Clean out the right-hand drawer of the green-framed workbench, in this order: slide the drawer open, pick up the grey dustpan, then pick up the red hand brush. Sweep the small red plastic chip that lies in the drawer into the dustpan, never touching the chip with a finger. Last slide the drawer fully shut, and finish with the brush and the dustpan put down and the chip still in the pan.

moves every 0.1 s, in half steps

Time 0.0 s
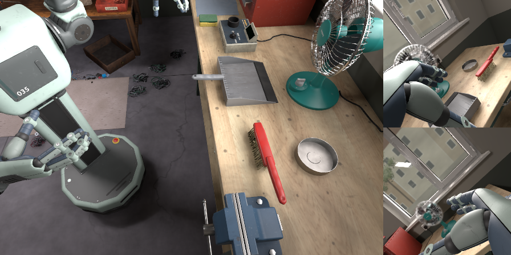C557 R443579302540487591592501460081t513490603i518589604m503590605r489590602e336568277 L483596419517588456411532531081t513510603i518411604m503411605r489410602e413535415

R499498501 L499500501
L506504492500500497500t500497501i500503501m500504500r500504500
L514514475500500494500t500493501i500507501m500507500r500507500
L531528455501500490500t500490501i500510501m500510500r500510500
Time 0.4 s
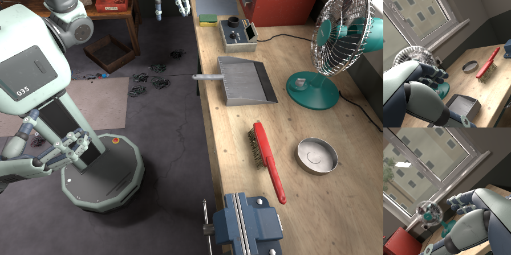C557 R443579303540487591592501460081t513490603i518589604m503590605r489590602e336568277 L486599415519588456412535531077t513506604i518416606m503415605r489415602e414535413

L545538438500498486500t500489500i500511500m500511500r500511500
R499500501 L554548432500498483500t500489500i500510500m500511500r500511500e544516470
L555554434501498482500i500503500m500502500r500506500e548518478
L553560437501496482500t501473497i500515499m500509499r500504500
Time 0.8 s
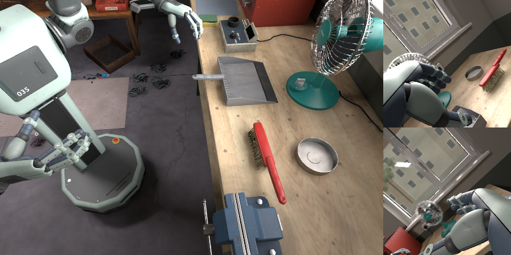C557 R443579302540487591592501460081t513490603i518589604m503590605r489590602e336568277 L498610400530585457416545531055t513494605i518426606m503425605r490426602e424539407

L550564437501496482500t500498500i500502500m500502500
L543568432501496482500t500489499i500507500m500506500
L534572432503496480500t499511500i500495500m500499500
L523578432503494480500t500508500
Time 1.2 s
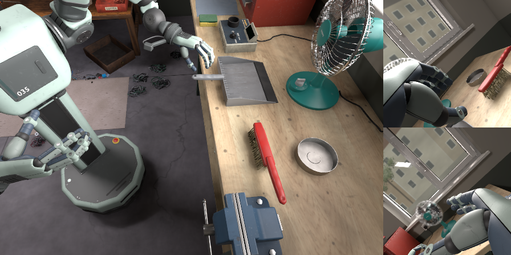C557 R443579302540487591591501460081t513490603i518589604m503590605r489590602e336568277 L508626385543581460422556529043t513486604i518431606m503430605r490428602e438548398

L513580434503494480500
L503572441501494482500
L495558455501494484500
L490552465501496487500e506532463
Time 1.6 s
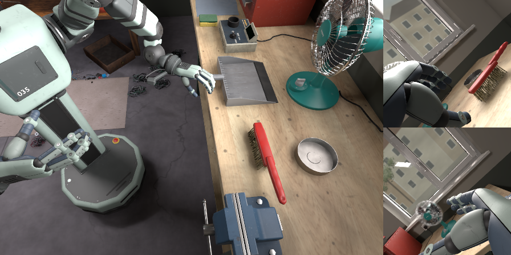C557 R443579302540487591592501460081t513490603i518589604m503590605r489590602e335568277 L509640374553576464427563527051t513493604i518429605m503428605r490428602e445560385

L489554466500496489500e531506531
L483560463500496489500e572508595
L480558460500496486500e592538604
L479566456501494484500
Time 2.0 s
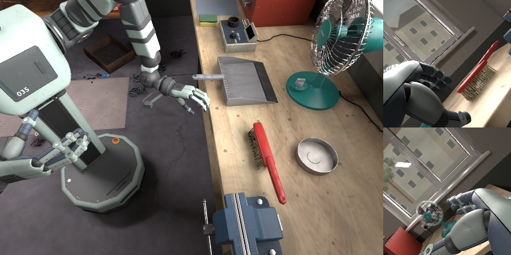C557 R443579303540488591592501460081t513490603i518589604m503590605r489590602e335568277 L505653364563570466434571524052t513493604i518429605m503428605r490428602e457565397

L476578448501494482500
L472588446499492479500
L472596449497490477500
L482600462496488476500
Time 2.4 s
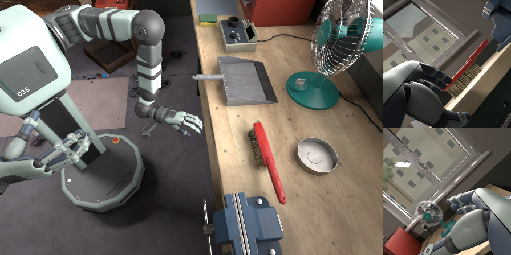C557 R443579302540487591592501460081t513490603i518589604m503590605r489590602e336568277 L501673354576559472444581519052t513493604i518429605m503428605r490428602e469593394

L499604479493488473500
L520600494493488476500
L542586503494490480500
L554562503496494487500
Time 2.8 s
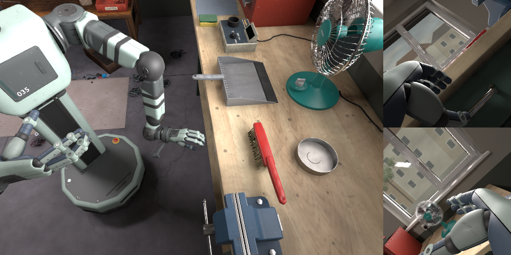C557 R443579302540487591592501460081t513490603i518589604m503590605r489590602e335568277 L508693353587543478458590511052t513493604i518429605m503428605r490428602e466622389

L547536496497498494500
L531516494
L513504499
hold
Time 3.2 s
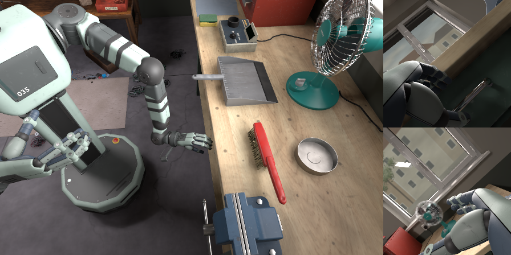C557 R443579302540487591592501460081t513490603i518589604m503590605r489590602e335568277 L514697352588542478459591510052t513493604i518429605m503428605r490428602e465630390

L499498501
hold
L506500500t500496500i500503500m500503500r500503500
L523506497t500494500i500505500m500505500r500505500
L537514497i500505500r500505500
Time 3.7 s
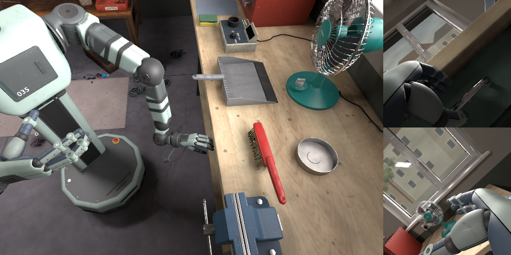C557 R443579302540487591592501460081t513490603i518589604m503590605r489590602e335568277 L517698352588542478459591510045t513489604i518432605m503432605r490431602e465631391

L544516496t500495500i500505500m500505500r500505500
L545514495t500496500i500505500m500505500r500505500
L540510497t500496500i500505500m500505500r500505500
L527508499t500496500i500505500m500504500r500505500
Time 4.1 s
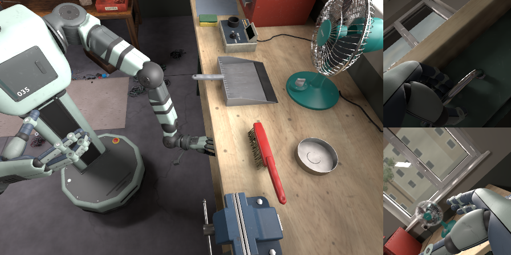C557 R443579302540487591592501460081t513490603i518589604m503590605r489590602e335568277 L527701351588542478459591510034t513484604i518438605m503437605r490437602e464637393

Lt500496500i500505500m500504500r500505500
Lt500496500i500505500m500504500r500505500
Lt500496500i500505500m500504500r500505500
L499498501t500496500i500505500m500504500r500505500
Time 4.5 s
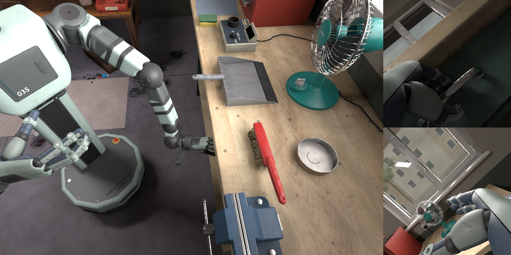C557 R443579302540487591592501460081t513490603i518589604m503590605r489590602e335568277 L528701351588542478459591510026t513480604i518443605m504441605r490442602e463638393

Lt500496500i500505500m500504500r500505500
Lt500496500i500505500m500504500r500505500
Lt499496500i500505500m500504500r500505500
Lt499496500i500505500m500504500r500505500
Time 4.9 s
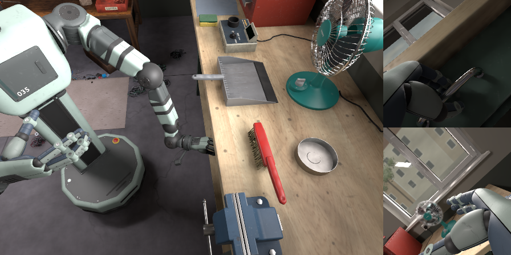C557 R443579302540487591592501460081t513490603i518589604m503590605r489590602e335568277 L528702351588542478459591510015t513475604i518450605m504447605r490449602e463638393

Lt500496500i500505500m500504500r500505500
Lt500495500i500506500m500504500r500505500
Lt500495500i500506500m500504500r500505500
L490498501500502500500t500495500i500505500m500504500r500505500
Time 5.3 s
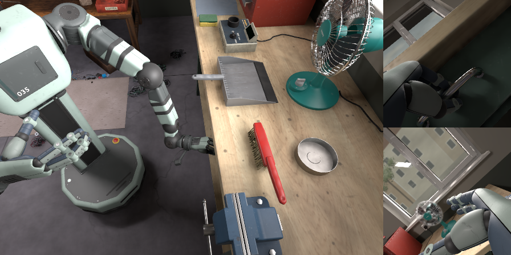C557 R443579302540487591592501460081t513490603i518589604m503590605r489590602e335568277 L528701351588542478459591510005t513470605i518454606m504452605r490455602e463638393

L473498498500506500500t500495500i500502499m500505500r500504500
L451500496500510503500t500495500m500505500
L429502494503512506500t500495500m500505500
L410504494504514507500t502484493i498522492m500506496r501505498
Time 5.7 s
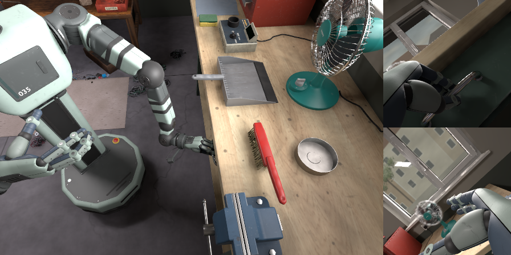C557 R444579303540488591592502460081t513490603i518589604m503590605r489590602e336568277 L518701350585544472458590514004t513466605i518446608m503453607r489455604e464634391

L391502493503516508500t505468480i497535484m501513491r502509496
L390500494504518510500t508458464i498544474m501517488r502511495
R497500500 L394502493506518511500i500541476m501514491r501507496
L398500491506518511500t505461467m500509495r500503498
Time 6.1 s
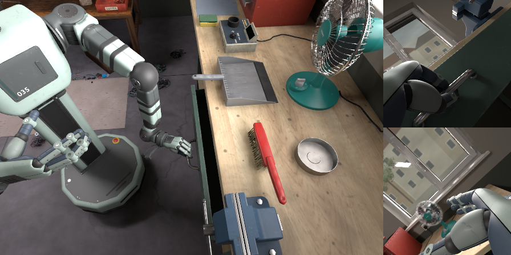C557 R443579302540487591592501460081t513490603i518589604m503590605r489590602e335568277 L495702347577552463453586522000t517460602i517453606m504465598r491466599e461628382

L400494493508518511500t504463469m500499502
R496498501 L398494491510518513500t503463469i497538476
L395496491510518513500
L395496491510518513500t502463470i497538477m500504497
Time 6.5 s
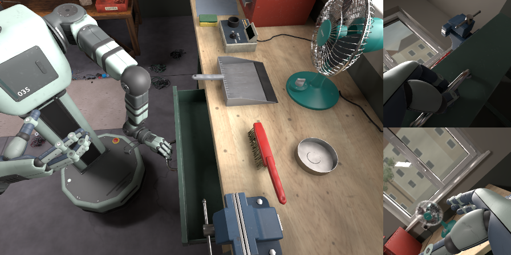C557 R443579303540488591592501460081t513490603i518589604m503590605r489590602e335568277 L475702345567561457449580533000t518461602i517452607m504464600r491466598e456624374

R496498501 L395498491510520513500e465486459
L397498490511520514500e461492460
L397498490513520513500i497539475m500501499
L395500491513520510500e470500476
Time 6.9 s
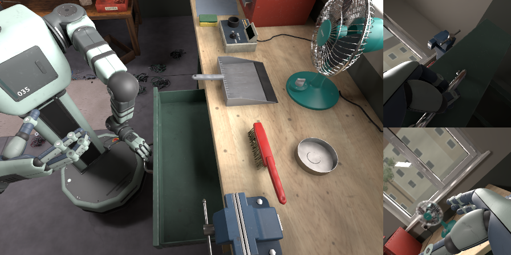C557 R443579303540488591592501460081t513490603i518589604m503590605r489590602e335568277 L453702343555569453448572545000t519461602i517452607m504468598r491466598e448623366

L394500490513520510500t499463470i497537477e479502484
L397500490513520510500e487506493
L398502491511520511500e500516506
L410502491510518510500e506522511
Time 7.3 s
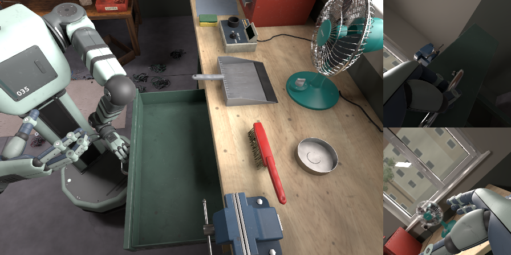C557 R443579303540487591592501460081t513490603i518589604m503590605r489590602e336567277 L432702341544575451449566556000t521461602i516453606m504468597r491466598e446626365

L429502491510516507500
L455502494508512506500t494463470
L476502496
hold
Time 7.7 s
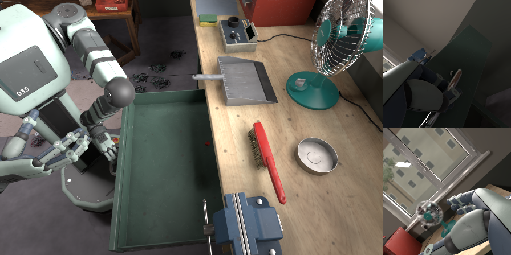C557 R443579303540487591592501460081t513490603i518589604m503590605r489590602e336568277 L424702340540578451450563560000t522460602i516453606m504468597r491466598e445628365

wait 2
Lt496476485i500523490
Lt499498499i500502499
Lt500501500i501500500m500499500
Lt499501500i500501499r500499500
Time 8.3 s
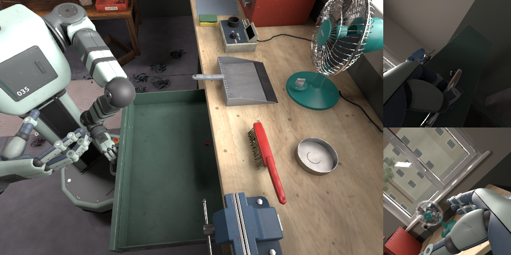C557 R443579303540487591592501460081t513490603i518589604m503590605r489590602e336568277 L424702340539578452450562560000t524461602i515451607m504468597r491466598e445628365

Lt498501500i500501499m500498500r500498500
Li500500499r500497500
Lt498504500i500496500m500495501r499495500
Lt494512502i501492500m500487505r499486502
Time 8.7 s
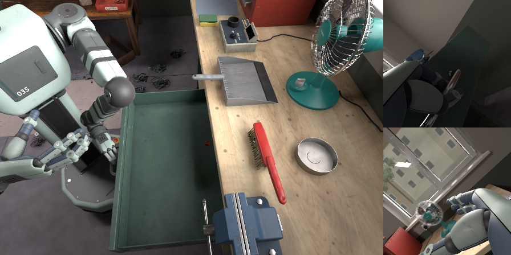C557 R443579302540487591592501460081t513490603i518589604m503590605r489590602e336568277 L424702340538579452450562561000t523463602i515450606m504465598r491463598e445628364

Lt491519502i502489499m500485505r499482503
Lt492518502i503487498m500483505r500481503
Lt495515501i503485497m499480503r500487502
Lt497513501i503484498m499481503r500485501
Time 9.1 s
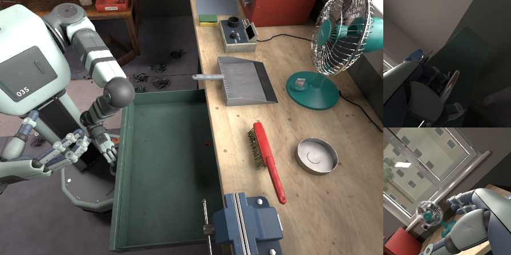C557 R443579302540487591592501460081t513490603i518589604m503590605r489590602e336568277 L424703340538579452451561562025t515480604i517438605m504448603r490445601e445628364

Lt498512500i502484498m499483501r500486501
Lt499512500i500491501m500486501r500479500
Lt500512500i499495502m500488500r499478499
Lt500510500i498497502m500490500r498476497
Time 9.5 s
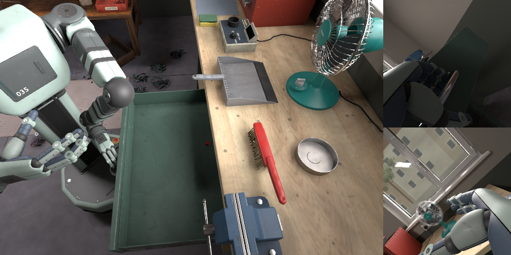C557 R443579302540487591592501460081t513490603i518589604m503590605r489590602e336568277 L423703340538579452451561562061t513497605i519420604m503426605r491427602e445628364

Lt500506500r497477496
Lr497481496
hold
Lm500499500r496493498
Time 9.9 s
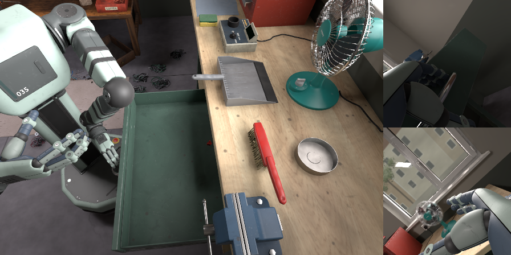C557 R443579302540487591592501460081t513490603i518589604m503590605r489590602e336568277 L423703340538579452451561562071t513503604i517418605m503420605r491410600e445628364

Lr496497499
Lr496499500
Lr496501501
Lr496502501
Lr496504501
Lr496505501
L500494503503502503500r496506502
L489482503510506507500r497505501
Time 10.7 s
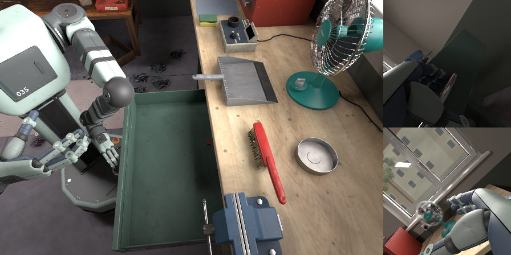C557 R443579302540487591592501460081t513490603i518589604m503590605r489590602e336568277 L423702340537579452451561563071t513503605i517418605m503419605r488415601e445627364

L477470500517512511500r498504501
L472460497521516513500r502502500
L483446494520518514500r503501500
L513428490513516513500
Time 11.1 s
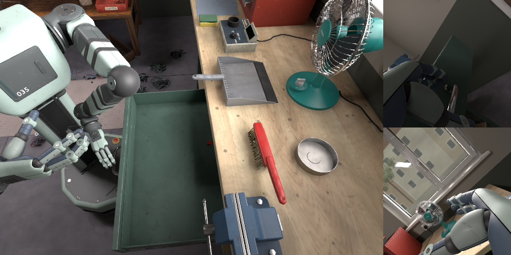C557 R443579302540487591592501460081t513490603i518589604m503590605r489590602e336568277 L418694338525589461454546576071t513503604i517418605m503419605r488418602e452615367

L538414485508516511500
L552408485506514509500
L552418490503512506500
L538440496501510504500e494392545
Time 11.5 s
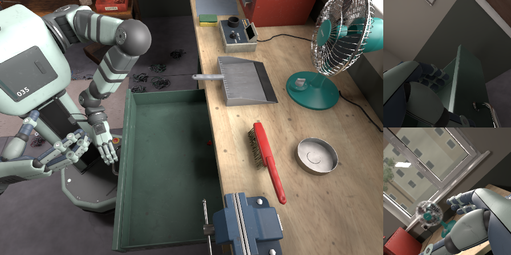C557 R443579302540487591592501460081t513490603i518589604m503590605r489590602e336568277 L428675335514591462460540582071t513503605i517418605m503419605r489418602e461588382

L531458500503506503500e450392504
L528462500503504503500e476426524
L528460497501506504500e508458554
L544452504501508504500e514450582
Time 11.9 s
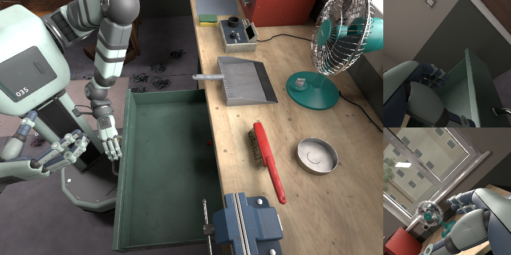C557 R442579302540487591592501460081t513490603i518589604m503590605r489590602e335568277 L434666334510593463463538585071t513503605i517418605m503419605r489418602e457571389

L565434512503512506500e501430615
L576428526504514507500e494432636
L579430537504516507500
L579440548507514507500
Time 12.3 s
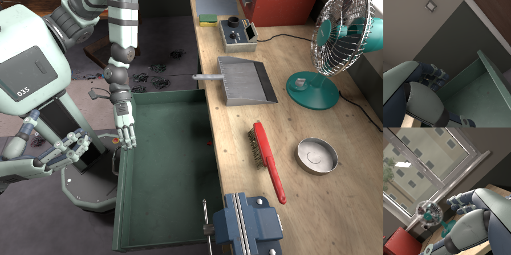C557 R443579302540487591592501460081t513490603i518589604m503590605r489590602e336568277 L448654338503593465469535589071t513503605i517418605m503419605r489418602e456558416

L580454558507514507500
L578468567506512506500e481494589
L575478575507512504500e481498569
L572486581508510503500
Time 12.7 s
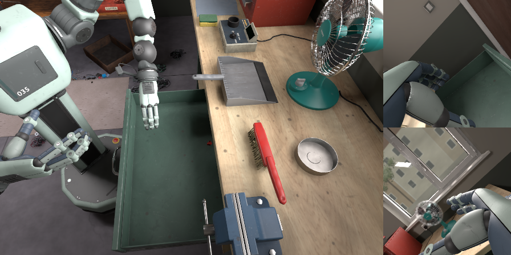C557 R443579302540487591592501460081t513490603i518589604m503590605r489590602e336568277 L467644354495595470478529593071t513503605i517418605m503419605r489418602e451555438

L566496584507508501500
L565502588507506501500
L560506589507506501500e493500513
L560506589507504499500e497490483
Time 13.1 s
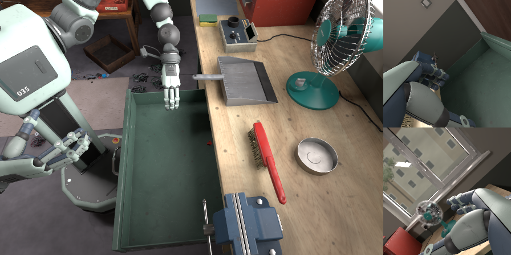C557 R443579303540487591592501460081t513490603i518589604m503590605r489590602e336568277 L480644370493596474482525595071t513503605i517418605m503419605r489418602e449557447

L560508589507504499500e507492470
L559506588507504499500e517502472
L560504589507502499500e523512477
L562498588506502497500e524524496
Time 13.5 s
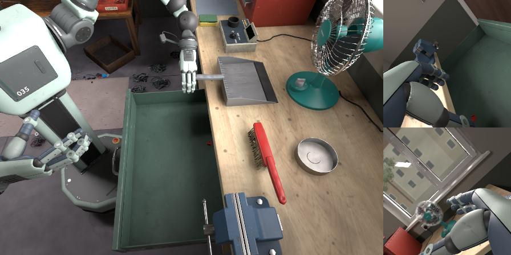C557 R443579302540487591592501460081t513490603i518589604m503590605r489590602e336568277 L496646393493598480486519597071t513503605i517418605m503419605r489418602e451557442

L562494588506504497500
L563490587
L565484585503502497500
L559492574503504497500
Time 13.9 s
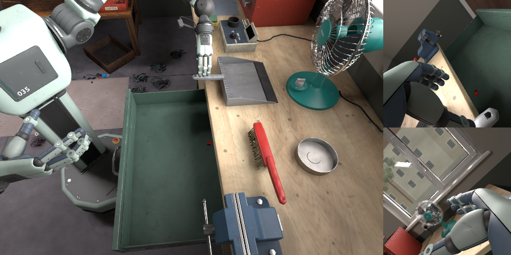C557 R443579303540488591592501460081t513490603i518589604m503590605r489590602e336568277 L510645412494598483488517598071t513503605i517418605m503419605r489418602e455565450

L549510558501504499500
L531528534
L511538509501502499500
L499528496
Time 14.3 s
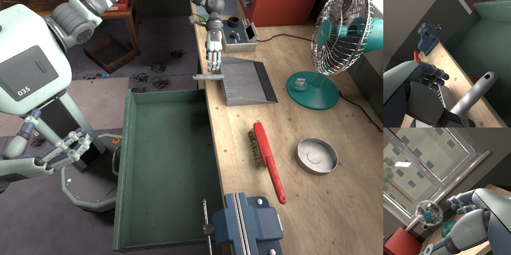C557 R443579303540488591592501460081t513490603i518589604m503590605r489590602e336568277 L518650421494598484491516598071t513503605i517418605m503419605r489418602e460576455

L496510496
hold
hold
hold
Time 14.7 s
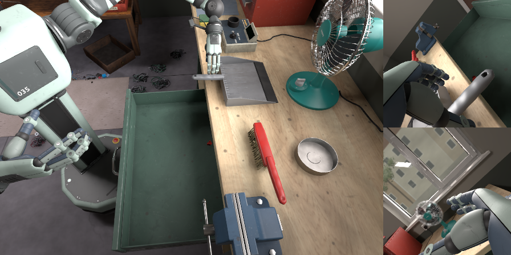C557 R443579303540487591592501460081t513490603i518589604m503590605r489590602e336568277 L517652420495599484491516598071t513503605i517418605m503419605r489418602e460577454

L497498500
L496498499
L493496499
hold
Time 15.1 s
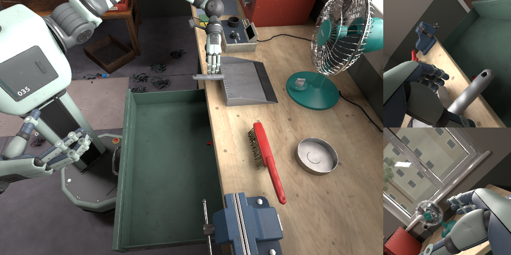C557 R443579303540488591592501460081t513490603i518589604m503590605r489590602e336568277 L517652420495599484491516598071t513503605i517418605m503419605r489418602e460576454

L496496499
hold
hold
L503514494500498500500
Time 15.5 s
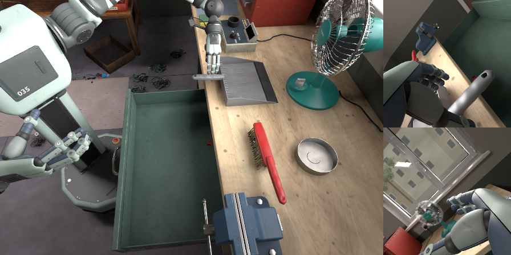C557 R443579303540488591592501460081t513490603i518589604m503590605r489590602e336568277 L517652420495599484491516598071t513503605i517418605m503419605r489418602e460576454

L507530490
L504546487
L501554487
L496550490
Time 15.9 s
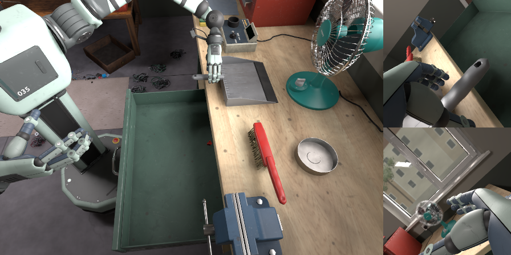C557 R443579303540488591592501460081t513490603i518589604m503590605r489590602e336568277 L519661418495599484490515598071t513503605i517418605m503419605r489418602e464582452

L494542491
L493534493
L496526496
L497514497
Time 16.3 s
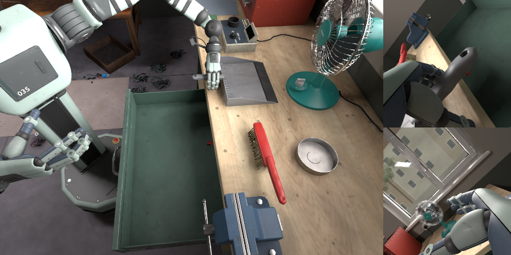C557 R443579303540488591592501460081t513490603i518589604m503590605r489590602e336568277 L518670416495599484490516598071t513503605i517418605m503419605r489418602e466586451

hold
hold
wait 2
Li500506500m500506500r500506500
Li500519500m500518500r500519500
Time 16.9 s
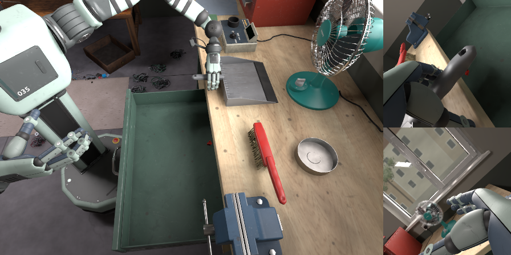C557 R443579303540488591592501460081t513490603i518589604m503590605r489590602e336568277 L518670416495599484490516598070t513503605i517420605m503420605r489420602e466587451

Li501517502m499515502r499518502
Li501522498m500521495r499522497
Li501522495m501521493r500521494
Li500521494m501520492r502520493
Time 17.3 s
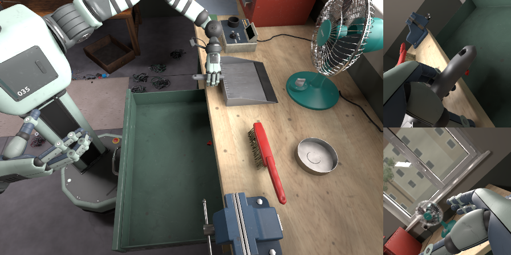C557 R443579303540488591592501460081t513490603i518589604m503590605r489590602e336568277 L518670416495599484490516598041t513503605i519450603m504448601r489449599e466587451

Li499520491m501518489r502518490
Li498518489m501516488r502517489
Li497517487m501515486r502515487
Li498512490m500512485r502513486
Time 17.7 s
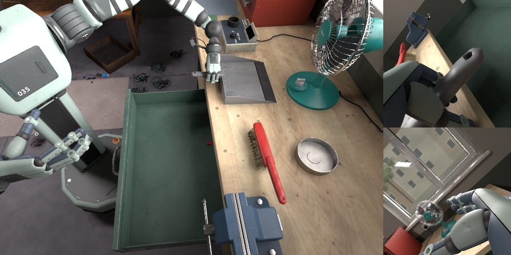C557 R443579303540488591592501460081t513490603i518589604m503590605r489590602e336568277 L518670416495599484490515598022t513503605i516469592m504466588r491467588e466587451

Lm500511484r501512485
Lm500507486r501510484
Lm500507484r501508484
Lm500505483r502506483
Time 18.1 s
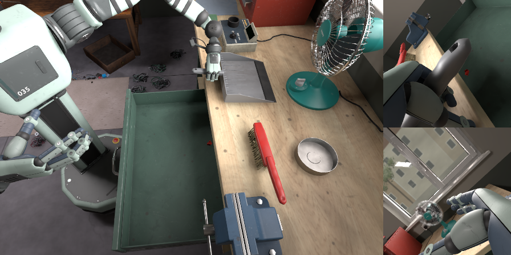C557 R443579303540488591592501460081t513490603i518589604m503590605r489590602e336568277 L518670416495599484490516598013t513503605i516476586m505478568r493481568e466587451

Lt502486500m500503484r503504483
Lt502487500m500496496r501497495
Lm500494499r499495499
Lm500491504r498493503
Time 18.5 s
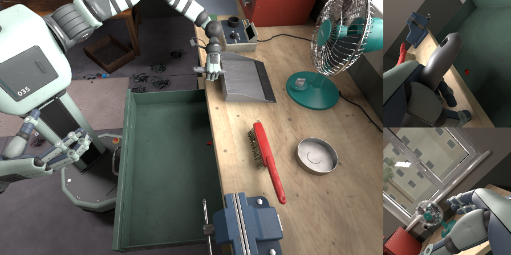C557 R443579303540488591592501460081t513490603i518589604m503590605r489590602e336568277 L518670416495599484489516598002t515491605i516476586m505475562r494480559e466587451

Lt501498500m500490503
L496496499m500490503
Lm500493499
Lm500497498
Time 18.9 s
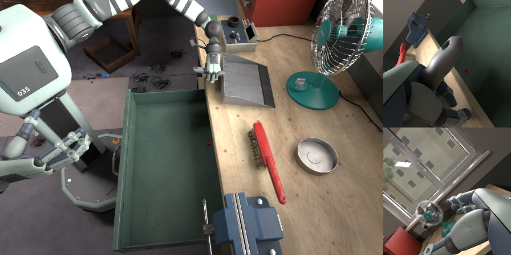C557 R443579303540488591592501460081t513490603i518589604m503590605r489590602e336568277 L518670416495599484490516598006t515489605i516476586m505465565r493476561e466587451

Lm500500497
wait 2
L497486500499498496500
L497472497499496490500
L496464496497494486500
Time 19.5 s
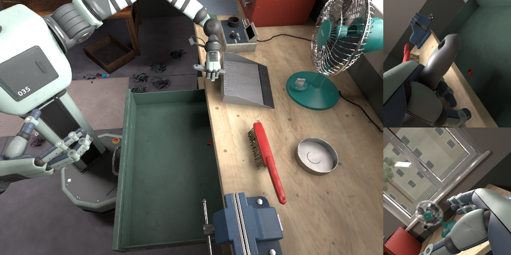C557 R443579303540488591592501460081t513490603i518589604m503590605r489590602e336568277 L519667416499599483488517598006t515489605i516476586m505466564r493476562e465584451

L497464497499494484500
L497466497499496484500
L497470497499498487500
L499482499499498493500
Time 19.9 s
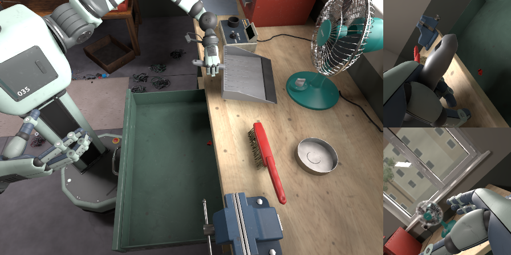C557 R443579303540487591592501460081t513490603i518589604m503590605r489590602e335568277 L519661415508598482487519597006t515489605i516476586m505466564r493476562e462577450

hold
L497496500500500497500
hold
Lt494503500
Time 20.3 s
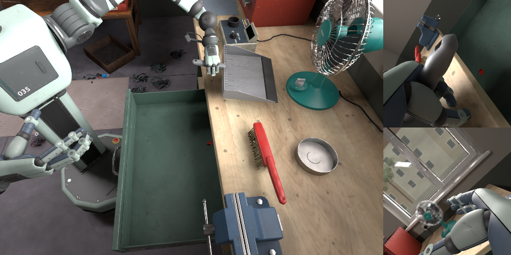C557 R443579303540488591592501460081t513490603i518589604m503590605r489590602e336568277 L519661415508598482487519597006t515489605i516476586m505466564r493476562e462576450

Lt495489500
Lt498476499
Lt505458490
Lt509455479
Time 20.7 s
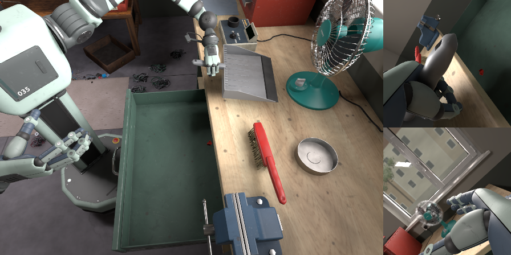C557 R443579303540488591592501460081t513490603i518589604m503590605r489590602e336568277 L519661415508598482487519597000t509470604i516473589m505466564r493476562e462576450

Lt509456471
Lt511463464
Lt510472459
Lt510476460
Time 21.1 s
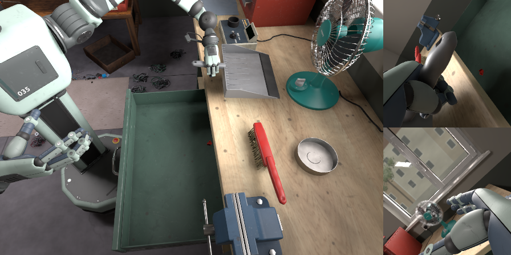C557 R443579303540488591592501460081t513490603i518589604m503590605r489590602e336568277 L519661415508598482487519597000t511446588i516473589m505463563r493476562e462576450

hold
Lt508480469
hold
hold
L476492498500508497500
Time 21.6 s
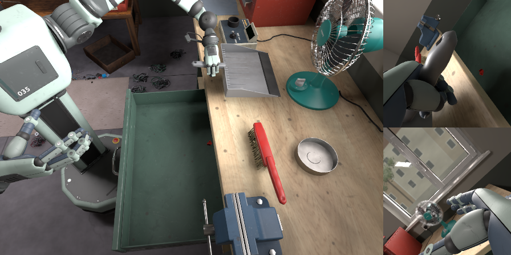C557 R443579303540488591592501460081t513490603i518589604m503590605r489590602e336568277 L519661415508598482487519597000t512444583i516473589m505463563r493476561e462576450

L451486496500516497500
L422480493499524499500
L402476490499532501500
L395474488499536501500
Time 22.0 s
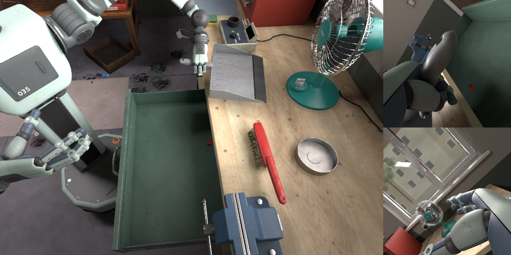C557 R443579303540488591592501460081t513490603i518589604m503590605r489590602e335568277 L504658413504598480504520598000t512444583i516473589m505463563r493476561e459569448

L393474488497538500500e479458479
L391476490497538500500
L391476490499538501500
L394480487500538503500
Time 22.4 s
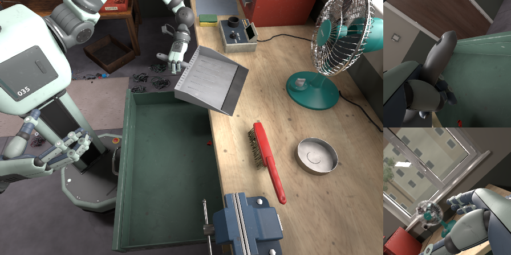C557 R443579303540488591592501460081t513490603i518589604m503590605r489590602e336568277 L484653411498598478527522594000t512444583i516473589m505463563r493476561e454559441

L395488485501536504500
L400502487504534507500
L405512487504534510500
L411520487507532510500
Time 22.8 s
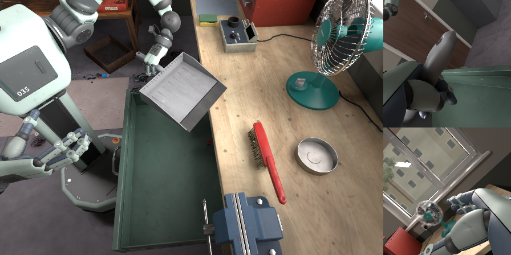C557 R443579303540487591592501460081t513490603i518589604m503590605r489590602e336568277 L459653407486598483552522582000t512444583i516473589m505463563r493476561e452554428

L418528486507528510500
L424536486508526511500
L438542488508522511500
L473552490506510509500
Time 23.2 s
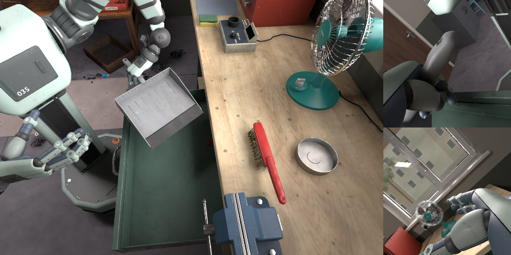C557 R443579302540487591592501460081t513490603i518589604m503590605r489590602e336568277 L442661404475597493566522572000t512444583i516473589m505463563r493476561e456558413

L511556494503498506500
L533556499500492506500
L535556499499490504500
L535554499499490501500
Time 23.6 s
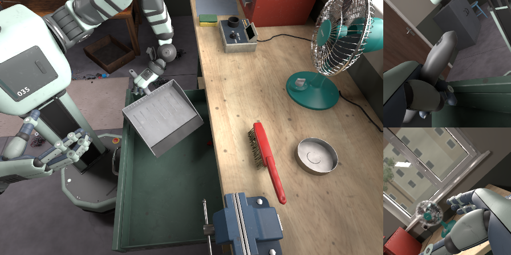C557 R443579303540488591592501460081t513490603i518589604m503590605r489590602e336568277 L447674403469595494561524575000t512444583i516473589m505463563r493476561e466571416

L531552497499490501500
L520552497497490497500
L507554496494492491500
L497552497490494487500
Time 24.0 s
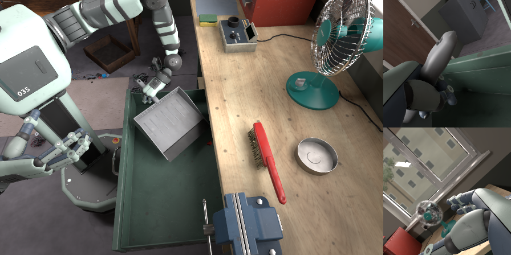C557 R443579303540488591592501460081t513490603i518589604m503590605r489590602e335568277 L452685403469595492556525579000t512444583i516473589m505463563r493476561e471583421

L490550499490496484500
L487548499490496484500
L484548499492496486500
L486548497492496486500
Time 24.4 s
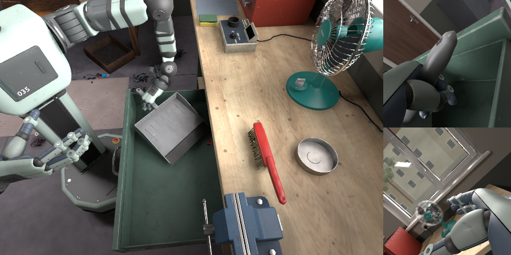C557 R443579303540488591592501460081t513490603i518589604m503590605r489590602e336568277 L450698402480597485556524579000t512444583i516473589m505463563r493476561e474593423

L489544497492496486500
L493536499
L496526501496500496500
L497512500
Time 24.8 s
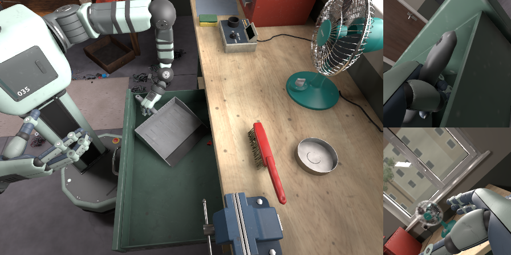C557 R443579303540488591592501460081t513490603i518589604m503590605r489590602e336568277 L449707401486597481556524580000t512444583i516473589m505463563r493476561e475601424

hold
hold
hold
Lt499500502i501490509m500498510r500497512
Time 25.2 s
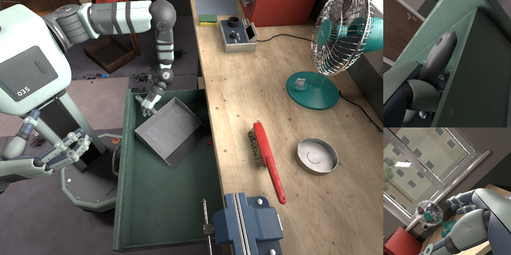C557 R443579303540488591592501460081t513490603i518589604m503590605r489590602e336568277 L449707401486597481556524580000t512444583i516473589m505463563r493476561e475602424

Lt499527513i501482512m500493513r499494515
Lt504535513i501482511r498493515
Lt508543511i500480510m499493513r498490514
L499500501500500500500t502537508i500480508m498490511r499488513
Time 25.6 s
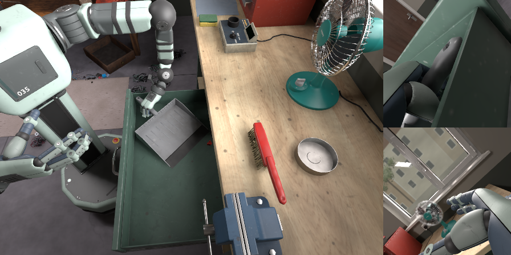C557 R443579303540488591592501460081t513490603i518589604m503590605r489590602e336568277 L449707401486597480556524579000t512471596i517458600m505457576r491469579e475602425

Lt499525506i500479506m499489511r500486512
Lt496511504i500478503m500487510r500485511
Lt498505503i501477501m504486508r499483509
Lt499502502i501481499m506484507r499482508
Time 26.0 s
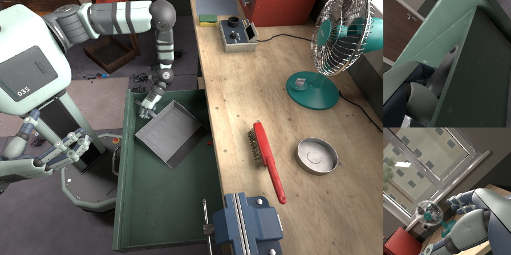C557 R443579303540488591592501460081t513490603i518589604m503590605r489590602e336568277 L449708401486597480556524579045t512495603i517431606m504443589r491452593e475602425

Lt500501501m506483505r499481506
Lm500487505r499480503
Lt501501501i499499500m496495505r500482502
Lt501502501m495499505r500488502
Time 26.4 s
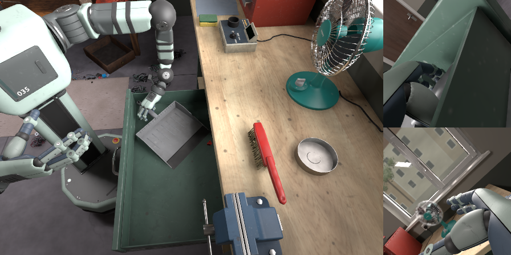C557 R443579303540487591592501460081t513490603i518589604m503590605r489590602e336568277 L449707401486597480556524579060t512496604i519419605m507427596r489427600e475602425

Lm497500505r500493502
Lm499498504r500495502
Lm500496504r500497501
L499500501m500495503
Lm500494503
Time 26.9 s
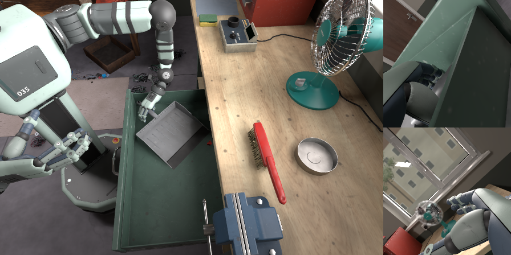C557 R443579303540487591592501460081t513490603i518589604m503590605r489590602e336568277 L449708401486597480556524579064t512498605i518419605m504423603r489419602e475602425

hold
hold
L501480504t500505500i500499500m500499500r500499500
L504458510t500509500i500496500m500496500r500496500
L506444511t500509499i500495500m500495500r500495500
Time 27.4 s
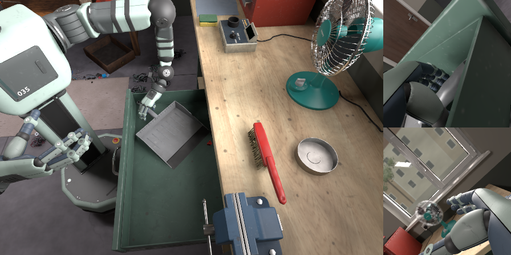C557 R443579303540488591592501460081t513490603i518589604m503590605r489590602e336568277 L450703402486597480556524579072t512502605i518418605m504418605r489417602e475598425

L507436513
L514422511500496500500
L521418507499492501500
L535430487497482500500
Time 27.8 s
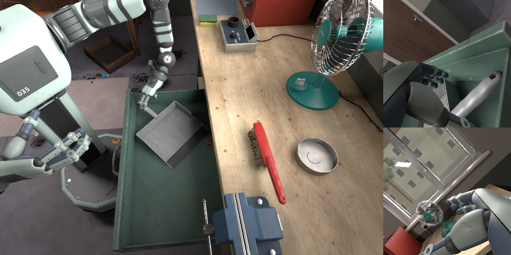C557 R443579303540487591592501460081t513490603i518589604m503590605r489590602e336568277 L453690404486597480554524580080t512507604i518414605m504414605r489414602e471583426

L550448468494470500500
L557458458494464500500
L558460456494462500500
L558460454493462499500
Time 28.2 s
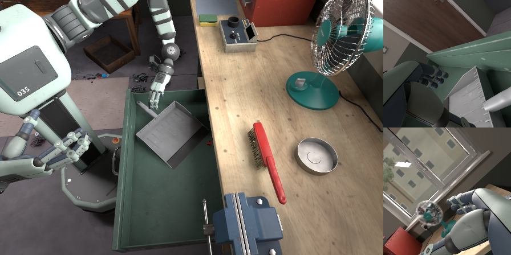C557 R443579303540487591592501460081t513490603i518589604m503590605r489590602e336568277 L466677396492596473532528591081t512508604i518414605m504414605r489414602e467575431

L558460454492464500500
L557460455492464500500
L557460455494462500500
L557460455494462500500
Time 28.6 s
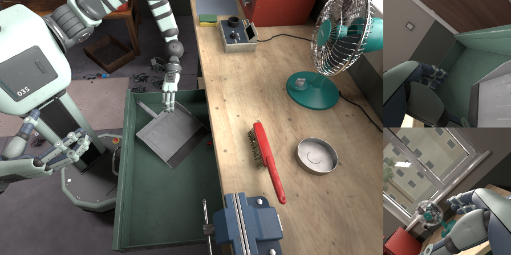C557 R443579303540488591592501460081t513490603i518589604m503590605r489590602e336568277 L480669386500594467505533594081t512508604i518414605m504414605r489414602e464570434

L557460455493464499500
L557460455493464499500
L558460454493462499500
L558458454493462499500
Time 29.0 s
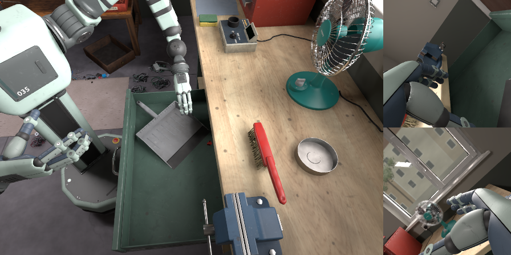C557 R443579303540488591592501460081t513490603i518589604m503590605r489590602e336568277 L493660376510593464479538590081t512508604i518414605m504414605r489414602e462566432

L557458455494462500500
L555460454494462500500
L555460454493464499500
L558458454493464499500
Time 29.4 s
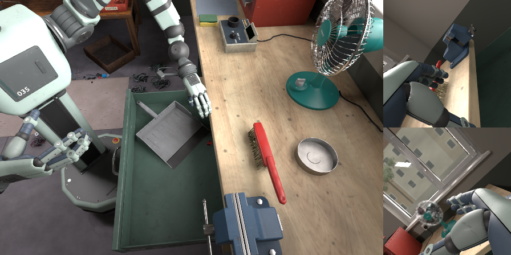C557 R443579303540487591592501460081t513490603i518589604m503590605r489590602e336568277 L507651365520591463455542579081t512508604i518414605m504414605r489414602e459561425

L558458454494462500500
L558460454494462500500
L558460454493462499500
L557458455493462499500
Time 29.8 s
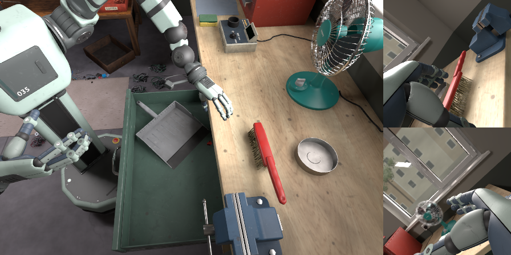C557 R443579303540487591592501460081t513490603i518589604m503590605r489590602e336568277 L521643355530589466435545561081t512508604i518414605m504414605r489414602e455557414

L557458455494462500500
L557458455494462500500
L557458455493462499500e495514443
L558458454493462499500
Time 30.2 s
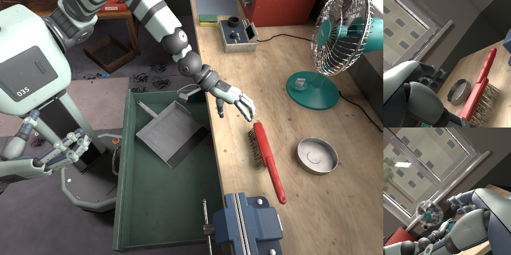C557 R443579302540487591592501460081t513490603i518589604m503590605r489590602e335568277 L534634345539588472421548538081t512508604i518414605m504414605r489414602e452558402

L558460454494462500500
L558458454494462500500
L554460455493464499500
L543468463493470499500
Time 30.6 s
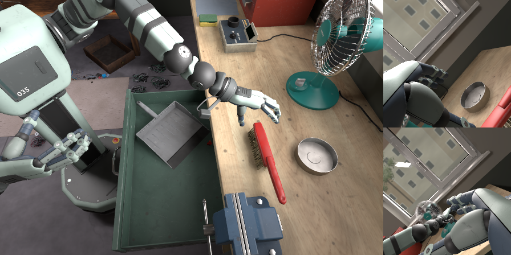C557 R443579302540487591592501460081t513490603i518589604m503590605r489590602e335568277 L548625335545587479413548513081t512508604i518414605m504414605r489414602e453566388

L531476475496478499500
L516486490499488499500
L503494500
L499496504
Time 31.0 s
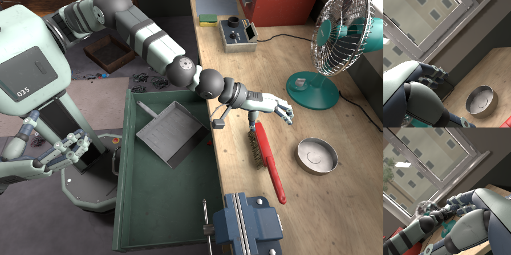C557 R443579302540487591592501460081t513490603i518589604m503590605r489590602e335568277 L552623331547586483413548502081t512508604i518414605m504414605r489414602e453572382

hold
R499500501
R499508501e507512499 L499508501e504516499
R499522501e504526499 L497522503e504530499
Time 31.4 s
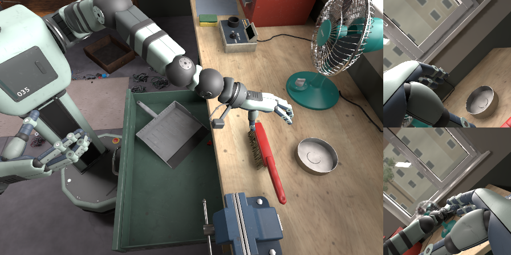C557 R443580302540487591592501460081t513490603i518589604m503590605r489590602e335568277 L552623331548586483413549503081t512508604i518414605m504414605r489414602e453573382

R500536503e506540497 L499538504e503544497
R500546503e508546497 L500546503e504550496
R499548501e507544499 L499548501e504550496
R497544503e506542497 L499542504e503546497
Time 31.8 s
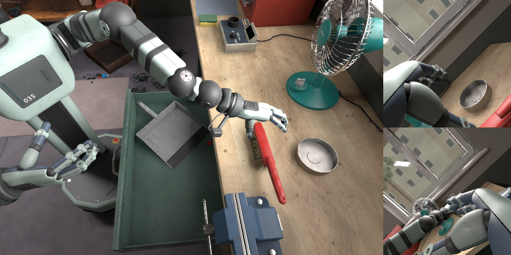C557 R443589302540487591592501460081t513490603i518589604m503590605r489590602e336577277 L552633331548586483413549503081t512508604i518414605m504414605r489414602e454582381

R497534503e504540499 L497534506e500544497
R497536503e506542500 L497536503e501546496
R499538504e506542500 L497538503e503548497
R500540503e506544500 L499540501e503548497
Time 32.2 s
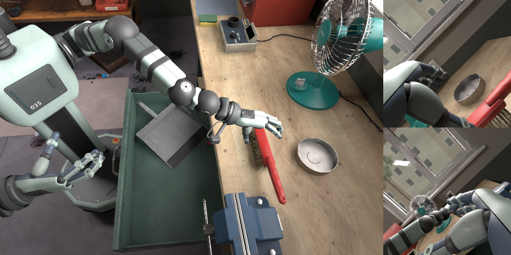C557 R443598302540487591592501460081t513490603i518589604m503590605r489590602e336586277 L552642331548586483413549503081t512508604i518414605m504414605r489414602e454591381

R500536503e503542500 L500536503e501546499
R497524503e501538501 L497526503e499542499
R497508503
L497498503
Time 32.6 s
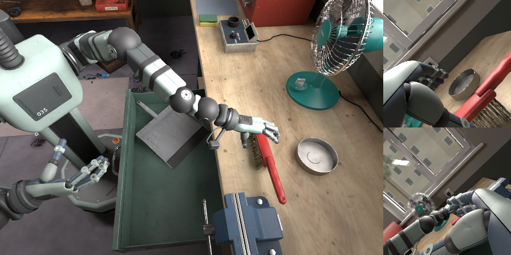C557 R443604302540487591592501460081t513490603i518589604m503590605r489590602e335593277 L552648331547586483413549503081t512508604i518414605m504414605r489414602e453597382

hold
hold
hold
L506516497t500496501i500502500m500502500r500502500
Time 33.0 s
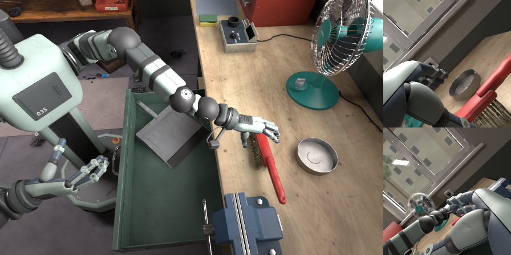C557 R443604302540487591592501460081t513490603i518589604m503590605r489590602e335593277 L552647331548586483413549503081t512508604i518414605m504414605r489414602e453597382

L514534492t500492501i500506500m500506500r500505500
L521546487r500505500
L523552486i500505500m500505500r500505500
L521548487t500497500i500505500m500505500r500505500
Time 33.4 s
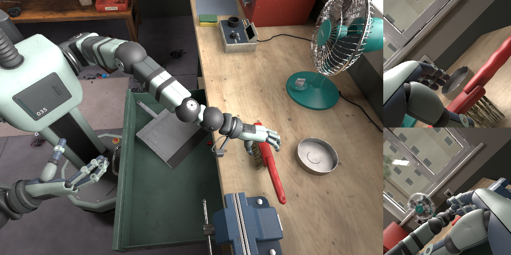C557 R443604302540487591592501460081t513490603i518589604m503590605r489590602e335593277 L557657329547586483413548502067t512500605i518420605m504420605r490419602e457608378

L518540490t500497500i500505500m500505500r500505500
L514532494t500497500i500505500m500505500r500505500
L511526497t500496500i500505500m500505500r500505500
L506514500i500505500m500505500r500505500
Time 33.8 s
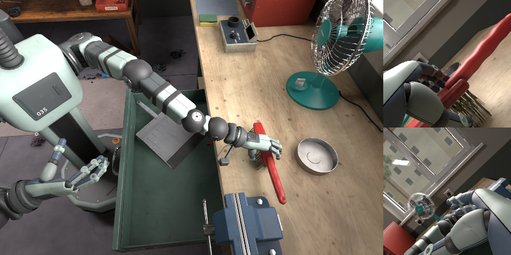C557 R443604302540487591592501460081t513490603i518589604m503590605r489590602e335592277 L561665327548586483413549502058t512497605i518426605m504426605r490425602e459621376

Lt500497500i500505500m500505500r500505500
Lt500497500i500505500m500505500r500505500
Lt500497500i500505500m500505500r500505500
Lt500497500i500505500m500505500r500505500
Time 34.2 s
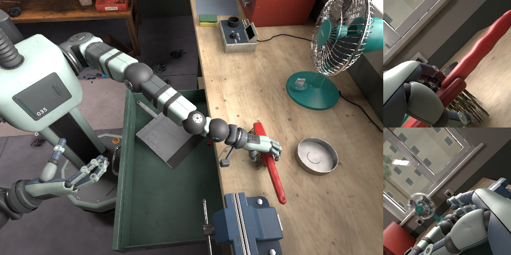C557 R443604302540487591592501460081t513490603i518589604m503590605r489590602e335593277 L561665326548586483413549502050t512494605i518432605m504431605r490430602e459622375

Lt500496500i500505500m500505500r500505500
Lt500496500i500505500m500505500r500505500
Lt500496500i500505500m499505500r500505500
Lt500496500i499500500m499505500r500505500
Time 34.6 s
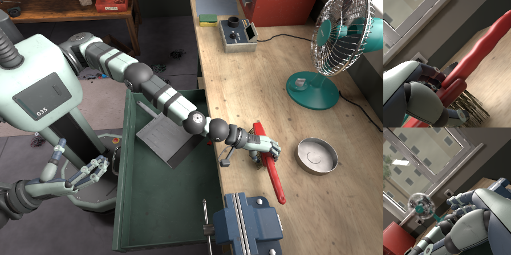C557 R443604302540487591592501460081t513490603i518589604m503590605r489590602e335593277 L561665326548586483413549502038t512489605i518438605m504438605r490437602e459622375

Lt500495500i500499500m500505500r500505500
Lt500495500i500498500m500505500r500505500
Lt500495500m500505500r500505500
Lt500494500m500505500r500505500
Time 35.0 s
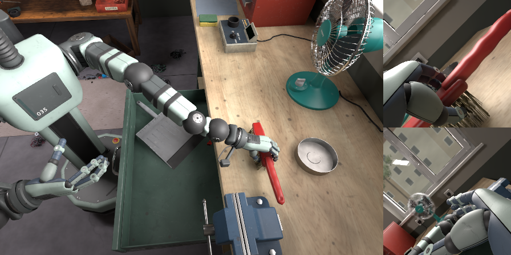C557 R443604302540487591592501460081t513490603i518589604m503590605r489590602e335593277 L561665327548586483413549502032t512484605i517437605m503443605r490443602e459622376

Lt500498500i500501500m501500500r500503500
Lt502478494i500512498m500505498
Lt505461482i499523493m500510495
Lt507452471i499529488m500516492
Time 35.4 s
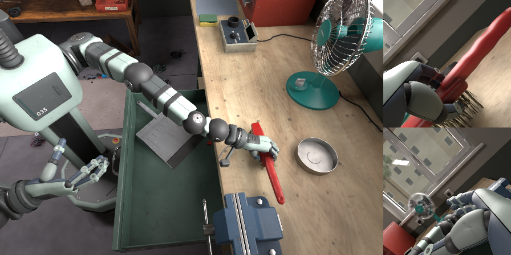C557 R443604302540487591592501460081t513490603i518589604m503590605r489590602e335593277 L561666327548586483413549502016t514473603i517442605m503447604r490446602e459622375

L496494504t505462476i500527488m501513494
L496484504t505462476i499529487m501517493r500502500
L496472504t505463476r500503500
L496460504
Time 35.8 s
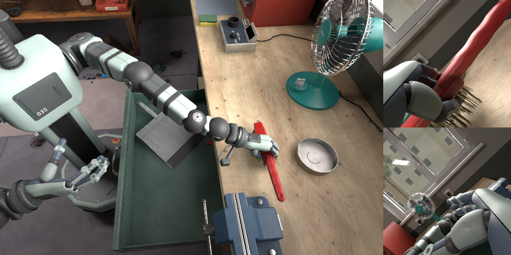C557 R443604302540487591592501460081t513490603i518589604m503590605r489590602e335593277 L562663326548586483413549502010t514470602i517443604m501451603r489447602e459621376

L496450504i499530486m503511494r501508497
L494438506
L494436506
L494446506
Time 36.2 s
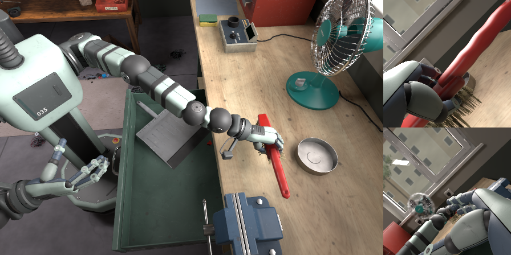C557 R443604302540487591592501460081t513490603i518589604m503590605r489590602e335592277 L562651327548586483413549502010t514470602i518443604m502451603r490450601e458615376

L496464504
L496480504
hold
Lt503464477m502511494
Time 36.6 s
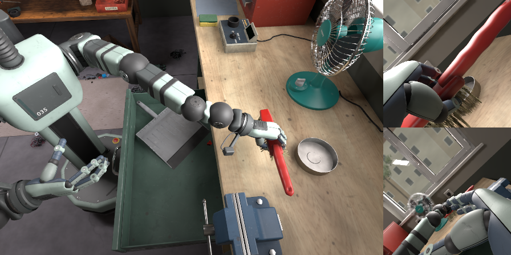C557 R443604302540487591592501460081t513490603i518589604m503590605r489590602e335593277 L562647326548586483413549502010t515470602i518443604m503451603r490450601e457614376

hold
hold
hold
L483486517500504503500
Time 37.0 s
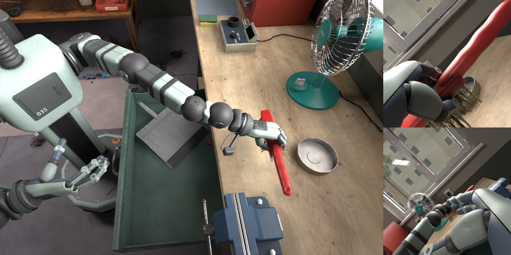C557 R443604302540487591592501460081t513490603i518589604m503590605r489590602e335593277 L561647326548586483413549502010t515470602i519444604m504451603r490450601e457614376

L467478527501508504500
L446472534501514504500e488402557
L431478535500518506500e487406569
L416486532500520506500t501464477e479416569
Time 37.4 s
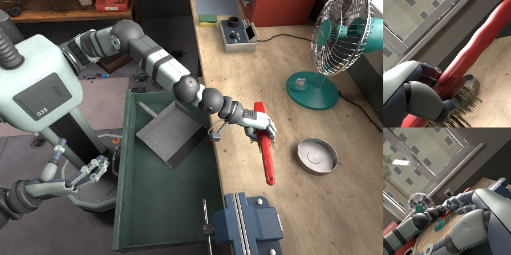C557 R443604303540487591592501460081t513490603i518589604m503590605r489590602e335593277 L551642332543588478412546511010t515470602i519444604m505451603r490450601e454593389

L407502528503520506500e473428564
L402514524503520506500
L402522521503520506500
L404530519503522503500
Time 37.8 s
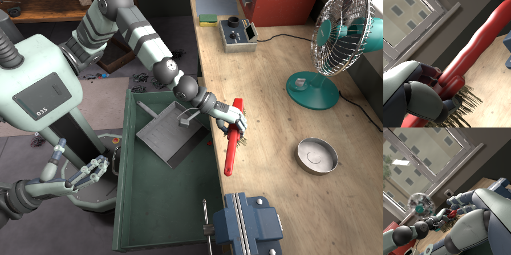C557 R443604302540487591592501460081t513490603i518589604m503590605r489590602e335593277 L530644336537589473413543525010t515470602i519444604m505451603r490450601e448578402

L405534518503522503500t501465478
L407540517503522503500
L409544517503522503500
L414548518503524503500
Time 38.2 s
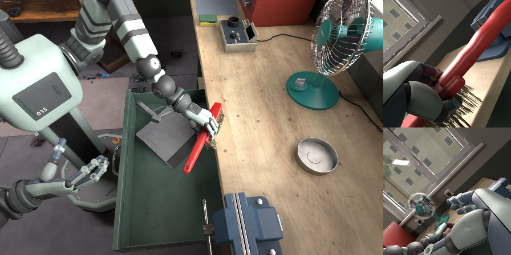C557 R443604302540487591592501460081t513490603i518589604m503590605r489590602e336593277 L509652339531590469419542540010t515470602i519444604m505451603r490450601e445574410

L416552518503526503500
L422560521503528503500
L429568522501530501500
L448576524500532503500
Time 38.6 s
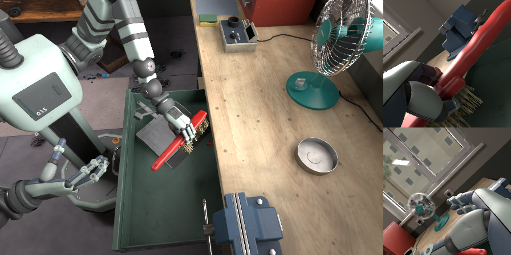C557 R443604302540487591592501460081t513490603i518589604m503590605r489590602e336593277 L492666342523591464428540557010t515470602i519444604m505451603r490450601e449576416

L470578524500532503500t500465479r500506498
L489566523499526501500
L499548516497518500500
L500524508500510500500
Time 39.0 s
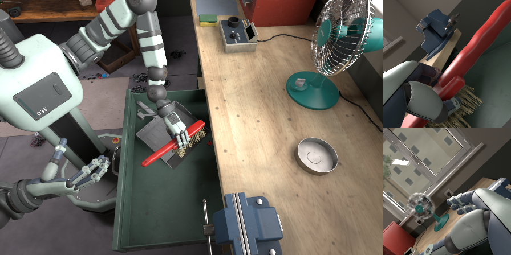C557 R443604303540488591592501460081t513490603i518589604m503590605r489590602e336593277 L488679347515591460438540568010t515470602i519444604m505451603r490449601e462590424

hold
Lt500465479r500507497
hold
L499498501
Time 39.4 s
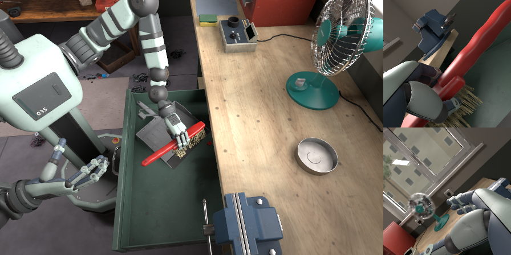C557 R443604302540487591592501460081t513490603i518589604m503590605r489590602e335593277 L488681347514591460440540569010t515470602i519444604m505451603r490450601e462591425

L497514500
L499534499
L507550496499502499500
L520558494499504499500t499466480m500512494
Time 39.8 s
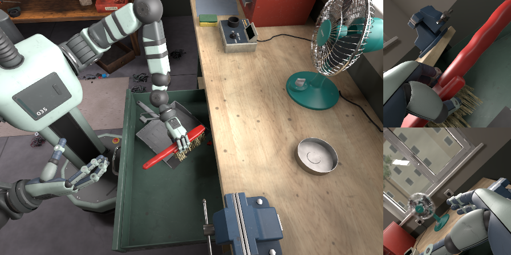C557 R443604302540487591592501460081t513490603i518589604m503590605r489590602e336593277 L488687347514591460440540570010t515470602i519444604m505451603r490450601e466597422

L537546492500506500500
L551524492500508500500
L558510490499508499500
L559508492499508499500
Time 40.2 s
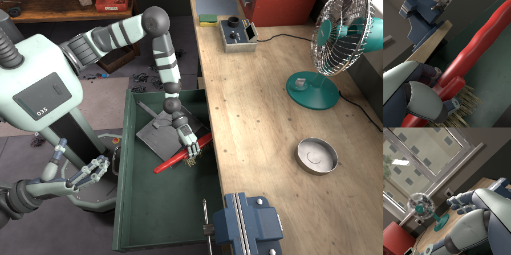C557 R443604303540488591592501460081t513490603i518589604m503590605r489590602e335593277 L500696344512590459444541572010t514471602i519444604m505451603r490450601e470605419

L555512493500510500500
L550518493500508500500
L531522494499504499500
L510526499
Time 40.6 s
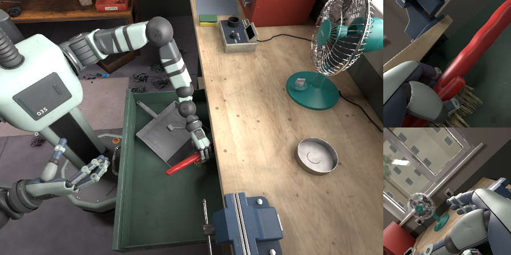C557 R443604303540488591592501460081t513490603i518589604m503590605r489590602e335593277 L510700343510590458448541575010t514471602i519444604m505451603r490450601e473612417

L490522510501494499500
L472510520501486499500
L462502530499480499500
L457500534500476500500
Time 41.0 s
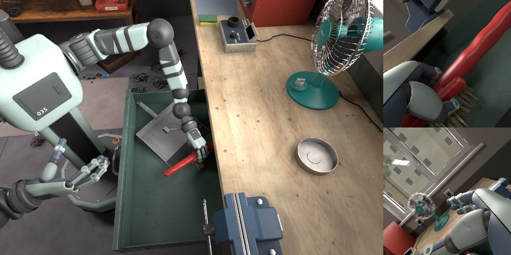C557 R443604303540487591592501460081t513490603i518589604m503590605r489590602e335593277 L506704346514590459442541570010t514471602i519445604m505451603r490450601e473613418

L457500534500480500500
L459496532500486500500
L459494532499492501500
L457492531
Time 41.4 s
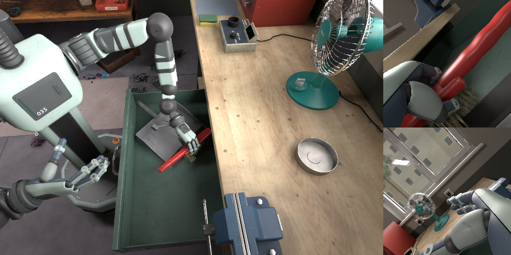C557 R443604302540487591592501460081t513490603i518589604m503590605r489590602e336593277 L498704353519590461435541564010t514471602i519445604m505451603r490449601e472611423

L457492534m500512493r501508497
L457494534
L459496532
L457498531
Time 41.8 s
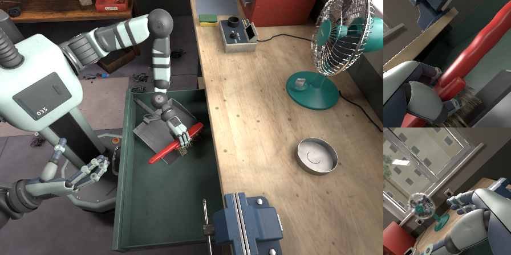C557 R443604303540487591592501460081t513490603i518589604m503590605r489590602e336593277 L488703360518590461434541563010t514471602i519445604m505451603r490449601e472612429

L460498528
L465498527
L482486515
L500470500e489472508
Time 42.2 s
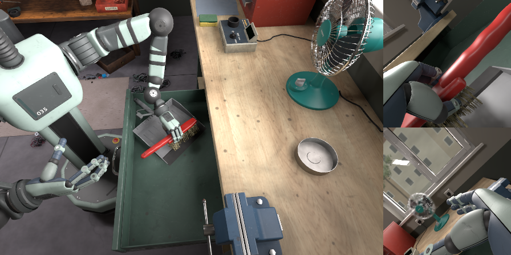C557 R443604303540488591592501460081t513490603i518589604m503590605r489590602e336593277 L482701365518590461434541563010t514471602i520445604m506451603r491449601e472613435

L509456489
L507442482
L509436466
L514438449501502499500
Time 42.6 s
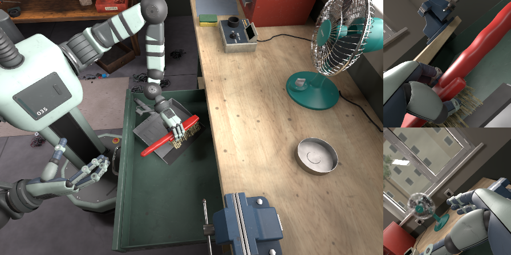C557 R443604303540488591592501460081t513490603i518589604m503590605r489590602e336593277 L484690360518590460434541563010t514471602i520445604m506451603r491449601e467600432

L517438443503506500500
L517434446503510500500
L513440456501510501500
L507454470500508500500
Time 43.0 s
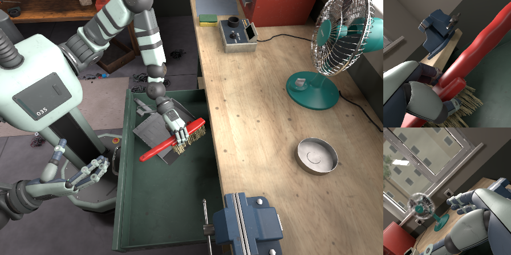C557 R443604302540487591592501460081t513490603i518589604m503590605r489590602e336593277 L488678348515591460439540568010t514471602i520445604m506451603r491449601e458585422

L504472484
L501488496500502500500t501465480r500508496
hold
hold
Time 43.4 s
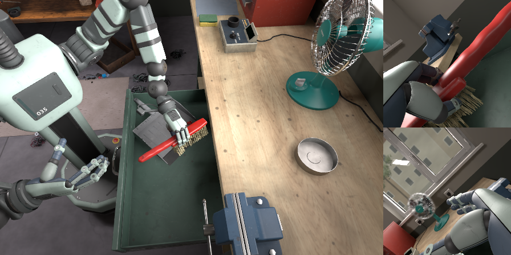C557 R443604302540487591592501460081t513490603i518589604m503590605r489590602e336593277 L488674346514591460440540569010t514471602i520445604m506451603r490449600e456583421

L497476500501496499500
L499452499501490499500
L509426494503482500500
L525416492503476503500
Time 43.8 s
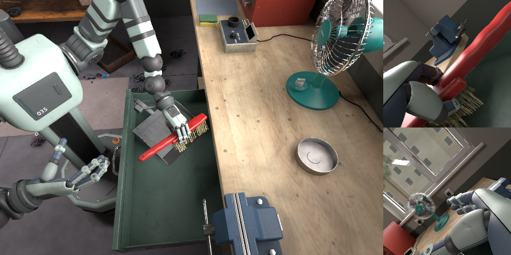C557 R443604303540487591592501460081t513490603i518589604m503590605r489590602e335593277 L489665345516591462435539565010t514471602i520445604m506451603r490449600e448575420

L558434490503470503500
L588462492503468503500
L605484498501468504500
L609494502500470503500
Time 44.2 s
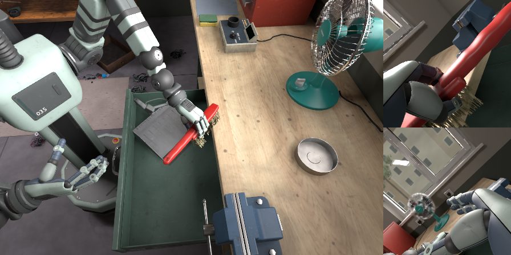C557 R443604302540487591592501460081t513490603i518589604m503590605r489590602e336593277 L507656344521592468421536550010t514471602i520445604m506451603r490450600e443572412

L606496505500470503500
L602494506501470504500
L602490500503468503500
L602484492503466503500
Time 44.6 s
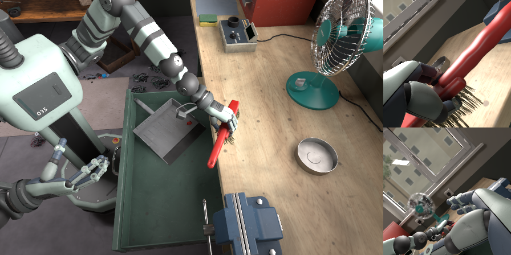C557 R443604303540488591592501460081t513490603i518589604m503590605r489590602e335593277 L531656345525593474410532530010t514471602i520445604m506451603r490449600e450580403

L595480473503466503500m499513493
L586480459504466501500
L565490449503472500500
L544500445503480500500e510598417
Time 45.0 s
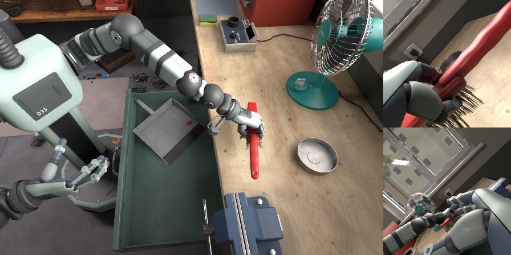C557 R443604302540487591591501460081t513490603i518589604m503590605r489590602e335593277 L549653339527595482405529510010t515471602i520445604m506451603r490449600e455595387

L530512451503484500500e506606426
L511530466
L501546487500498497500
L501542501
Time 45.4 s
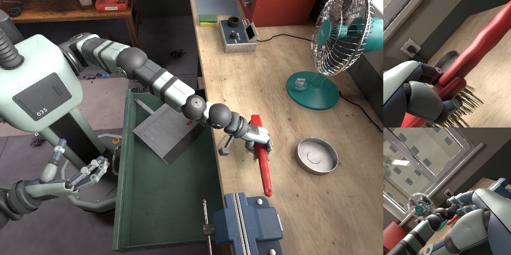C557 R443604302540487591592501460081t513490603i518589604m503590605r489590602e335592277 L555661330528595486404528501010t515471602i520445604m506451603r490449600e457611377

L499534504
L497524503
L497516503
L497506503
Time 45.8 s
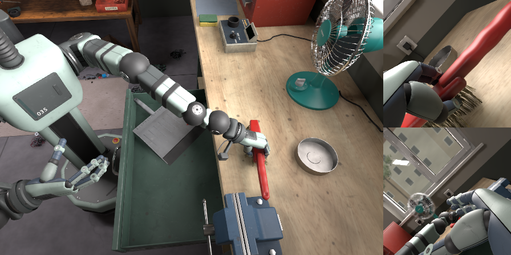C557 R443604302540487591592501460081t513490603i518589604m503590605r489590602e335592277 L555667330528595486404529501010t515471602i520445604m506451603r490449600e457614376

L496500504
hold
Lm498513492r501507497
Lt499474487i497521491m498510494r501505498
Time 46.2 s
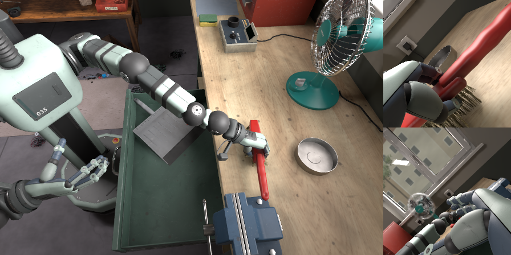C557 R443604302540487591592501460081t513490603i518589604m503590605r489590602e335593277 L555667330529595486404529501010t515471602i520445604m506451603r490449600e457614376

L496502504t499492498i499507499m499503499r500502500
Lt500501500i501500500m501500500r499499500
L499504504i501500500m502499500
Lt500500499i501500500m501499500r500499500
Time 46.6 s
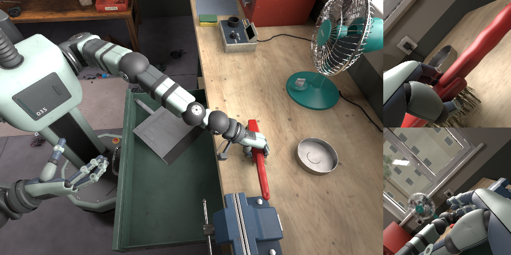C557 R443604302540487591592501460081t513490603i518589604m503590605r489590602e335593277 L555667330529595486404529501014t515473602i519443604m505451603r490448600e458614376

Lt499500500m501498500r500499500
Lt499503500i501497500m501496501r500496500
Lt499504501i501496500m502494501r500495500
Lt499504500m502494501
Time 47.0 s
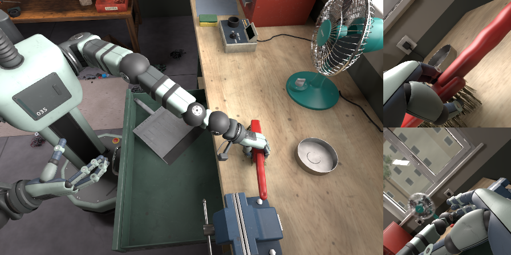C557 R443604302540487591592501460081t513490603i518589604m503590605r489590602e335593277 L555668330528595486404529501018t515475602i520441604m507448603r490445600e458614376

L497498503t499503500i500499500r501497500
Lt500501500i499502500r501500500
Li499503500m499500500r500501500
Lt500499500i500504500m499502500
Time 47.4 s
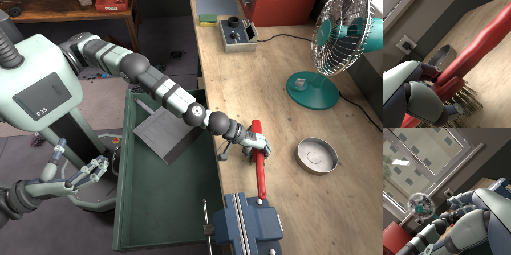C557 R443604302540487591592501460081t513490603i518589604m503590605r489590602e335593277 L555668330528595486404529502022t515478602i520441604m508444604r491443600e458614376

Lt500501500i500502500m499500500r499499501
Lt499502501i499500500m498497501r499497501
hold
Li499499500
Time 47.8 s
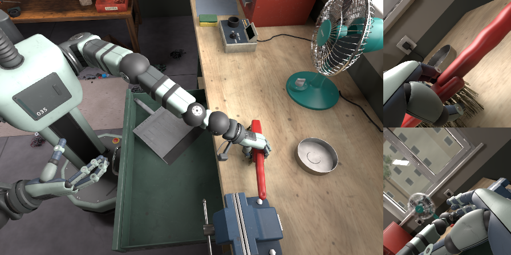C557 R443604302540487591592501460081t513490603i518589604m503590605r489590602e335593277 L555668330529595486404529502024t515479603i519442605m506443604r490441601e458614376

L497498506
L496498507
hold
hold
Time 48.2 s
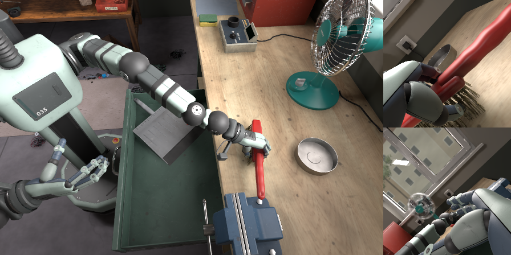C557 R443604302540487591592501460081t513490603i518589604m503590605r489590602e335593277 L554668330528595486404529502025t514480603i519442605m505442605r490441601e457613377

L499498504t499500500
Lt498504501i500496500m500496500r500497500
Lt498509501i499492500m499492500r500493501
Lt498515501i499489501m499489501r500490501
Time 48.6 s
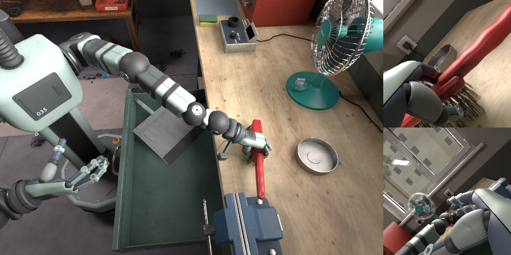C557 R443604302540487591592501460081t513490603i518589604m503590605r489590602e335593277 L555668330529595486404529501032t514483604i519438605m505438605r490438602e457613377

Lt498518500i499488501m499488501r500488500
Lt499513500i500488500m499488500r500488500
Lt500510500i500488500m499488500r500488500
hold
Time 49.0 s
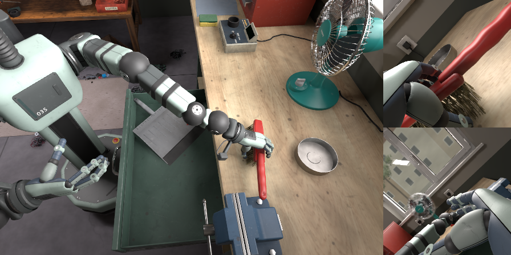C557 R443604302540487591592501460081t513490603i518589604m503590605r489590602e335593277 L555668331529595486404529501061t512499604i518426605m504426605r490425602e458613377

Lr500495500
hold
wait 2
Li499501500
hold
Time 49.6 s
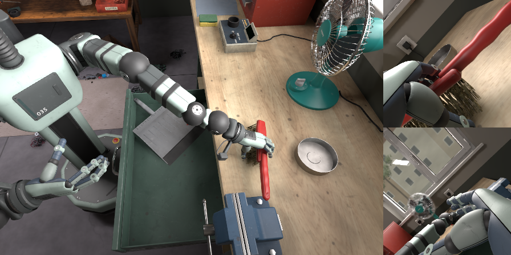C557 R443604302540487591592501460081t513490603i518589604m503590605r489590602e335593277 L555668331528595486404529502071t512503605i518419605m503419606r490419602e458613377

hold
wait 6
L496492504
L491476508
L486458511
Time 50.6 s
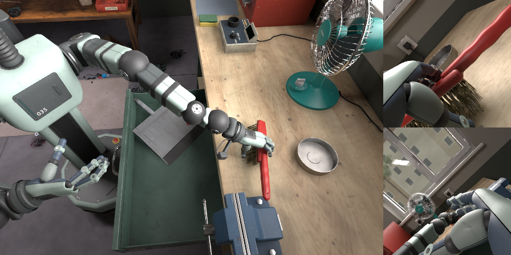C557 R443604302540487591592501460081t513490603i518589604m503590605r489590602e335593277 L554667331528595486404529502071t512503605i517419605m503419606r490419602e457611377

L482444513
L476434515
L469426520500502500500
L465434527501510501500
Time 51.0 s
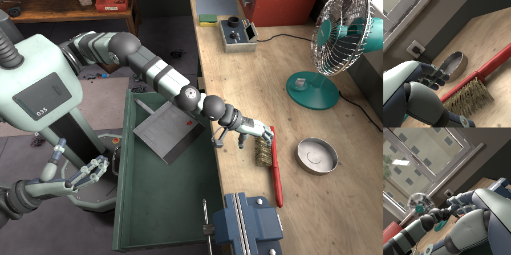C557 R443604302540487591592501460081t513490603i518589604m503590605r489590602e335593277 L549652333529595486404529502071t512503605i517419605m503419606r490418602e452598380

L457468537503522500500
L452500545503532500500
L450514549504536501500
L450518549504538501500
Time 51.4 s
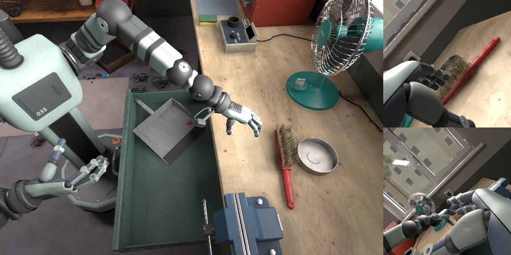C557 R443604302540487591592501460081t513490603i518589604m503590605r489590602e335593277 L539649341525595482407529524071t512503605i517419605m503419606r490418602e448583393

L450518546501538501500
L449518545501538501500
L447518546504538501500
L447518546503538500500
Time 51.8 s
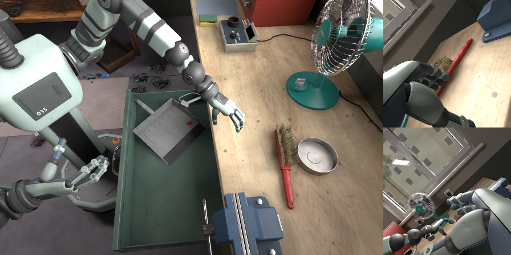C557 R443604302540487591592501460081t513490603i518589604m503590605r489590602e335593277 L528653351519596478418528550071t512503605i517419605m503419606r490418602e447576408

L449518545503538500500
L449518545504538501500
L447516546504538501500
L447516546503538500500
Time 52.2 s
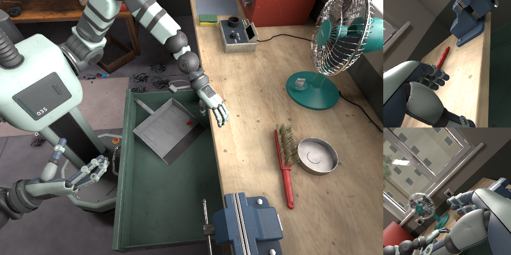C557 R443604303540487591592501460081t513490603i518589604m503590605r489590602e336593277 L518657359514596475433527569071t512503605i517419605m503419606r490418602e448575421

L446516545503538500500
L446518545503536500500
L448518544503536500500
L445516544504538501500
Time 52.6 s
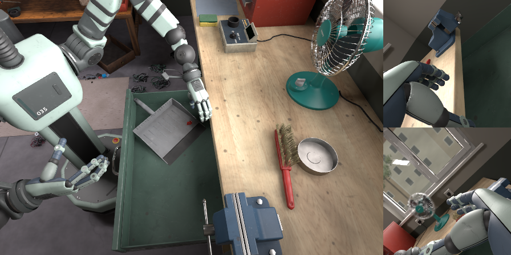C557 R443604303540487591592501460081t513490603i518589604m503590605r489590602e336593277 L504661370507596474458526587071t512503605i517419605m503419606r490418602e448576432

L445516544504538501500
L445516544503538500500
L443516545503538500500e500502506
L442516544504538501500e500496480
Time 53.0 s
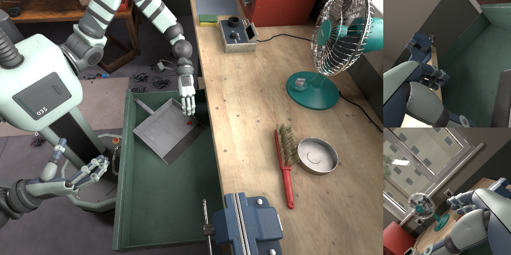C557 R443604303540488591592501460081t513490603i518589604m503590605r489590602e336593277 L492665379499597476485524596071t512503605i517419605m503419606r490418602e447576437

L443516542506536500500e503496469
L440516542503536500500e504498479
L440516542503538500500
L439516546504538501500
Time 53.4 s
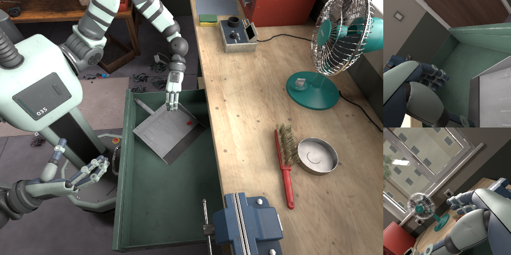C557 R443604302540487591592501460081t513490603i518589604m503590605r489590602e336593277 L479669389494598480512521597071t512503605i517419605m503419606r490418602e447576432

L440518548504536501500
L439518546504538501500
L439518546504538501500
L439520546504538501500
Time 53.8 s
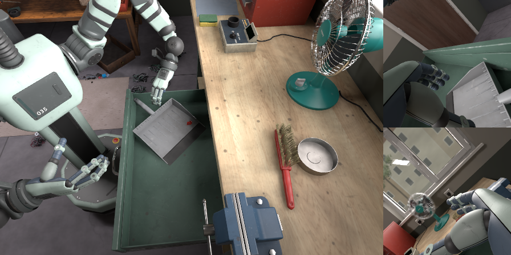C557 R443604303540487591592501460081t513490603i518589604m503590605r489590602e336593277 L466673399488598485539519590071t512503605i517419605m503419606r490418602e448575430

L439520549504538501500
L440526548503534500500
L446540539503530500500
L456552527503522500500
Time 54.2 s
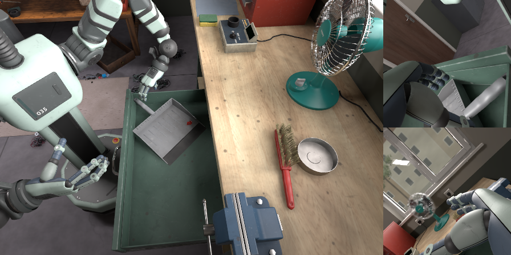C557 R443604303540487591592501460081t513490603i518589604m503590605r489590602e336593277 L453679409485598491561517578071t512503605i517419605m503419606r490418602e450577423

L475550511503512500500
L489540503
L496520499
hold
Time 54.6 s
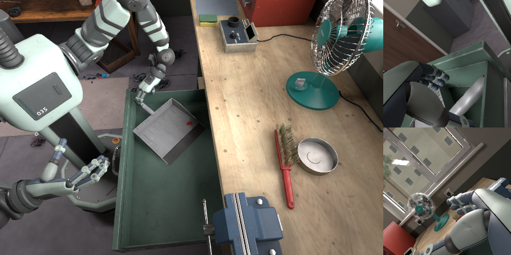C557 R443604302540487591592501460081t513490603i518589604m503590605r489590602e336593277 L450688410484598493565516574071t512503605i517419605m503419606r490418602e456583419

hold
hold
hold
hold
L500500500
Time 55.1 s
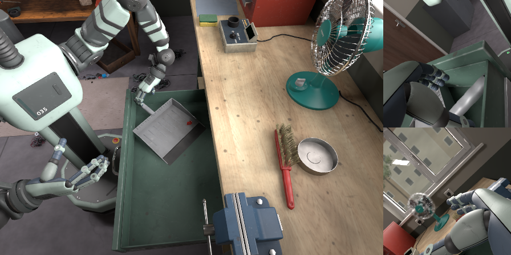C557 R443604303540487591592501460081t513490603i518589604m503590605r489590602e336593277 L450688410484599493565516574071t512503605i517419605m503419606r490418602e456582419

L500500497
hold
hold
L497502500
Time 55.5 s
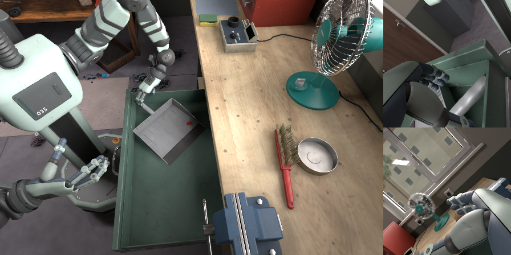C557 R443604303540487591592501460081t513490603i518589604m503590605r489590602e336593277 L450688410484599493565516575071t512503605i517419605m503419606r490418602e456583419

L494518497t500497500i500502500m500502500r500503500
L492538494t501487501i500507501m500503500
L489554491t500499500i500501500m500501500r500501500
L487560490t500496500i500503500m500501499r500501500
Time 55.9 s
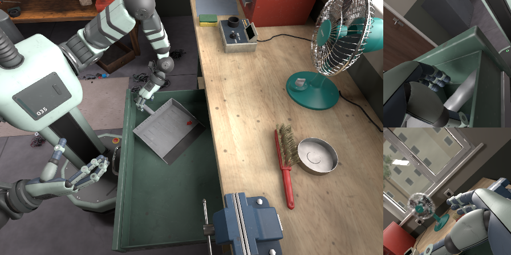C557 R443604303540487591592501460081t513490603i518589604m503590605r489590602e336593277 L448696408484599493565516575061t513496605i517424606m503421606r490421602e461588418

L487556493t500504499i501498499
L489550494m500501500
L490540496
L493532499
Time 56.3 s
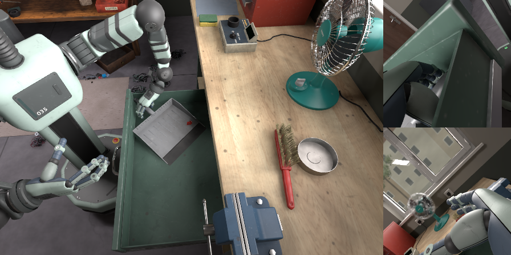C557 R443604303540488591592501460081t513490603i518589604m503590605r489590602e336593277 L446708407484599493565516575065t513499604i518422605m503422605r490421602e467598418

L496518499
hold
hold
hold
Li500506501m500506500r500506500
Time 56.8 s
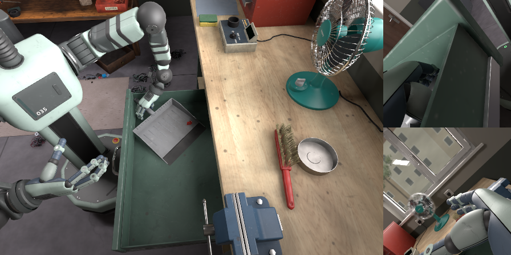C557 R443604302540487591592501460081t513490603i518589604m503590605r489590602e336593277 L446709406485599493565515575066t513500604i518422605m503422605r490421602e468600418

Li500519500m500517500r500520500
Li501511503m499513503r498516502
Li500522497m500521494r499521496
Li500522495m501521493r501521493
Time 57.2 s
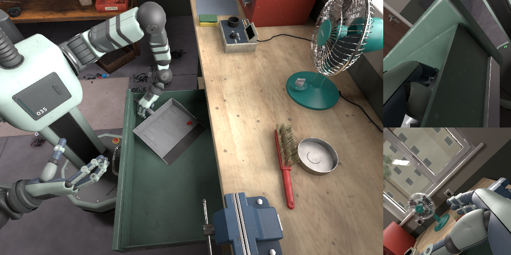C557 R443604302540487591592501460081t513490603i518589604m503590605r489590602e336593277 L446709406485599493565515575045t513500604i518443606m503443604r488444601e468600418

Li499522494m501520491r502520492
Li498520491m501518489r502518490
Li498517489m500516487r502516488
Li498517488m501515486r503515487
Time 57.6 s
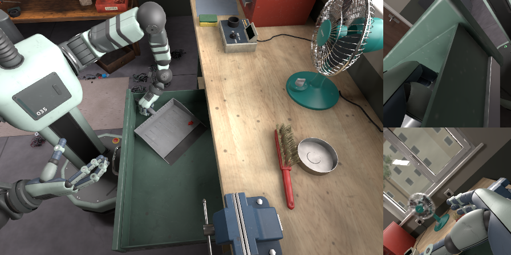C557 R443604302540487591592501460081t513490603i518589604m503590605r489590602e336593277 L446709406485599493565515575021t513500604i517467595m504466590r492467588e468600418

Li496515486m500512485r502513485
Li494513485m500509485r500511485
Li495508487m500505487r499509484
Lt500497501i499501494m500502490r499507483
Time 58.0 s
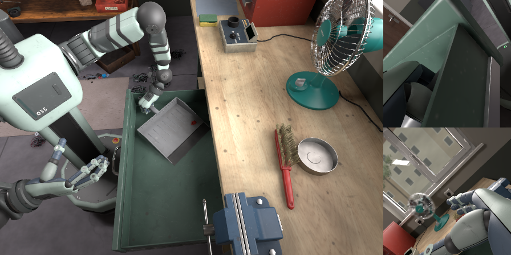C557 R443604302540487591592501460081t513490603i518589604m503590605r489590602e336593277 L446709406485599493565515575009t513500604i512482579m504477573r492480571e468600418

Lt502481501i503496500m500500492r500506483
Lt503471501i504494501m500498493r502503484
Lt503473500i503495499m500498494r503500490
Lt502487500i501497496m500497494r502498496
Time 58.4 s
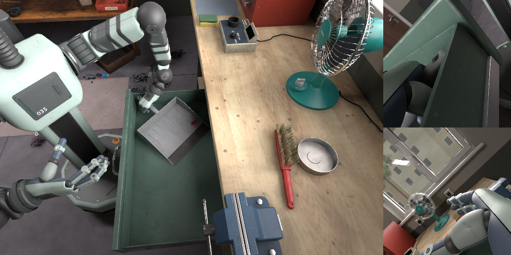C557 R443604303540487591592501460081t513490603i518589604m503590605r489590602e336593277 L446709407485599493565515575000t515479606i516475579m504475564r494483556e468600418

Lt501500501i500499495m500497495r501498499
Lt501501501i500501493m501497494r501498500
Lt502500501i500501493m501497494r501498501
Li500501492m501497493
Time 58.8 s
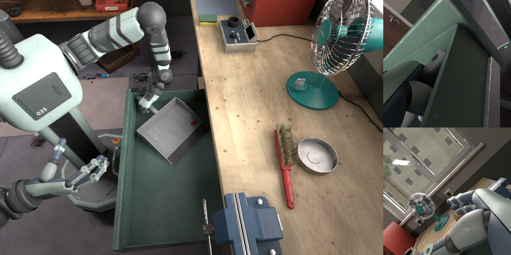C557 R443604302540487591592501460081t513490603i518589604m503590605r489590602e336593277 L446709406484599493565515575000t515480607i516474574m505472562r495482558e468600418

Li500500493r500499502
Lt502501501i500500493m500497493r500499502
hold
Li500499493
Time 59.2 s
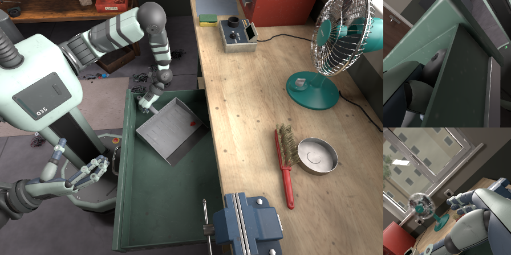C557 R443604302540487591592501460081t513490603i518589604m503590605r489590602e336593277 L446709406484599493564516575000t515479607i516472569m505471561r495481560e468600418

Li500499492r501500498
L499500501497498497500r501500495
L499496501493496496500i501498493r502500493
L497490500490494493500
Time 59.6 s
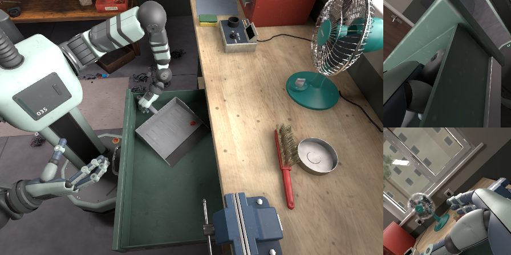C557 R443604302540487591592501460081t513490603i518589604m503590605r489590602e336593277 L446709406486599490563517576000t516481608i517470561m505471561r496481556e468600419

L496486499489494491500t500494500i501498494
L497486497487496490500
L496488499489496491500
L497490497492496494500i500497494
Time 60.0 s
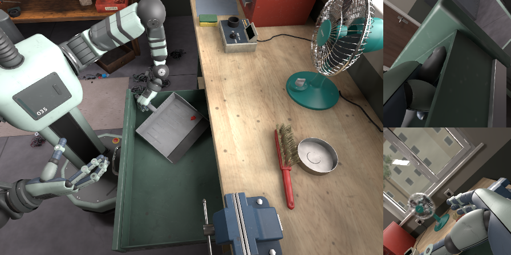C557 R443604303540488591592501460081t513490603i518589604m503590605r489590602e336593277 L446706405492598482561519577000t516479608i517468559m505471559r497480555e467599423

hold
L499496501
hold
L499498501499502496500t500499500
Lt497513498
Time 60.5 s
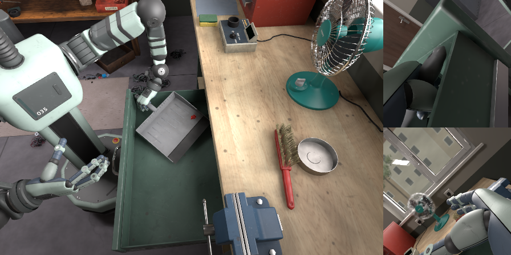C557 R443604303540488591592501460081t513490603i518589604m503590605r489590602e336593277 L446706405492598481561519577000t516478608i517467558m505471559r497480555e467598424

Lt497513497
Lt498510497
Lt499507497
Lt500504499
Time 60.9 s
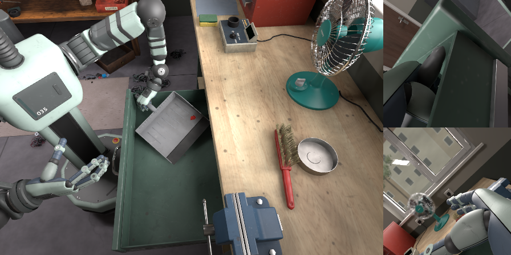C557 R443604303540487591592501460081t513490603i518589604m503590605r489590602e336593277 L446706405493598482562519576007t513489605i517468557m505471558r497480554e467598424

hold
hold
hold
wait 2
L500496500
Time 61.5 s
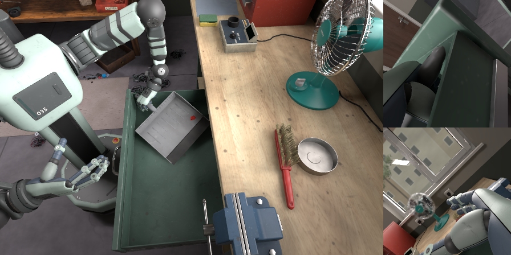C557 R443604303540488591592501460081t513490603i518589604m503590605r489590602e336593277 L446706405493598482562519576011t513493605i517468557m505471558r497480554e467598424

L510490496496508501500
L521484490494518506500
L531482486491524508500
L537480483490526510500
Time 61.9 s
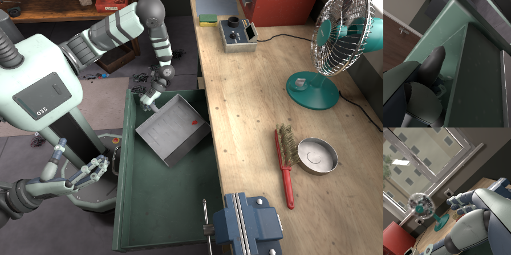C557 R443604303540487591592501460081t513490603i518589604m503590605r489590602e336593277 L450704403486597479569525568010t513493605i517468557m505471558r497481554e467598423

L537478483490528513500
L537478483490530513500
L537478483490530510500
L534474483490528510500
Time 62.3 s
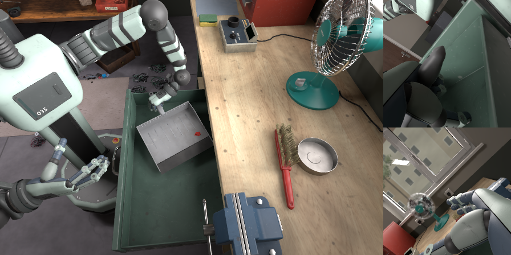C557 R443604303540488591592501460081t513490603i518589604m503590605r489590602e336593277 L458699399471593478579536550010t513493605i517468557m505471558r497481554e469602425

L520458494491526508500
L506440506494524506500
L494430511496522504500
L489424514494520503500
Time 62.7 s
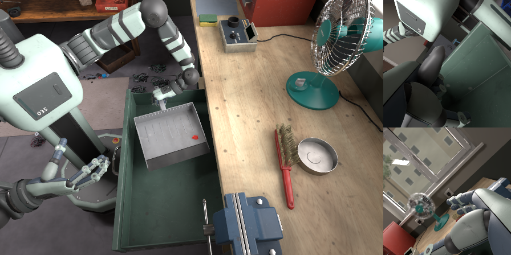C557 R443604303540488591592501460081t513490603i518589604m503590605r489590602e335593277 L461688400461590481584543533010t513493605i517468557m505471558r497481554e467600428

L487422516494516503500
L490426516494512503500
L499442513496496501500
L508458509496478499500
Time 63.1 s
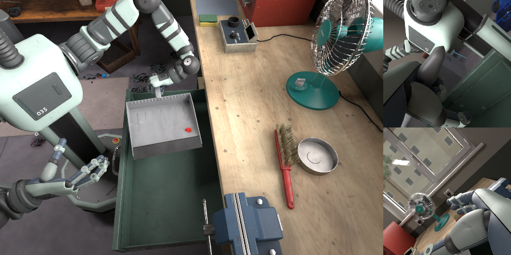C557 R443604302540487591592501460081t513490603i518589604m503590605r489590602e336593277 L459673403458589481585545526011t513493605i517468557m505471558r497481554e462592437

L514470506496468496500
L516478504496466496500
L514480503497468494500
L514478503497468494500
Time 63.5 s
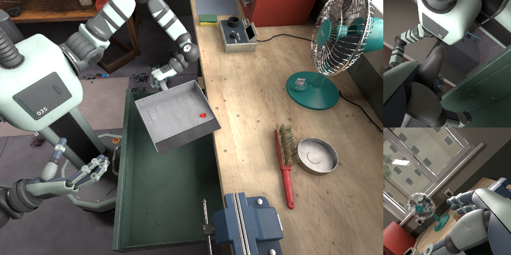C557 R443604303540488591592501460081t513490603i518589604m503590605r489590602e336593277 L463667404466590471577544546010t513493605i517468557m505471558r497481554e456590447

L514478500496466493500
L514478500496466493500e480484511
L514478503497468494500e484482499
L516478501497468494500e484480496
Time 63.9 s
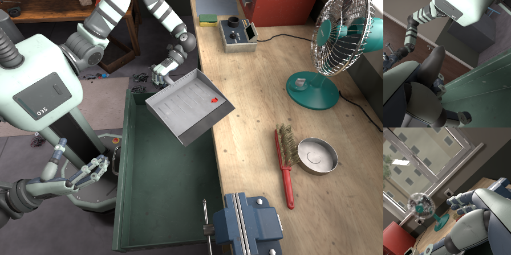C557 R443604303540488591592501460081t513490603i518589604m503590605r489590602e336593277 L467664403476590464567542562010t513493605i517468557m505471558r497481554e451586450

L520480503497468494500
L525484503497468494500e486488503
L535490504497468497500e497498500
L545494506499466499500
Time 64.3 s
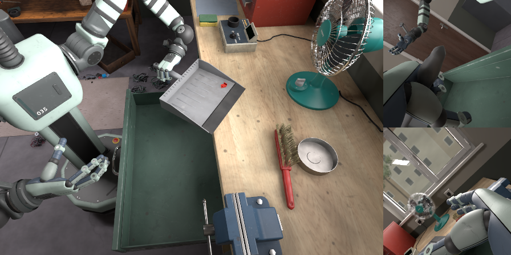C557 R443604303540488591592501460081t513490603i518589604m503590605r489590602e336593277 L474660404488590459548541577010t513493605i517468557m505471558r497481554e449584450

L552500507497466500500
L555502507497468500500
L558502507499468501500e513516501
L557502506500468500500
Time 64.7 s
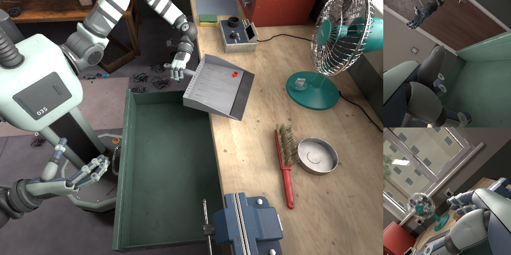C557 R443604303540488591592501460081t513490603i518589604m503590605r489590602e336593277 L487661406496590456526543586011t513493605i517468557m505471558r497481554e450587453

L557502506500466500500
L557500506497466500500
L557500506499468499500e513508490
L554502506500468500500e516506482
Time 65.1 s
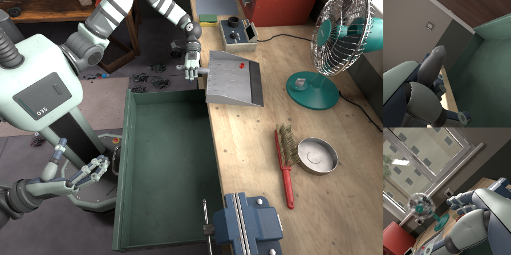C557 R443604303540488591592501460081t513490603i518589604m503590605r489590602e336593277 L501662407505590456502544590010t513493605i517468557m505471558r497481554e452590453

L545502503500474500500
L534500503499480499500
L517496503500488497500e506498489
Le504494487
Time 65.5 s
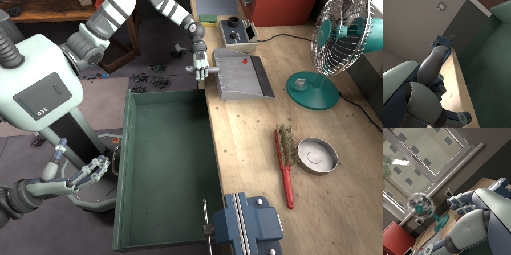C557 R443604303540488591592501460081t513490603i518589604m503590605r489590602e336593277 L509663408510590457488544589010t513493605i517468557m505471558r497481554e454591452

hold
L496498499501500496500
L497498500
hold
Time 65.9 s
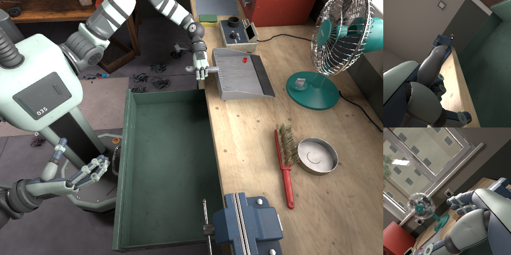C557 R443604303540488591592501460081t513490603i518589604m503590605r489590602e336593277 L509663408511590457488544589010t513493605i517468557m505471558r497481554e454590451

hold
hold
L494494500
hold
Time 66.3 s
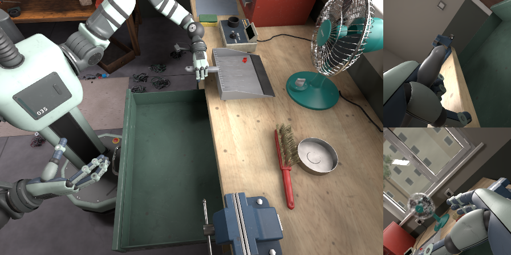C557 R443604303540488591592501460081t513490603i518589604m503590605r489590602e336593277 L509663408511590457488544589010t513493605i517468557m505471558r497481554e454590451

hold
L497496500503500497500
hold
hold
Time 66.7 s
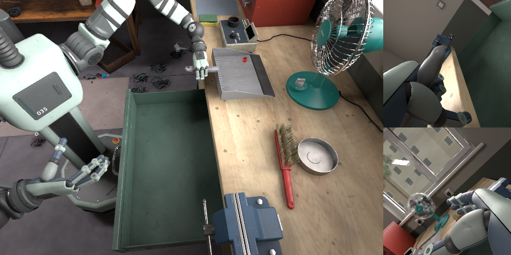C557 R443604303540488591592501460081t513490603i518589604m503590605r489590602e336593277 L509663408511590458488543589010t513493605i517468557m505471558r497481554e454590451

L497512500500500500500
L499526501500502503500
L500530500
L499526499501500501500
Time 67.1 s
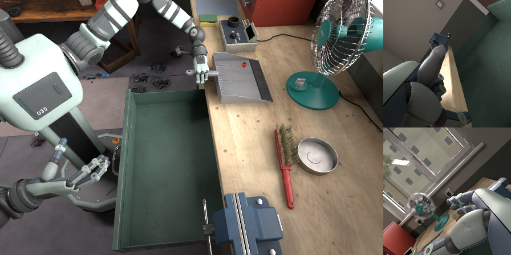C557 R443604303540488591592501460081t513490603i518589604m503590605r489590602e336593277 L509669408508590458487543589010t513493605i517468557m505471558r497481554e457593452

L497520500
L497512500
L497504500
hold
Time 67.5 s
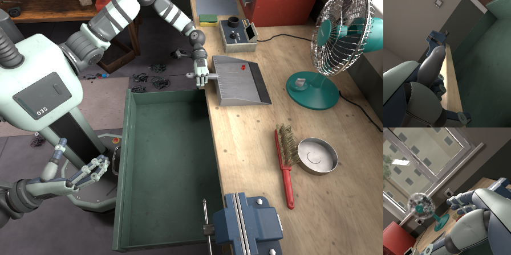C557 R443604303540488591592501460081t513490603i518589604m503590605r489590602e336593277 L509672408507591458486542590010t513493605i517468557m505471558r497481554e458596452

hold
hold
Lt500509500i500503504m500502507r500501509
Lt499513500i500502506m500498512r498497515
Li501499510m500496514r498496516
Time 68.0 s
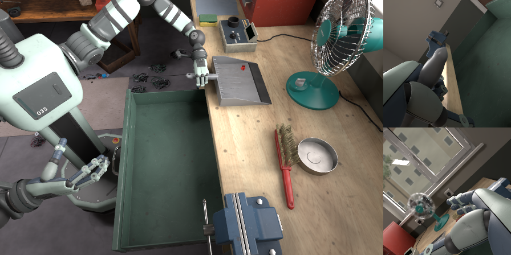C557 R443604303540488591592501460081t513490603i518589604m503590605r489590602e336593277 L509672408508591458487542590019t513502605i517470562m505471567r496480565e458596452

Li501495513m499493514r496494516
L497498500500500500500t500502499i501493513m499492514r497491515
Li500492513m499490514r497489515
Li499490512m500488513r498487514
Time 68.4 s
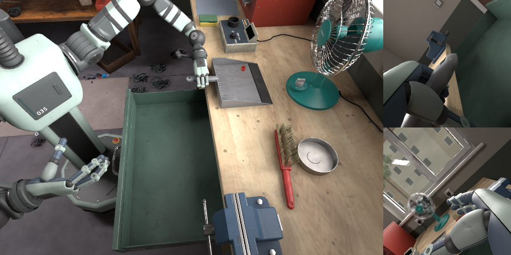C557 R443604303540488591592501460081t513490603i518589604m503590605r489590602e336593277 L509672408508591458487543590031t513506604i518463578m504461584r492470584e458596452

Li499488511m499486512r498485513
Li499486510m499484510r498484511
Li500485509m499483509r499482509
Li500491507m500481507r499480507
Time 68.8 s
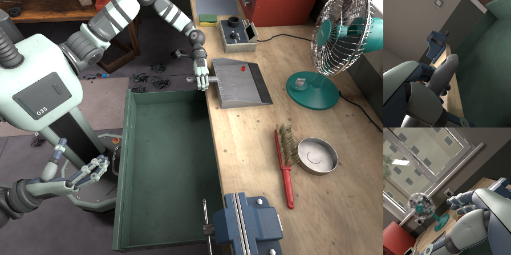C557 R443604303540488591592501460081t513490603i518589604m503590605r489590602e336593277 L509671408508591458487542590049t513506604i517446591m503442597r490450598e458596452

Li500495505m500483505r500479505
Lt500505499i501510502m500501504r500496504
Li500505503m500495504r500492502
Li500494504m500487502r500483500
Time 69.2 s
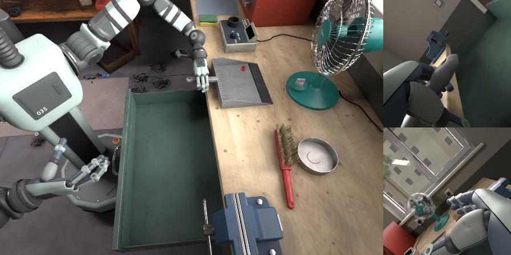C557 R443604303540488591592501460081t513490603i518589604m503590605r489590602e336593277 L509672408508591458487542590055t512510603i518450595m503434603r490438603e458596452

Li499490505m500478501r500477500
Li501480504m500477499r500481499
Li501479502m500477496r500487499
Li502479500m500481495r500491499
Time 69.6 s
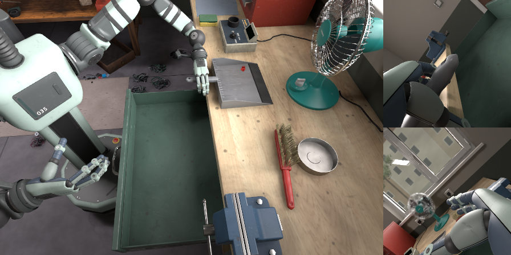C557 R443604303540488591592501460081t513490603i518589604m503590605r489590602e336593277 L509672408508591458487542590080t512511603i518430601m503407603r490413602e458596452

Li501479497m500485495
Li501481496m500490497
Li501485496m500493498
Li501490497m500494498
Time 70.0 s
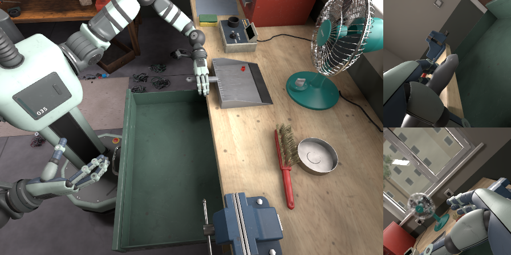C557 R443604303540488591592501460081t513490603i518589604m503590605r489590602e336593277 L509672408508591458487542590081t512511603i520405597m503390598r490408602e458596452

Li501493498m500494498
Li500494499m500494498
L497496500i500495499
L496482507i500495498
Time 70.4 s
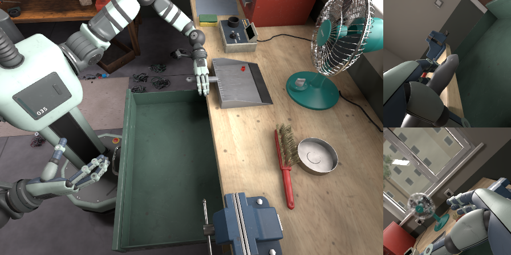C557 R443604303540488591592501460081t513490603i518589604m503590605r489590602e336593277 L509671408508591458487542590081t513511603i520397595m503383596r490408602e458596452

L494464517i500494497
L493448524500500500500i501494497
L493438527
L500428528500498503500i500496498
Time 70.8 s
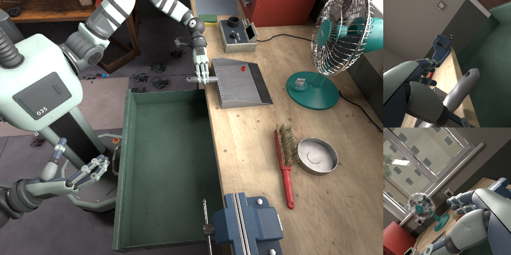C557 R443604303540488591592501460081t513490603i518589604m503590605r489590602e336593277 L508659413507591458486542590081t513511603i521390592m503383596r490408602e453591454

L511420525497494506500
L538428507493486513500i500499499
L565442489489478520500e517532511
L578454473487474524500
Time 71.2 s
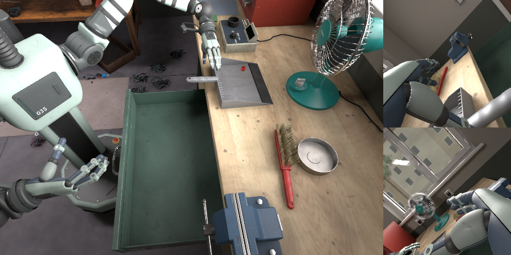C557 R443604303540488591592501460081t513490603i518589604m503590605r489590602e336593277 L519645414502588453471545584081t513511603i521389591m503383596r490408602e452592458

L577466464487472524500
L571474458487472521500e535532479
L567482454486472520500e537532472
L562490452486472520500e533528473
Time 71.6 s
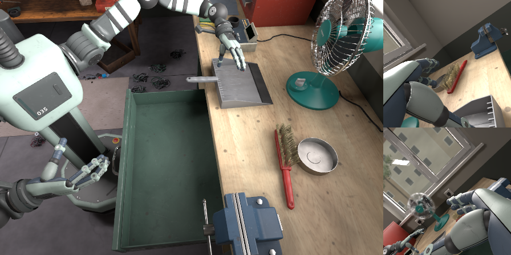C557 R443604303540488591592501460081t513490603i518589604m503590605r489590602e336593277 L535640405498583444447546571081t513511603i521389591m503383596r490408602e459600454

L560494452486472520500
L554500452486472520500
L548504455486470520500
L543504458487470518500
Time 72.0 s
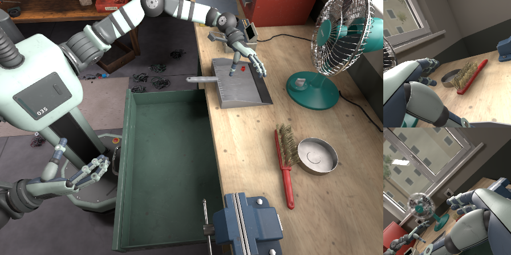C557 R443604303540488591592501460081t513490603i518589604m503590605r489590602e336593277 L546640396498577436429543555081t513511603i521389591m503383596r490408602e464604449

L538506459487470518500
L533508462487470518500
L530508465486470517500
L526508469486470517500
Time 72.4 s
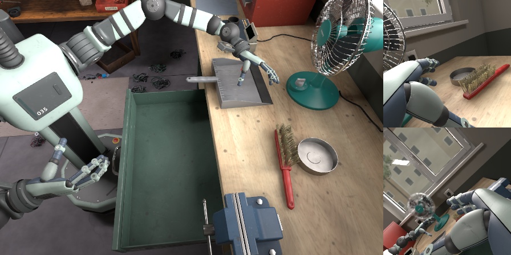C557 R443604303540488591592501460081t513490603i518589604m503590605r489590602e336593277 L556642387503569428411535530081t513511603i521389591m503383596r490408602e466604443

L521508473486472517500
L520506475486472517500
L517508477486470517500
L516508479484470518500
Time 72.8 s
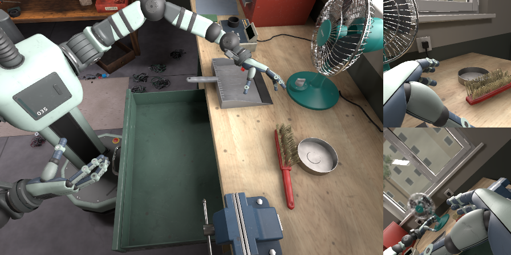C557 R443604303540488591592501460081t513490603i518589604m503590605r489590602e336593277 L561644381511562422403525506081t513511603i521389591m503383596r490408602e466602439

L517506477484470518500
L518508476486470517500
L518506473486472517500
L520508472484472518500
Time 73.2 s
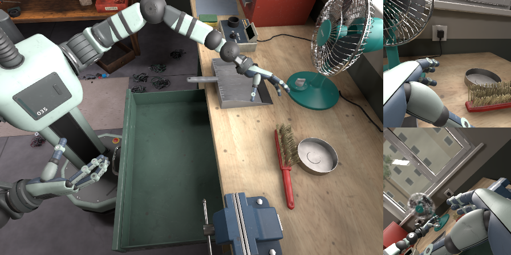C557 R443604303540488591592501460081t513490603i518589604m503590605r489590602e336593277 L565646376519555419402512485081t513511603i521389591m503383596r490408602e467601434

L526508466483472517500
L530512459483472517500
L534516452486472517500
L530532453490478513500
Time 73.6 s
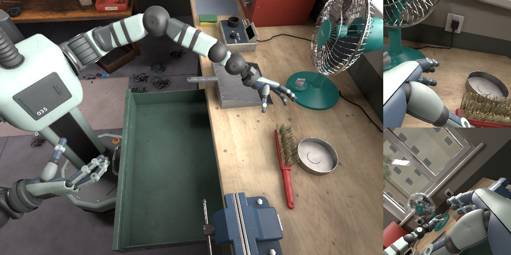C557 R443604303540488591592501460081t513490603i518589604m503590605r489590602e335593277 L574650367530548418407494463081t513511603i521389591m503383596r490408602e470606423

L523546458491486508500
L514548472
L506538483
L499520493
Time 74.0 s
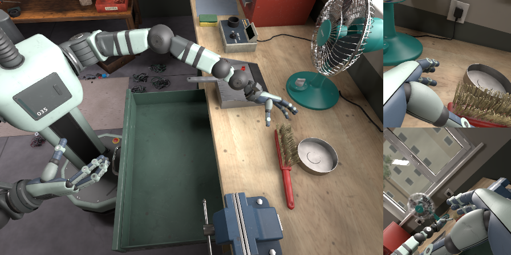C557 R443604303540488591592501460081t513490603i518589604m503590605r489590602e335593277 L578660361533546418409491459081t513511603i521389591m503383596r490408602e473616414

L496504499
hold
hold
L497506489
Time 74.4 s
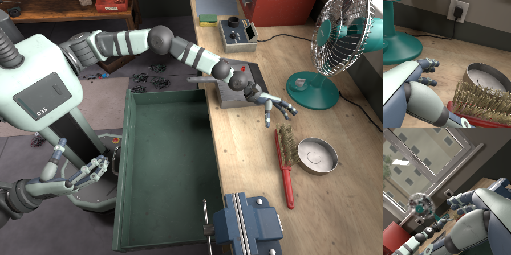C557 R443604303540487591592501460081t513490603i518589604m503590605r489590602e335593277 L577660361533546418409491459081t513511603i521389591m503383596r490408602e473617414

L497516475500502500500
L496520467
L494516469500502500500
L493510470
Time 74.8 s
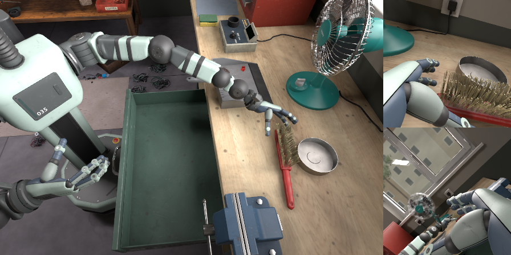C557 R443604302540487591592501460081t513490603i518589604m503590605r489590602e335593277 L577664355531547417409491460081t513511603i521389591m503383596r490408602e474622408

L492506475
L492504477
L490504482
L479502490
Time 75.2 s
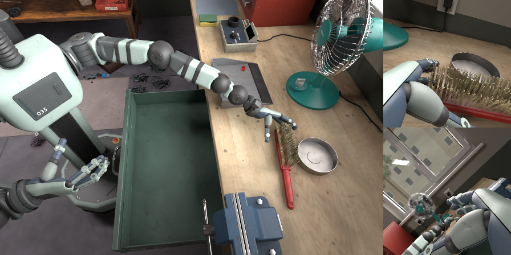C557 R443604303540488591592501460081t513490603i518589604m503590605r489590602e335593277 L577666350532546417409491460081t513511603i521389591m503383596r490407601e473625405

L466500500500498500500r499501500
L459498507500496500500r498501500
L456498504500494500500r497501500
L458500503500494500500r496501500
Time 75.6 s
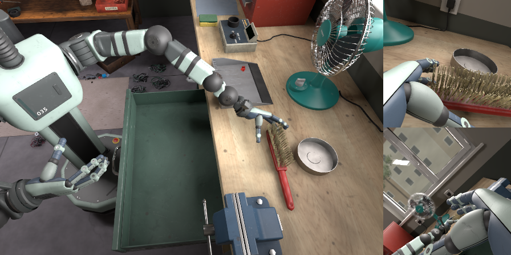C557 R443604303540487591592501460081t513490603i518589604m503590605r489590602e335593277 L569666349534546418410491458081t513511603i521389591m503383596r489407601e472614409

L458498500500494500500
L460498497500494500500r499501500
L465496496501496501500r502501501
L482492507501498504500r504501501
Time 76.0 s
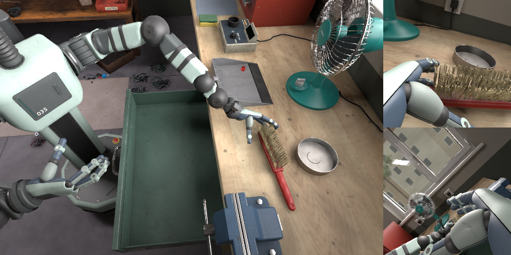C557 R443604303540487591592501460081t513490603i518589604m503590605r489590602e335593277 L561666348537547420412491454081t513511603i521389591m503383596r487408601e470607411

L500488523504500507500r504502501
L507490527513502504500r503500500
L507494524521504501500r500499500
L504496521525504500500
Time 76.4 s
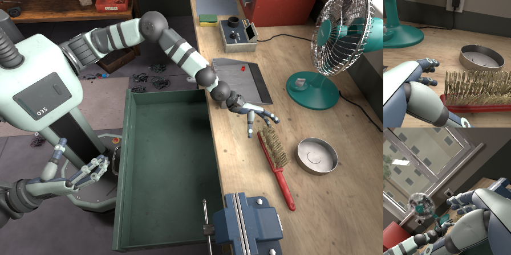C557 R443604303540488591592501460081t513490603i518589604m503590605r489590602e335593277 L562665354534557425411493455081t513511603i521389591m503383596r490408602e469604412

L501498518525504500500
L501498518524504499500
L501498518523504500500
L501498516520504500500
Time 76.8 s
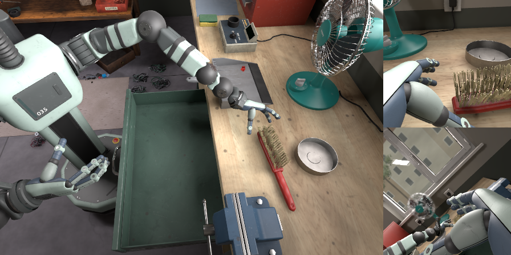C557 R443604303540487591592501460081t513490603i518589604m503590605r489590602e335593277 L562665358531570435410501457081t513511603i521389591m503383596r490408602e468602410

L501498513516502499500
L500498508508502500500
hold
L497498500500500500500
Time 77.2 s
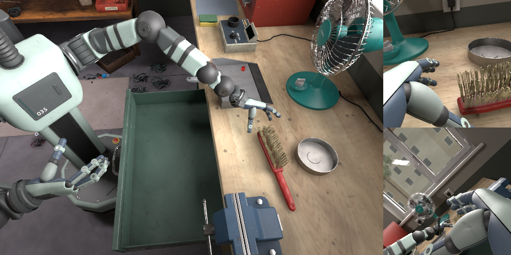C557 R443604303540487591592501460081t513490603i518589604m503590605r489590602e335593277 L563665359530573439409503459081t513511603i521389591m503383596r490408602e468602409

hold
Lt499499500i499502502m501495496r499494498
Lt498498500i498502502m501494495r498494498
Li499505504r498494497
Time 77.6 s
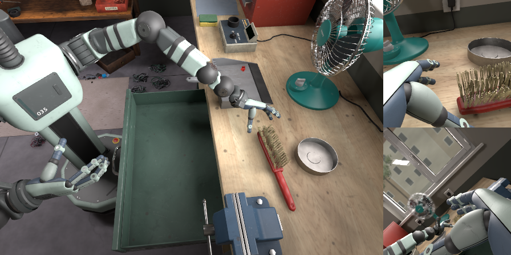C557 R443604303540487591592501460081t513490603i518589604m503590605r489590602e335593277 L563665359531573439409503458081t511510603i520390592m504378592r489403600e468602408

Lt499499500i499505504m500495496r498494497
Lt501501500i500506504m500496497r499494497
Li500506504m500497497r499494497
Li500506504m500497497r499494496
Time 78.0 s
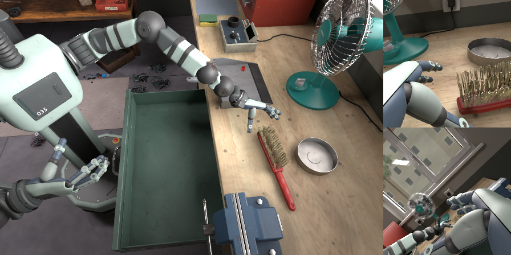C557 R443604303540487591592501460081t513490603i518589604m503590605r489590602e335593277 L563666359531573439409503458081t512510603i519397597m504374588r487396597e468602408

Li499506503r499494496
Lt499500500i499506503m500498498r499494496
Li499506503r499494496
Li500506503r500495496
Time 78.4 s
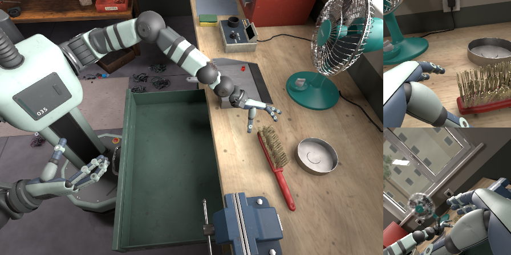C557 R443604303540487591592501460081t513490603i518589604m503590605r489590602e335593277 L563666359531573439409503458081t511510603i518404601m504371586r486388592e468602408

Li500506503r500495495
Li500506503r500495496
Li500505502r499495495
Li500501501r499495495
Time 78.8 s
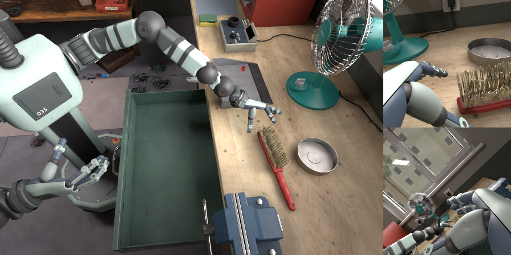C557 R443604303540487591592501460081t513490603i518589604m503590605r489590602e335593277 L563665359531573439409503458081t511510603i518411604m504371586r486382586e468602408

L497498503i500498499r500498498
hold
Li500501500
L499500501i500504501r500498498
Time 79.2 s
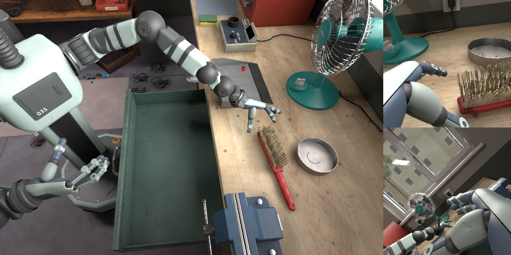C557 R443604303540487591592501460081t513490603i518589604m503590605r489590602e335593277 L563665359531573439409503458081t511510603i518411604m504371586r486380584e468602409

Lr500498498
Li500504501
L499498499501504501500t500499500i500504501r500498497
L499502496506510503500
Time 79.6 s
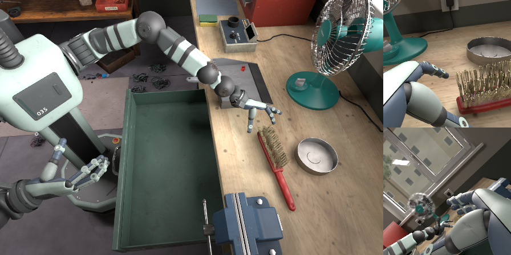C557 R443604303540487591592501460081t513490603i518589604m503590605r489590602e335593277 L563666359529574439408503460081t511510603i518416605m504371586r486379583e468602409

L500508492507516504500i500503500r499498497
L501510487510522507500t501500500r499498497
L503512489510524507500t502501500i500502500
L501512487508520506500i500503500
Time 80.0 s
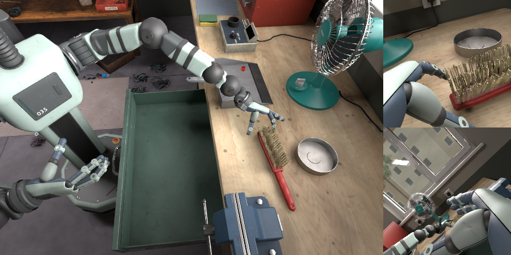C557 R443604302540487591592501460081t513490603i518589604m503590605r489590602e335593277 L564669356515579441403501475081t512510603i518419605m504371586r485379583e469606407

L500514489507514504500t501500500i500504500
L499514487t499499500
L497510492i500503500
Lt500500501
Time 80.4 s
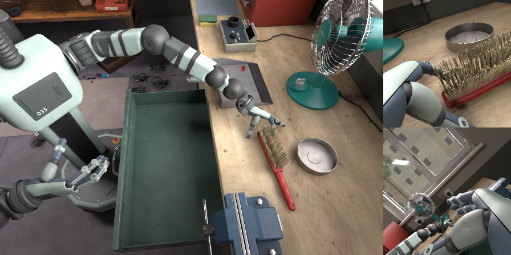C557 R443604302540487591592501460081t513490603i518589604m503590605r489590602e335593277 L564672354512581442402500480081t512509603i518423605m504371586r485379583e470610405

Lt502501500
Lt500499500
Lt499496501
Lt498495501i500508500
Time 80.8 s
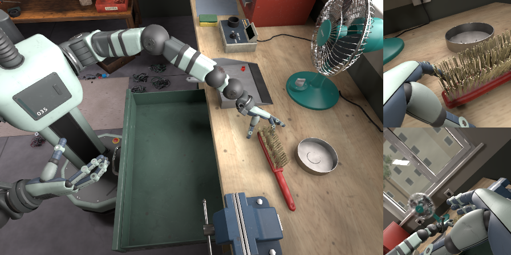C557 R443604303540487591592501460081t513490603i518589604m503590605r489590602e335593277 L564672354512581442402500480081t512508604i518424605m504371586r485379583e470610405

Lt500488503i501504501
Lt499484503i502504501
Lt500483503i502503501
Lt500483502i501505501
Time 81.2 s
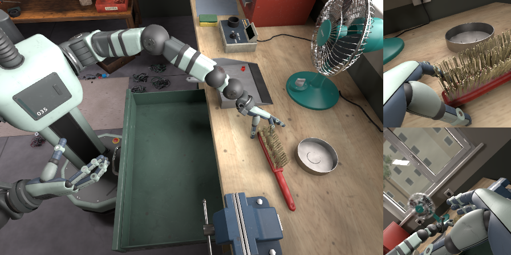C557 R443604303540487591592501460081t513490603i518589604m503590605r489590602e335593277 L564672354512581442402500480081t511494607i520429606m504371586r485379583e470610405

Lt500485501i500505501
L497498500t499489500i499505500
Lt499492500i499506500
Li499507500
Lt499497500
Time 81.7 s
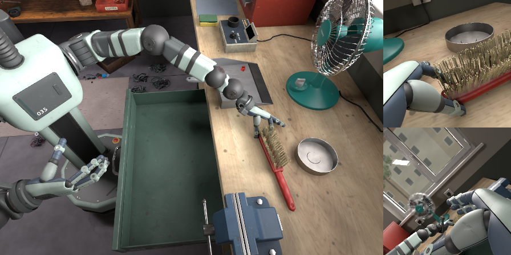C557 R443604303540487591592501460081t513490603i518589604m503590605r489590602e335593277 L564672354512581442402500479065t511480608i519435607m504371586r485379583e470610405

Lt500497500i500507499
Lt501497500i500506499
hold
Lt502496500
hold
L496492501499500499500
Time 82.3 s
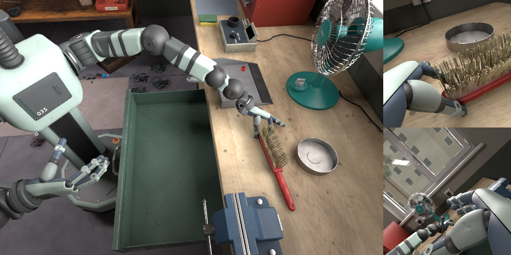C557 R443604303540487591592501460081t513490603i518589604m503590605r489590602e335593277 L564672354512581442402500479065t512482608i520437607m504371586r485379583e470611405

L497482503496500499500
L499468501492500497500
L497454500484500496500
L497446500479500496500
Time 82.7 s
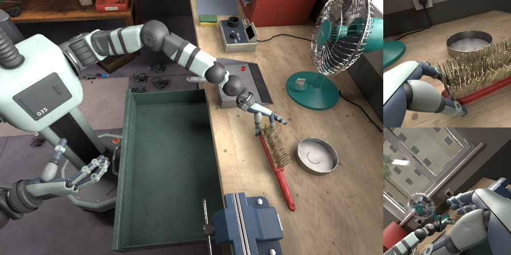C557 R443604302540487591592501460081t513490603i518589604m503590605r489590602e335593277 L564668354513578438402500479065t511482608i520437607m504371586r485379583e470607408

L497444500476500496500
L497444500476500496500
L497444500476500496500
L496450499479502496500
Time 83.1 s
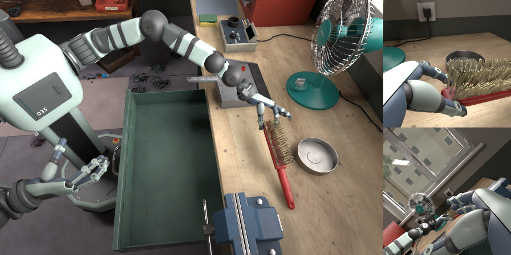C557 R443604303540487591592501460081t513490603i518589604m503590605r489590602e335593277 L564654353516564424402500479065t512482608i520437607m504371586r485379583e469604415

L496456499482502496500
L496468499486500497500
hold
hold
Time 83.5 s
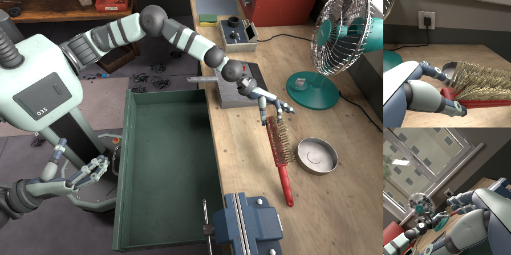C557 R443604303540488591592501460081t513490603i518589604m503590605r489590602e335593277 L564647352517555418402500480065t511482608i520437607m504371586r485378582e469603418

hold
L499480499492500497500
L499460496482500496500
L497450497479500496500
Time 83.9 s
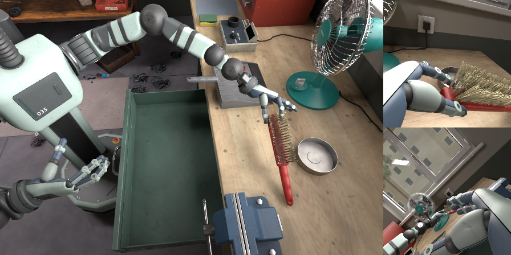C557 R443604302540487591592501460081t513490603i518589604m503590605r489590602e335593277 L564643351518550415402500480065t511482608i519437607m504371586r485378582e469602420

L496448496476500496500
L497448494475500494500t500496500r500498497
L499450493476500496500
L499450490476500496500t499499500
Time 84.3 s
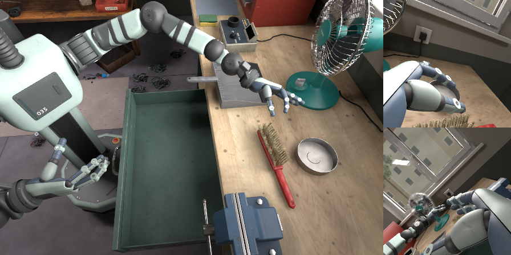C557 R443604303540488591592501460081t513490603i518589604m503590605r489590602e335593277 L565630350520531407402500479058t512477607i519441606m504371586r485378582e469602423

L499452490476500496500
L499452490475500494500
L499454487475500494500r500498497
L499454484475500494500
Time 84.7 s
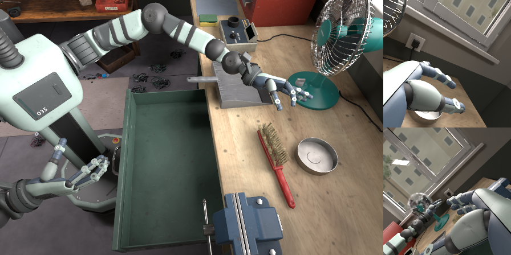C557 R443604303540488591592501460081t513490603i518589604m503590605r489590602e335593277 L565620347521512403402500479058t511477607i519441606m504371586r485379583e470604424

L500456486476502496500
L499460487479500496500
L497468489482500496500r500498497
L497478494
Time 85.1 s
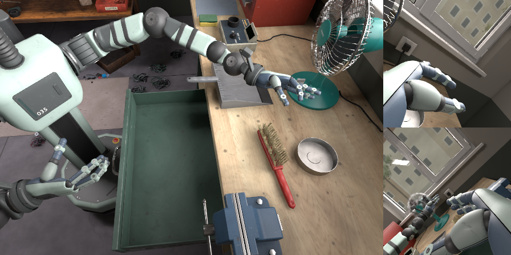C557 R443604303540488591592501460081t513490603i518589604m503590605r489590602e335593277 L566611344521496402402500479058t511477607i519441606m504371586r485379583e471606422

hold
hold
Lr500498497
L496500501i499502499m499520516r501518514
L494506506508500500500t501505497i498499499m500569519r504556520
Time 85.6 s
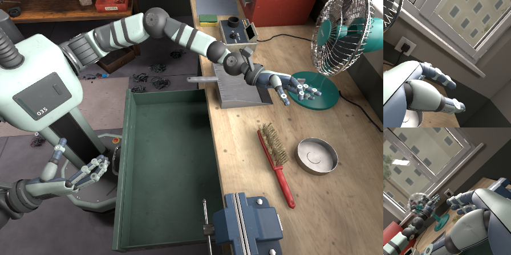C557 R443604303540488591592501460081t513490603i518589604m503590605r489590602e335593277 L566611344520497402402500480052t511477607i519442606m503381595r486388593e471606422

L494514508518498501500t501508497i499495499m500556518r503547516
L491520511528496503500t501511497i499491500m500535504r503534503
L489524511534496503500t500513499i500489500m500505498r501505497
L490526513537496503500t500513500i500488500m500496498r501496499
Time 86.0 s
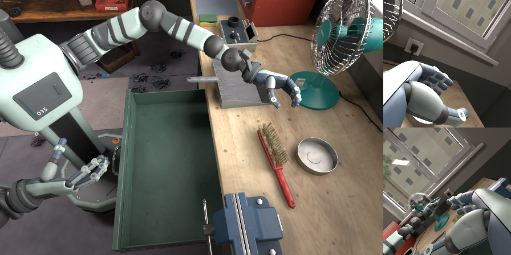C557 R443604303540487591592501460081t513490603i518589604m503590605r489590602e335593277 L565617347522519404403503478045t512489605i518432606m503430606r490430602e469601423

L493528513537496503500t500512500i500488500m500493499r500491499
L491528511537498503500t500512500i500489500m500490500r500489500
L491528511535498504500t500512500i500489500m500489500r500489500
L491526511535496504500t500510499i500491499m500491499r500491500
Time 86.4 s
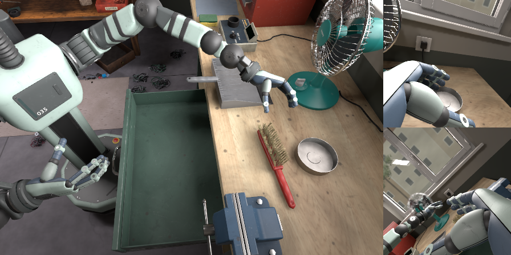C557 R443604303540487591592501460081t513490603i518589604m503590605r489590602e335593277 L564624349523542412403505477070t512502605i518419606m503420606r490419602e466596420

L491526511537496503500m500494499
L491526511537496503500i500498500
L493528510537496503500r500499500
L491528508535496502500
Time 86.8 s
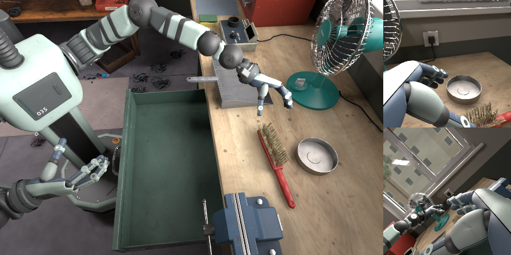C557 R443604303540487591592501460081t513490603i518589604m503590605r489590602e335593277 L562632351523567430403509477081t512508604i518414605m503414605r490414602e463592414

L491528508535496502500
L491528508535496504500
L491528508535498504500
L491528508537498503500
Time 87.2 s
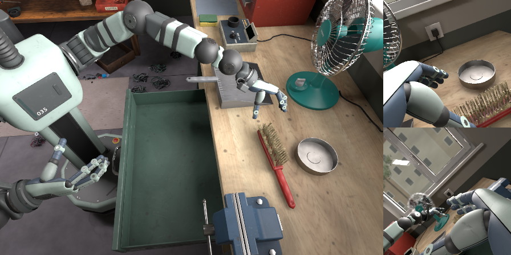C557 R443604302540487591592501460081t513490603i518589604m503590605r489590602e335593277 L561639353523583448403512477081t512508604i518414605m503414605r489413602e461592405

L493532507537496503500
L497542500530496502500
L501554493521498501500
L506554492513500501500
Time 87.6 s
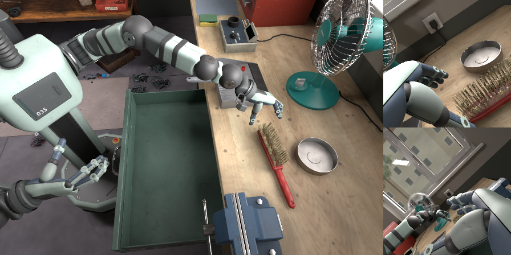C557 R443604302540487591592501460081t513490603i518589604m503590605r489590602e335593277 L561650354521593470403515479081t512508604i518414605m503414605r489413602e461597395

L507542490
L503520494
hold
hold
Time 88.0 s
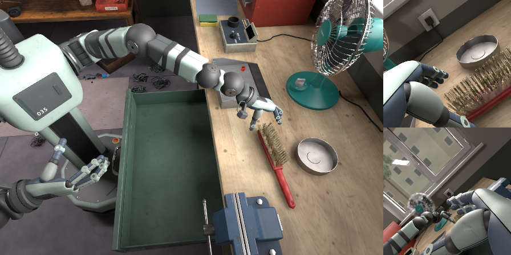C557 R443604303540487591592501460081t513490603i518589604m503590605r489590602e335593277 L562655352521593471403515479081t512508604i518414605m503414605r489413602e462602393

hold
L501516496t500497500m500502500r500501500
L506534492t500493500i500503500m500506500r500505500
L507546487
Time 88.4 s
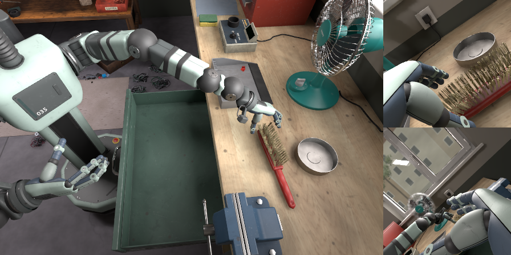C557 R443604302540487591592501460081t513490603i518589604m503590605r489590602e335593277 L563660351521593471403515479073t512503604i518416606m503417605r490416602e463605391

L507548484t500494500i500503500m500506500r500505500
L507542487t500494500i500504499m500505500r500505500
L504534490t500493500i500504500m500505500r500505500
L503528492t500494500i500504500m500505500r500505500
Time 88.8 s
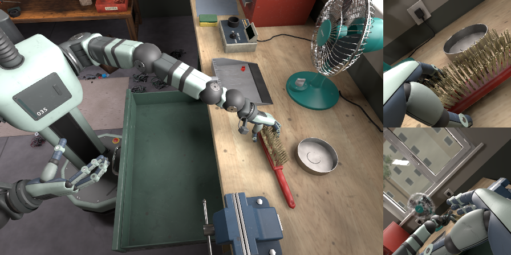C557 R443604302540487591592501460081t513490603i518589604m503590605r489590602e335593277 L565669348521593471403515479061t512496604i518421605m503424605r490422602e465615388

L503522494t500494500i500506500m500505500r500505500
L501512499t500494500i500505500m500505500r500505500
Lt500495500i500505500m500505500r500505500
Lt500495500i500505500m500505500r500505500
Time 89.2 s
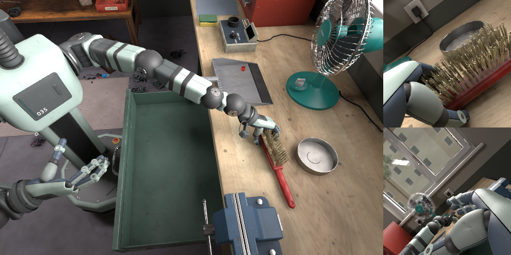C557 R443604302540487591592501460081t513490603i518589604m503590605r489590602e335593277 L566671347521593471403515479050t512490604i517426605m504429605r490427602e466620387

Lt500496500i500505500m500505500r500505500
Lt500496500i500505500m500505500r500505500
Lt500497500i500505500m500505500r500505500
Lt500497500i500505500m500505500r500505500
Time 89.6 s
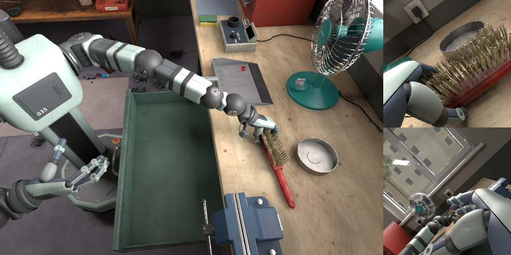C557 R443604302540487591592501460081t513490603i518589604m503590605r489590602e335593277 L566671347521593471403516479038t512485604i517433605m504436605r490434602e466620387

Lt500497500i500505500m500505500r500505500
Lt500497500i500505500m500502500r500505500
L494498503t500501500i500505500m500499500r500505500
Li500505500r500502500
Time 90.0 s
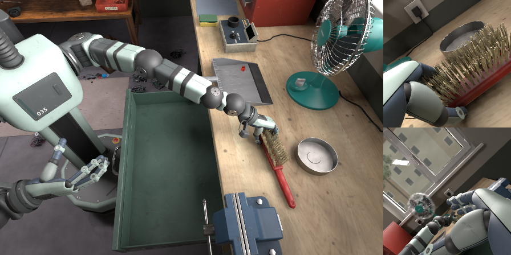C557 R443604302540487591592501460081t513490603i518589604m503590605r489590602e335593277 L566671347521593471403516479035t513485604i517438605m504437605r490439602e466619387

Lt501489498i500505499m500503499
Lt503467490i500515496m500510498r500504499
Lt506453476i499525490m500516495r500507498
Lt506452472i499529488m500515494r500509498
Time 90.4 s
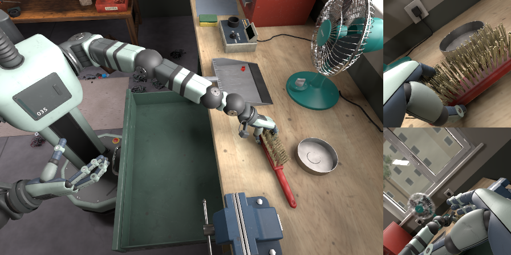C557 R443604302540487591592501460081t513490603i518589604m503590605r489590602e335593277 L566671347521593471403515479030t513481604i516439605m503439605r489439602e466619387

Lt506452472i500531487m501517494
Lr501509498
L497496503
L496486501t505452471m500517494
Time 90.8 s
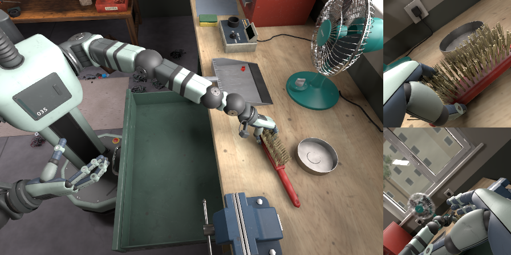C557 R443604302540487591592501460081t513490603i518589604m503590605r489590602e335593277 L566671347521593471403515479029t514481604i516439605m504440605r489441602e466620387

L494470503
L496450504
L496436504
L494438503
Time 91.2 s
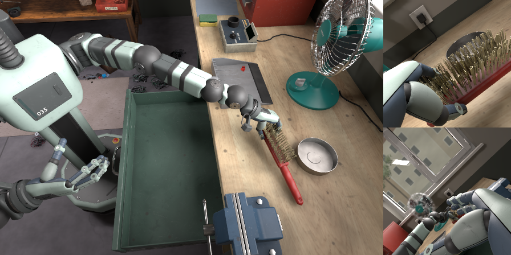C557 R443604303540487591592501460081t513490603i518589604m503590605r489590602e335593277 L566661347521593471403515479029t514482604i516439605m503440605r489442602e465616387

L494450503
L494472503
hold
hold
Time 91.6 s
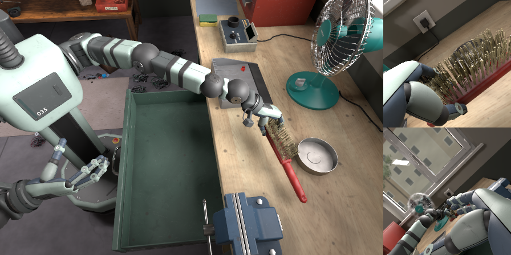C557 R443604302540487591592501460081t513490603i518589604m503590605r489590602e335593277 L566656347521593471403515479029t514482604i516439605m503440605r489442602e465614387

hold
Lt503452471
hold
hold
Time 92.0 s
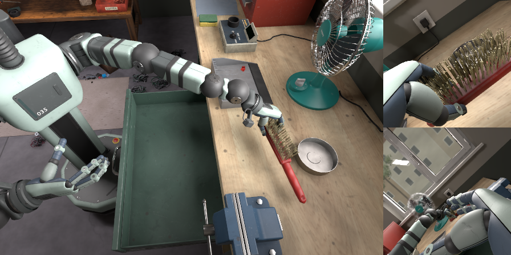C557 R443604302540487591592501460081t513490603i518589604m503590605r489590602e335593277 L566656347521593471403515479029t514482604i516439605m503440605r489441602e465614387

L493496504
hold
hold
L496496504
hold
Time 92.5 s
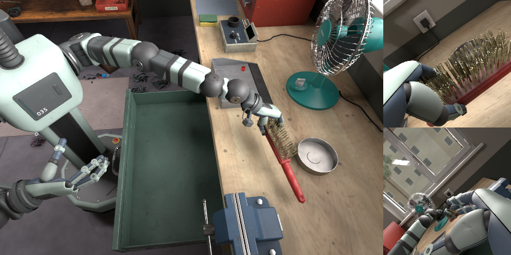C557 R443604302540487591592501460081t513490603i518589604m503590605r489590602e335593277 L566656347521593471403515479029t513482604i516439605m503440605r489441602e464613388

R506498494501504501500t500503501i500497501m500497500r500497500 L490486499494500500500
R517498480506512509500t500505501i500495501m500495500r500495500 L482470490487498499500
R530496468508518514500m500495500r500495500 L466454480480498497500
R540494461510524518500t500505500i500495500m500495500r500495500 L449442472473498496500
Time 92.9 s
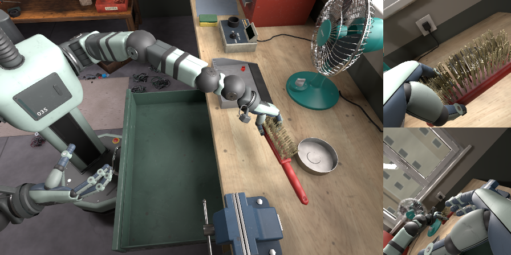C557 R449604297550487586587510451078t513494604i518584605m503585605r490585602e337591278 L561649343523590462404514477029t513482604i516440605m503440605r489441602e462605389

R545494455511528520500t500506501i500497500m500499500r500496500 L436442467469498494500
R547494454511528523500t501524501i500487501m500493500 L425452464463498494500
R548496452511528523500t500501500i500499500m500498500 L418468463463498494500t503452471
R550494454513530521500t500513500i500493501m500495500 L412482463466498494500
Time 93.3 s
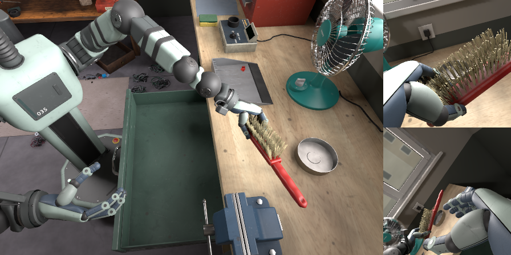C557 R461603286569491572571529436060t513506606i518577606m503580605r490582602e342586282 L545640334528575440405512471029t512482604i516440605m503440605r489441602e455588398

R550494454513530521500t499489499i500506499m500501500 L411494461467498496500
R550494454511528520500 L411500456469498494500e476476501
R548494455510528521500t500490499i500505499 L412500454472500494500e476482487
R550494454511528523500 L414500450473500496500e480490480
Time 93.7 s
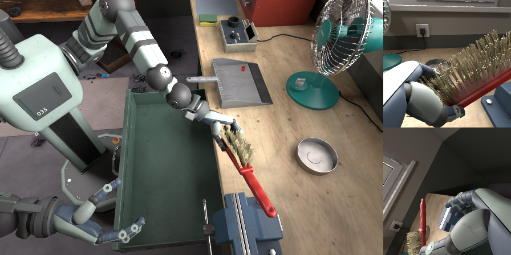C557 R473603274583498555550545426070t512499605i518581605m503581605r490582602e351582288 L526639323531559425406509468029t510482604i516440605m503440605r489440602e450581400

R550494454513528521500 L415498449473498496500
R550494456513528521500 L420496447473498496500
R544494462510526518500 L421496443475500494500
R534496469507520516500 L422494442475500494500
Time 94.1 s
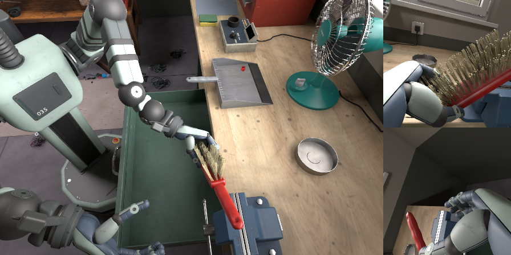C557 R484602264592508538527557423071t513498605i518581605m503581605r490582602e365583294 L508638310533542416406507466029t509482604i516441605m503440605r489440602e445580393

R520496480504514510500 L422492442473500496500
L421492443473500496500
R499498501500502500500 L429494452476500496500
L448496464480502497500t509451471i501529488m501516494
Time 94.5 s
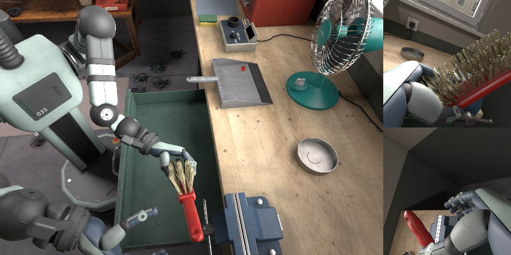C557 R486602262593510534522559422071t513498605i518581605m503581605r490582602e370584297 L494636299534527410406503465029t508482604i516441605m503440605r489439602e439583381

R497498503 L469498480487502499500
L489498494493500499500
hold
hold
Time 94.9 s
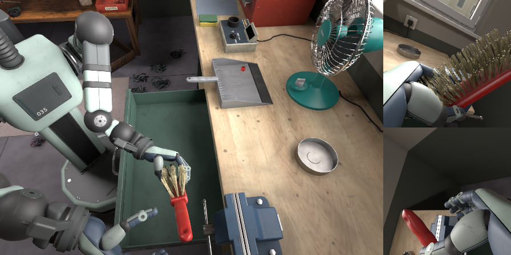C557 R486602262593510534522559422071t513498605i518581605m503581605r490582602e370584297 L490636296534521408406502466029t509482604i516441605m503440605r489439602e438585378

hold
hold
Lt510451471r500509498
R497496506 L501498504
R496496507 L503498503
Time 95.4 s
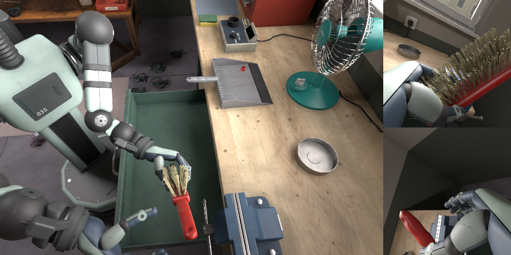C557 R486602262593510534522559422071t513498605i518581605m503581605r490582602e369584297 L491636296534521408406502466029t510482604i516441605m503440605r489440602e438585378

hold
hold
hold
R513508510504502499500t500503500i500496500m500497500r500497500
R528514517507504499500t500504500i500495500m500495500r500495500
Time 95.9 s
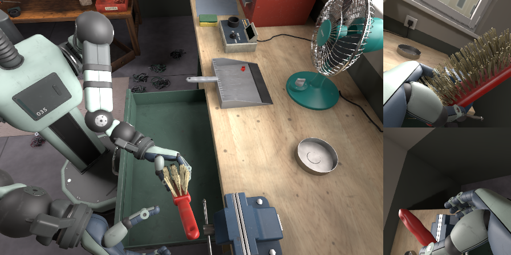C557 R488603263594509533521561423068t513499605i518579605m503580605r490580602e370584297 L491636296534521408406502466029t511482604i516441605m503440605r489440602e438585378

R540518523510504499500t500504500i500495500m500495500r500495500
R544518524510504499500t500504500i500495500m500495500r500495500
R538514521507504499500t500504500i500495500m500495500r500495500
R532508519503502497500t500504500i500495500m500495500r500495500
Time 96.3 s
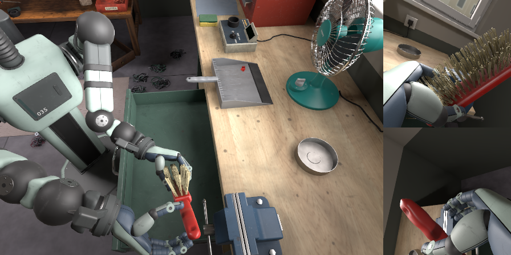C557 R496607267595507531520565426058t513503605i518573605m503574605r490575602e379589300 L491637296534521408406502466029t511482604i516441605m503440605r489440602e438585378

R528502514t500504500i500495500m500495500r500495500
R523500511t500504500i500495500m500495500r500495500
R511498509t500504500i500495500m500495500r500495500 Lt509451470
R501500504500500500500t500504500i500495500m500495500r500495500
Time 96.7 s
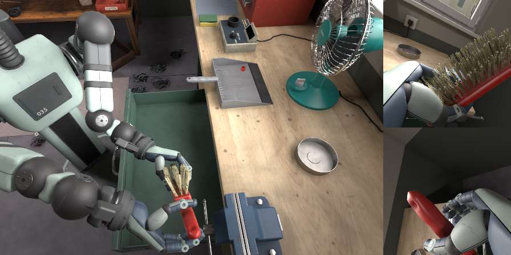C557 R502607269595506531520565426046t513508605i518567605m504567605r490568602e384594302 L491636296534521408406502466029t511482604i516440605m503440605r489440602e438585378

Rt500504500i500495500m500495500r500495500
Rt500504500i500495500m500495500r500495500
Rt500504500i500495500m500495500r500495500
Rt500504500i500495500m500495500r500495500
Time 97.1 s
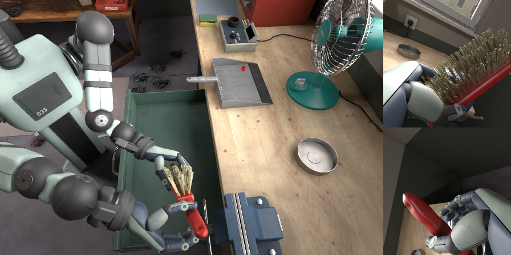C557 R501607269595506531520565427037t513512605i517561605m504562605r490563602e384594302 L491636296534521408406502466029t513482604i516440605m503440605r489441602e438585378

Rt500505500i500495500m500495500r500495500
Rt500505500i500495500m500495500r500495500
Rt500505500i500495500m500495500r500495500
Rt500505500i500495500m500495500r500495500
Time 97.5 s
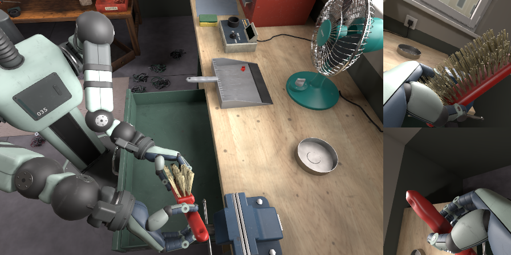C557 R502607269595506531520565427025t513518605i517555605m504555605r490556602e384594302 L491636296534522408406502466029t513482604i516440605m503441605r489441602e438585378

Rt500506500i500495500m500495500r500495500
Rt500506500i500495500m500495500r500495500
Rt500501500m500495500r500495500
Rt501512497i500494498m500497499r500494500
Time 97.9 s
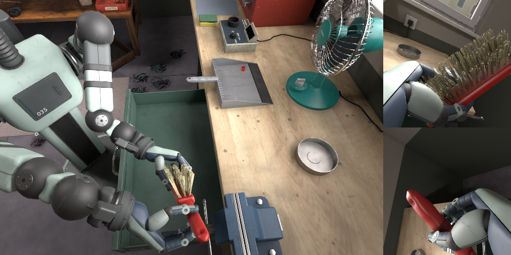C557 R501607269595506531520565427020t513519605i518551606m504551606r490550603e384594302 L491636296534522408406502466029t513482604i516440605m503441605r489441602e438585378

Rt503532487i499484493m500493496r500496498
Rt507548472i499476487m500488493r501493497
Rt508550467i499473484m501486492r501491496
Ri499471483m501484492r501492497
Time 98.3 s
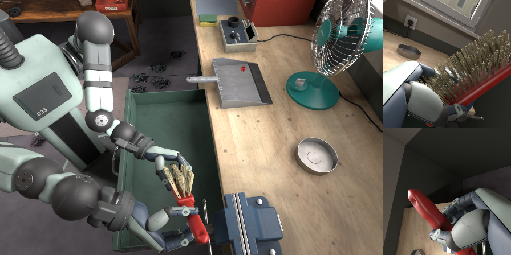C557 R501607269595506531520565426016t513522604i517550605m503551605r490550602e384594302 L491636296534522408406502466029t513482604i516440605m503441605r489441602e438585378

L497498503500500500500t503459481i501524491m501512496r501505499
Lt500485497i501508498m500504499r500502500
Lt500501500i499500500m500499500r500499500
Li499499500
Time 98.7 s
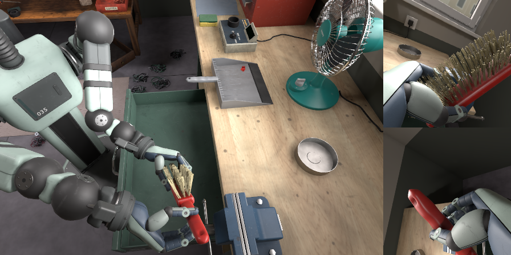C557 R502607269595506531520564426015t513523604i517550605m501550605r489550602e384594302 L491636296534522409406502466033t513485605i516439605m503440605r489441602e438584378

Lt500500499m500499500r500499500
Li500499500m500499500r500499500
Lt500501499i500497500m500497500r500497500
R494496503 Lt500505500i501493500m500493500r500493500
Lt500508500i501491499m500490500r500491500
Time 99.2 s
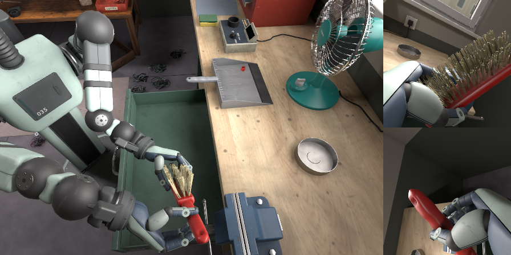C557 R501607269595506531520565426015t513523604i517550605m501550605r489550602e384594302 L491636296534522408406502466038t512487604i516435606m503436605r489437602e438584378

Lt500509501i501490500m500489501r501489500
Lt500508500i501490500m500489500r501489500
Lt500509500i501489500m501489500r501488500
Lt500509500i501489500m501488500r500489500
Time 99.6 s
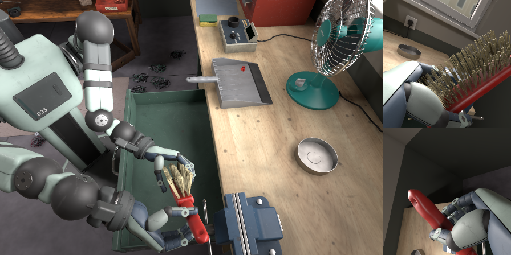C557 R501607269595506531520564426015t513523604i517550605m501550605r489550602e384594302 L491636296534522408406502466062t512497604i517423605m503423605r490424602e438585378

Rt507548467m504483491r501491496 Lt500510500i501490499m500489500r500490500
Li500495500m500494500
Li500499500m500498500r500497500
R497498503 Li500501500m500501500
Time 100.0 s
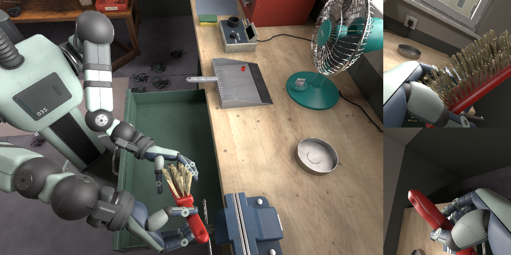C557 R501607269595506531520564426015t512522604i517550605m499550605r489550602e384594302 L491636296534522408406502466081t512507604i518413605m503413605r489414602e438585378

Lm500502500
Li500501500
hold
L497496503
L493492516
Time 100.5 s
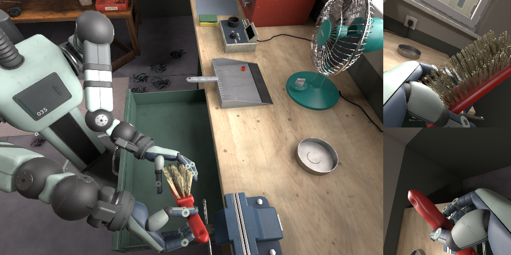C557 R501607269595506531520564426015t512522604i517550605m500550605r489550602e384594302 L491636296534522408406502466080t512507604i518415605m503415605r489414602e438584378

L489486531
Rm504482490 L486482542
L486478551
L483474557
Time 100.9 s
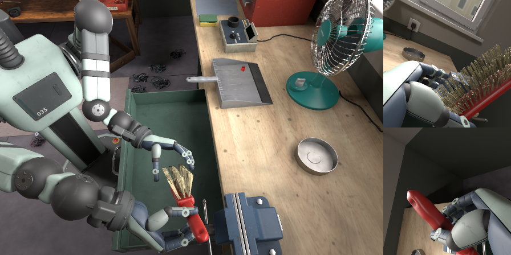C557 R501607269595506531520564426016t512522604i517550605m503551605r489551602e384594302 L489633303534522408406502466079t512507604i518415605m503415605r489414602e437579385

Rt508548468m500484492r501491496 L480474562
L483478554
L486482540500498500500
Rm496486493 L491490520
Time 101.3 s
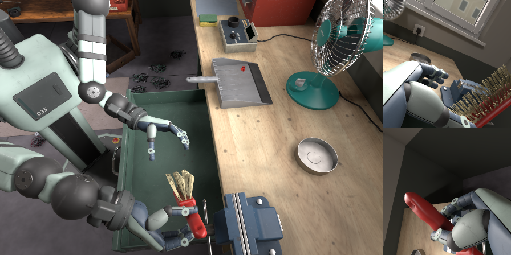C557 R501607269595506531520564426015t511522604i518549605m508551605r490553603e384594302 L485628315534521408406502466079t512507604i518415605m503415605r489414602e436573393

L497496506
hold
Rt511548468m500483491
hold
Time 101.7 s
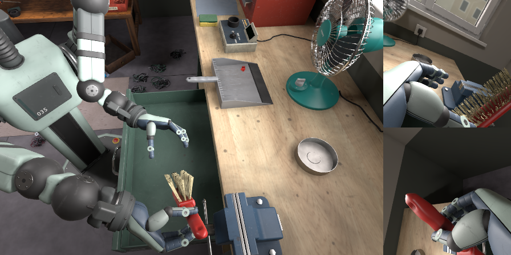C557 R502607269595506531520565426015t510523604i518549605m505551606r489553603e384594302 L485628316534522409406502465079t512507604i518415605m503415605r489414602e435573394

hold
Ri498472484m496485493 L496498501
L494498500
Rt511548467m496484492
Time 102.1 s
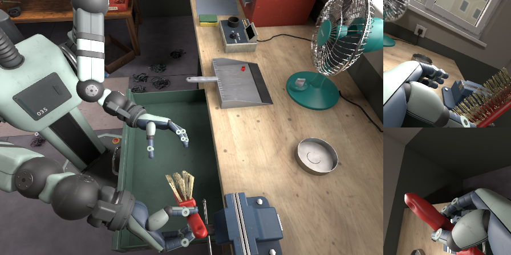C557 R501607269595506531520564426015t510523604i518549605m508551605r490553603e384594302 L485628316534522409406502465079t512507604i518415605m503415605r489414602e435573394

hold
L497498503
hold
R493498510500496497500 L499500507500504500500t500496500i500503500m500503500r500503500
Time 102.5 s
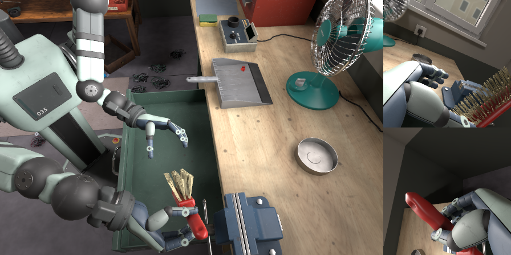C557 R501607269595506531520564426016t511523604i518550605m506551606r490553602e384594302 L485628316534522409406502465079t512507604i518415605m503415605r489414602e435573394

R484496524500488494500 L501502513499512501500t501487502i500507501r500504500
R479494535497480492500t512548467m499483491 L503504520499520504500t500498500i500502500m500501500r500500499
R474492545496474487500 L503506528499528504500t500496501i500503501m500502500r500502500
R474494551496472487500 L504506533497532506500t500504499i500498500m500501500r500501500
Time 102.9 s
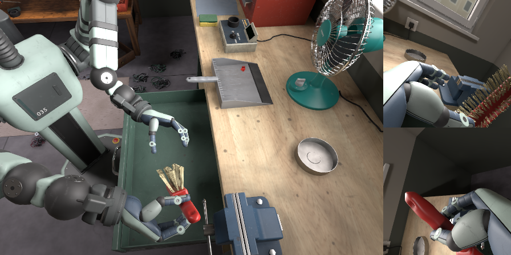C557 R498607276590500544534561429016t512522604i518550605m509551605r490553602e377590298 L485629319521521405402500479070t513501605i518419606m503417605r489416602e443573407

R476494549496472487500 L503506531497532506500
R474494548497472486500 L503504531496534504500
R473492547497472486500 L501502530496534504500e545550596
R476492547496472487500 L501502530497534503500e535550581
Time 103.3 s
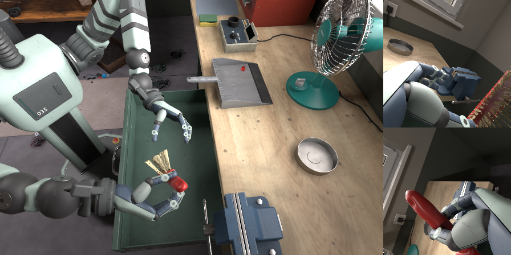C557 R493605286580494559552555435016t513522604i518550605m508551605r490552602e371589292 L486630325501519402400496498072t513503605i518418606m503418605r490418602e454581431

R474494545496472487500 L501502530496534501500e529552569
R473494547496474487500t510548467i498471483m496483491 L503502528494534503500e524552558
R474494548496474487500 L503502528496532504500e517546548
R474492548496472484500 L503502528497532503500
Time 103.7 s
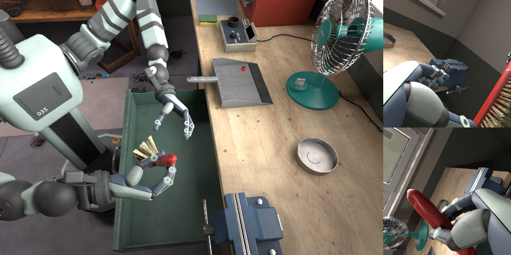C557 R487604298564488576572546447015t515523604i518550605m504550605r490550601e368591289 L487631332474515405404494526073t513503604i518418606m503418605r490418602e458592445

R474494548497472486500 L501502527497532503500
R474496545496472487500i499470482m502486493 L501502524497532503500
R476494547496472487500 L500502523497532506500
R474494548496472487500 L498500524497532506500
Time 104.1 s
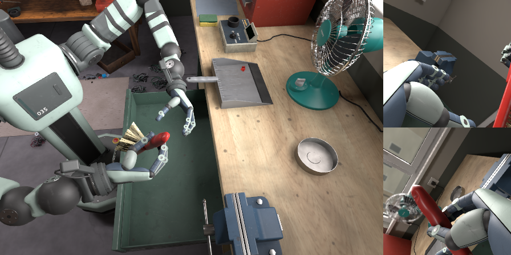C557 R481603309545485588586536463015t519523604i517551606m506549605r490547600e368594286 L487631338451512413413493548073t513503604i518418606m503418605r490418602e460599451

R474492548496472487500t503547468i499469482m498485492 L497500523497532503500
R476494549496472487500 L496498521497532503500
R476494549496472487500 L496498518496532504500
R476494549496472487500 L496498518496532504500
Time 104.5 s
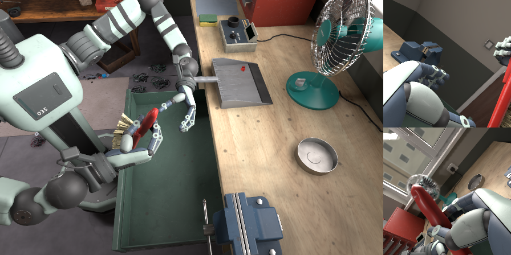C557 R476602320523485596595525481015t518523604i517551606m504549605r490547600e371598286 L486631343432508427427492568073t513503604i518418606m503418605r490418602e463604450

R476492549496474487500 L496498518499532504500
R474492548494474486500 L494496520499532504500
R474492548494472486500 L493496518497530503500
R476494549496472487500t502547468i499469481r500496499 L493496518496530504500
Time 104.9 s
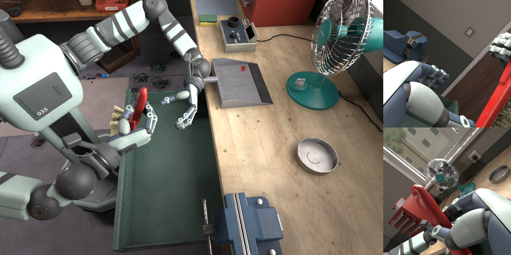C557 R470600331502487599599514500015t518523604i517551606m504549605r490547600e375601287 L486631348416505445445492583073t513503604i518418606m503418605r490418602e467610447

R477492551496472487500 L493496516496532504500
R476492552496472487500 L493498516497532503500
R474492551496472487500 L493498516497532503500
R476492547496476487500r501494498 L491496514499528504500
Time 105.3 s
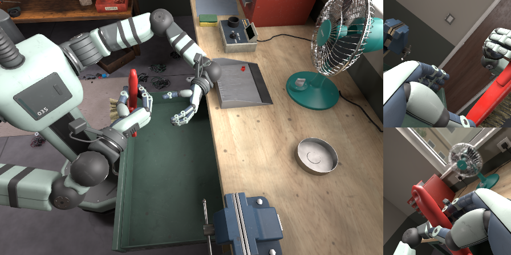C557 R465599342479491597598505521015t516523604i517551606m504549605r489548601e382606290 L485630353406501467467493594073t513503604i518418606m503418605r490418602e472620440

R479494538497480489500 L493498510499520504500
R483494525499486493500 L493498507499512501500
hold
Rt502547469r501493497
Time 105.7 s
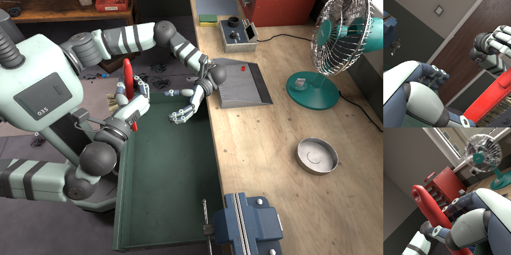C557 R462598347469494595595500531015t516523604i517551605m504549605r489548602e385608292 L485630355403499476476493597073t513503604i518418606m503418605r490418602e474627437

R494498500
hold
hold
hold
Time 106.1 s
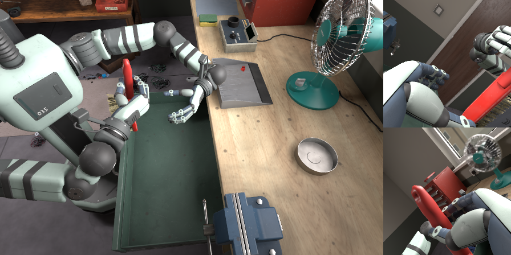C557 R462598347469494595595500531015t516523604i517551605m504549605r489547602e385608292 L484630355403499476477494597073t513503604i518418606m503418605r490418602e474627437

hold
R494498500 L493498499
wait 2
Rt501547469
L494498500t500498500m500502500r500501500
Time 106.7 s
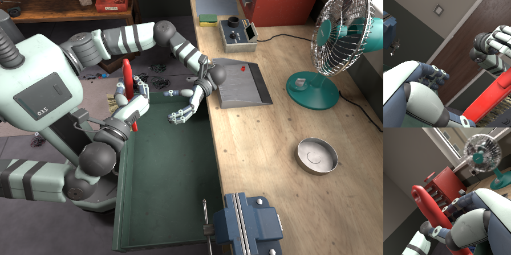C557 R462599347469494595595500531015t516523604i517551605m504549605r489547602e385608292 L484630354403499476477494597073t513503604i518418606m503418605r490418602e474626437

L483498500499494504500t500495500i500504500m500505500r500505500
L469498500496486510500t500495500i500507500
L458498503494478511500t500495500i500509500m500505500r500505500
L450500504494472514500t500495500i500502499m500505500r500505500
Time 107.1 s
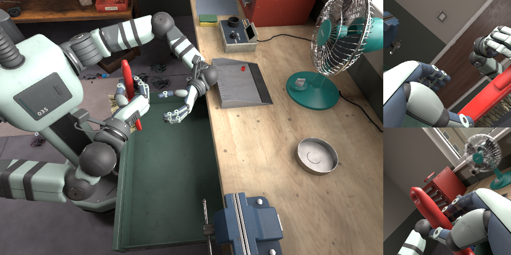C557 R462599347469494595595500531015t514522604i517550605m504550605r489549602e385608292 L481630354405494470470494595063t513499604i517423606m503422605r490422602e471620443

L449502503493470516500i500502500m500505500r500505500
L446504500493472516500t500493500i500501500m500502500
L443500491494476514500t501478498i500512500m500506499
L439494484497482511500t499500500i500502500m500501500
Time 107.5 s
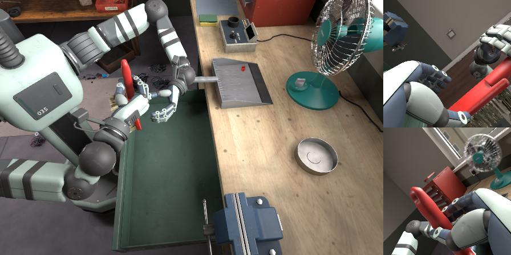C557 R462599347469494595595500531015t514522604i517550605m504550605r489549602e385608292 L469630353416480449450494586048t513489604i517429606m504428605r490427602e465616456

L445490479500490506500t500505500
L453488476
L462490479500500500500t500505500
L470492484
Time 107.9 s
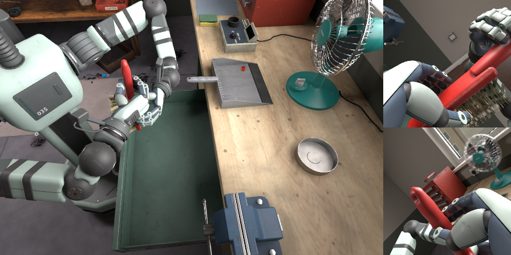C557 R462598347469494595595500531015t514522604i517550605m504550605r489549602e385608292 L459629347419478446446493584052t513493605i518428606m504428605r490427602e464614456

L483494491
hold
hold
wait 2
Rt502548469
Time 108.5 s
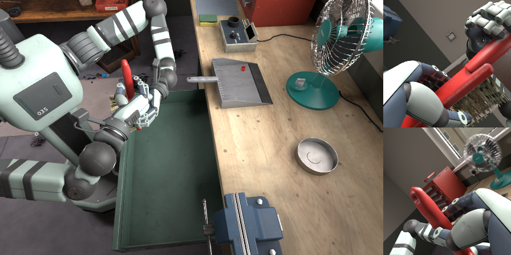C557 R462599347469494595595500531015t514522604i517550605m504550605r489549602e385608292 L457628346419478446446493584053t513493605i518428606m504428605r490427602e464613455

L501498501499506499500t500497500i500503500m500504500r500503500
L508500503499518499500t500495500i500504500m500505500r500505500
L511502503497524500500m500505500r500505500
L508502503497520500500t500495500i500504500m500505500r500505500
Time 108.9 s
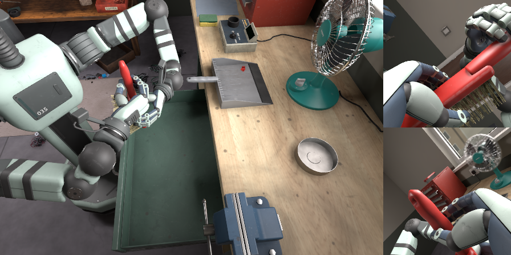C557 R462598347469494595595500531015t511522604i517550605m504550605r489550602e385608292 L459628347414478453453494588046t513490605i518431606m504432605r490431602e467614451

Ri498471483r502490496 L503500503500514500500t500496500i500505500m500505500r500505500
Lt500496500i500505500m500505500r500505500
L496498501t500496500i500505500m500505500r500505500
Lt500496500i500506500m500505500r500505500
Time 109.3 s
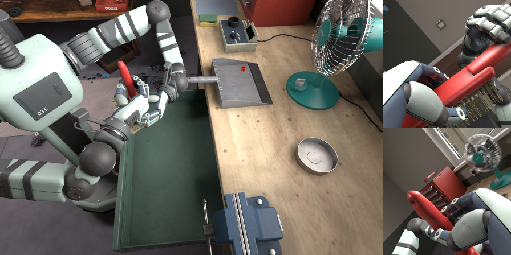C557 R462598347469494595595500531015t511522604i518549605m504550605r490551603e385608292 L460628348411477461461495592035t513485605i517437606m504438605r490437602e468614448

Lt500496500i500506500m500505500r500505500
Lt500496500i500506500m500505500r500505500
Lt500495500i500506500m500505500r500505500
Lt500495500i500506500m500505500r500505500
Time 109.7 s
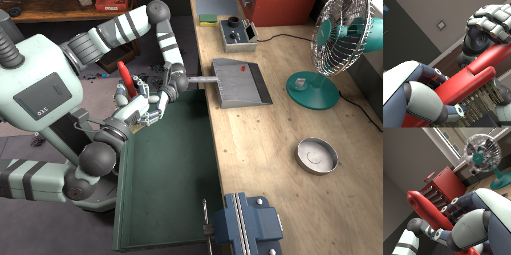C557 R462599347469494595595500531015t510522604i518549605m504550605r490551603e385608292 L460629348411477461461495592025t513481605i517443606m504444605r490443602e468615448

Lt499500500i500501500m500505500r500505500
Rt507548469 Li500501499m500505500r500505500
Lm500505500r500505500
Lm500505500r500505500
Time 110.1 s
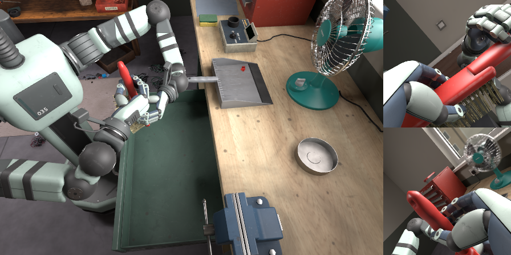C557 R462599347469494595595500531015t511522604i518549605m504550605r490551603e385608292 L460629348411477461461494592023t513482605i518443606m504449606r490448602e468614448

Lm500506500r500505500
Lt500497500i500497500m500489499r500490500
Lt500501500i500493500m500481499r500490499
Lt500505499i500488499m500480497r500486500
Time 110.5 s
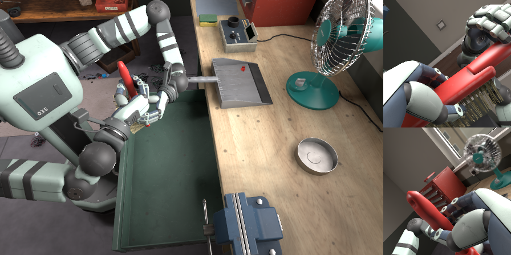C557 R462599347469494595595500531015t511522604i518549605m504550605r490551603e385608292 L460629348411477461461495592027t512481605i518441605m504443605r490445602e468614448

Lt500510499i500487499m500485499r500485500
Lt500511500i500489500m500490500r500486500
Lt500510500i500492500m500493501r500487500
Rt508549468i498472483
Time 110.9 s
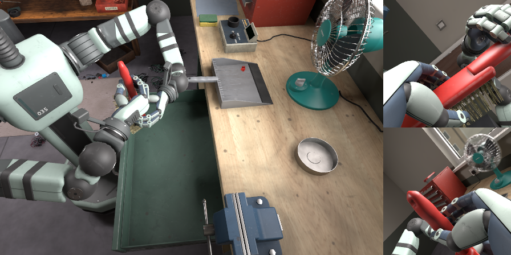C557 R462599347469494595595500531015t511522604i518549605m504550605r490551603e385608292 L460629348411477461461495592053t512493605i518427605m504427605r490429602e468614448

Li500498500
hold
hold
hold
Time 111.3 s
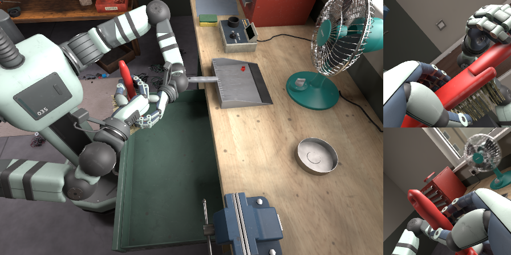C557 R462599347469494595595500531015t512522604i517549605m504550605r490550602e385608292 L460629348411477461461495592058t512496604i518425605m503425605r490425602e468615448

hold
hold
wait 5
L500498503501498496500t500497500i500504500m500504500r500503500
L506498506503496492500t501488500i500508500m500503500r500504500
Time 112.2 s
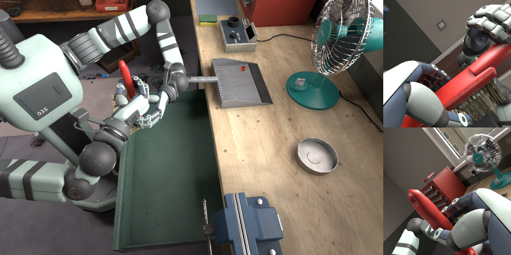C557 R462599347469494595595500531015t512522604i517549605m504550605r490550602e385608292 L460629348411477460461494592058t512496604i518425605m503426605r490425602e468614449

L507496507504496490500t500498500i500502500m500501500r500501500
L507496507504496490500t500494500i500504500m500502500r500502500
Lt500503500i500499500m500501500
L499498501
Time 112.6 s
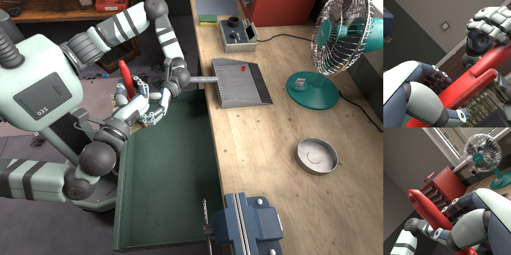C557 R462598347469494595595500531015t512522604i517549605m504550605r490550602e385608292 L462629349411485457458495590047t513489605i518431605m504429605r490428602e466612451

Lt500503500
hold
Lt500498500i500502500m500502500r500502500
Lt500495500i500506500m500505500r500505500
hold
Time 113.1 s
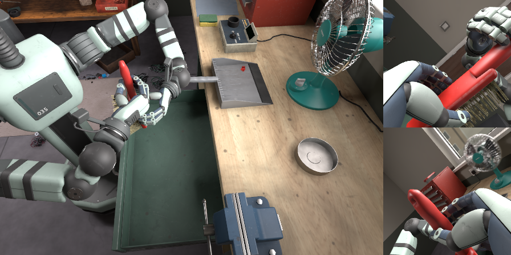C557 R462599347469494595595500531015t512522604i517549605m504550605r490550602e385608292 L462629349411485457458495590046t513490605i518432605m504431605r490431602e466612451

Rt508548468 Lt500495500i500505500m500505500r500505500
Lt500496500i500505500m500505500r500505500
Lt500496500m500505500r500505500
Lt500496500i500505500m500505500r500505500
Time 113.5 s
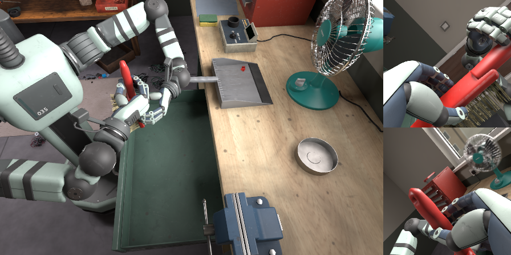C557 R462598347469494595595500531015t513522604i517549605m504550605r490549602e385608292 L462629349411485457458495590035t513485605i518437605m504437605r490437602e466612451

Lt500499500i500499500m500505500r500506500
Li500500501m499500500
Lt501479495i500511498m500504499r500503499
Lt504460483i499523493m500510496r500506498
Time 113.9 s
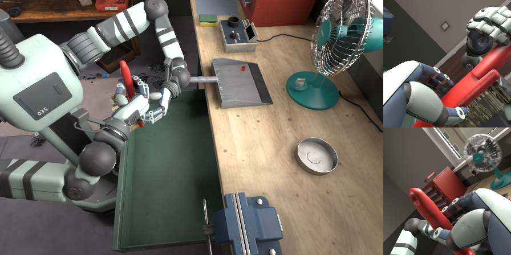C557 R462599347469494595595500531015t513522604i517550605m504550605r490549602e385608292 L462629349411485457458495590035t513486605i518438606m503439605r490441603e466612451

Lt507450471i499530487m501516493r501510497
Lt507452473m501516494r501510497
Lt507452472i499531487m501518494
hold
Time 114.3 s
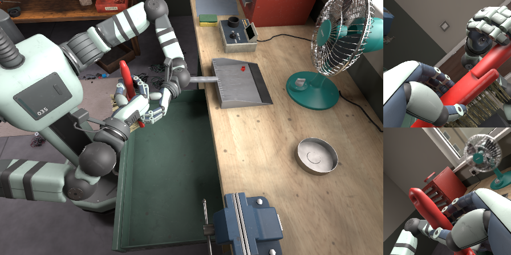C557 R462598347469494595595500531015t513522604i517550605m504550605r490549602e385609292 L462629349411485458458495591029t514482604i519440605m504440605r490440602e466613451

Lt506451471m500517494
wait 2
Rt502529489i499484493m500492496r500495498
Rt499500500i500499500m500499500r500499500
Rt500499500i501500500m500501500r500501500
Ri502501500
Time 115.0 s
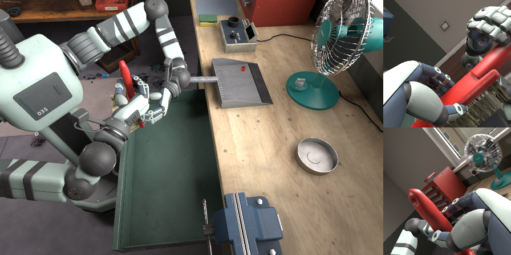C557 R462598347469494595595500531020t513519605i517551605m504551606r490550603e385609292 L462629349411485458458495591029t513482605i519440605m504441605r490441602e466613451

Rt501501500m500501500r500501500
Rt500500499i500501500m500501500r500502500
Rt500497499i500505500m500505500r500506500
Rt500496499i500510499m500508499r500509500
Rt500495500i500512500m500511500r500511500
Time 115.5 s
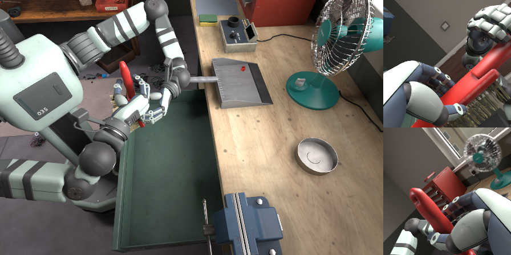C557 R462598347469494595595500531027t513517604i518556605m504556605r490556603e385608292 L462629349411485457458495590029t514482605i519440605m504441605r490441602e466613451

Rt500494500i500512500m500511500r500511500
R494500500t499494500i500509500m500510500r500510500
Ri500505500
hold
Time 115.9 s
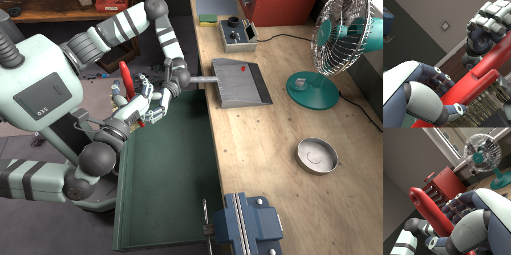C557 R462599347469494595595500531044t513511604i518568605m504567605r490567603e385608292 L462629349411485457458495590029t514482605i519440605m504441605r490441602e466613451

hold
hold
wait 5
R503500480t500497500i500503500m499503500r499503500
R507502459t500494500i500507500m499507500r499507500
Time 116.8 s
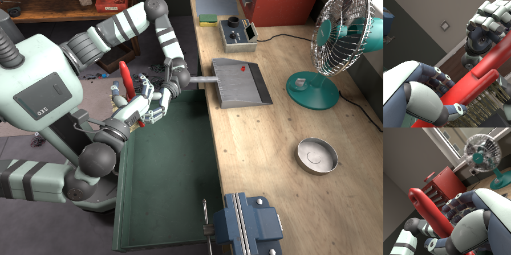C557 R462599346469494595595500531048t512509604i518569605m504569605r490570603e386610292 L462629349411485457458495590029t514482605i519440605m504441605r490441602e466612451

R502502436497502503500t500491500i500510500m500510500r500510500
R488502422494506506500t500489501i500511500m500511500r500511500
R462498416490514510500t500490501i500509500m500510500r500510499
R440494414486518514500m500506500 L497494500501500499500
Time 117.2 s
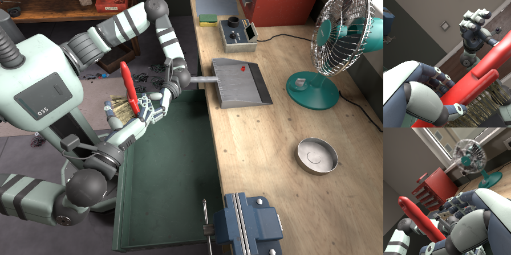C557 R462600332472496596596504528069t512499605i518580605m503580605r489581603e382612287 L463629349411485457458495590029t514482605i519440605m504441605r490441602e466612451

R428490413484518515500e418448463 L507488496509496494500
R430492415483520517500r500501500e425452470 L524484490517490489500
R435494418482518515500 L540482486521486485500t506451470m500517493r500508498
R439496425484516515500 L550482485526484483500
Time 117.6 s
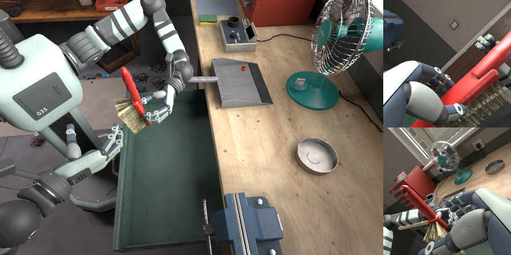C557 R448598311488507599598520510077t512494605i518584605m503584605r489585602e364601280 L468627347413496451452488587029t514482605i519440605m503441605r490441602e464607451

R452496440489514511500 L551488486528482483500
R466496460493508507500 L550494490527482482500
R482498482496504504500 L550500496527480482500
R493500496 L551504497527480482500
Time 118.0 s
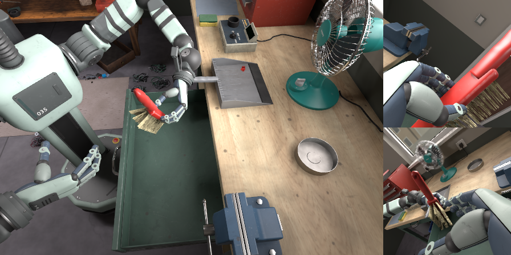C557 R441598300495512599596526501077t512495605i518584605m503584605r489585602e355598278 L480626344421518441438478575029t514482605i519440605m502441605r490441602e460596448

L554504500527480482500
L557504503526480483500
L557504506526480483500
L559504509527478482500
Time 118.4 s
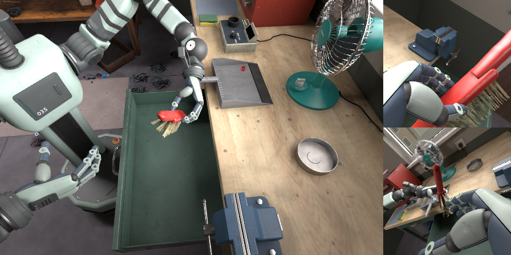C557 R441598301495513599596527501077t512495605i518584605m503584605r489585602e355598278 L493629344434540436425473560029t514482605i519440605m502441605r489441602e456588442

L562500512527478482500
L564498513526480483500
L566496513526480483500
L571494514526480483500
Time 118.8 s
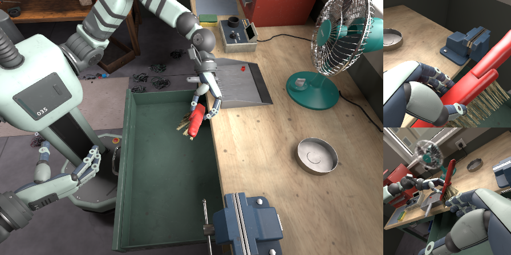C557 R441598301495513599596527501077t512495605i518584605m503584605r489585602e355598278 L509630347451561437413473542029t514482605i519440605m502441605r490441602e453581433

L571494514526480483500
L571492512527478482500
L569494510527478482500
L568494506526480483500
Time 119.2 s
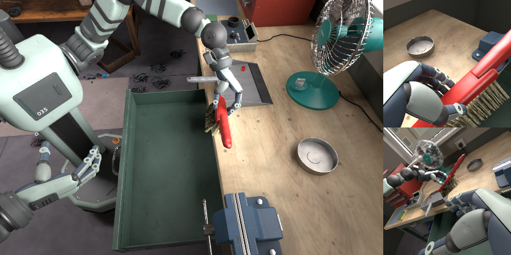C557 R441598301495513599596527501077t512495605i518584605m503584605r489585602e355598278 L525630350469578446405477522029t514482605i519440605m502441605r490441602e453579420

L566498502526480483500
L562502497527482482500
L558508490527482482500
L551516483527482482500
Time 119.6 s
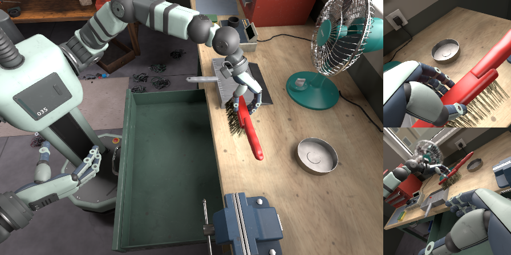C557 R441598301495513599596527501077t512495605i518584605m503584605r489585602e355598278 L541632350486591460401487504029t514482605i519440605m502441605r490441602e455585404

L544528473527482482500
L537540466527482482500
L524556462524484482500
L514566463518488485500
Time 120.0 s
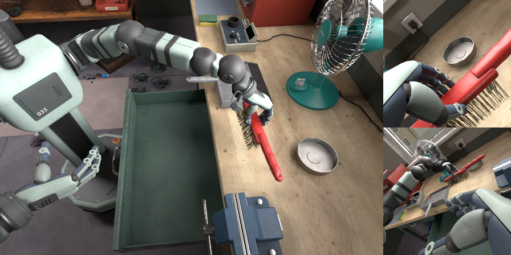C557 R441598300495512599596527501077t512495605i518584605m503584605r489585602e355598278 L550642343502598479400500490029t514482605i519440605m502441605r490441602e457599386

L506558480511494492500
L500544497504498496500
L496522504
hold
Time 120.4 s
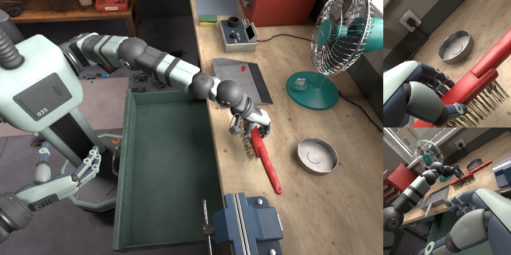C557 R441598300495512599596527501077t512495605i518584605m503584605r489585602e355598278 L552653341507599485401505487029t514482605i519440605m502441605r490441602e458605382

Lt504451470i498531486m502517493
hold
hold
hold
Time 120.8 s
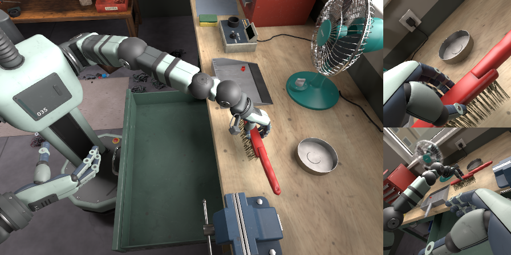C557 R441598300495512599596526501077t512495605i518584605m503584605r489585602e355598278 L552653341507599484401505487029t514482605i518440605m504441605r490441602e458605382

R497500506 L497496506
L497496508
R497498506
hold
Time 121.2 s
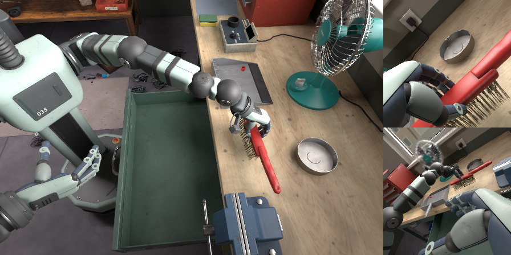C557 R441598301495512599596526501077t512495605i518584605m503584605r489585602e355597278 L552653341507599484401505487029t514482605i518440605m504441605r490441602e458605382

hold
hold
L500506503499502496500
L503514503497504492500
L506518503497504489500
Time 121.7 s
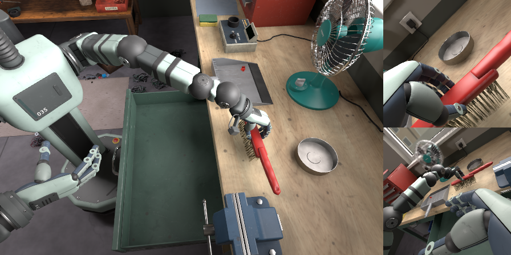C557 R441598301495512599596527501077t512495605i518584605m503584605r489585602e355597278 L553655341510598483401509489029t514482605i518440605m505441605r490441602e458604382

L506518503497504489500
L504518504499506490500
L504514504497506492500
hold
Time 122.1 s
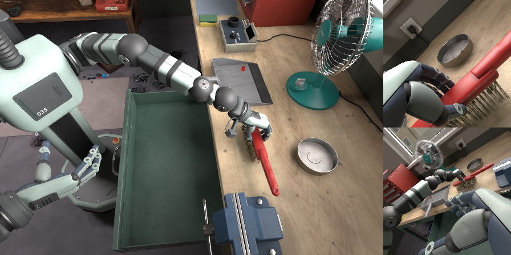C557 R441598301495512599596526501077t512495605i518584605m503584605r489585602e355597278 L555659341516597481401515493029t514482605i518440605m505441605r490441602e458603383

L497500503
hold
hold
L499498501
L500500503500500503500
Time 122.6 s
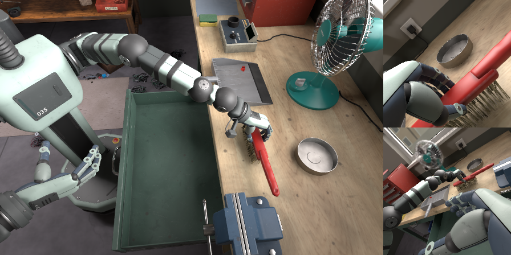C557 R441598301495512599596526501077t512495605i518584605m503584605r489585602e355597278 L555660341516597481401515493029t514482605i518440605m505441605r490441602e458603383

L499502504
L497502503
L497500503
L497498503
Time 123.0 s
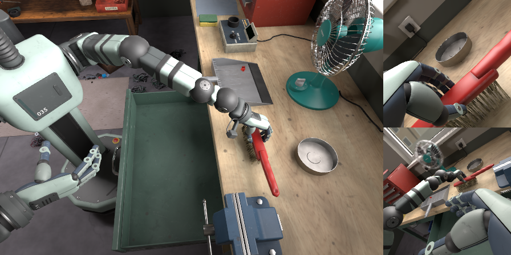C557 R441598301495512599596526501077t512495605i518584605m503584605r489585602e355597278 L555661341515597481401514493029t514482605i518440605m505441605r490441602e458605383

hold
hold
L496500501
hold
L496500501
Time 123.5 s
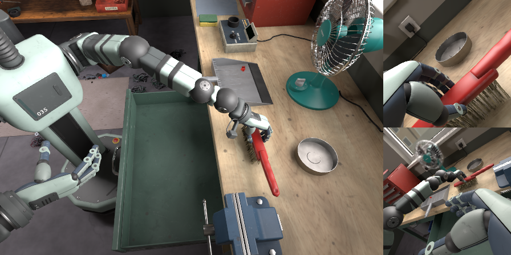C557 R441598301495513599596526501077t512495605i518584605m503584605r489585602e355597278 L555661341515597481401514493029t514482605i518440605m505441605r490441602e459605383

hold
L497500503
hold
Lt502459480i499524491m500513495r501506499
Lt500485496i499508498m500505498r500502500
Lt500501500i500499500m500499500r500499500
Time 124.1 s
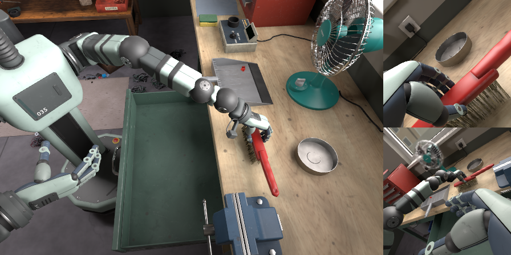C557 R441598301495513599596526501077t512495605i518584605m503584605r489585602e355597278 L555661341515597481401514493030t514483605i518440605m504440605r490441602e459605383

hold
Li500499500m500499500r500499500
Lt500499500i500499500m500499500r500499500
Lt500501499i500497500m500497500r500497500
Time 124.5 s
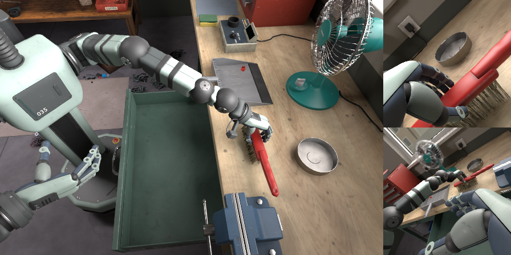C557 R441598301495512599596526501077t512495605i518584605m503584605r489585602e355597278 L555661341515597481401514493035t514485605i518438605m504438605r490439602e459605383

L497500503t500506499i500494500m500493500r500493500
Lt499507500i500492500m499492500r500493500
Lt499503500i500495500m499495500
Lt499499500i500498500m499499500r500499500
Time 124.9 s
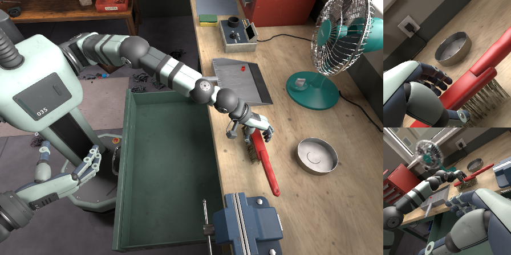C557 R441598301495512599596526501077t512495605i518584605m503584605r489585602e355597278 L555661341515597481401514493047t513491604i518431605m504431605r490432602e459605383

Li500501500m500502500
Li500503500
Lm500502500
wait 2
Lt500502500i500498500m500498500r500498500
Lt500505500i500494500m500494500r500494500
Lt500506500m500494500r500494500
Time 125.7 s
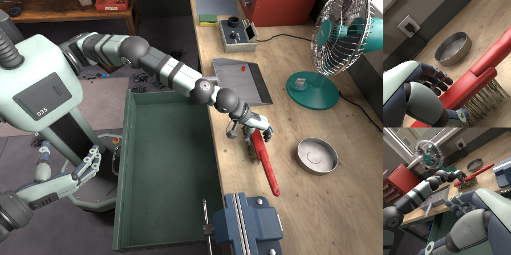C557 R441598301495512599596526501077t512495605i518584605m503584605r489585602e355597278 L555661341515597481401514493046t513490604i518431606m504431605r490431602e459605383

hold
Lm500498500
hold
L497496503
L496482501
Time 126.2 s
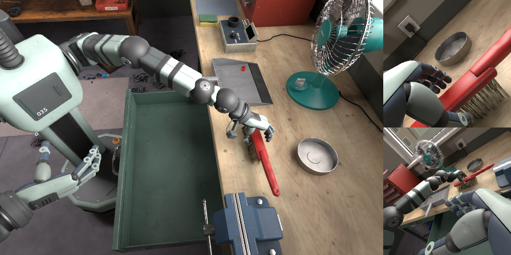C557 R441598301495512599596526501077t512495605i518584605m503584605r489585602e355597278 L555661341515597481401514493055t513494604i518427606m503427605r490427602e459605383

L494466503
L486448503
L477440503
L476446501
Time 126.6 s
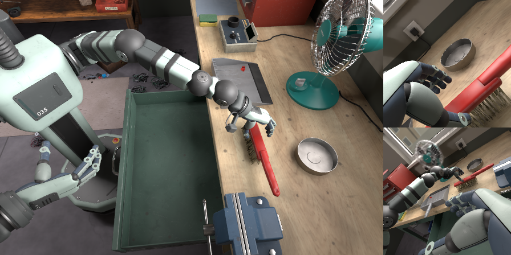C557 R441598301495512599596526502077t512495605i518584605m503584605r489585602e355597278 L553651341515597481401514493055t513494604i518427606m503427605r490427602e456599384

L480462500
L487480501
hold
hold
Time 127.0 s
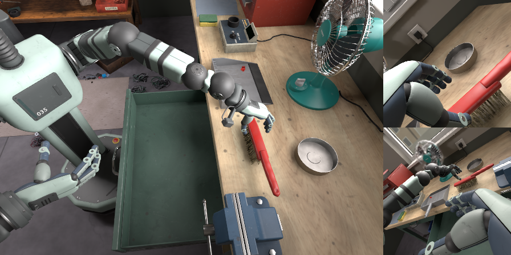C557 R441598301495512599596526501077t512495605i518584605m503584605r489585602e355597278 L551646341515597481401514493055t513494604i518427606m503427605r490427602e454595384

hold
hold
hold
L477498497501506499500t500495500i500503500m500503500r500503500
L452498491501512496500t500494500i500504500m500505500r500505500
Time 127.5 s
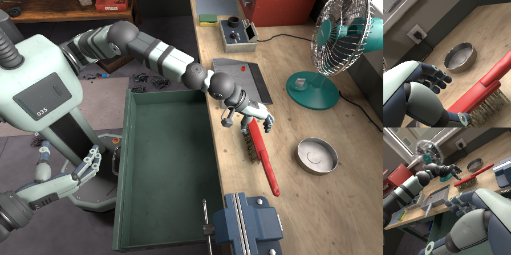C557 R441598301495512599596527501077t512495605i518584605m503584605r489585602e355597278 L549646341515597481401514495054t513494604i518428606m503427605r490427602e452594384

L424496486504520493500t500494500i500504500m500505500
L404498480507528490500t500495500i500505500m500505500r500505500
L395504477507532490500t500496500i500505500m500505500r500505500
L395512474509534492500t500496500i500505500m500505500r500505500e436460493
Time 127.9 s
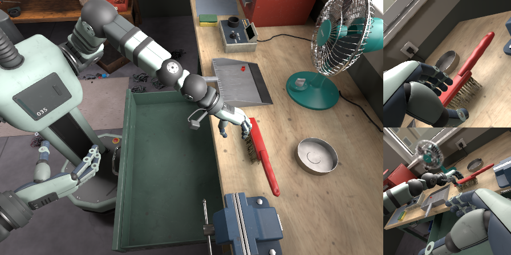C557 R440598301495512599596526502077t512495605i518584605m503584605r489585602e355597278 L530646335518597482403521515041t513487604i518434606m504434605r490433602e439580386

L400518473511534492500t500496500i500505500m500505500r500505500e441470488
L403522473513534493500t500496500i500506500m500505500r500505500e449478491
L405522473511534494500i500506500m500505500r500505500e456484493
L407524474511536494500t500497500i500506500m500505500r500506500e467486501
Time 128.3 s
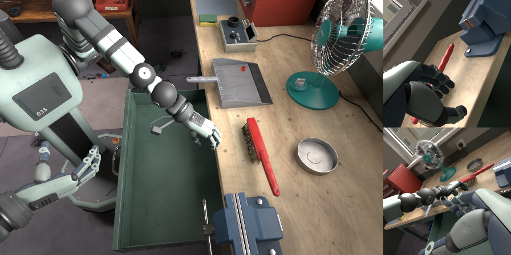C557 R441598301495512599596526502077t512495605i518584605m503584605r489585602e355598278 L508651329520597485412524541030t513483604i518440606m504440605r490439602e427574384

L407526474511536497500t500497500i500506500m500505500r500506500e479488507
L407526474513536499500t500497500i500506500m500505500r500506500e487490510
L405526473513536499500t500496500i500506500m500505500r500506500e489490508
L404526474511536497500i500506500m500505500r500506500e494492508
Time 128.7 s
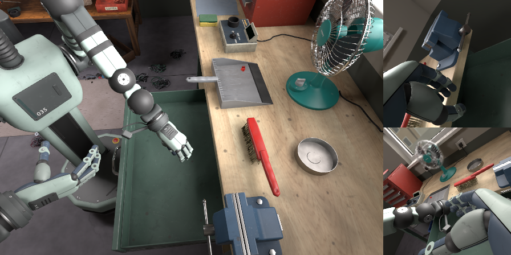C557 R441598301495512599596526502077t512495605i518584605m503584605r489585602e355598278 L487656322519598489428522566020t513480604i518447606m504446605r490447602e422571386

L403526476513536499500t500496500i500506500m500505500r500506500e500494508
L403524478513536499500t500496500i500506500m500505500r500506500e507496510
L400524478511536500500t500496500i500507500m500505500r500506500e503498506
L398524480510536501500t500496500i500506499m500505500r500506500e504502501
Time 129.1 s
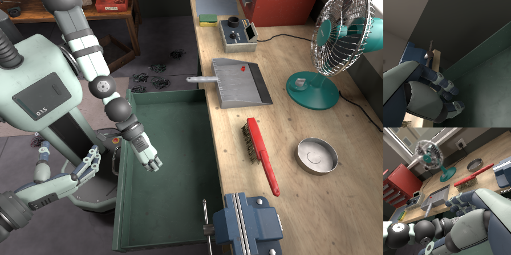C557 R441598301495512599596526502077t512495605i518584605m503584605r489585602e355597278 L465662316518598492449516584010t513475604i518454606m504452605r490454603e421569388

L397526481508536500500t499496500m500505500e500504494
L400528484510536499500t499496500m500505500e503506489
L402532484510536499500t500495500e509512483
L408536487507536499500t500495500e518518482
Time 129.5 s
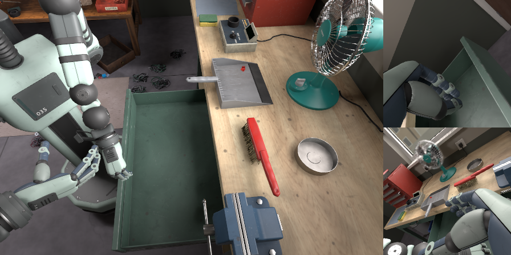C557 R440598301495512599596526501077t512495605i518584605m503584605r489585602e355598278 L443668312517598495474510596000t512471604i518459605m504458606r490458603e421570386

L418544491506538497500t500495500e523522475
L428552495504538496500t500495500e516526465
L442562498503538494500t500495500e511534458
L458572500504536493500t501494498i499503499m500502499e533548456
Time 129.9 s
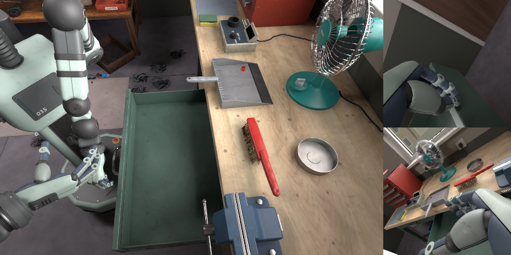C557 R441598301495512599596526501077t512495605i518584605m503584605r489585602e355598278 L428677310519598493499507600000t512467605i518458605m504458605r490458603e424576379

L482582504503534492500t503478489i498513494m500507496e557562458
L506584506500532492500t502484493i498510496m500505497e557566463
L531556509500520494500t501494498i499505498m500501499e550548485
L549522510499506496500t501500500i500503499m501499500e542524506
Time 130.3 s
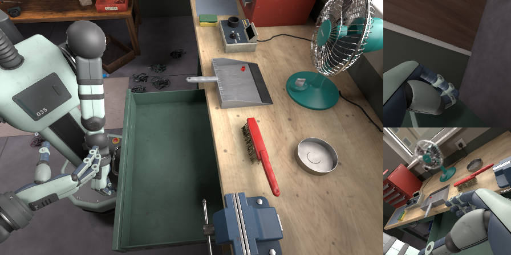C557 R441598301495512599596526501077t512495605i518584605m503584605r489585602e355598278 L426695310523597490523504597000t512462603i517457605m503460604r490458603e435588373

R497498506 L565506512494496494500i501503499e537512514
L583504513490488487500t501499499e531512514
L600506513486480483500m500501500
L603508513483476480500
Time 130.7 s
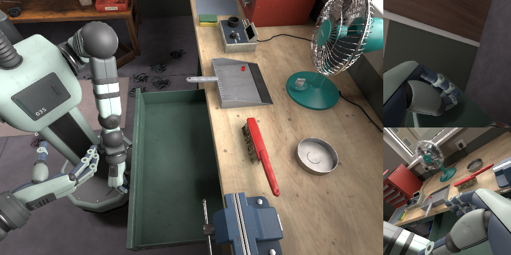C557 R440598301495512599596526501077t512495605i518584605m503584605r489585602e355598278 L443697312531594485518510598000t512465604i518458605m504459605r490456603e442590376

R501500504 L605508515482474479500e520522497
L602508515482476479500r500502499e520526494
L598506513482476479500
R499498504 L593506512479476479500
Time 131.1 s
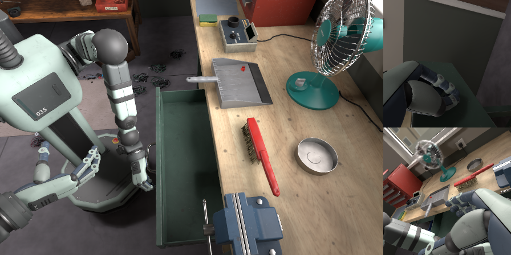C557 R440598301495512599596526502077t512495605i518584605m503584605r489585602e355597278 L465699314548585481503521598000t512465604i518458605m504459605r490456603e446595375

L588508512476476479500
L583508513476476479500
L582508512476478479500
L581508510475478477500
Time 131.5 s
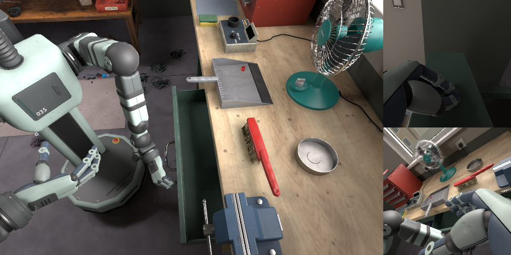C557 R440598301495512599596526501077t512495605i518584605m503584605r489585602e355597278 L483701316565573477491537592000t512465604i518458605m504459605r490458602e452605374

L581508510475478477500
L583508510476480479500
L589506510477482480500
L590506509477486483500
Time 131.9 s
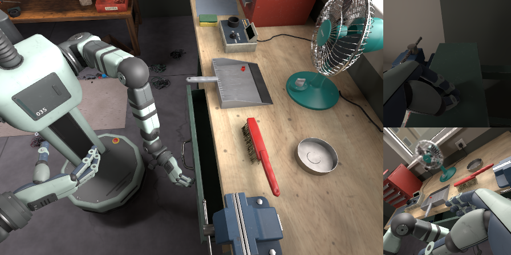C557 R440598301495512599596526501077t512495605i518584605m503584605r489585602e355597278 L501702318579557477485554583000t512465604i518458605m504459605r490459602e457618374

L593506509479488484500
L590506509479488484500
L582506509482490487500t501497500i499503499
L572504507484492490500
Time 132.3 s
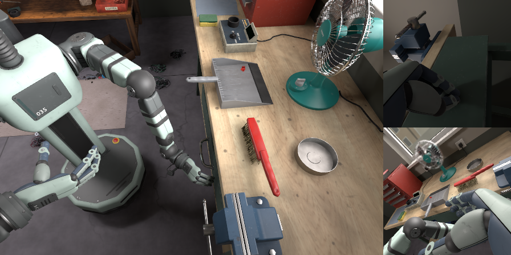C557 R441598301495512599596526501077t512495605i518584605m503584605r489585602e355597278 L519704320587544477485567573000t512465604i518458605m504459605r490459601e460631375

L554500506
L534498506496498499500
L524496504
L523496503i500503499
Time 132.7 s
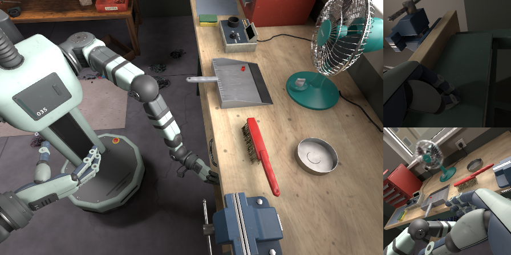C557 R441598301495512599596526501077t512495605i518584605m503584605r489585602e355597278 L528704321589541478485570570000t512465604i518458605m504459605r490459602e461636377

L525496503t500497499
L527496504
L521496504
L516496501
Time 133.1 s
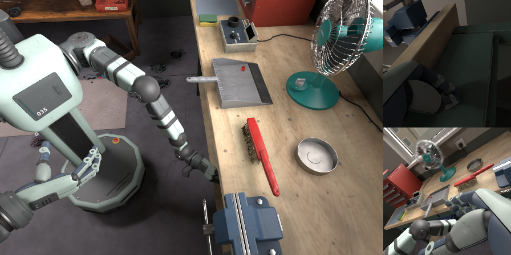C557 R441598301495512599596526501077t512495605i518584605m503584605r489585602e355597278 L533704322589541478485570570000t512465604i518458605m503459605r490460601e461638378

L514498503
R501500504 L511500506
hold
hold
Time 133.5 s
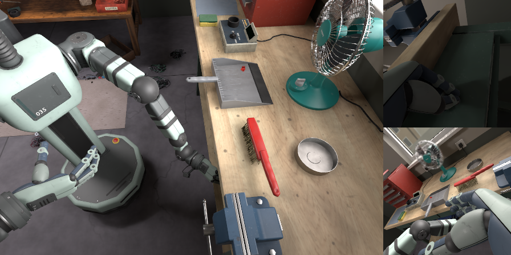C557 R440598301495512599596526501077t512495605i518584605m503584605r489585602e355598278 L534704321589540478486570570000t512465604i518458605m503459605r490462599e461639378

L489496506t501498499i500502499r499495503
L467492504t500507501i500493502m499491502r499491504
L441484497t500524502i502476503m499476503r499477503
L421480494t500534500i501470501m500468501r499464500
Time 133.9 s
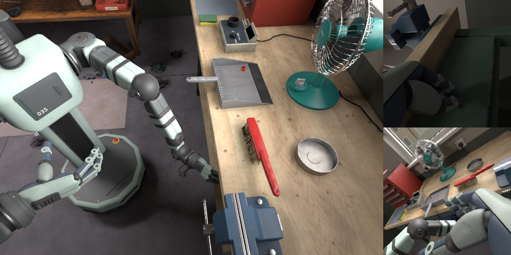C557 R441598301495512599596527502077t512495605i518584605m503584605r489585602e356597278 L529703322589541478485570570001t512468605i518454607m503455606r490456603e461634377

L414478493t500529499i499471498m501470498r500470499
R497498503 L419480495i498479496
L436486498t500507499r501493499
R501500504 L456490498i500495498
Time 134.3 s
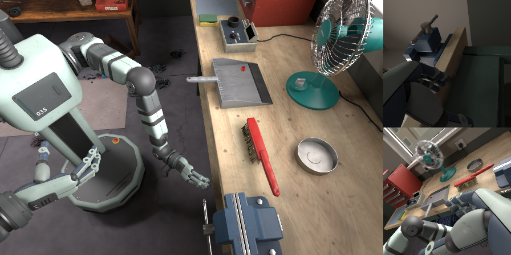C557 R441598301495512599596526501077t512495605i518584605m503584605r489585602e355597278 L510698320588541478485570570065t512500604i517422606m504421605r489422603e460626376

L477494500i500499499
hold
L499498501
hold
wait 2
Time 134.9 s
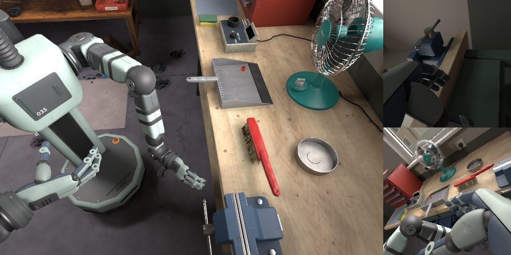C557 R441598301495512599596526501077t512495605i518584605m503584605r489585602e355598278 L508698319588541478485570570067t512500604i517421605m504421605r490421603e460625376

L501500501
hold
hold
hold
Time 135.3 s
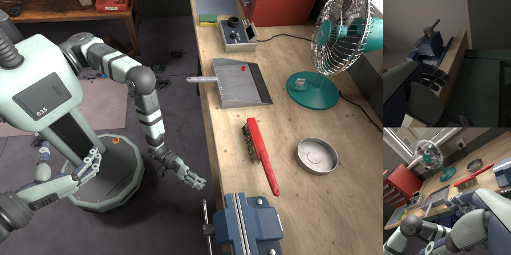C557 R441598301495512599596526501077t512495605i518584605m503584605r489585602e355597278 L508698319588541478485570570067t512500604i517421605m504421605r490421603e460626376

hold
hold
hold
hold
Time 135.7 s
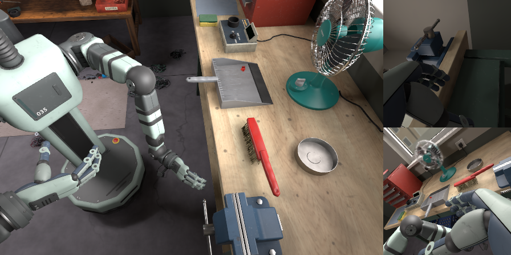C557 R441598301495512599596526501077t512495605i518584605m503584605r489585602e355597278 L508698319588541478485570570067t512500604i517421605m504421605r490421603e460626376

hold
hold
hold
hold
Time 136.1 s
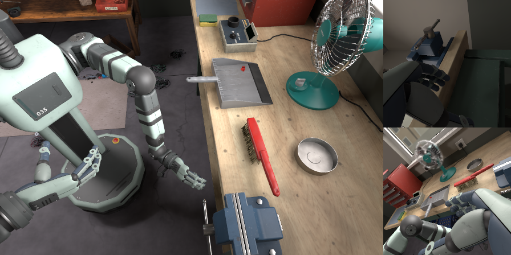C557 R441598301495512599596526501077t512495605i518584605m503584605r489585602e355597278 L508698319588541478485570570067t512500604i517421605m504421605r490421603e460626376

done
